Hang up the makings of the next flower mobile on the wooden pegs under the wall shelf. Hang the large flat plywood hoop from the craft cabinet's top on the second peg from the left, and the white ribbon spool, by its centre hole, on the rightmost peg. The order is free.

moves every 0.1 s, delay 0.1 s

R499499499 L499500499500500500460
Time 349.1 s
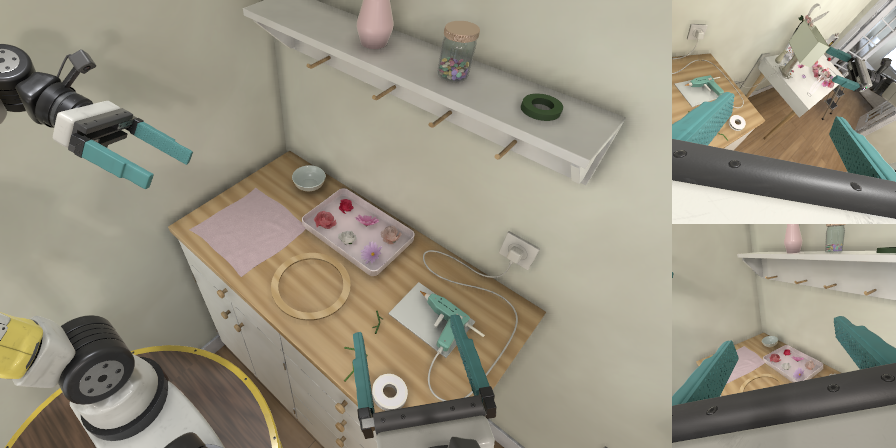C548 R520622316493512599598482509110e438597250 L435609378586538467482461409110e341601322

L500504501500500500460
L502510505501499501460
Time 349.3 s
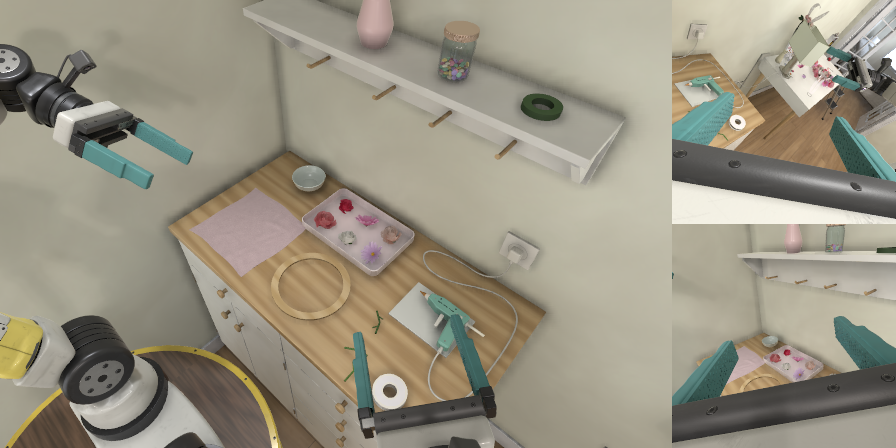C548 R520621316493512599598483509110e438597250 L435609378586538467482461409110e341601322

L506520510502498503500
L509530514502497504460
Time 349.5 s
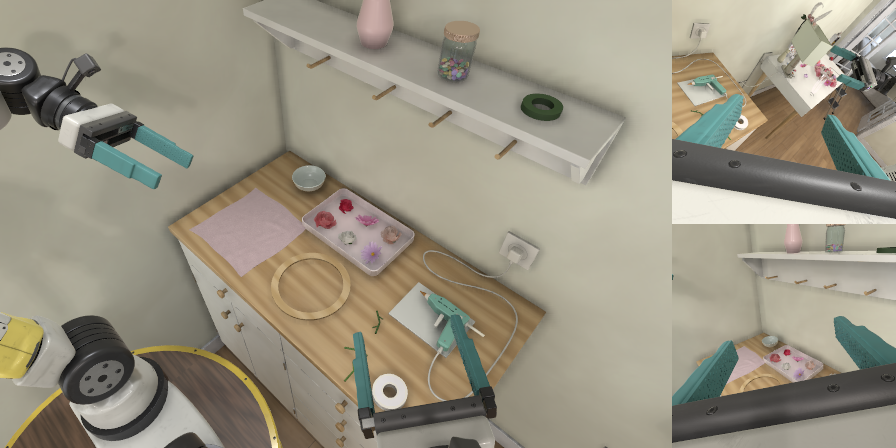C548 R520621316493512599598483509110e438597250 L436612380586539468484462409080e342601322

L511538518503497505476
L513543520504496505500
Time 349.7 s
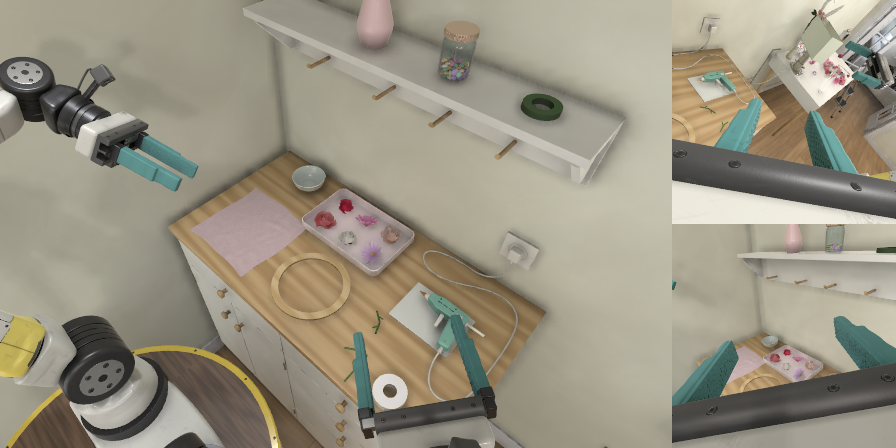C548 R520621316493512599598483509110e438597250 L438619383586543471487463408046e343600324

L514546522503495506500
L513546522503495506500
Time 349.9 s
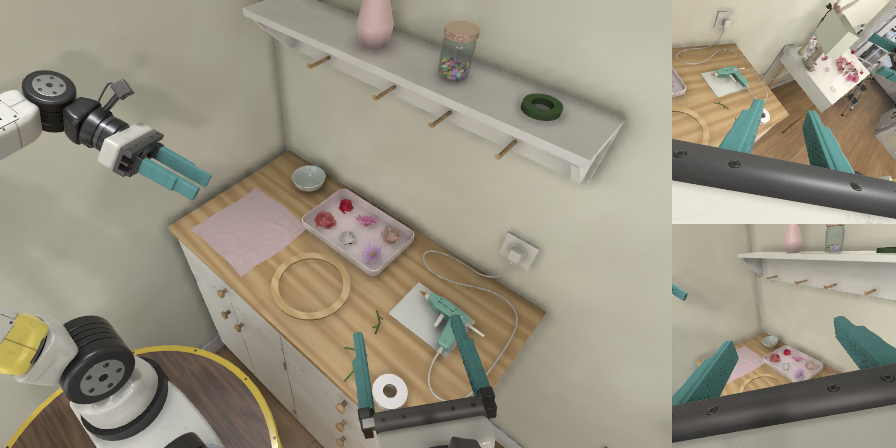C548 R520621316493512599598483509110e438597250 L442629388585547474491465407046e346599326

L513546522504496506500
L513546522504496506500
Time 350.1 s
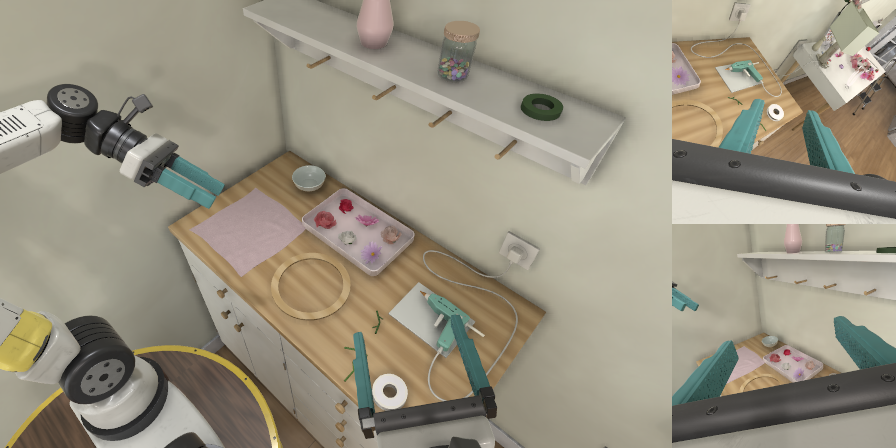C548 R520621316493512599598483509110e438597250 L445640393583551478496467406046e349597329

L513546522504495506500
L513546523504495506500
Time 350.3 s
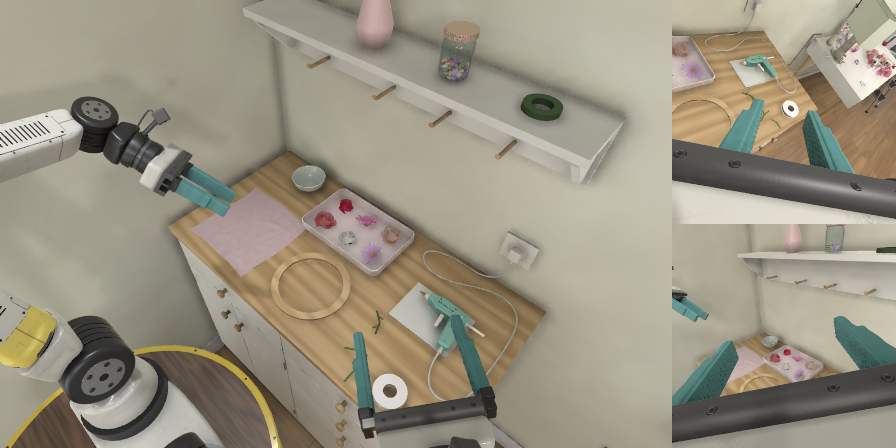C548 R520621316493512599598483509110e438597250 L448650398581555482500469405046e352596333

L513546523504496506500
L513546523504495506500
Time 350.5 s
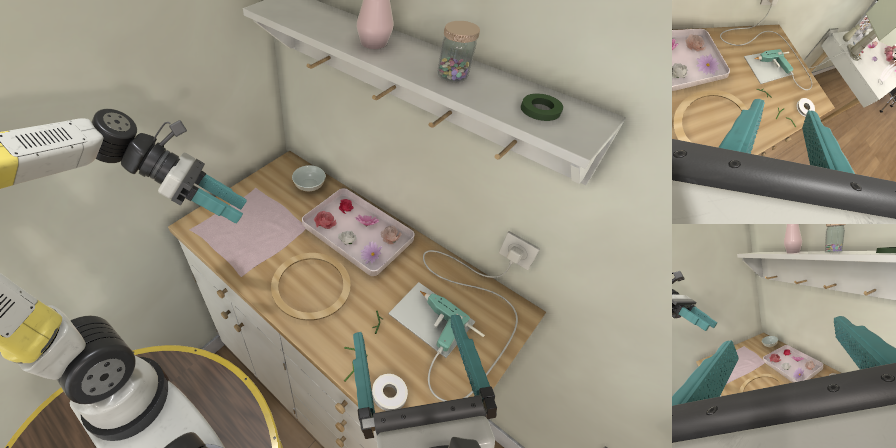C548 R520621316493512599598483509110e438597250 L451660403579559486504472404046e357594337

L512545522504495506500
L512545522504495506500
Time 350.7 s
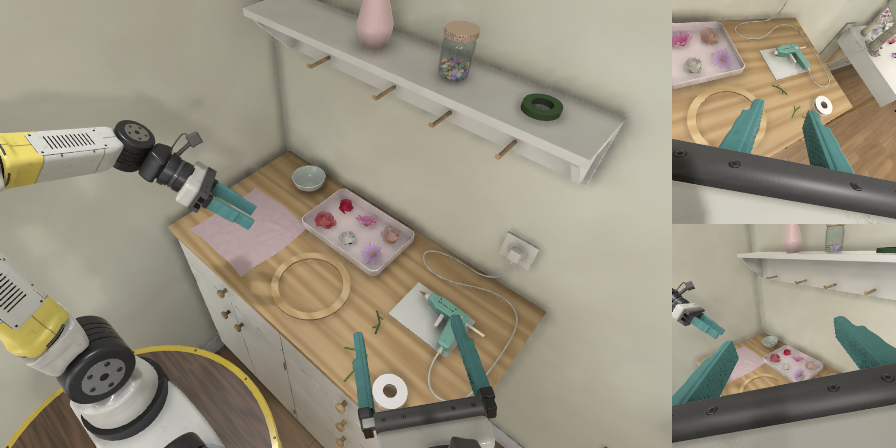C548 R520621316493512599598483509110e438597250 L454671409577563490509475404046e362593343

L512545523504495506500
L512546523504496506500
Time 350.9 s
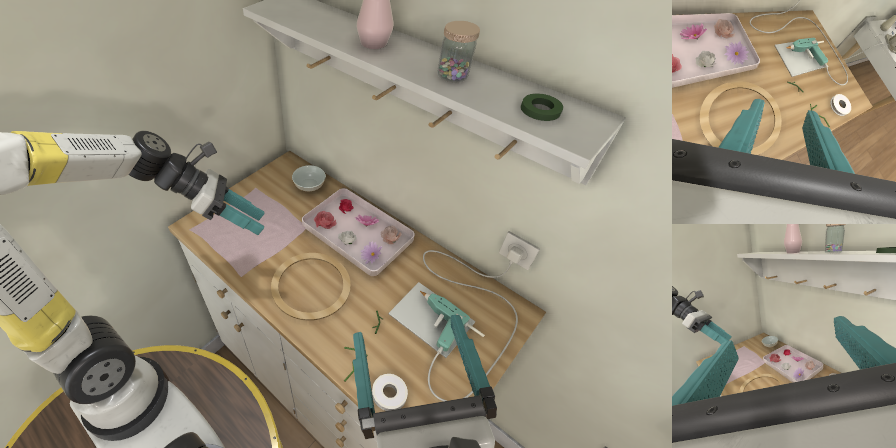C548 R520621316493512599598483509110e438597250 L457681414574567495513478403046e367592349

L512545523504496506500
L512545523504495506500
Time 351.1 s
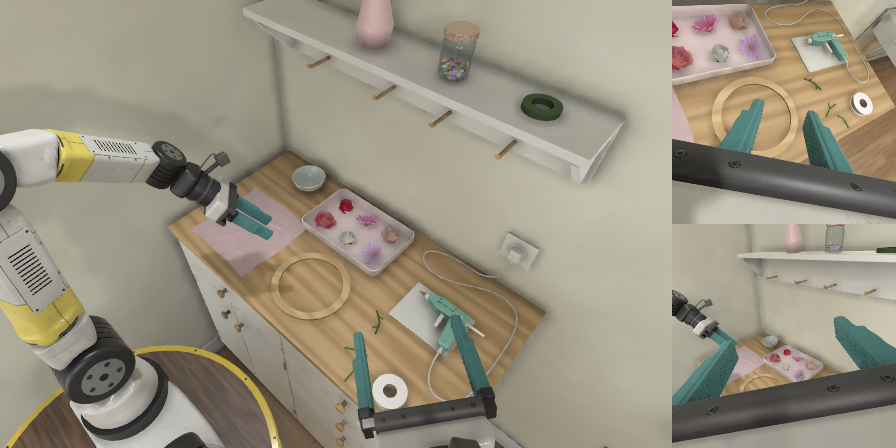C548 R520621316493512599598483509110e438597250 L460691419571570498516481403046e374593356

L512545523504495506500
L512545523504495506500
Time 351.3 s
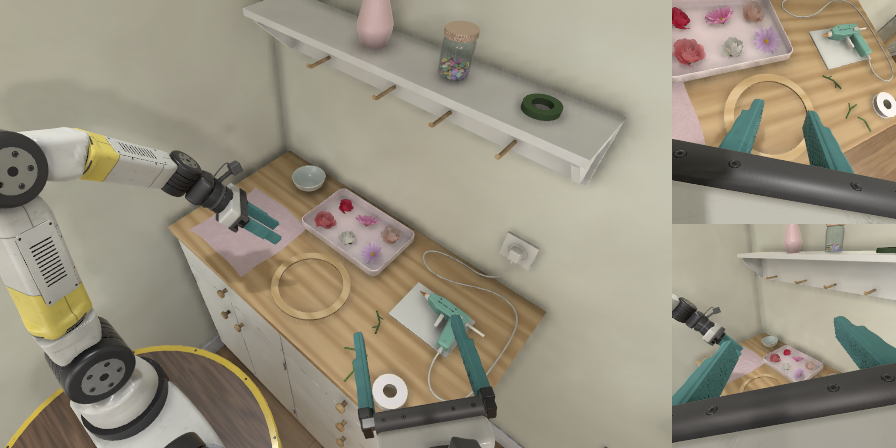C548 R520621316493512599598483509110e438597250 L463701424568573503520485403046e381594363

L512545524504495506500
L511544524504495506500
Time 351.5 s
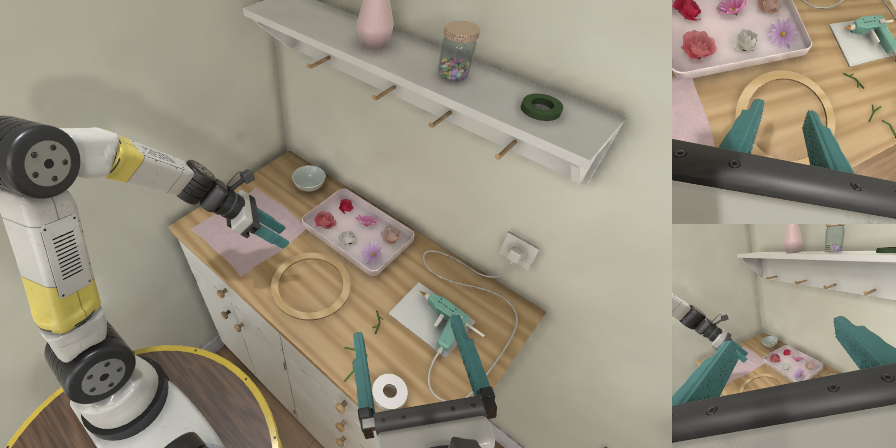C548 R520621316493512599598483509110e438597250 L466711429564576507524488404046e388596370

L511543523504496506500
L511541522504496506500
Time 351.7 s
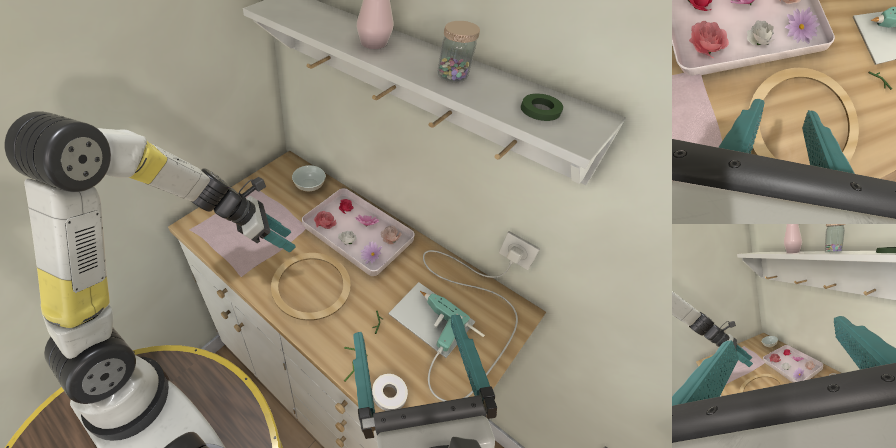C548 R520621316493512599598483509110e438597250 L469722435560579511528492404046e395599377

L510537519504496505500e529519524
L508530516503496503500
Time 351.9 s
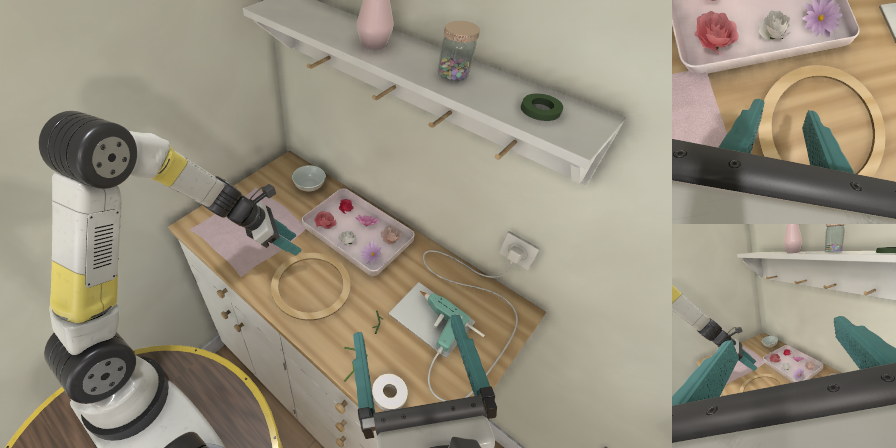C548 R520621316493512599598483509110e438597249 L471731439556582514531496405046e402604384

L505521512502497502500
L503513508502498502500
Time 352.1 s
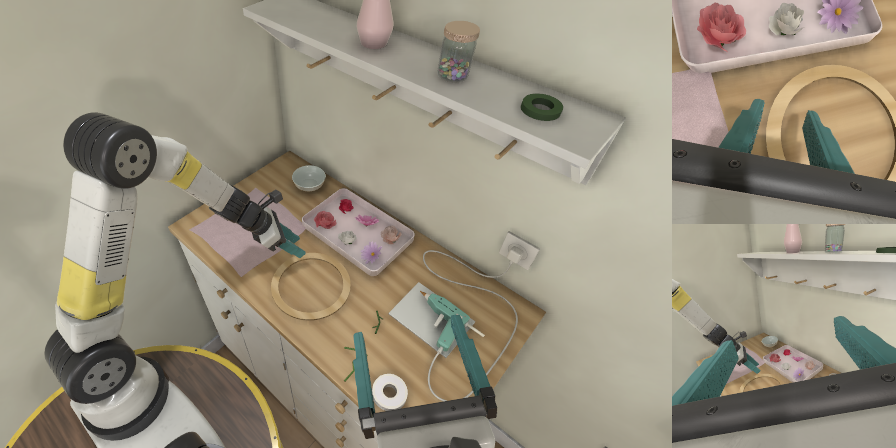C548 R520621316493512599598483509110e438597249 L473737442554583517533498406046e407607388

L502507504
hold
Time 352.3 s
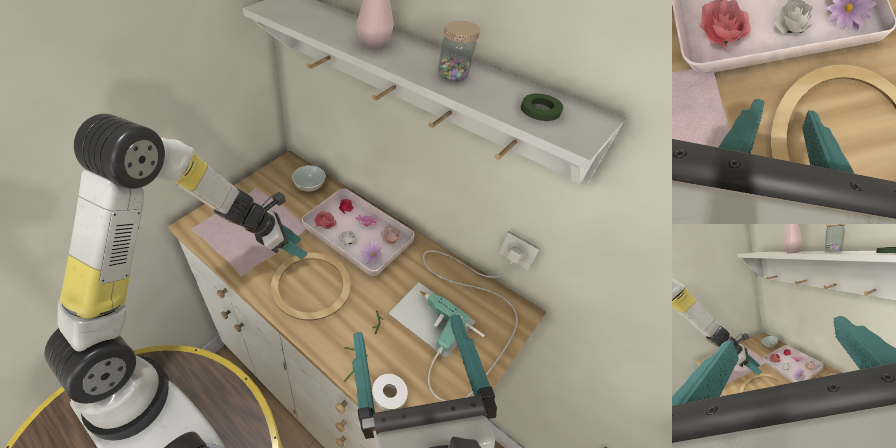C548 R520621316493512599598483509110e438597249 L474740444552583519534500406046e410610390

hold
hold
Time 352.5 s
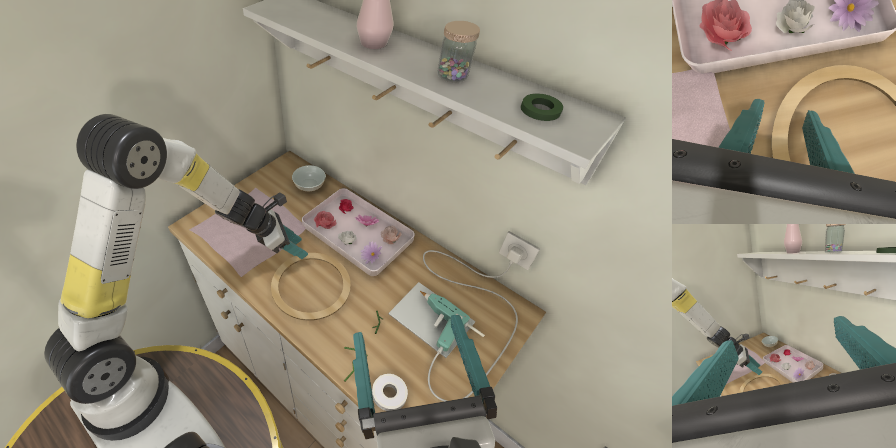C548 R520621316493512599598483509110e438597249 L474740444552583519534500406046e410610391

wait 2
L498498500
hold
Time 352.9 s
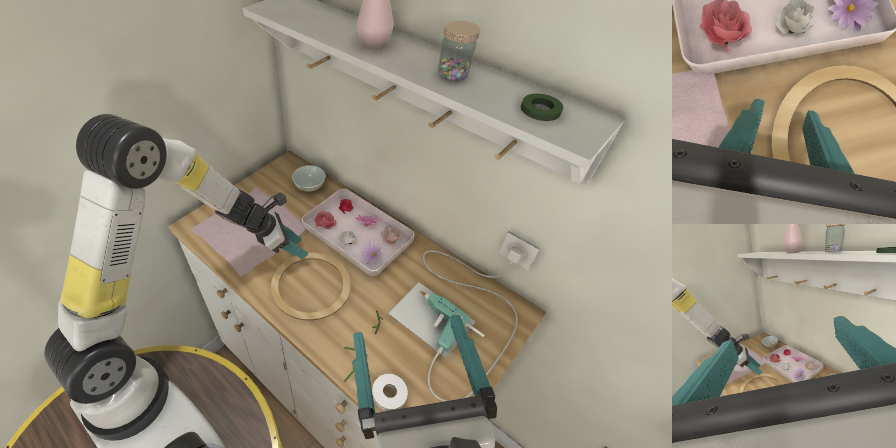C548 R520621316493512599598483509110e438597249 L474740444552583519534500406046e410610391

L499499499
hold
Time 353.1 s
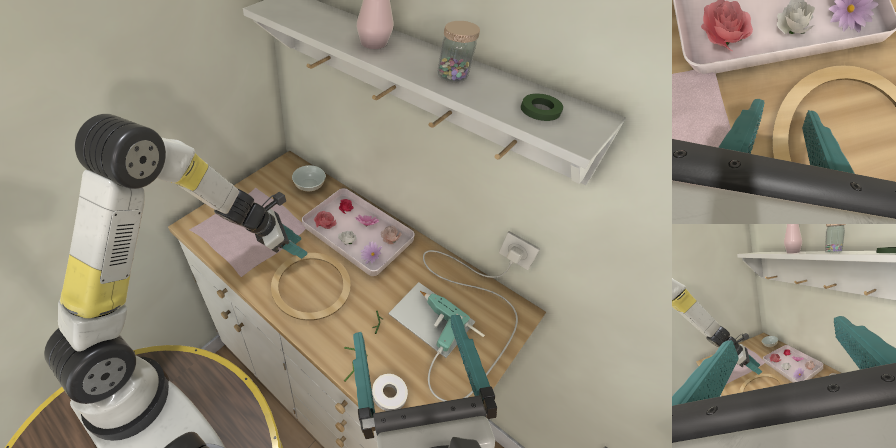C548 R520621316493512599598483509110e438597249 L473740444552583519534500406046e410610391

hold
L499505499
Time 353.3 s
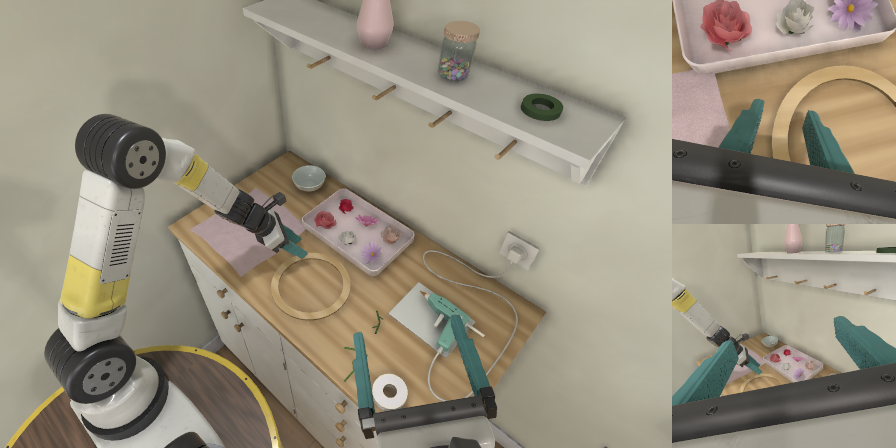C548 R520621316493512599598483509110e438597249 L474740444552583519534500406046e410610391

L499511499
L500515499
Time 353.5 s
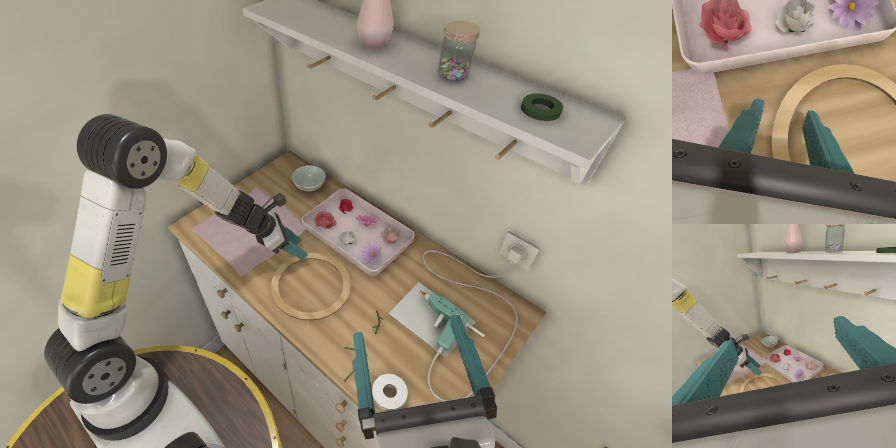C548 R520621316493512599598483509110e438597249 L474741444552583519534500406046e410610391

L500516498
L500513498
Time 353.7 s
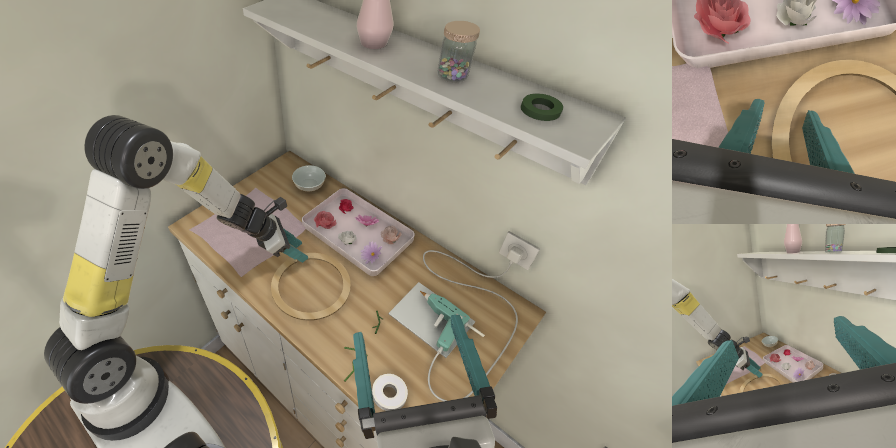C548 R520621316493512599598483509110e438597249 L474745444552583519534500406046e412612393

L500508499500500500460
L500504499500500500460
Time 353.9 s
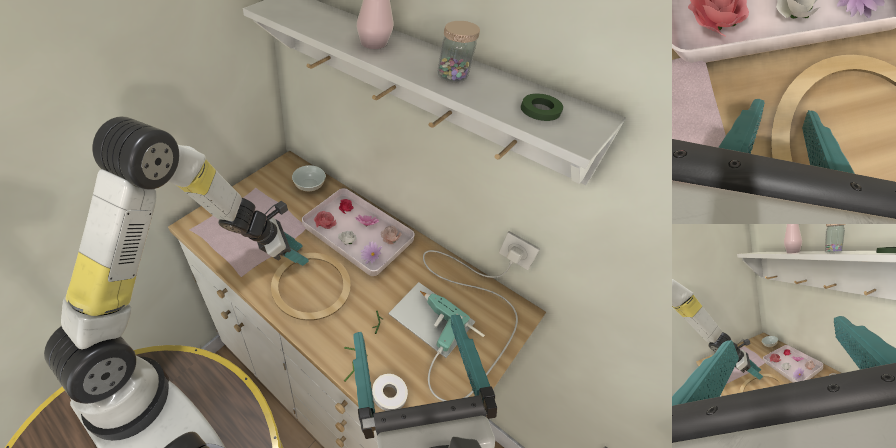C548 R520621316493512599598483509110e438597249 L474748444552583519534500406046e414614395

L499502499500500500460
hold
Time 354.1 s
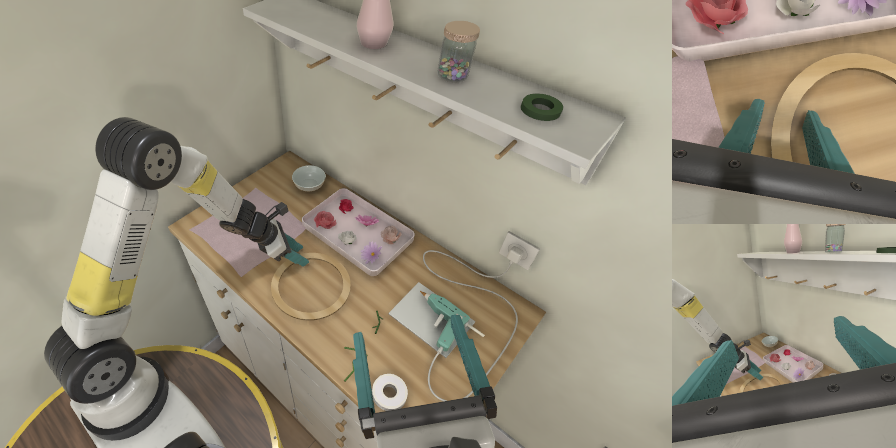C548 R520621316493512599598483509110e438597249 L474748443552583519534500406040e414615395

L499499499500500500471
hold
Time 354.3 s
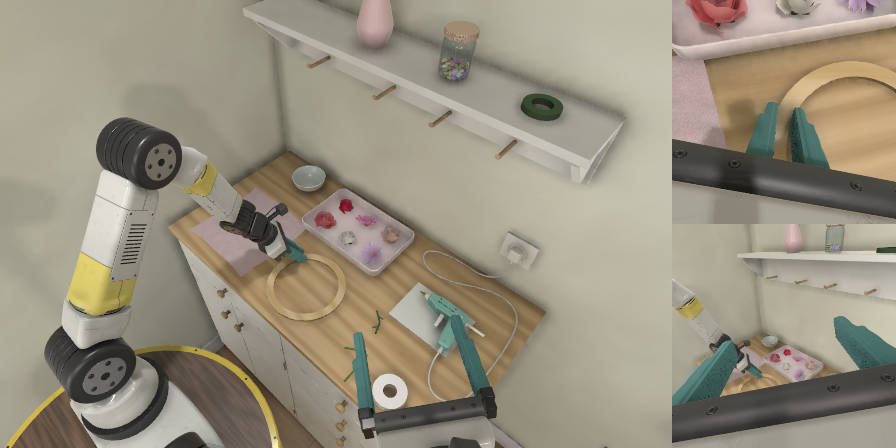C548 R520621316493512599598483509110e438597249 L474749443552583519534500406016e415615395

hold
hold
L499500500
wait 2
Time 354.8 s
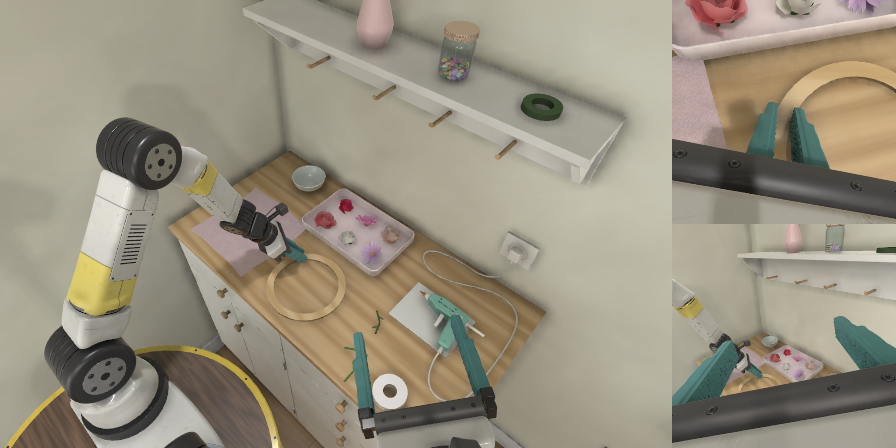C548 R520621316493512599598483509110e438597249 L474749443552583519534500406016e415615395

L499492499
L500482500
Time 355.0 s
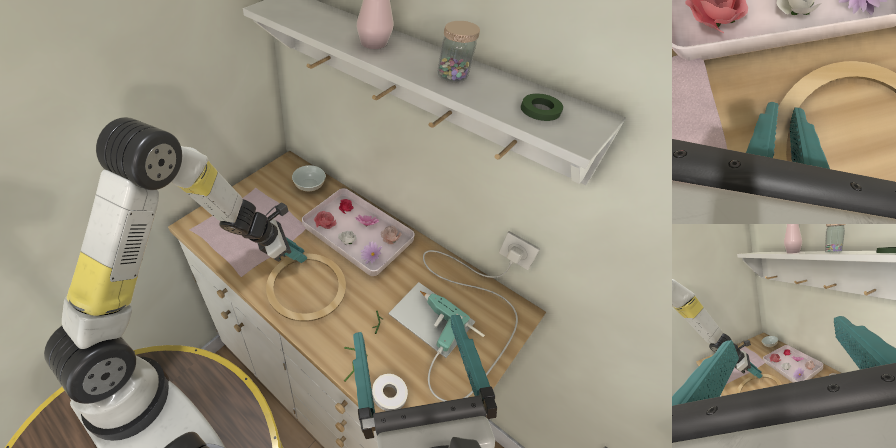C548 R520621316493512599598483509110e438597249 L474748443552583519534500406016e415615395

L504471505502500497500
L508464511505500495500
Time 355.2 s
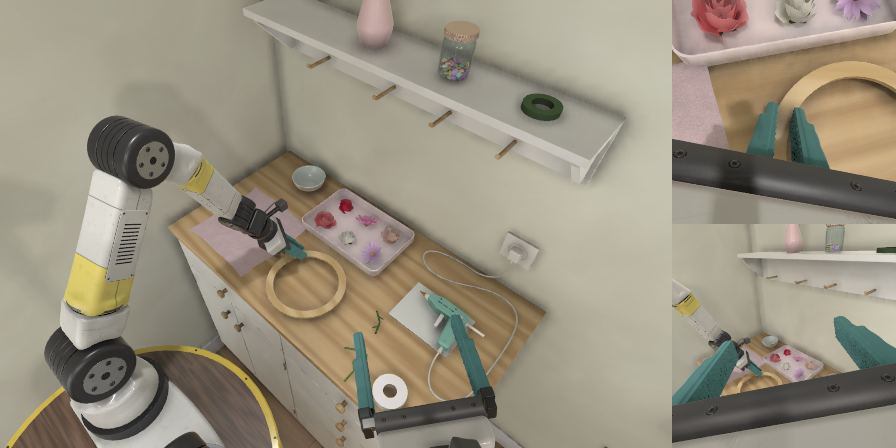C548 R520621316493512599598483509110e438597249 L474743444552583519534500406016e412613394

L512464515507500493500
L515467518508500492500
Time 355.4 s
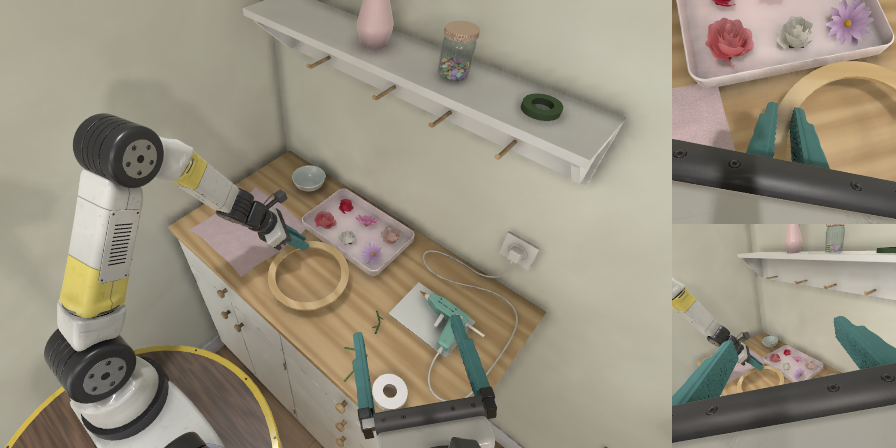C548 R520621316493512599598483509110e438597249 L477735447556580523534503406016e409610391

L516469520509500492500
L515469520509500491500
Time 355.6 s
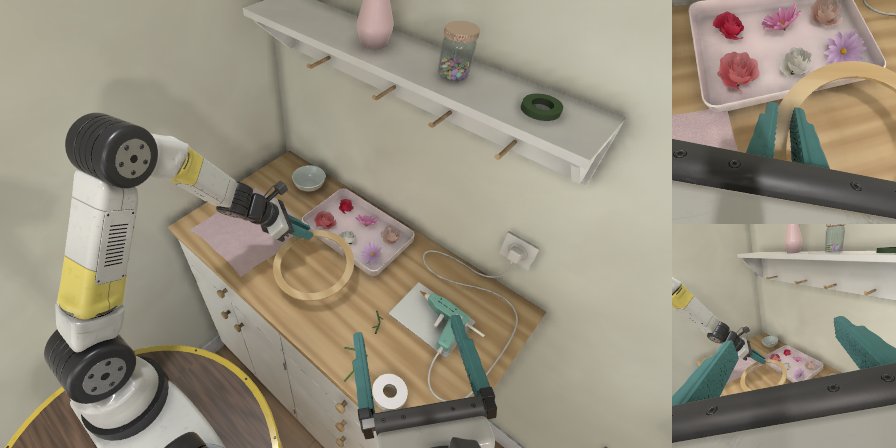C548 R520621316493512599598483509110e438597249 L480729451561575528535507406016e408608389

L515469520510500490500
L516468521511500490500
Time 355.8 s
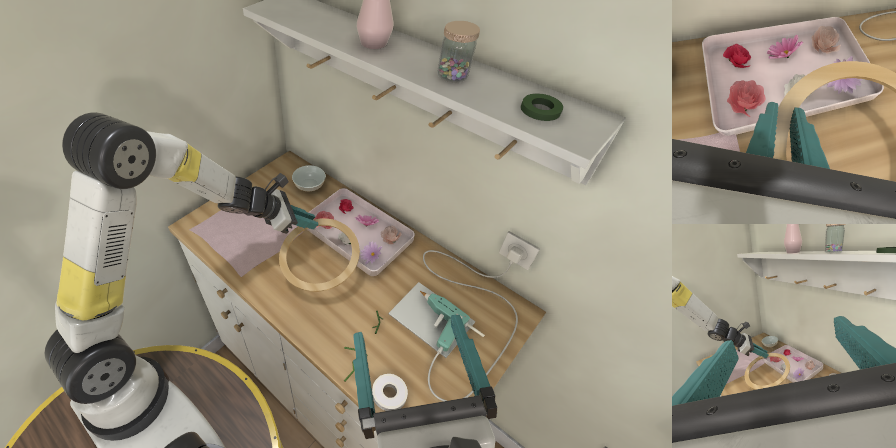C548 R520621316493512599598483509110e438597249 L484722456565568533535511407016e407607388

L517466522512500489500
L517463523513500487500
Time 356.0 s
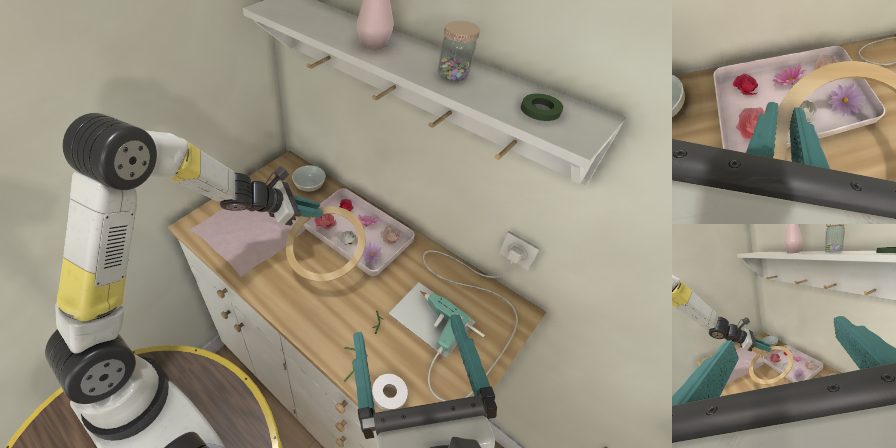C548 R520621316493512599598483509110e438597249 L488715460570560538536516408016e408607387

L516461523513500487500
L515460522513500487500
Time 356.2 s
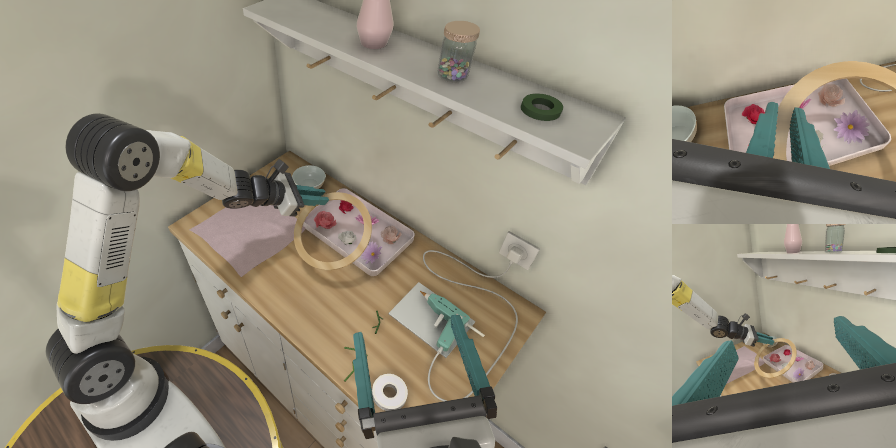C548 R520621316493512599598483509110e438597249 L492707465576549543538521410016e409607386

L514460520514500487500
L513460518514499487500
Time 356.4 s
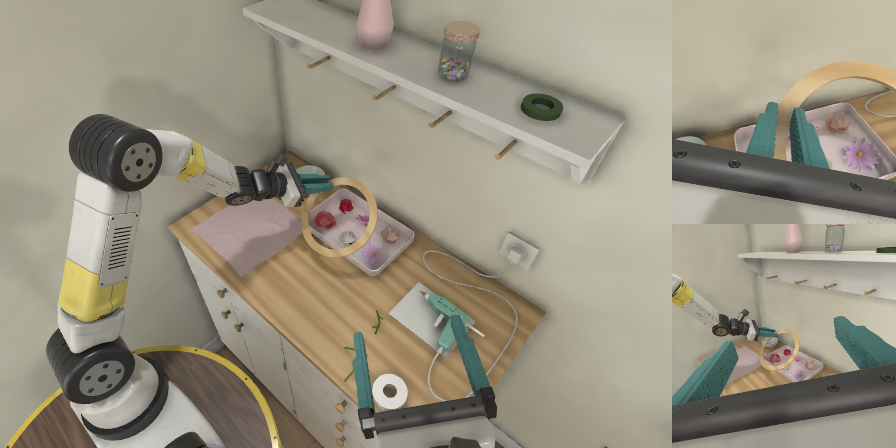C548 R520621316493512599598483509110e438597249 L495698470580537548540527412016e410607387

L511460516513499487500
L509459514513500487500
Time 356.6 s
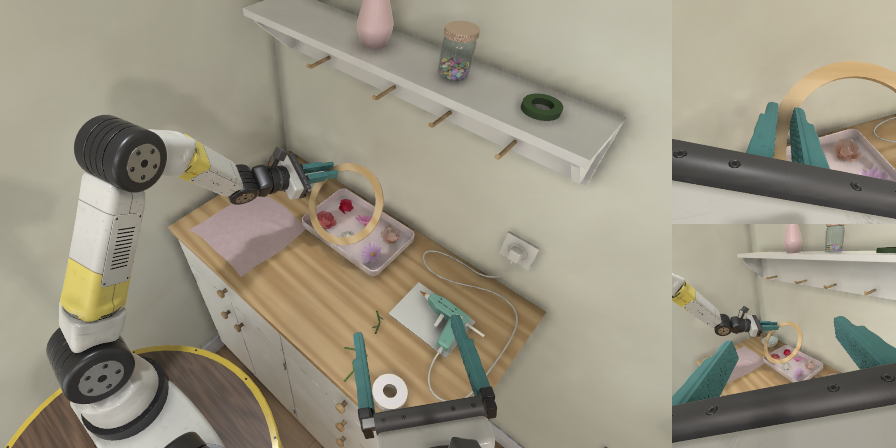C548 R520621316493512599598483509110e438597249 L498690474582524551543532416016e412608387

L506458512514500487500
L505458511514500487500
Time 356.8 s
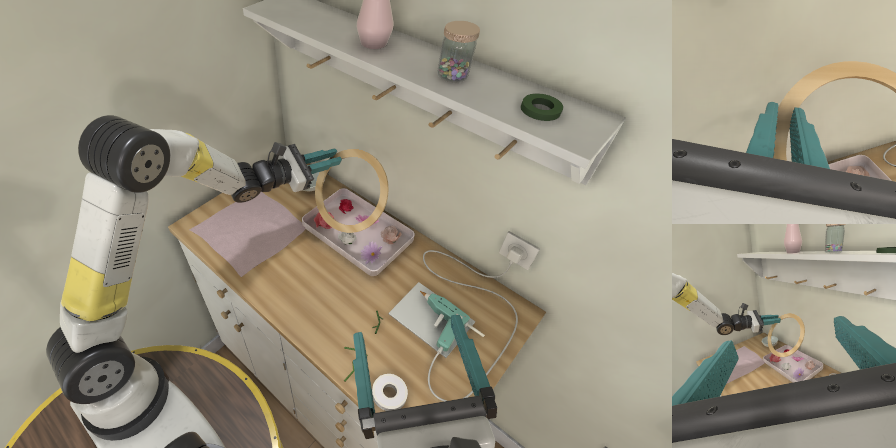C548 R520621316493512599598483509110e438597249 L500681477584511553546536419016e413609388

L504459509513500487500
L503459507513500487500
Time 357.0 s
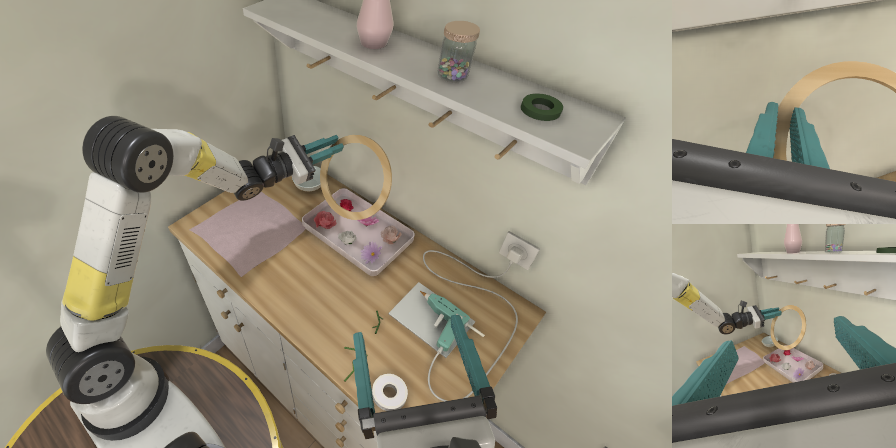C548 R520621316493512599598483509110e438597249 L502672480585498553550539423016e414610389

L501459505513500487500
L499459504513500487500
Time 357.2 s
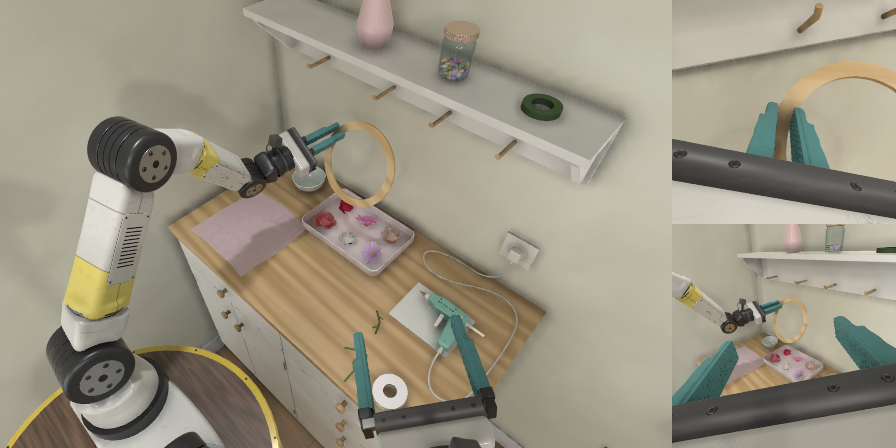C548 R520621316493512599598483509110e438597249 L502663481584484552554542427016e414611390

L497461502513500487500
L496464501513500488500
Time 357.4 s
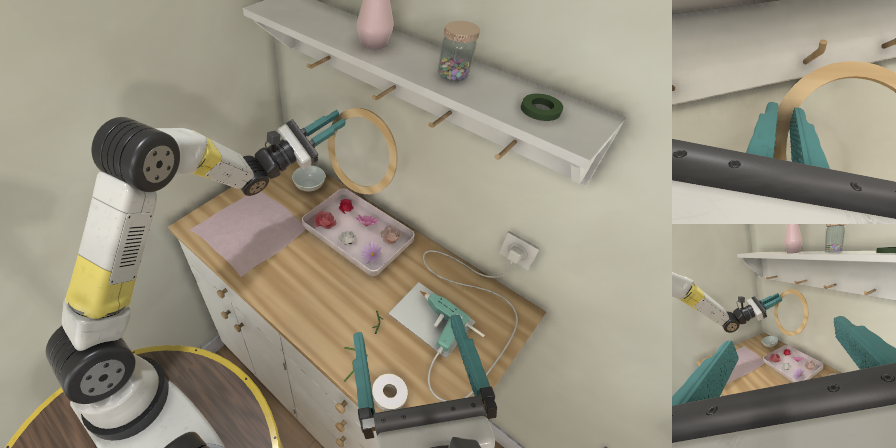C548 R520621316493512599598483509110e438597249 L502654482582471550558543431016e415612392

L496470499511500490500
L496476498508500492500
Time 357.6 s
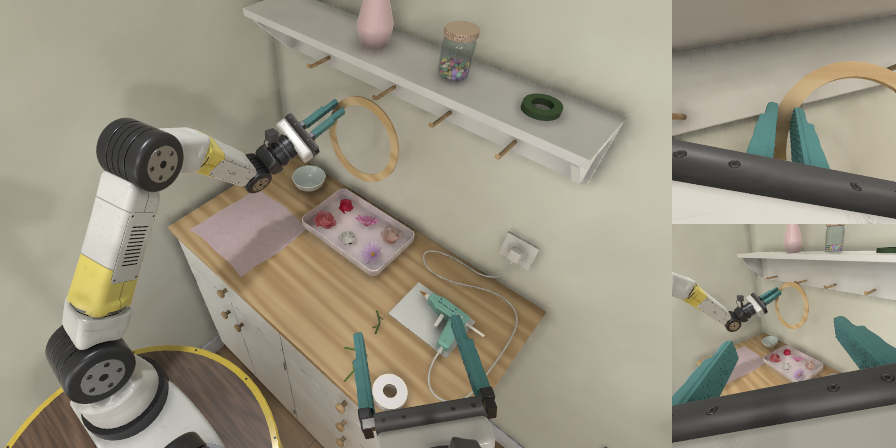C548 R520621316493512599598483509110e438597249 L502647482579460547562545435016e416614393

L496483499506500494500e506505503
L497489499504500496500
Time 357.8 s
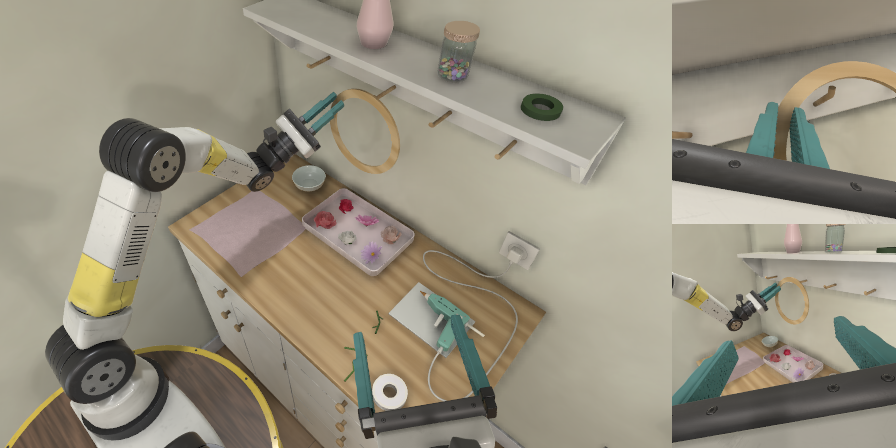C548 R520621316493512599598483509110e438597249 L501642482576454545564545437016e416615394

L498494499
hold
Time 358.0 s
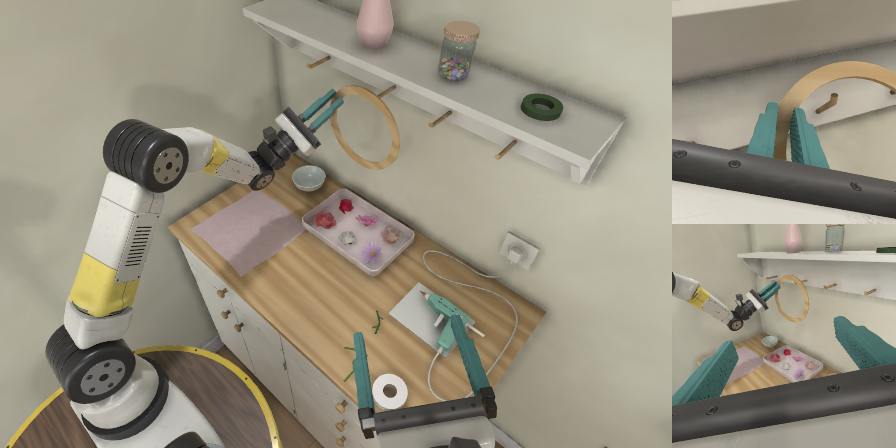C548 R520621316493512599598483509110e438597249 L501640482575451544565545438016e417615394

hold
hold
L503499503
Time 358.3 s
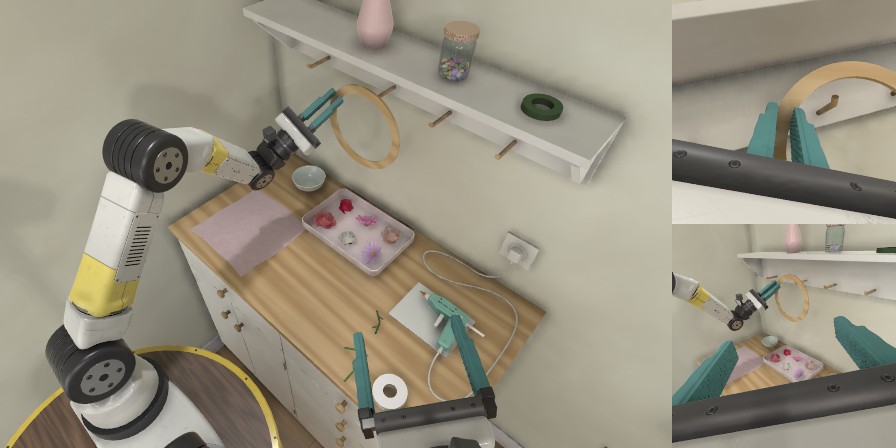C548 R520621316493512599598483509110e438597249 L500640482575451544565545438016e417615394

L508500508
L514501514
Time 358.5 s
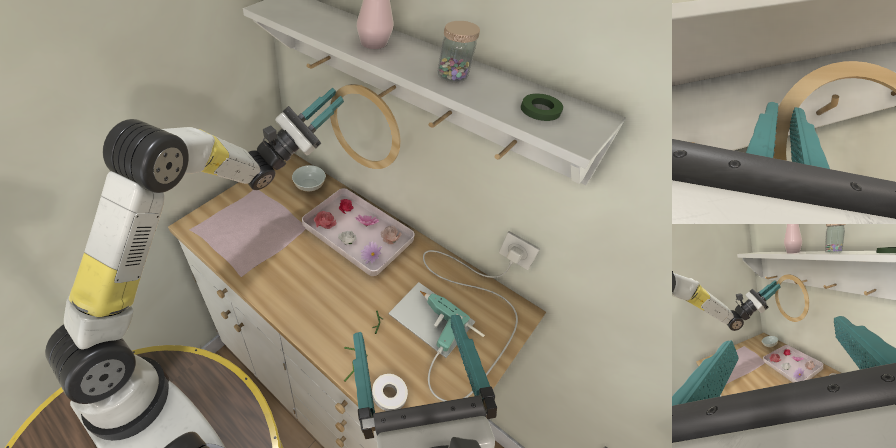C548 R520621316493512599598483509110e438597249 L501640482575451544565545438016e418616395

L517500517
L517501518
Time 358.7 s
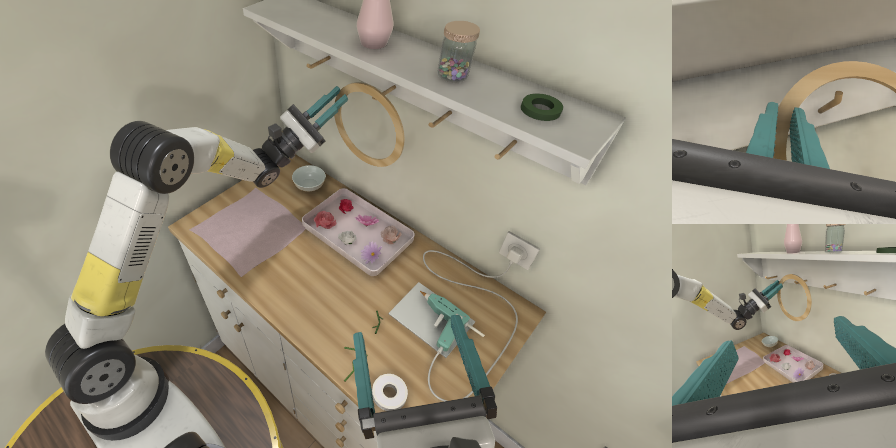C548 R520621316493512599598483509110e438597249 L504640486575451543565545438016e420618396

L516502517
L513505513
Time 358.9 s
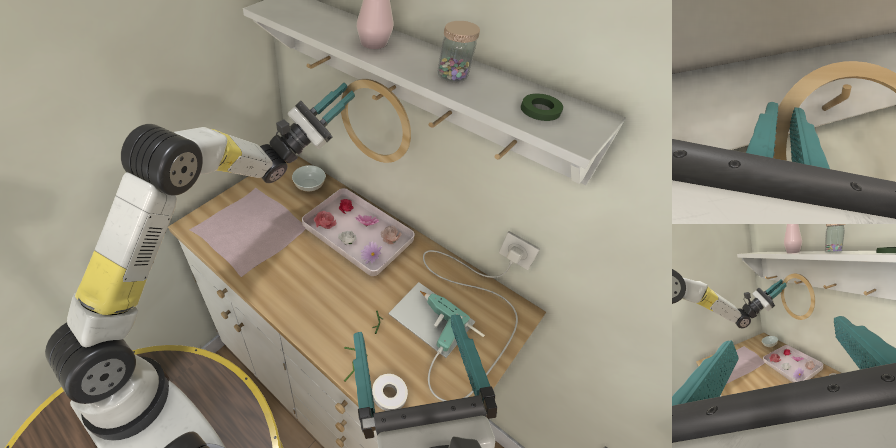C548 R520621316493512599598483509110e438597249 L509641490575451543565545438016e422621399

L508508509
L504508506
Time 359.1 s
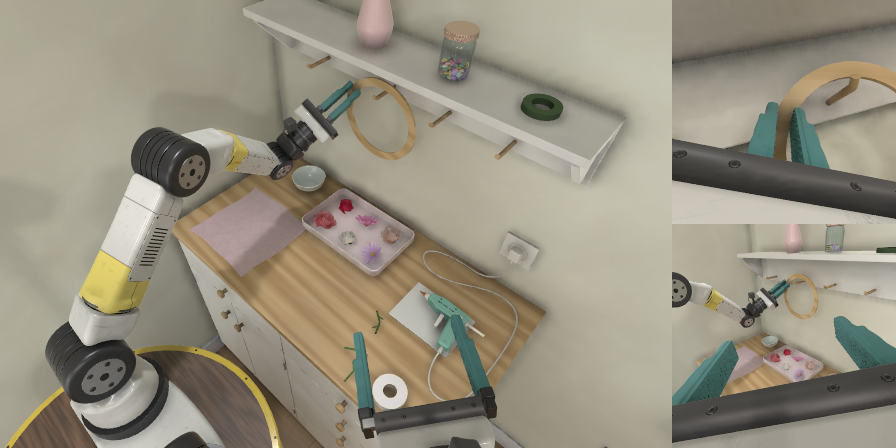C548 R520621316493512599598483509110e438597249 L512642493575451543565545438016e424625401

L503505504
L501503501
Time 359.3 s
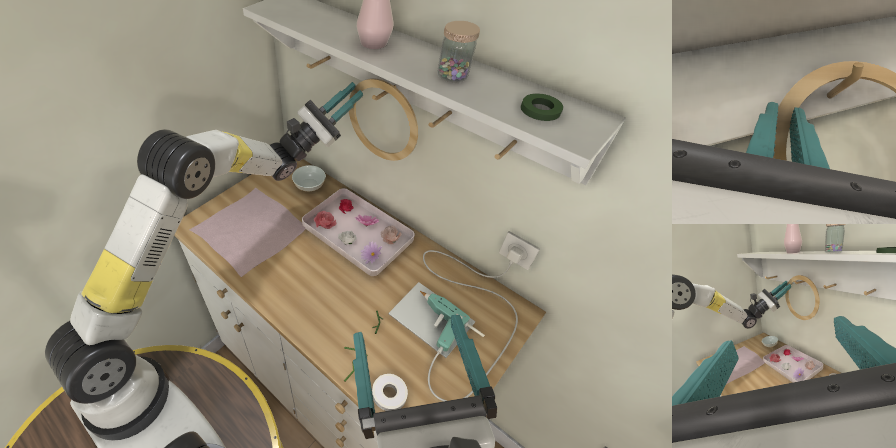C548 R520621316493512599598483509110e438597249 L513644495575451544565545438016e425627402

hold
hold
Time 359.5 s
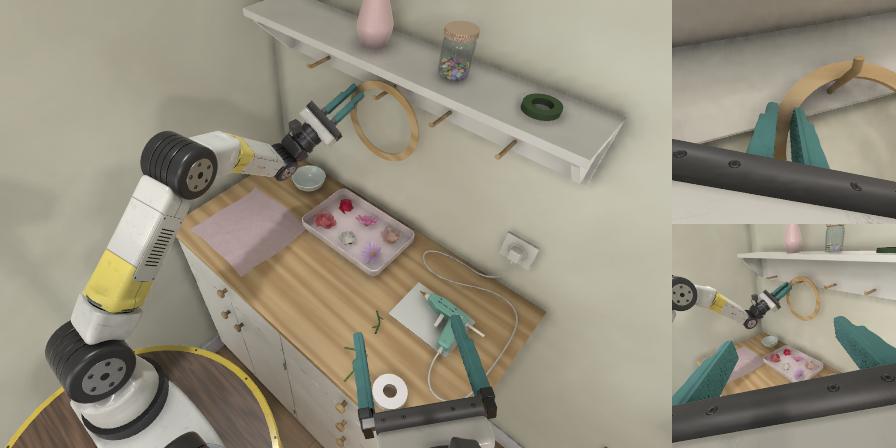C548 R520621316493512599598483509110e438597249 L514645495575451544565545438016e426628403

hold
L499499500500500500530
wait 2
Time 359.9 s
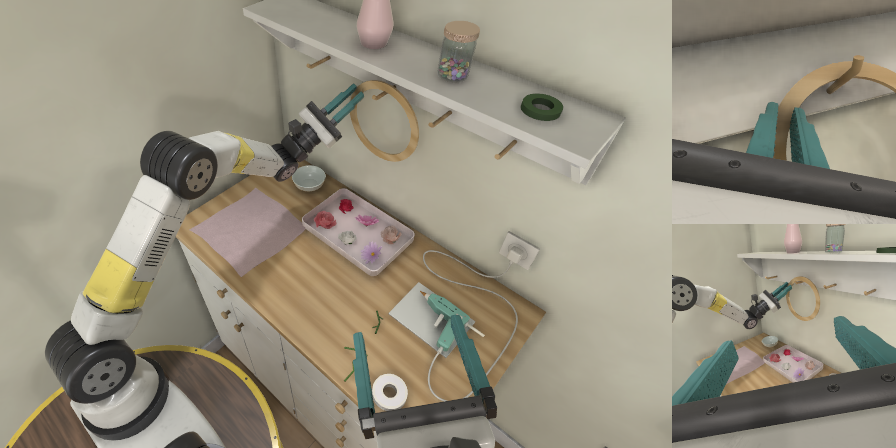C548 R520621316493512599598483509110e438597249 L514645495575451544565545438016e426628403

hold
hold
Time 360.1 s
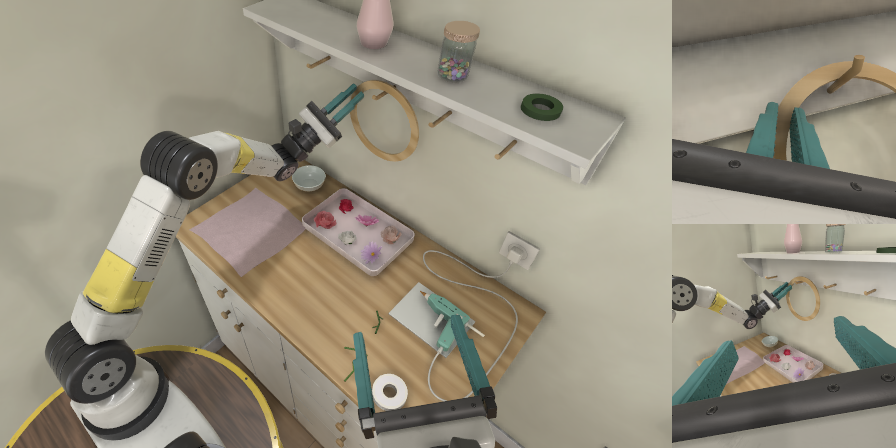C548 R520621316493512599598483509110e438597249 L514645495575451544565545438025e426628403

hold
L498499498
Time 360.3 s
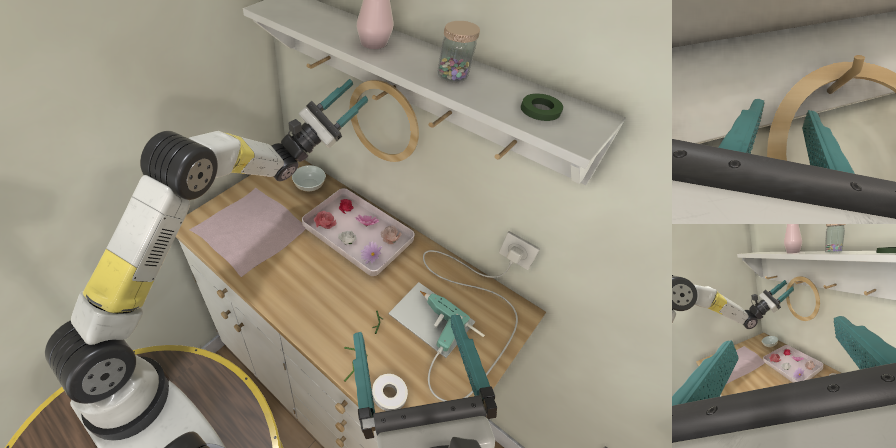C548 R520621316493512599598483509110e438597249 L514645495575451544565545438046e426628403

L492499492
L485499485
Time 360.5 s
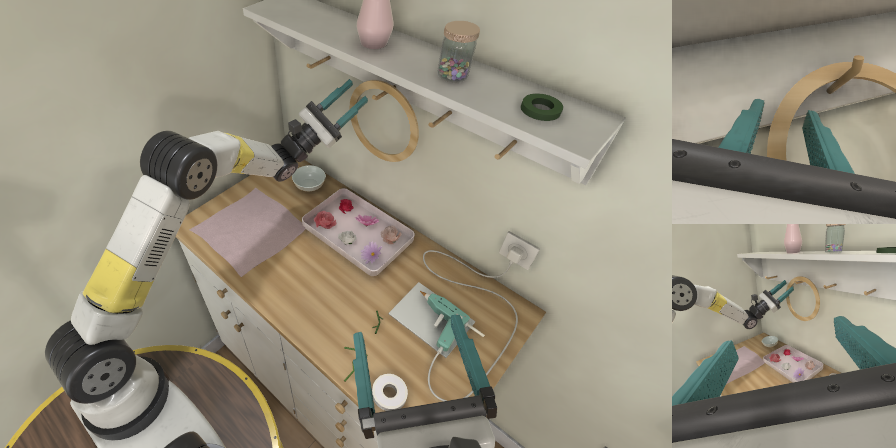C548 R520621316493512599598483509110e438597249 L513645495575451544565545438046e426628403

L476501477e492485490
L468503471e489482488
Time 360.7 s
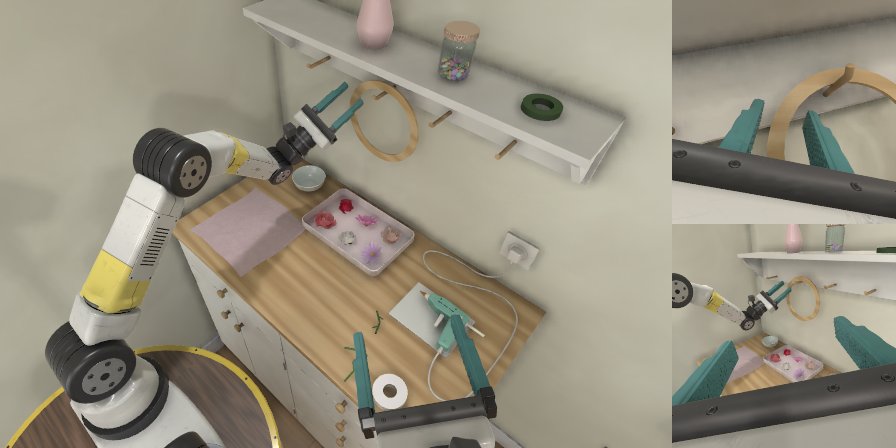C548 R520621316493512599598483509110e438597249 L509645491575451544565544438046e424625401

L465504470
L467505474
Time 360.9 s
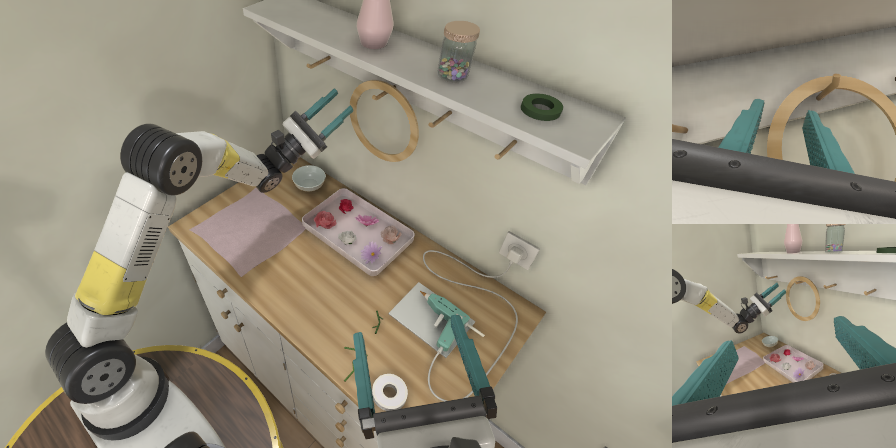C548 R520621316493512599598483509110e438597249 L502646484575451544565544438046e421620398

L475504481
R499500500 L484503488501501499500
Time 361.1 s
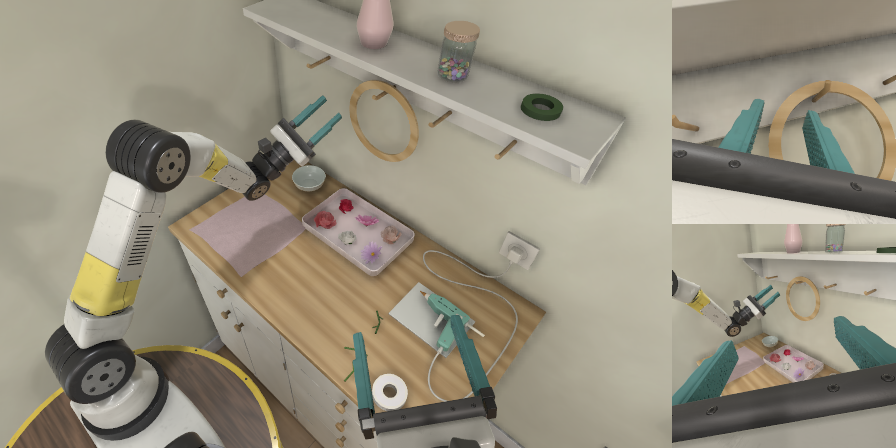C548 R520621316493512599598483509110e438597249 L496647479575451544565544438046e418617396

L492501494
hold
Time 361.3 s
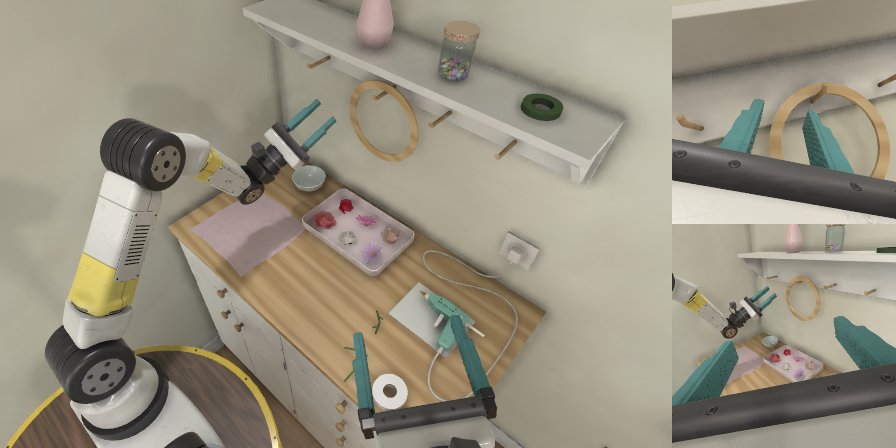C548 R520622316493512599598483509110e438597249 L493648477575450543565544438046e416615395

L499499499500500500500
hold
R498500500500500500483
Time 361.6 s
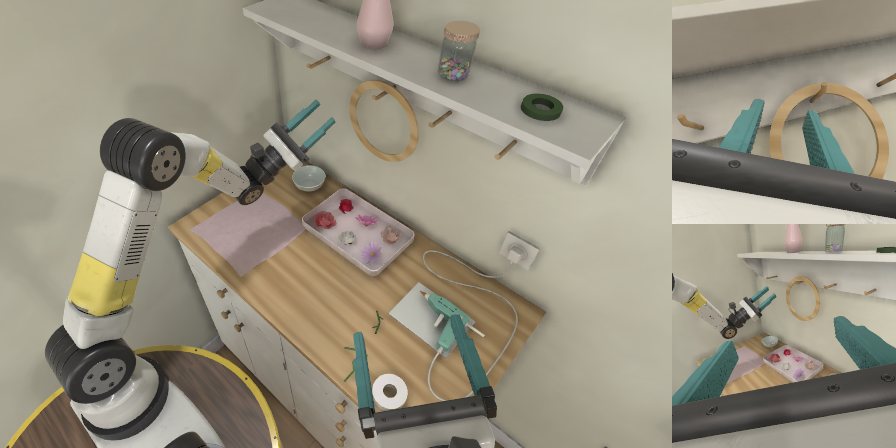C548 R520622316493512599598483509110e438597249 L493648477575450543565544438046e416615395

R499507502498501500500
R501516505496502501500
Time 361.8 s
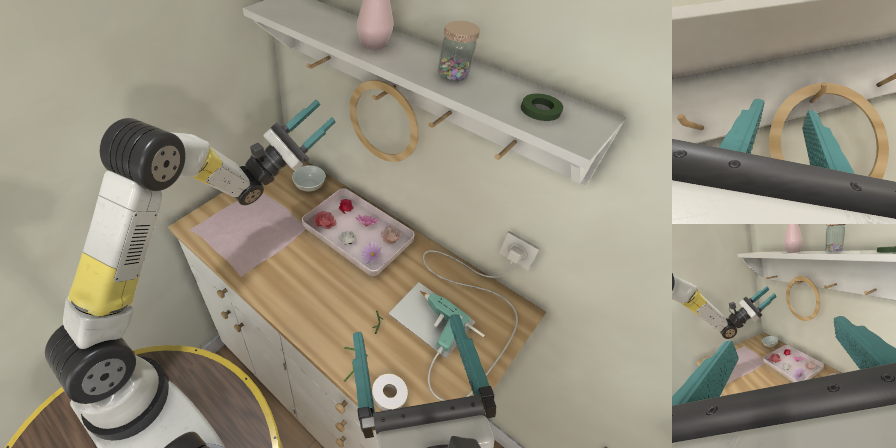C548 R520622316493513599598483509110e438597249 L493648477575450543565544438046e416615395

R502528509494503502500
R503538512492504502500
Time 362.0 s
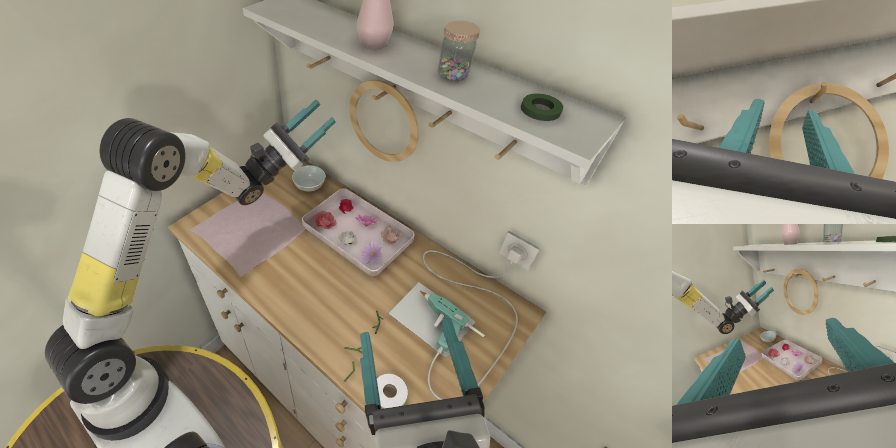C548 R520627318495516599598484508093e438597250 L493648477575450543565544438046e416615395

R504546514489505503500
R505551515488506503500
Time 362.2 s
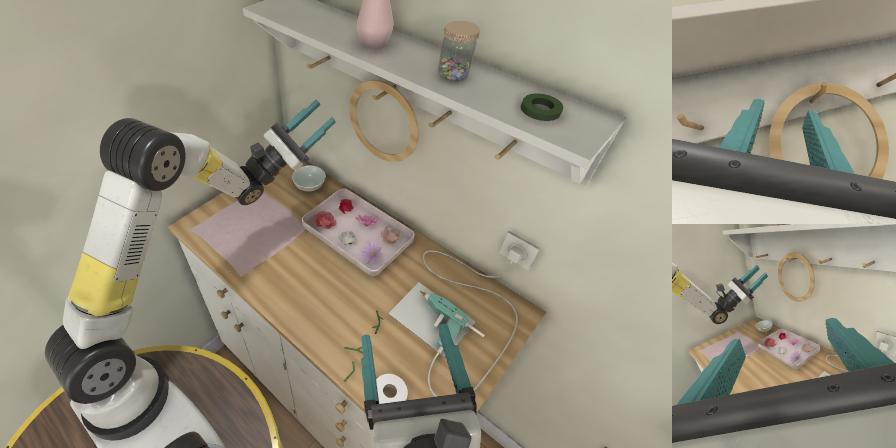C548 R521636321498522597599486506093e438597251 L493648477575450543565544438046e416615395

R504552516488506503500
R504553515488506503500
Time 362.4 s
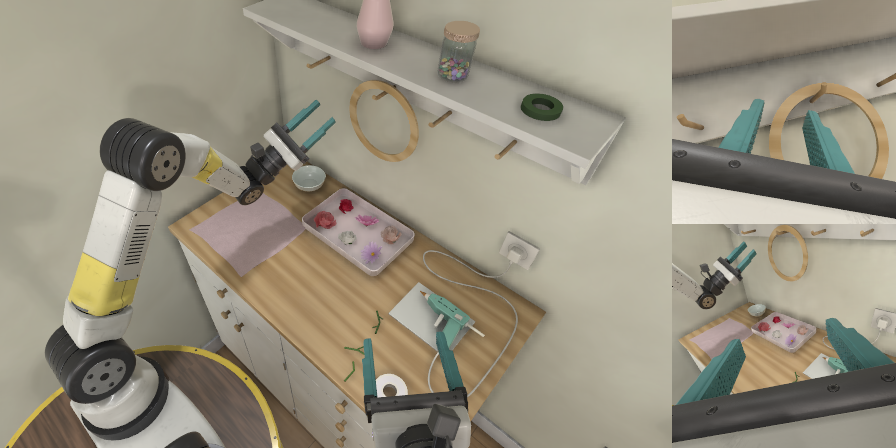C548 R523648325501531595599489502093e439596253 L493648477575450543565544438046e416615395

R504553514487507503500
R504552513487507504500
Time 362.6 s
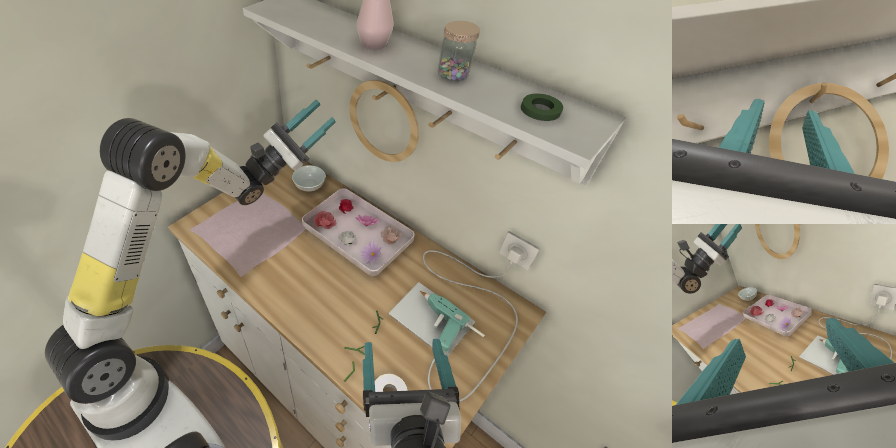C548 R524660328504539592600492499093e441595256 L493648477575450543565544438046e416615395

R504552512487506504500
R504553513487506503500
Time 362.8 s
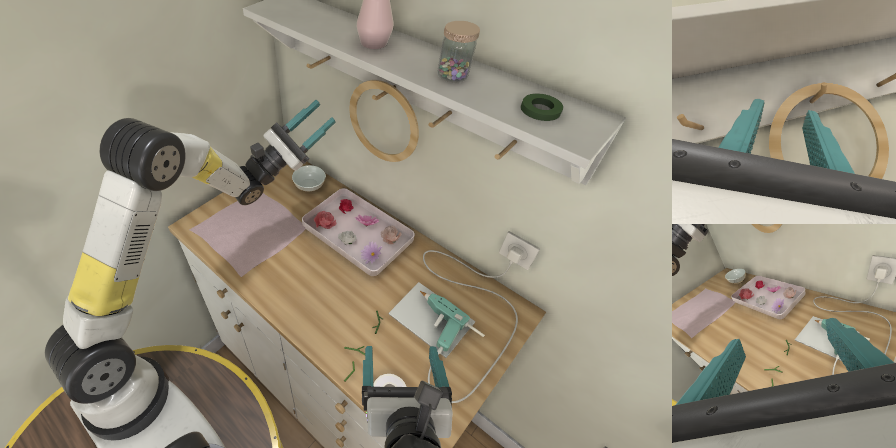C548 R525671331507548587600495494093e443594259 L493648477575450543565544438046e416615395

R503553513487507503500
R503552511488507503500
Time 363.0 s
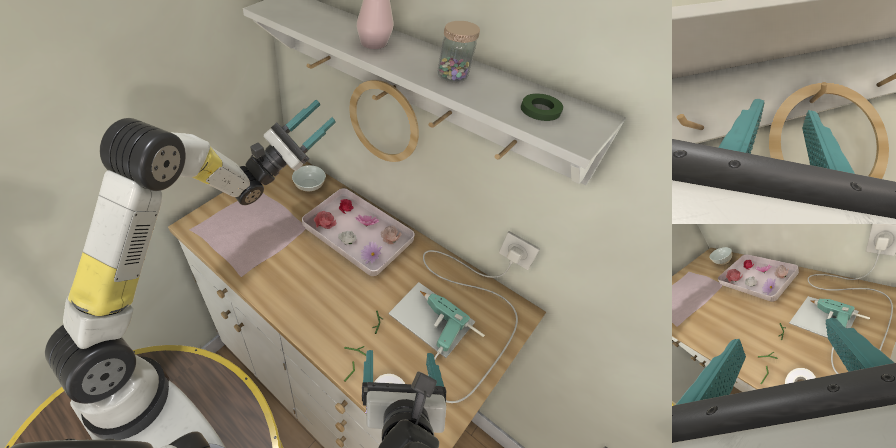C548 R526683334510557582599497490093e448593263 L493648477575450543565544438046e416615395

R503552511488506503500
R502553511487506503500
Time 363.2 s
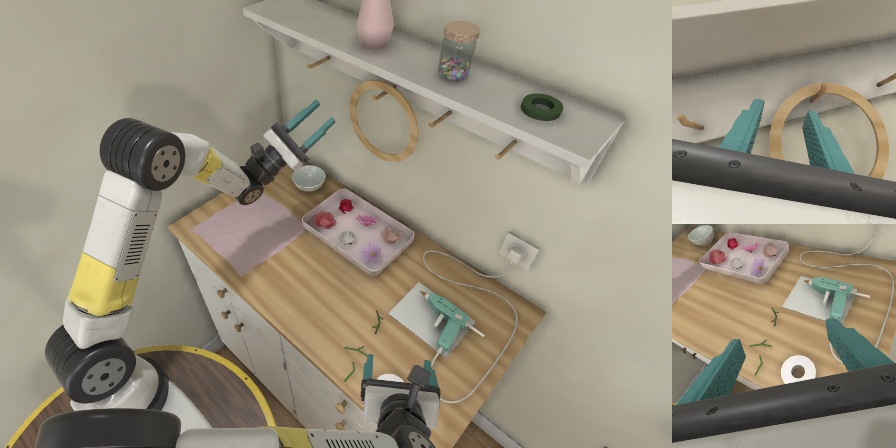C548 R527695337512564576599498486093e452593268 L493648477575450543565544438046e416615395

R502553511487507503500
R502552510487507504500
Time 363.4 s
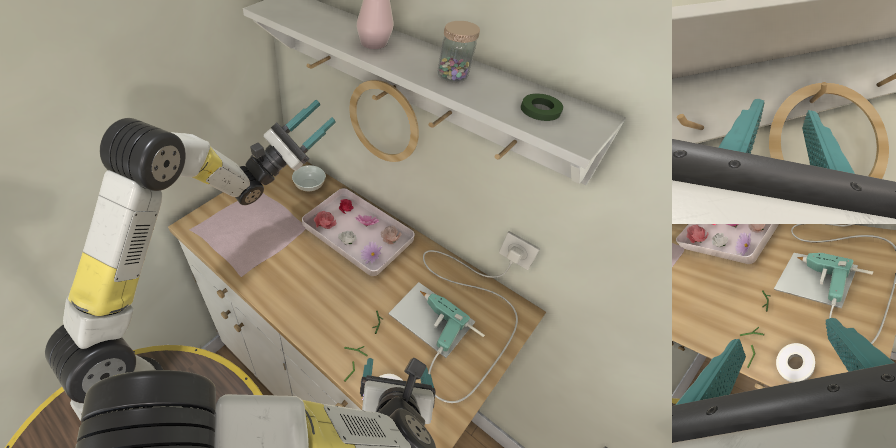C548 R527707340514571569598499481093e459593274 L493648477575450543565544438046e416615395

R501551509487506504500
R501548509488506503500
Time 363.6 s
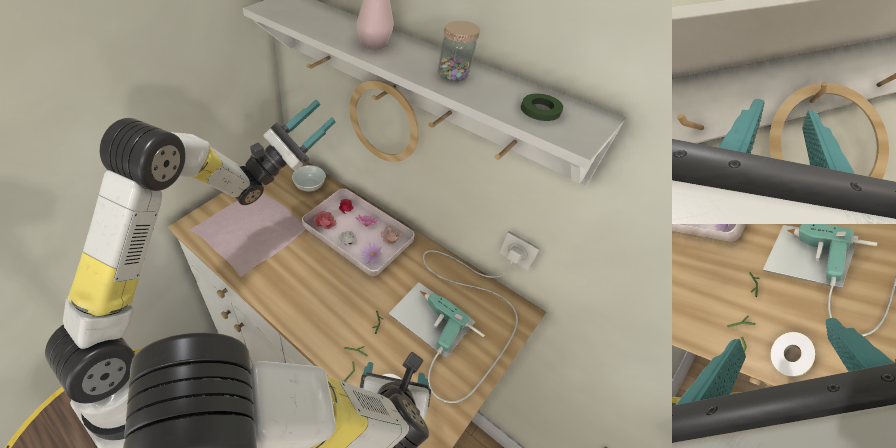C548 R528718342514578561597501477093e466594283 L493648477575450543565544438046e416615395

R500540507490506502500
R500532505492504502500e518511534
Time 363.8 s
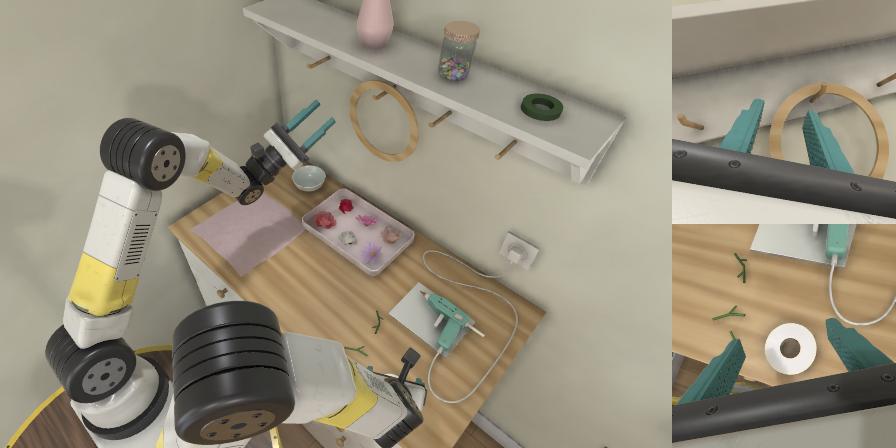C548 R528729344515583553596501472093e472596291 L493648477575450543565544438046e416615395

R499522503494503501500
R500514502496502500500
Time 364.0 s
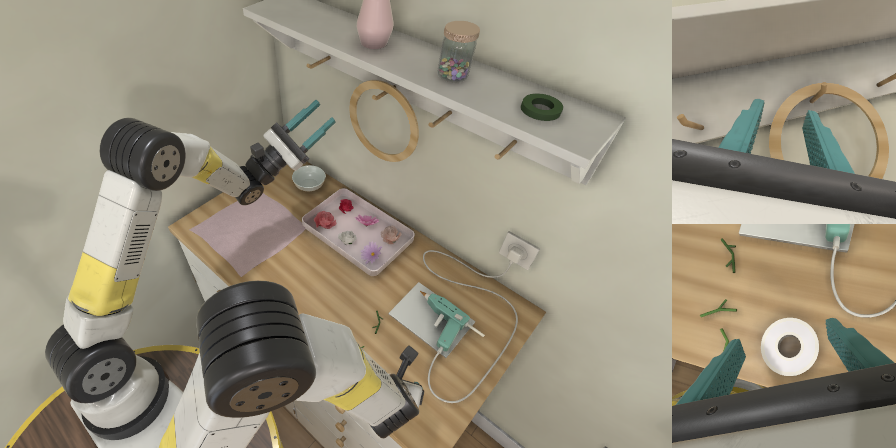C548 R528735345515587548595500470093e476599298 L493648477575450543565544438046e416615395

R499506500
hold
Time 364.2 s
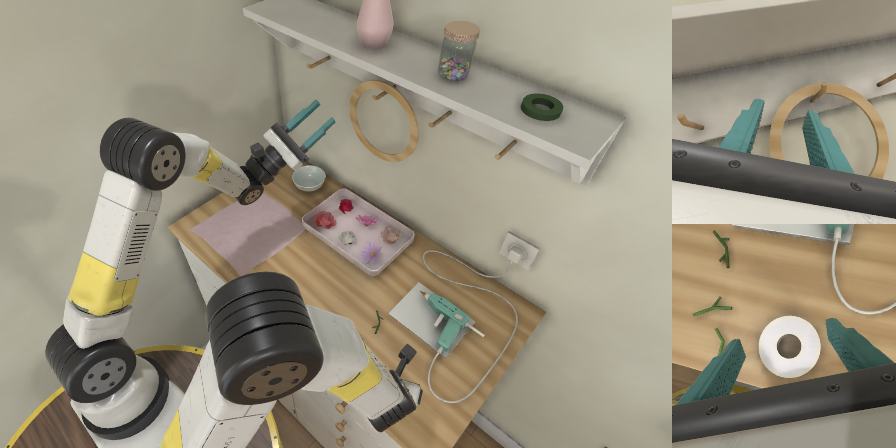C548 R528738346515588546595500469093e478600302 L493648477575450543565544438046e416615395

hold
hold
hold
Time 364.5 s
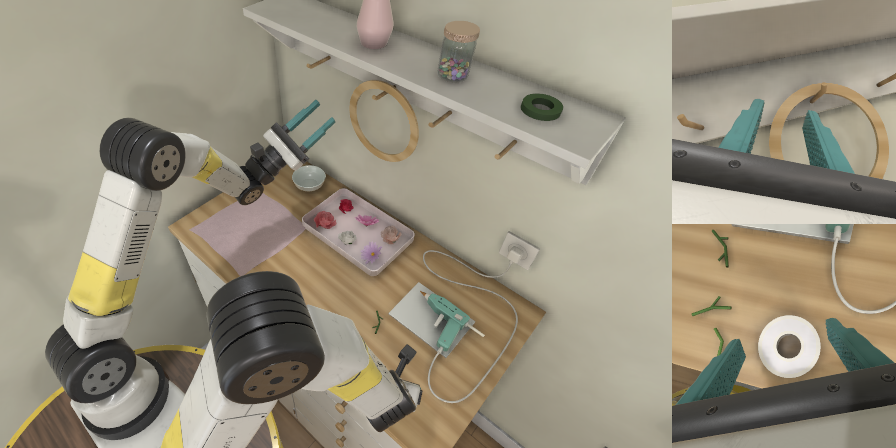C548 R528738345516588546595500468093e478600302 L493648477575450543565544438046e416615395

L499499499
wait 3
R500506499
R500514500
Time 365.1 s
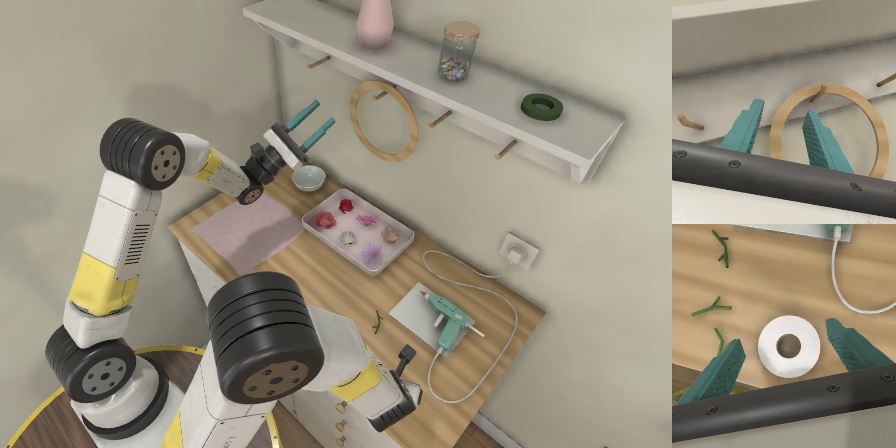C548 R528738345516588546595500469093e478600302 L493648477575450543565544438046e416615395

R500519500
R500519500500500500495
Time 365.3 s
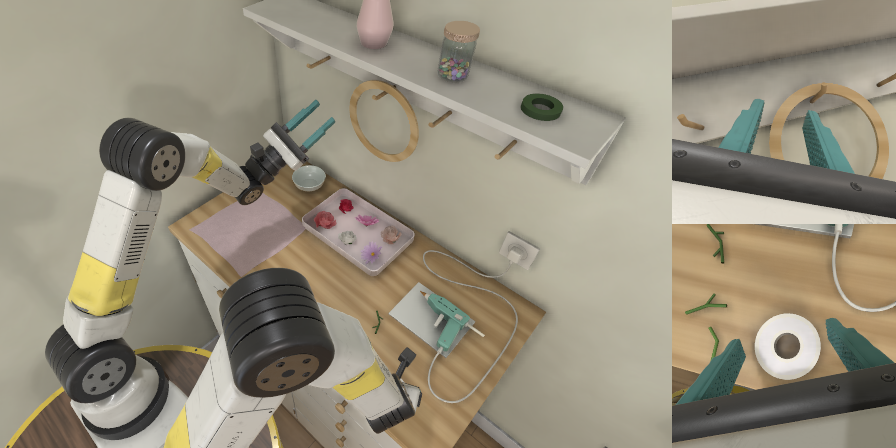C548 R529742346516588546595500468093e481602304 L493648477575450543565544438046e416615395

R500515500
R500510499
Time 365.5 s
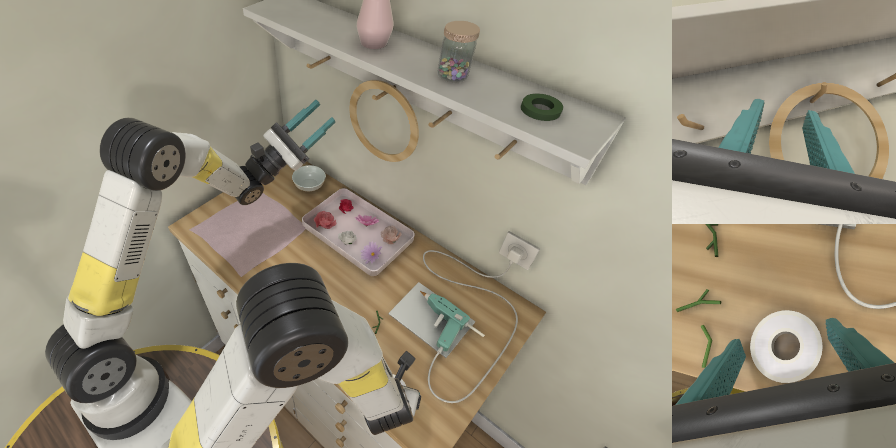C548 R529746346515588545595500468093e484604308 L493648477575450543565544438046e416615395

R499505499
hold
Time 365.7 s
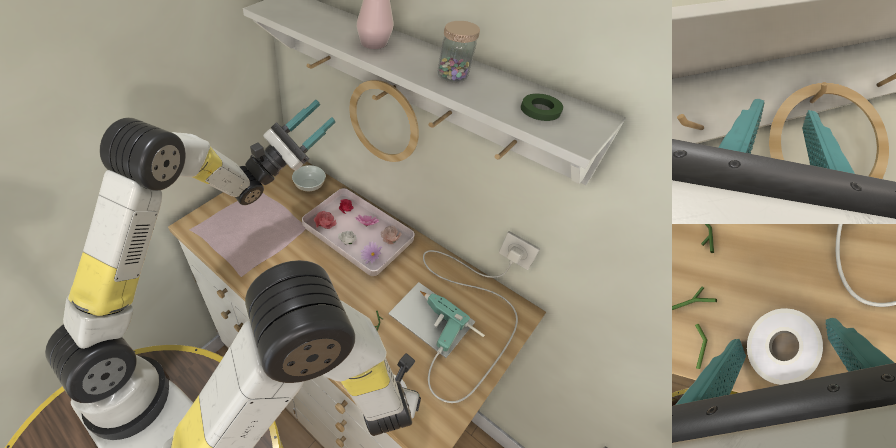C548 R529748346515588545595500469089e486606310 L493648477575450543565544438046e416615395

R499499500500500500495
hold
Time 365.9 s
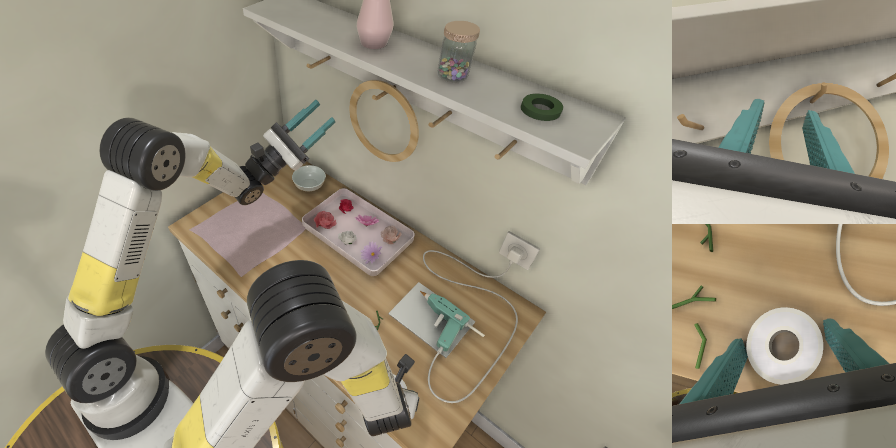C548 R529748346515588546595500468083e487606310 L493648477575450543565544438046e416615395

R499499499500500500495
R499500499
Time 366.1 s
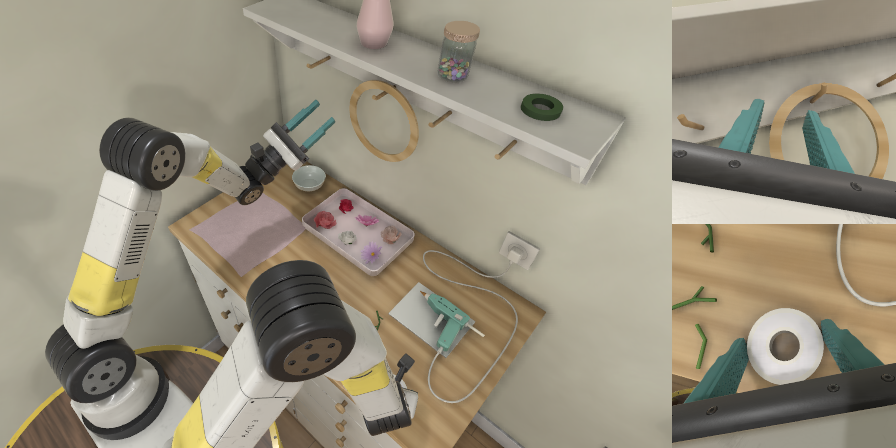C548 R529748346515588546595500469078e486606310 L493648477575450543565544438046e416615395

R499500499500500500495
hold
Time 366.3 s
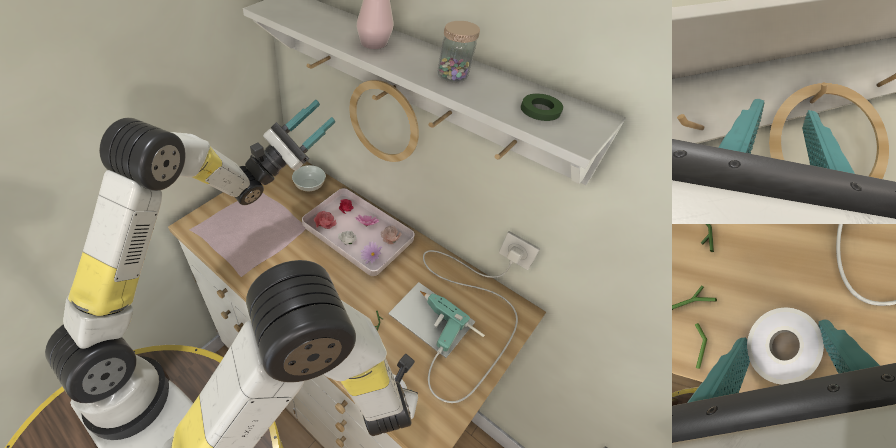C548 R529748346515588545595500468074e486606310 L493648477575450543565544438046e416615395

R500499500500500500495
hold
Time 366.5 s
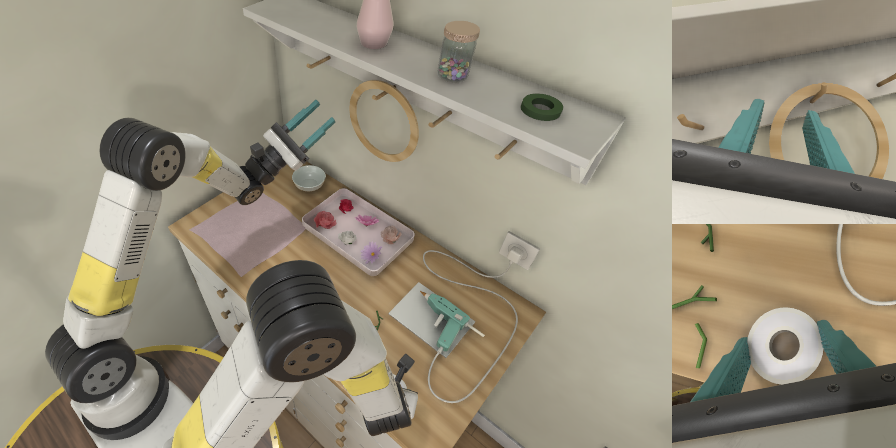C548 R529748346515588545595500468074e486606310 L493648477575450543565544438046e416615395

R499500499500500500495
R499500499
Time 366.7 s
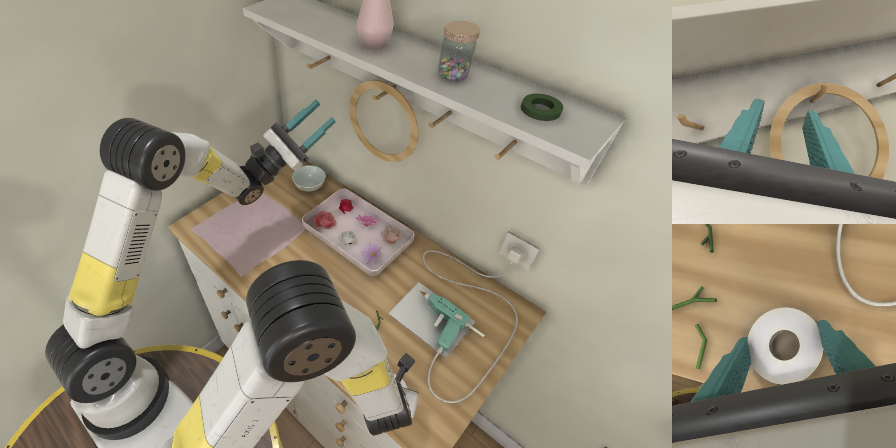C548 R529748346515588545595500469074e486606310 L493648477575450543565544438046e416615395

hold
hold
R500492500
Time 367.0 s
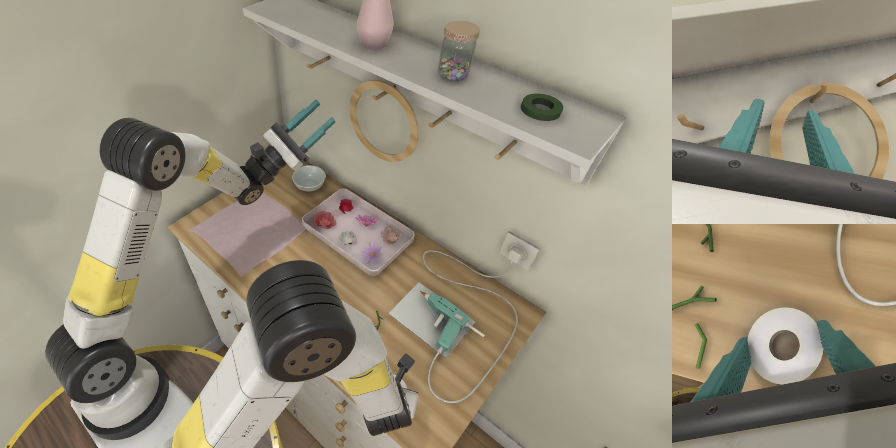C548 R529748346515588545595500469074e486606310 L493648477575450543565544438046e416615395

R502483502501500499500
R506473508503500497500
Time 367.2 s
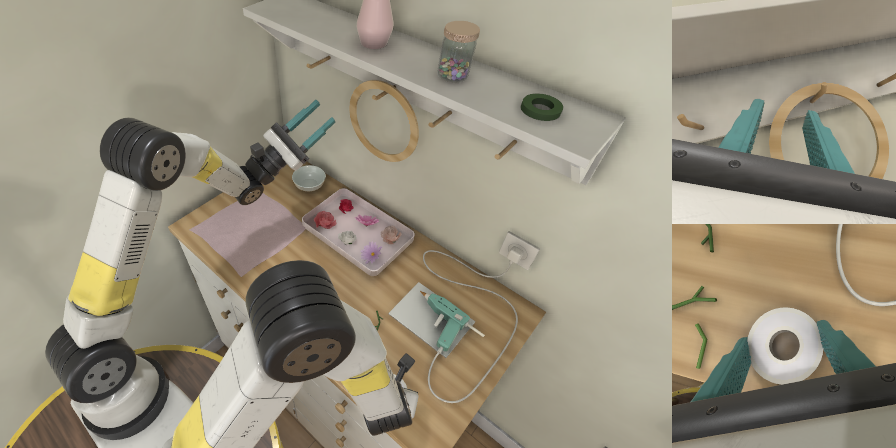C548 R529747346515588545595500468074e486605309 L493648477575450543565544438046e416615395

R512466515505499494500
R519462522507498492500
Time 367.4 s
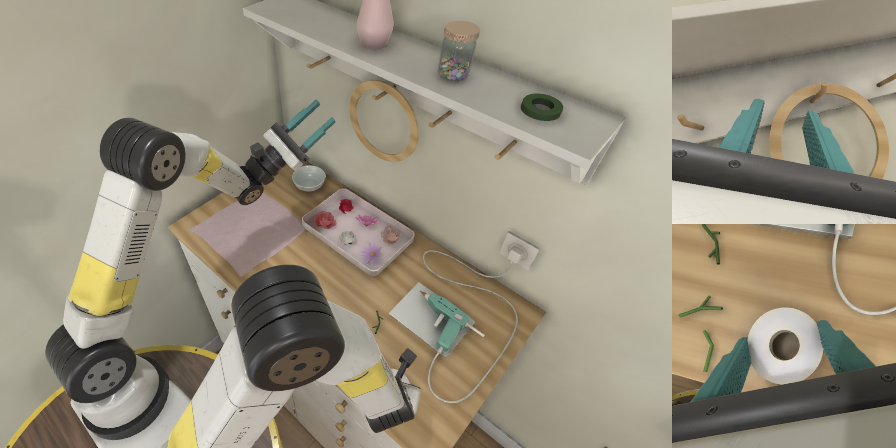C548 R530742347517587547595498468074e482603306 L493648477575450543565544438046e416615395

R523462527508498490500
R524465529509498489500
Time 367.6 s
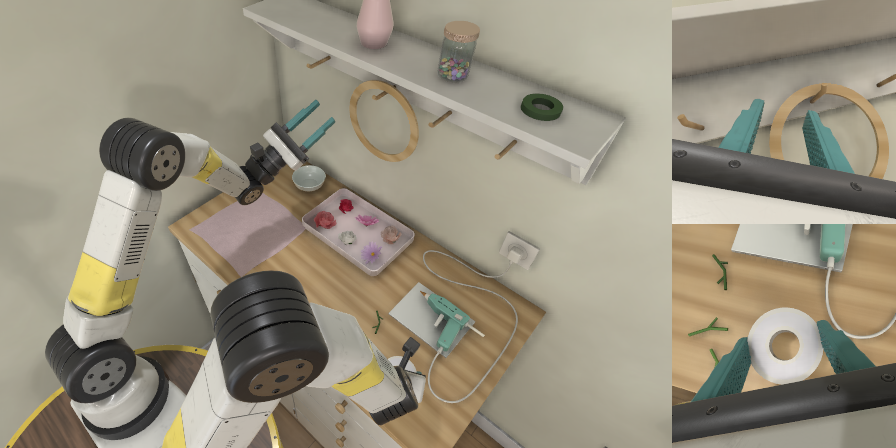C548 R535733352521583551595494470074e478600302 L493648477575450543565544438046e416615395

R524468529510499488500
R523469529510499488500
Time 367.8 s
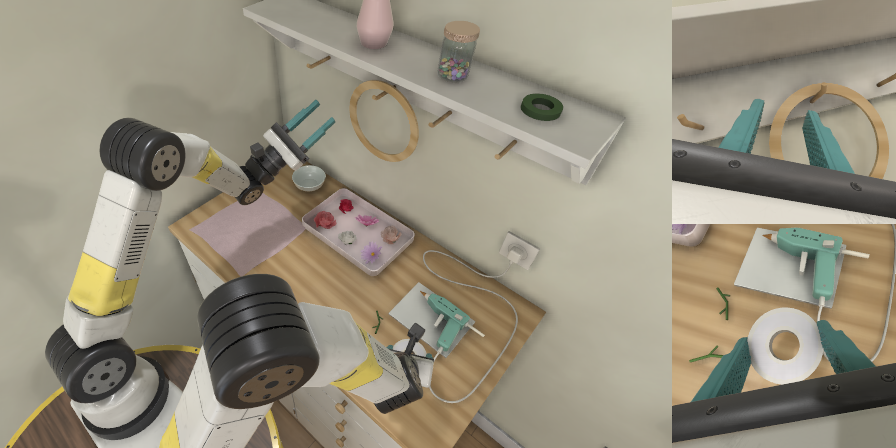C548 R540726359527578557595488471074e477599301 L493648477575450543565544438046e416615395

R523468529510498488500
R523467530511498487500
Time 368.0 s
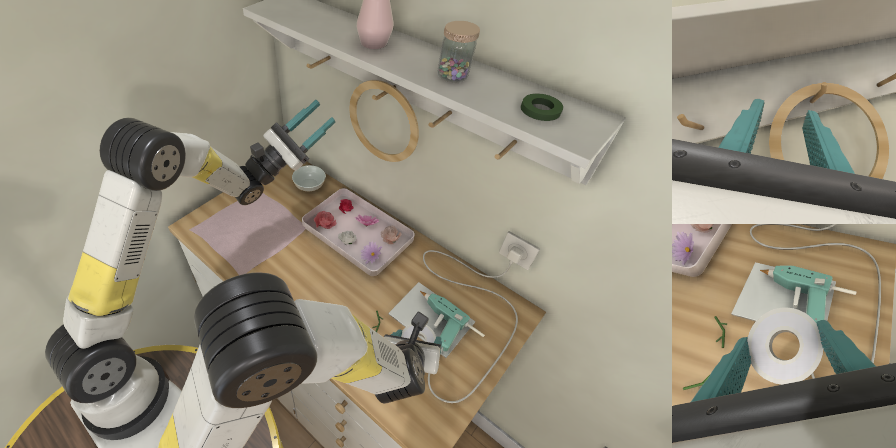C548 R545719365533571562594482470074e476599301 L493648477575450543565544438046e416615395

R524465530511498487500
R523463530511498486500
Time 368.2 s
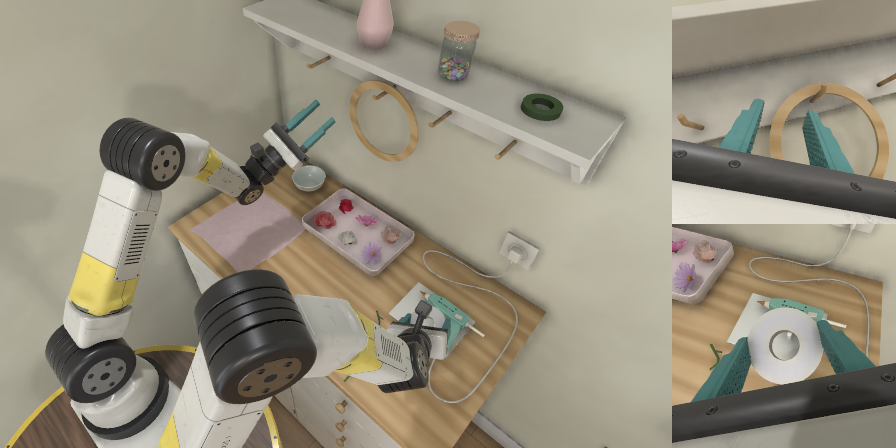C548 R550712372538562568592476470074e476599302 L493648477575450543565544438046e416615395

R521461530512498486500
R520459529512498486500
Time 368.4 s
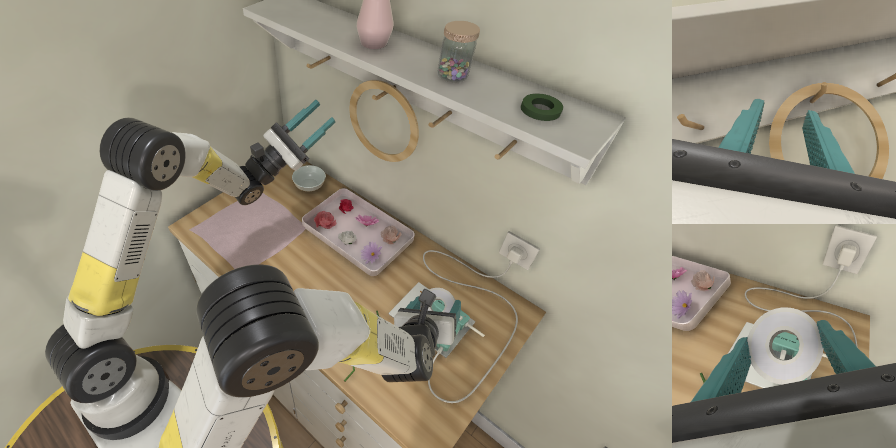C548 R556704379543553573590469470074e476600304 L493648477575450543565544438046e416615395

R518458528512497486500
R516458526512498486500
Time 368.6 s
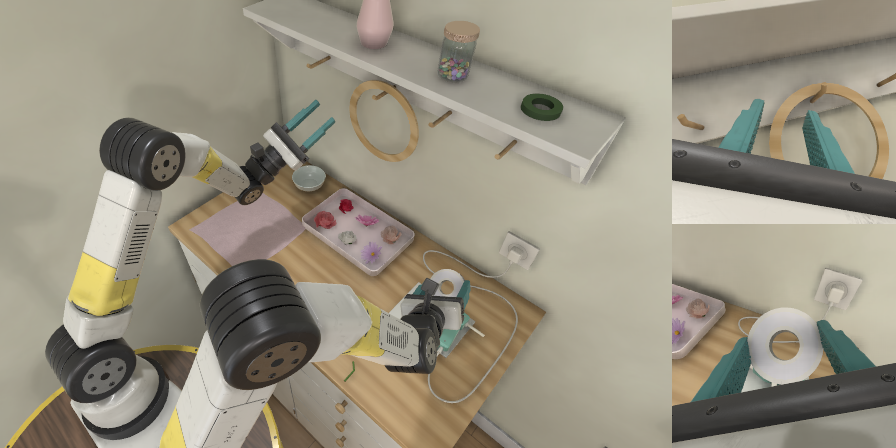C548 R560696385547541578587462468074e477600306 L493648477575450543565544438046e416615395

R515458525511498486500
R513457524511498486500e504507517
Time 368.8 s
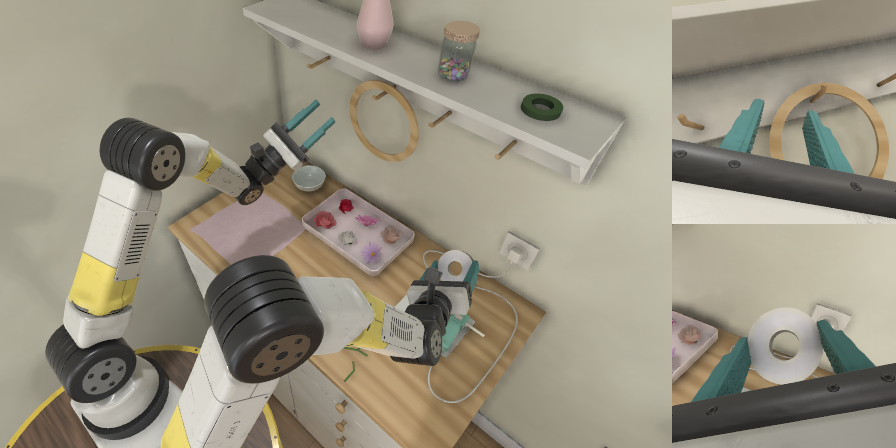C548 R564686391549529582583456466074e477601308 L493648477575450543565544438046e416615395

R511456523512498486500
R509456522512498486500
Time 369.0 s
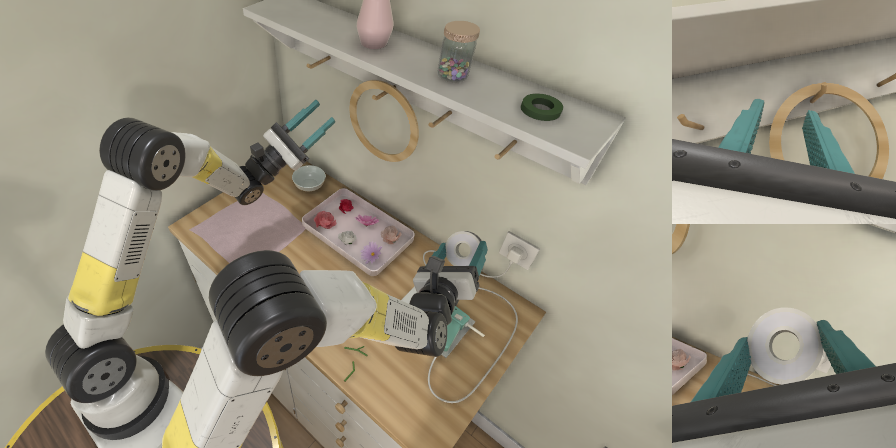C548 R568677397550518585579451464074e478602311 L493648477575450543565544438046e416615395

R508456520512498486500
R506457518512497486500
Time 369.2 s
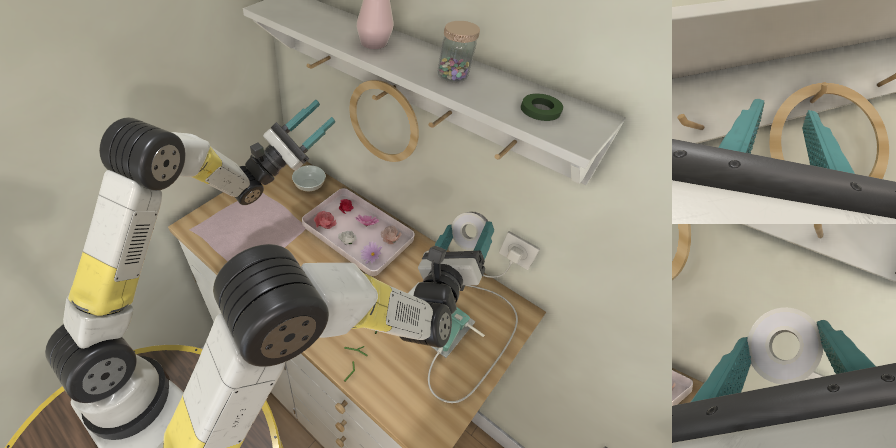C548 R570668402550505587574446461074e479603314 L493648477575450543565544438046e416615395

R504457516512498486500
R503459514511498486500
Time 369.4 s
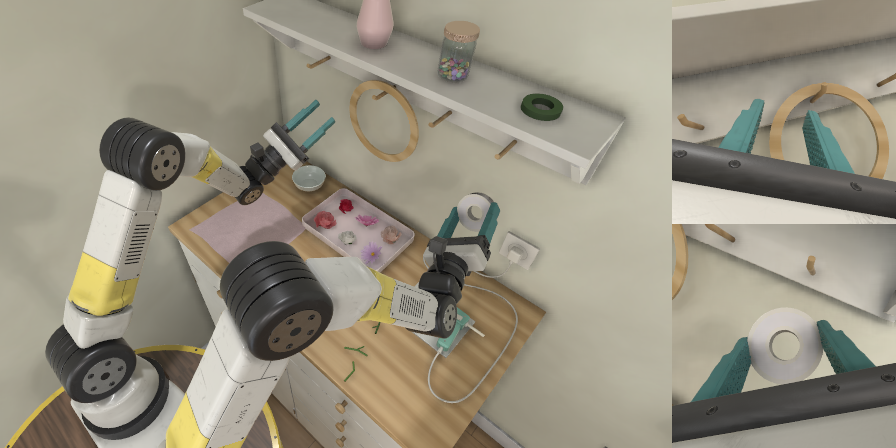C548 R571658406548492588569442457074e480605316 L493648477575450543565544438046e416615395

R501462512510498487500
R500468509509498490500
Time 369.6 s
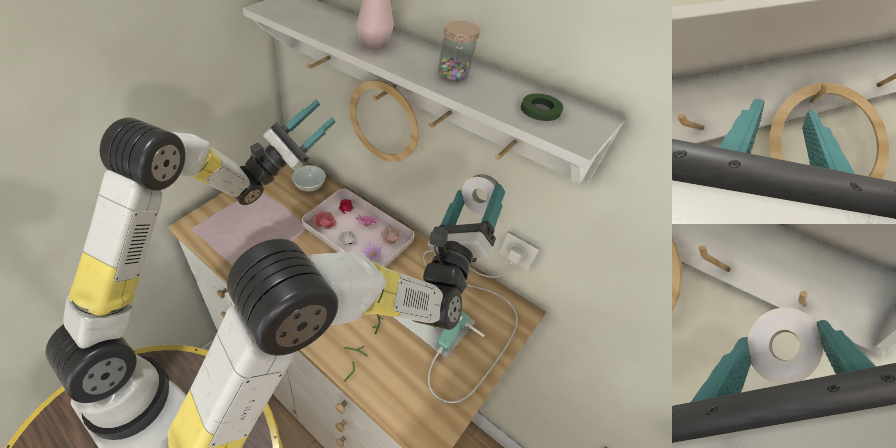C548 R572649410545480587563438453074e481606318 L493648477575450543565544438046e416615395

R499474507508499492500
R498481505505499493500
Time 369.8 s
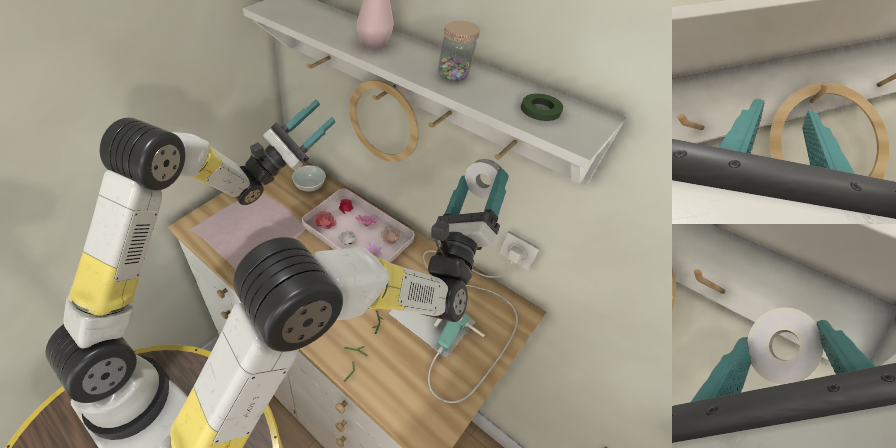C548 R573642412542471586559437450074e483608320 L493648477575450543565544438046e416615395

R498488503503499496500
R499494500502500498500
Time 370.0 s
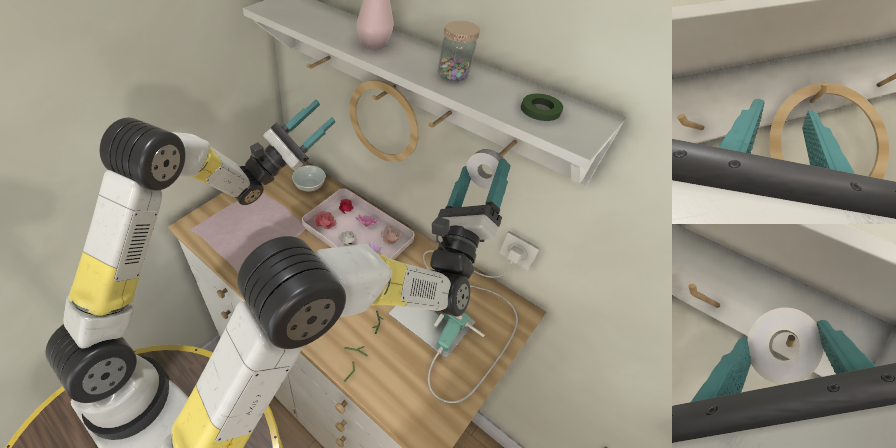C548 R572638414539465585556436448074e483609321 L493648477575450543565544438046e416615395

R499497499501500499500
R499499499
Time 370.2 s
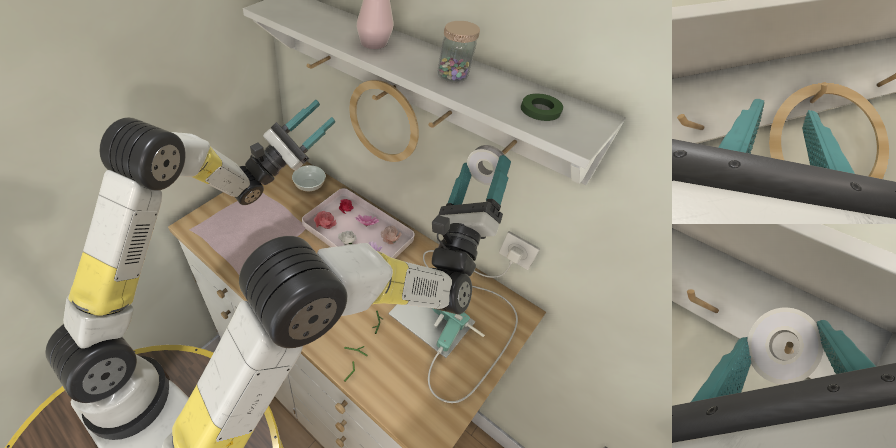C548 R572637414539463585555436447074e484609322 L493648477575450543565544438046e416615395

hold
R500499500
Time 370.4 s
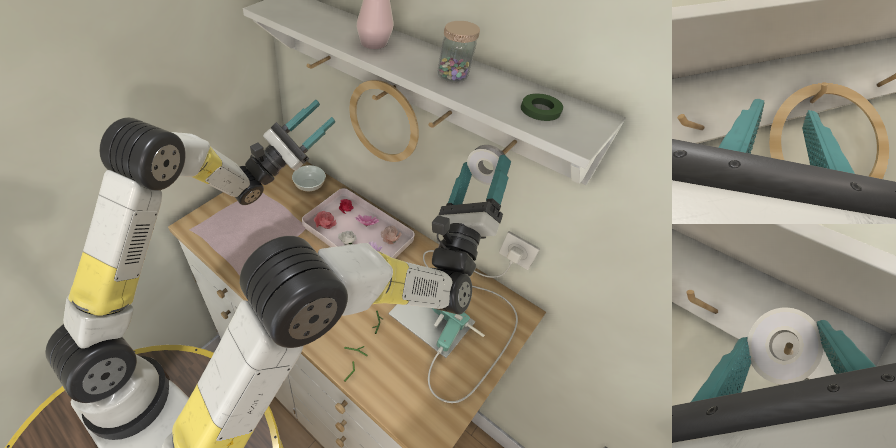C548 R572637414538463585555436447074e484609322 L493648477575450543565544438046e416615395

R504499504
R509500509
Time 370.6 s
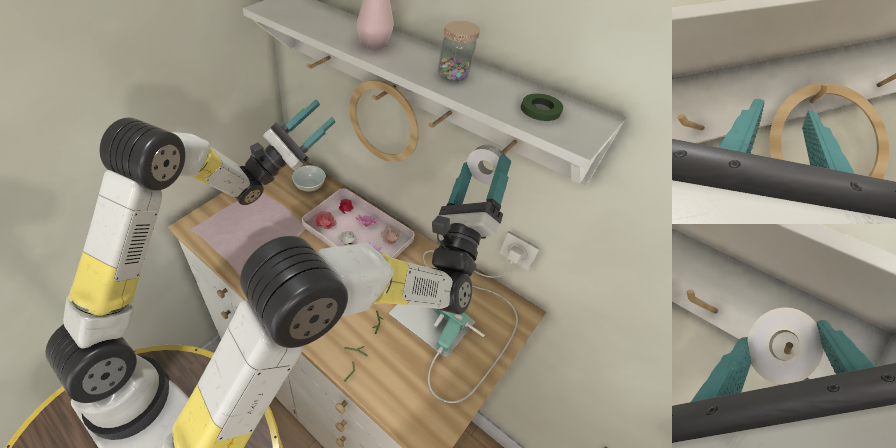C548 R573636414538463585555435447074e484609322 L493648477575450543565544438046e416615395

R513501513
R516501515
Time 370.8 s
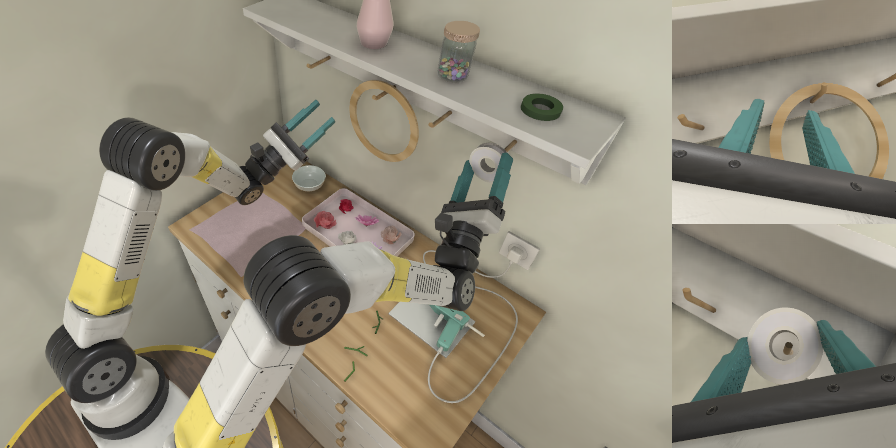C548 R575637416538463585555435447074e485611323 L493648477575450543565544438046e416615395

R516500516e509516517
R515500515
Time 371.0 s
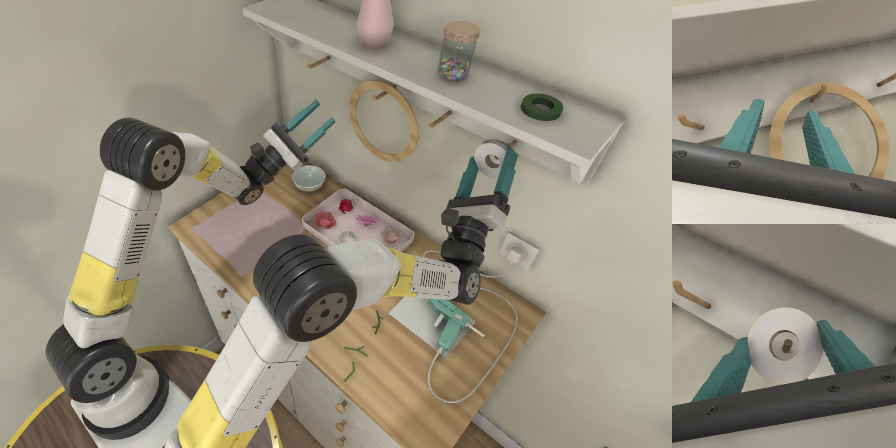C548 R578637420538463585555435447074e487613326 L493648477575450543565544438046e416615395

R513503513
R511505510
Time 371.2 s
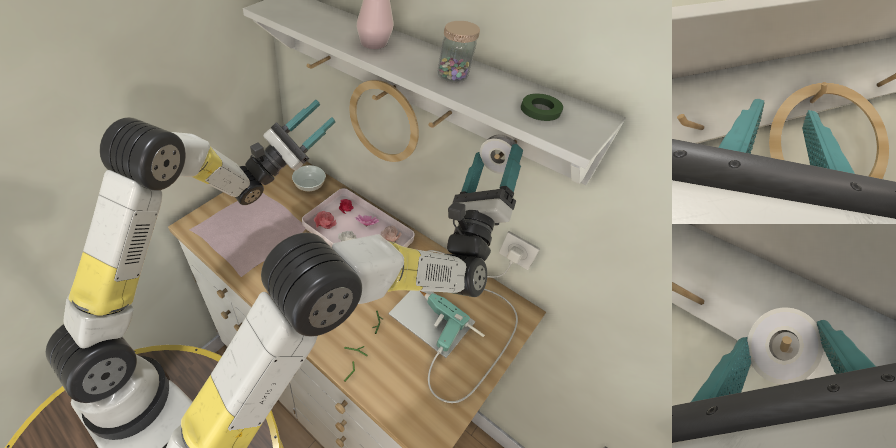C548 R582637424538463585555435447074e489616329 L493648477575450543565544438046e416615395

R508506508
R505505505
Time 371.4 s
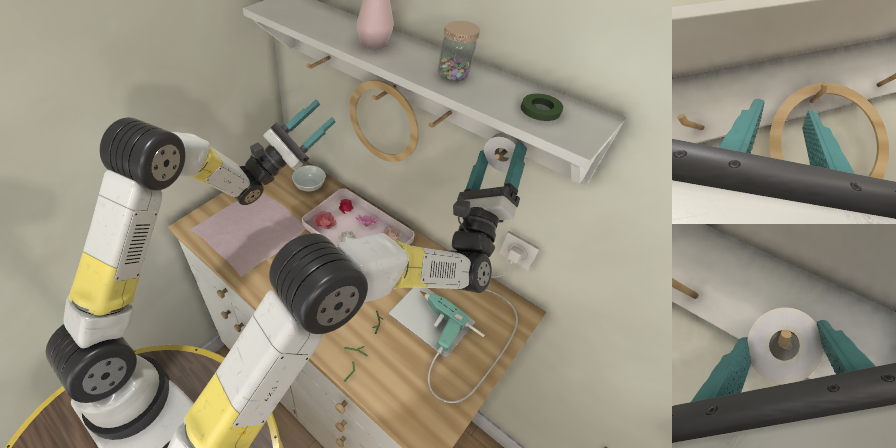C548 R585639426538463585555435447074e491619331 L493648477575450543565544438046e416615395

R502503502
hold
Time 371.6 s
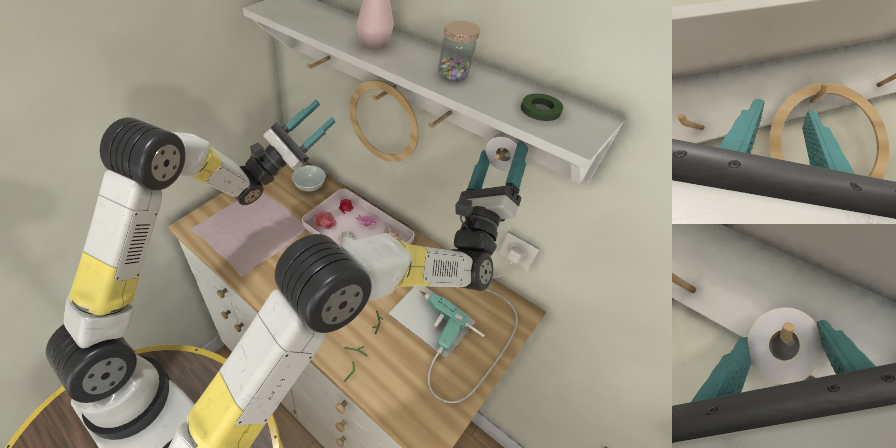C548 R586640428538463585555435447074e492621333 L493648477575450543565544438046e416615395

hold
R499500498500500500519
hold
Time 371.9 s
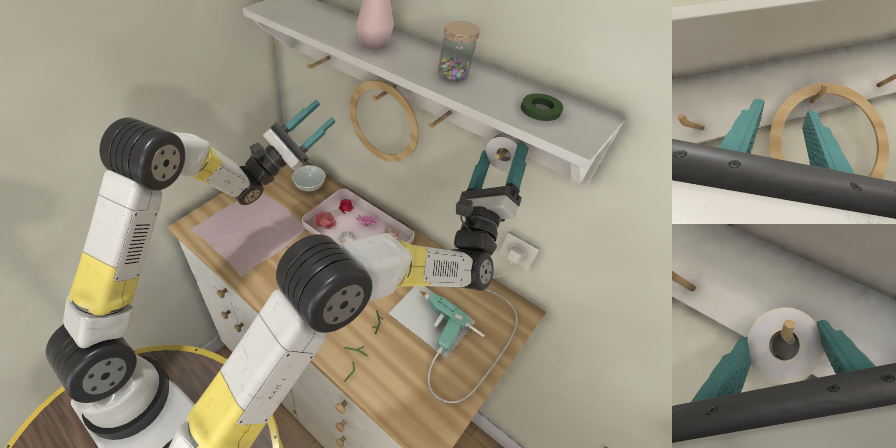C548 R586640428538463585555436447074e493621333 L493648477575450543565544438046e416615395

hold
hold
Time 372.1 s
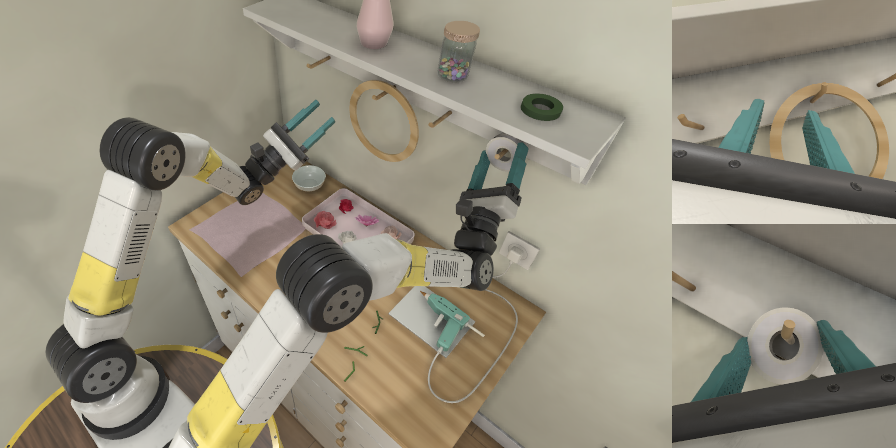C548 R586640428538463585555436447082e493621333 L493648477575450543565544438046e416615395

R499498499
hold
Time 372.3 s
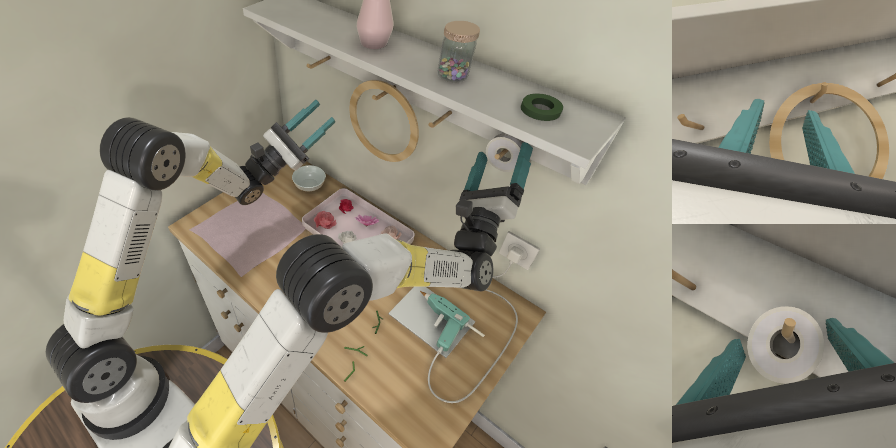C548 R586640428538463585555436447093e493621333 L493648477575450543565544438046e416615395

R498499498
R493499492
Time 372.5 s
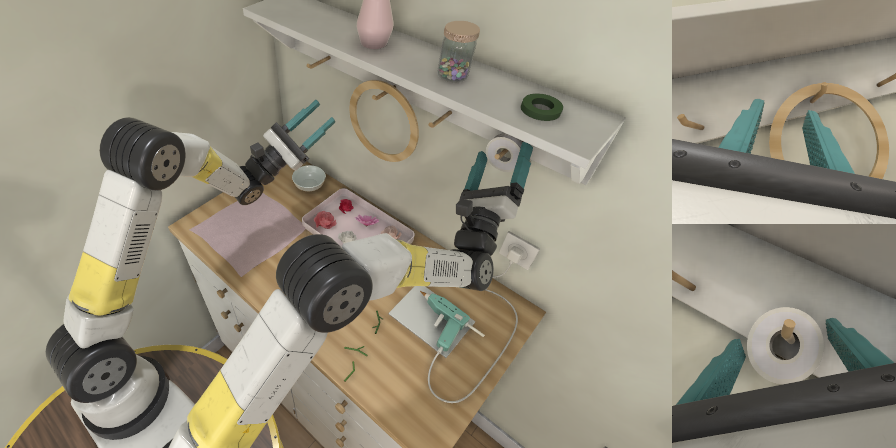C548 R586640428538463585555436447093e493621333 L493648477575450543565544438046e416615395

R486499485
R478500474
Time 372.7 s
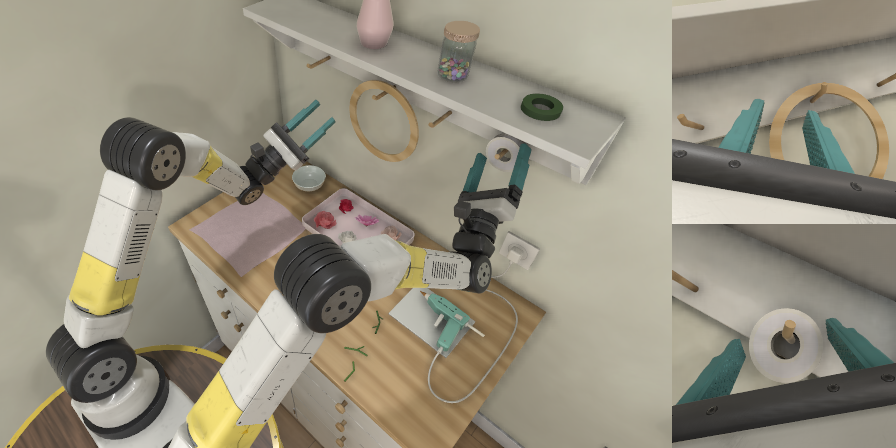C548 R584640426538463585555436447093e492620332 L493648477575450543565544438046e416615395

R472502466
R472504464e487482484
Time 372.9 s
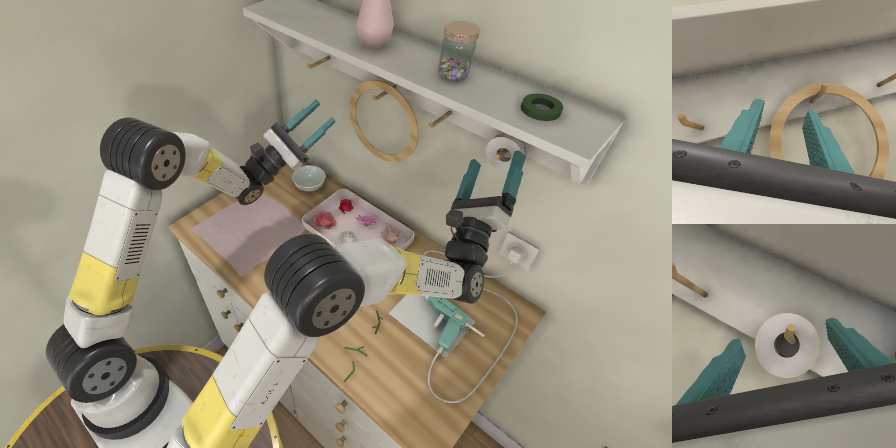C548 R579641420539463584555436447093e489616329 L493648477575450543565544438046e416615395

R475505467
R481505476
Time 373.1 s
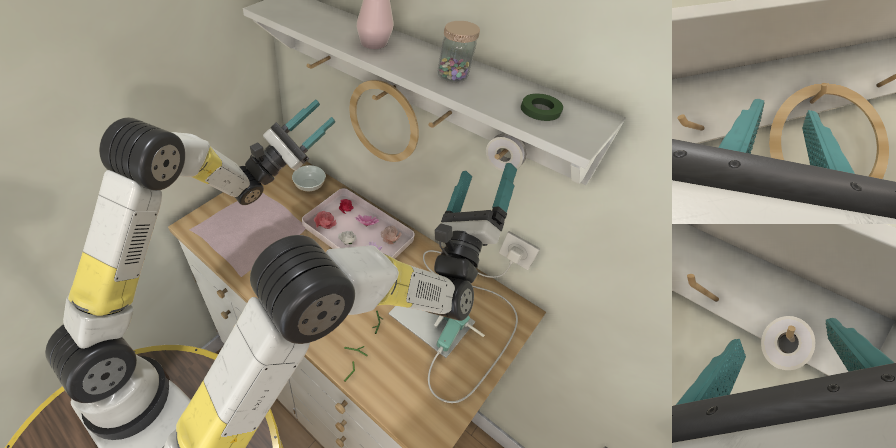C548 R573642412539463585555436447093e486612324 L493648477575450543565544438046e416615395

R488503483
R494501491
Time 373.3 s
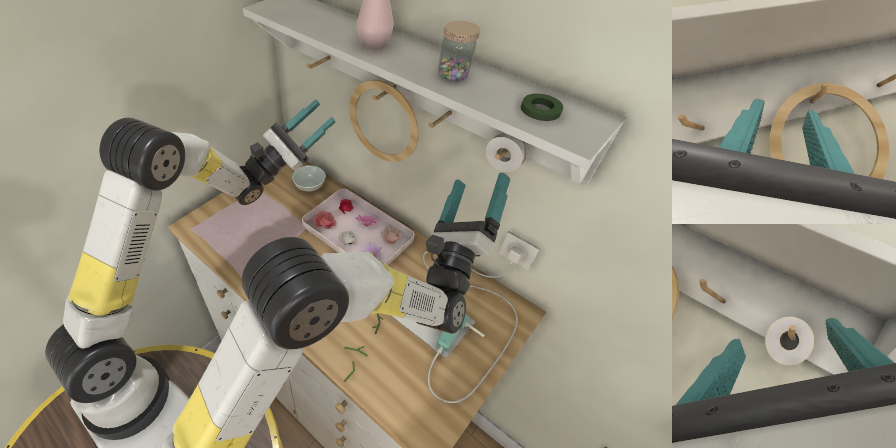C548 R570643408539463585555436447093e484609321 L493648477575450543565544438046e416615395

hold
hold
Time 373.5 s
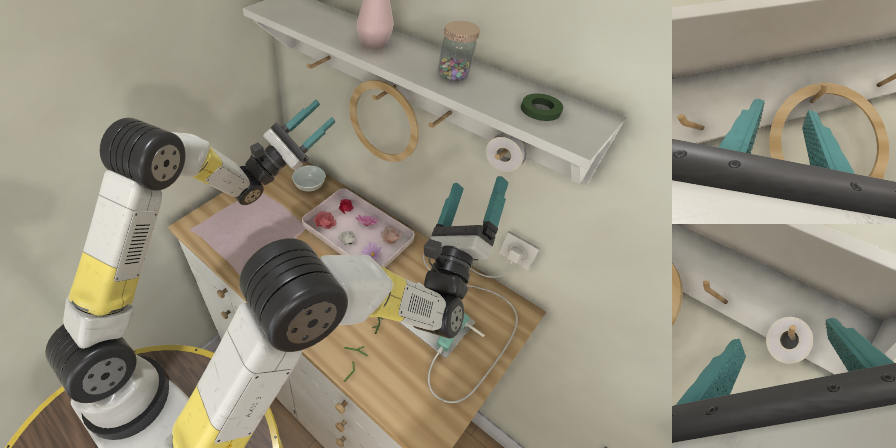C548 R569643406538463585555436447093e484608320 L493648477575450543565544438046e416615395

hold
hold
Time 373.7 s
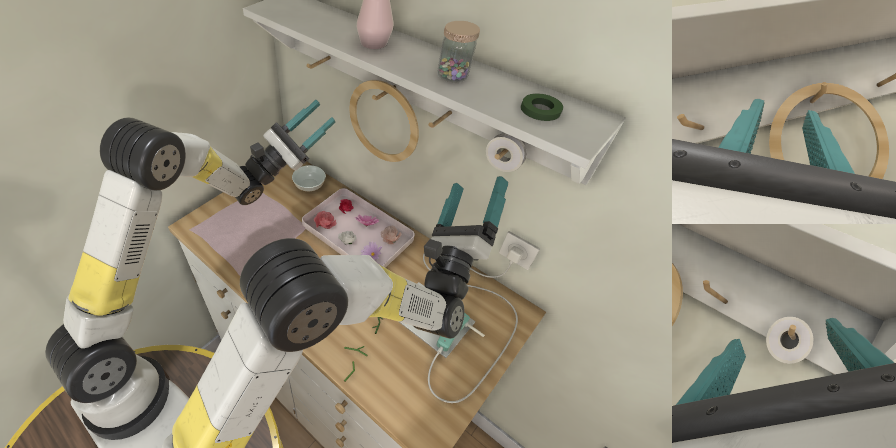C548 R569643406538463585555436447093e484608320 L493648477575450543565544438046e416615395

hold
hold
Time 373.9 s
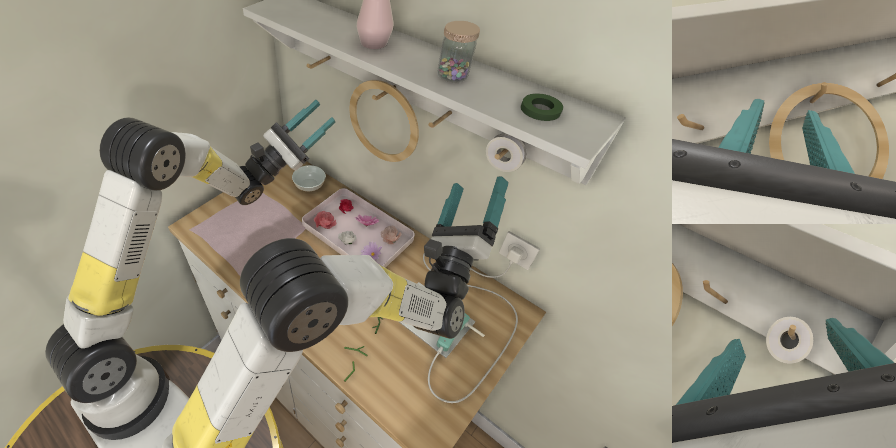C548 R569643406538463585555436447093e484608320 L493648477575450543565544438046e416615395

hold
hold
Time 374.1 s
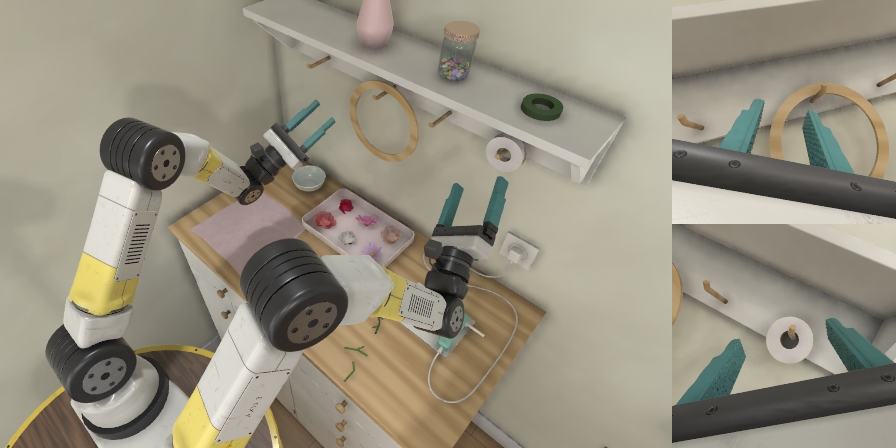C548 R569643406538463585555436447093e484609320 L493648477575450543565544438046e416615395

done
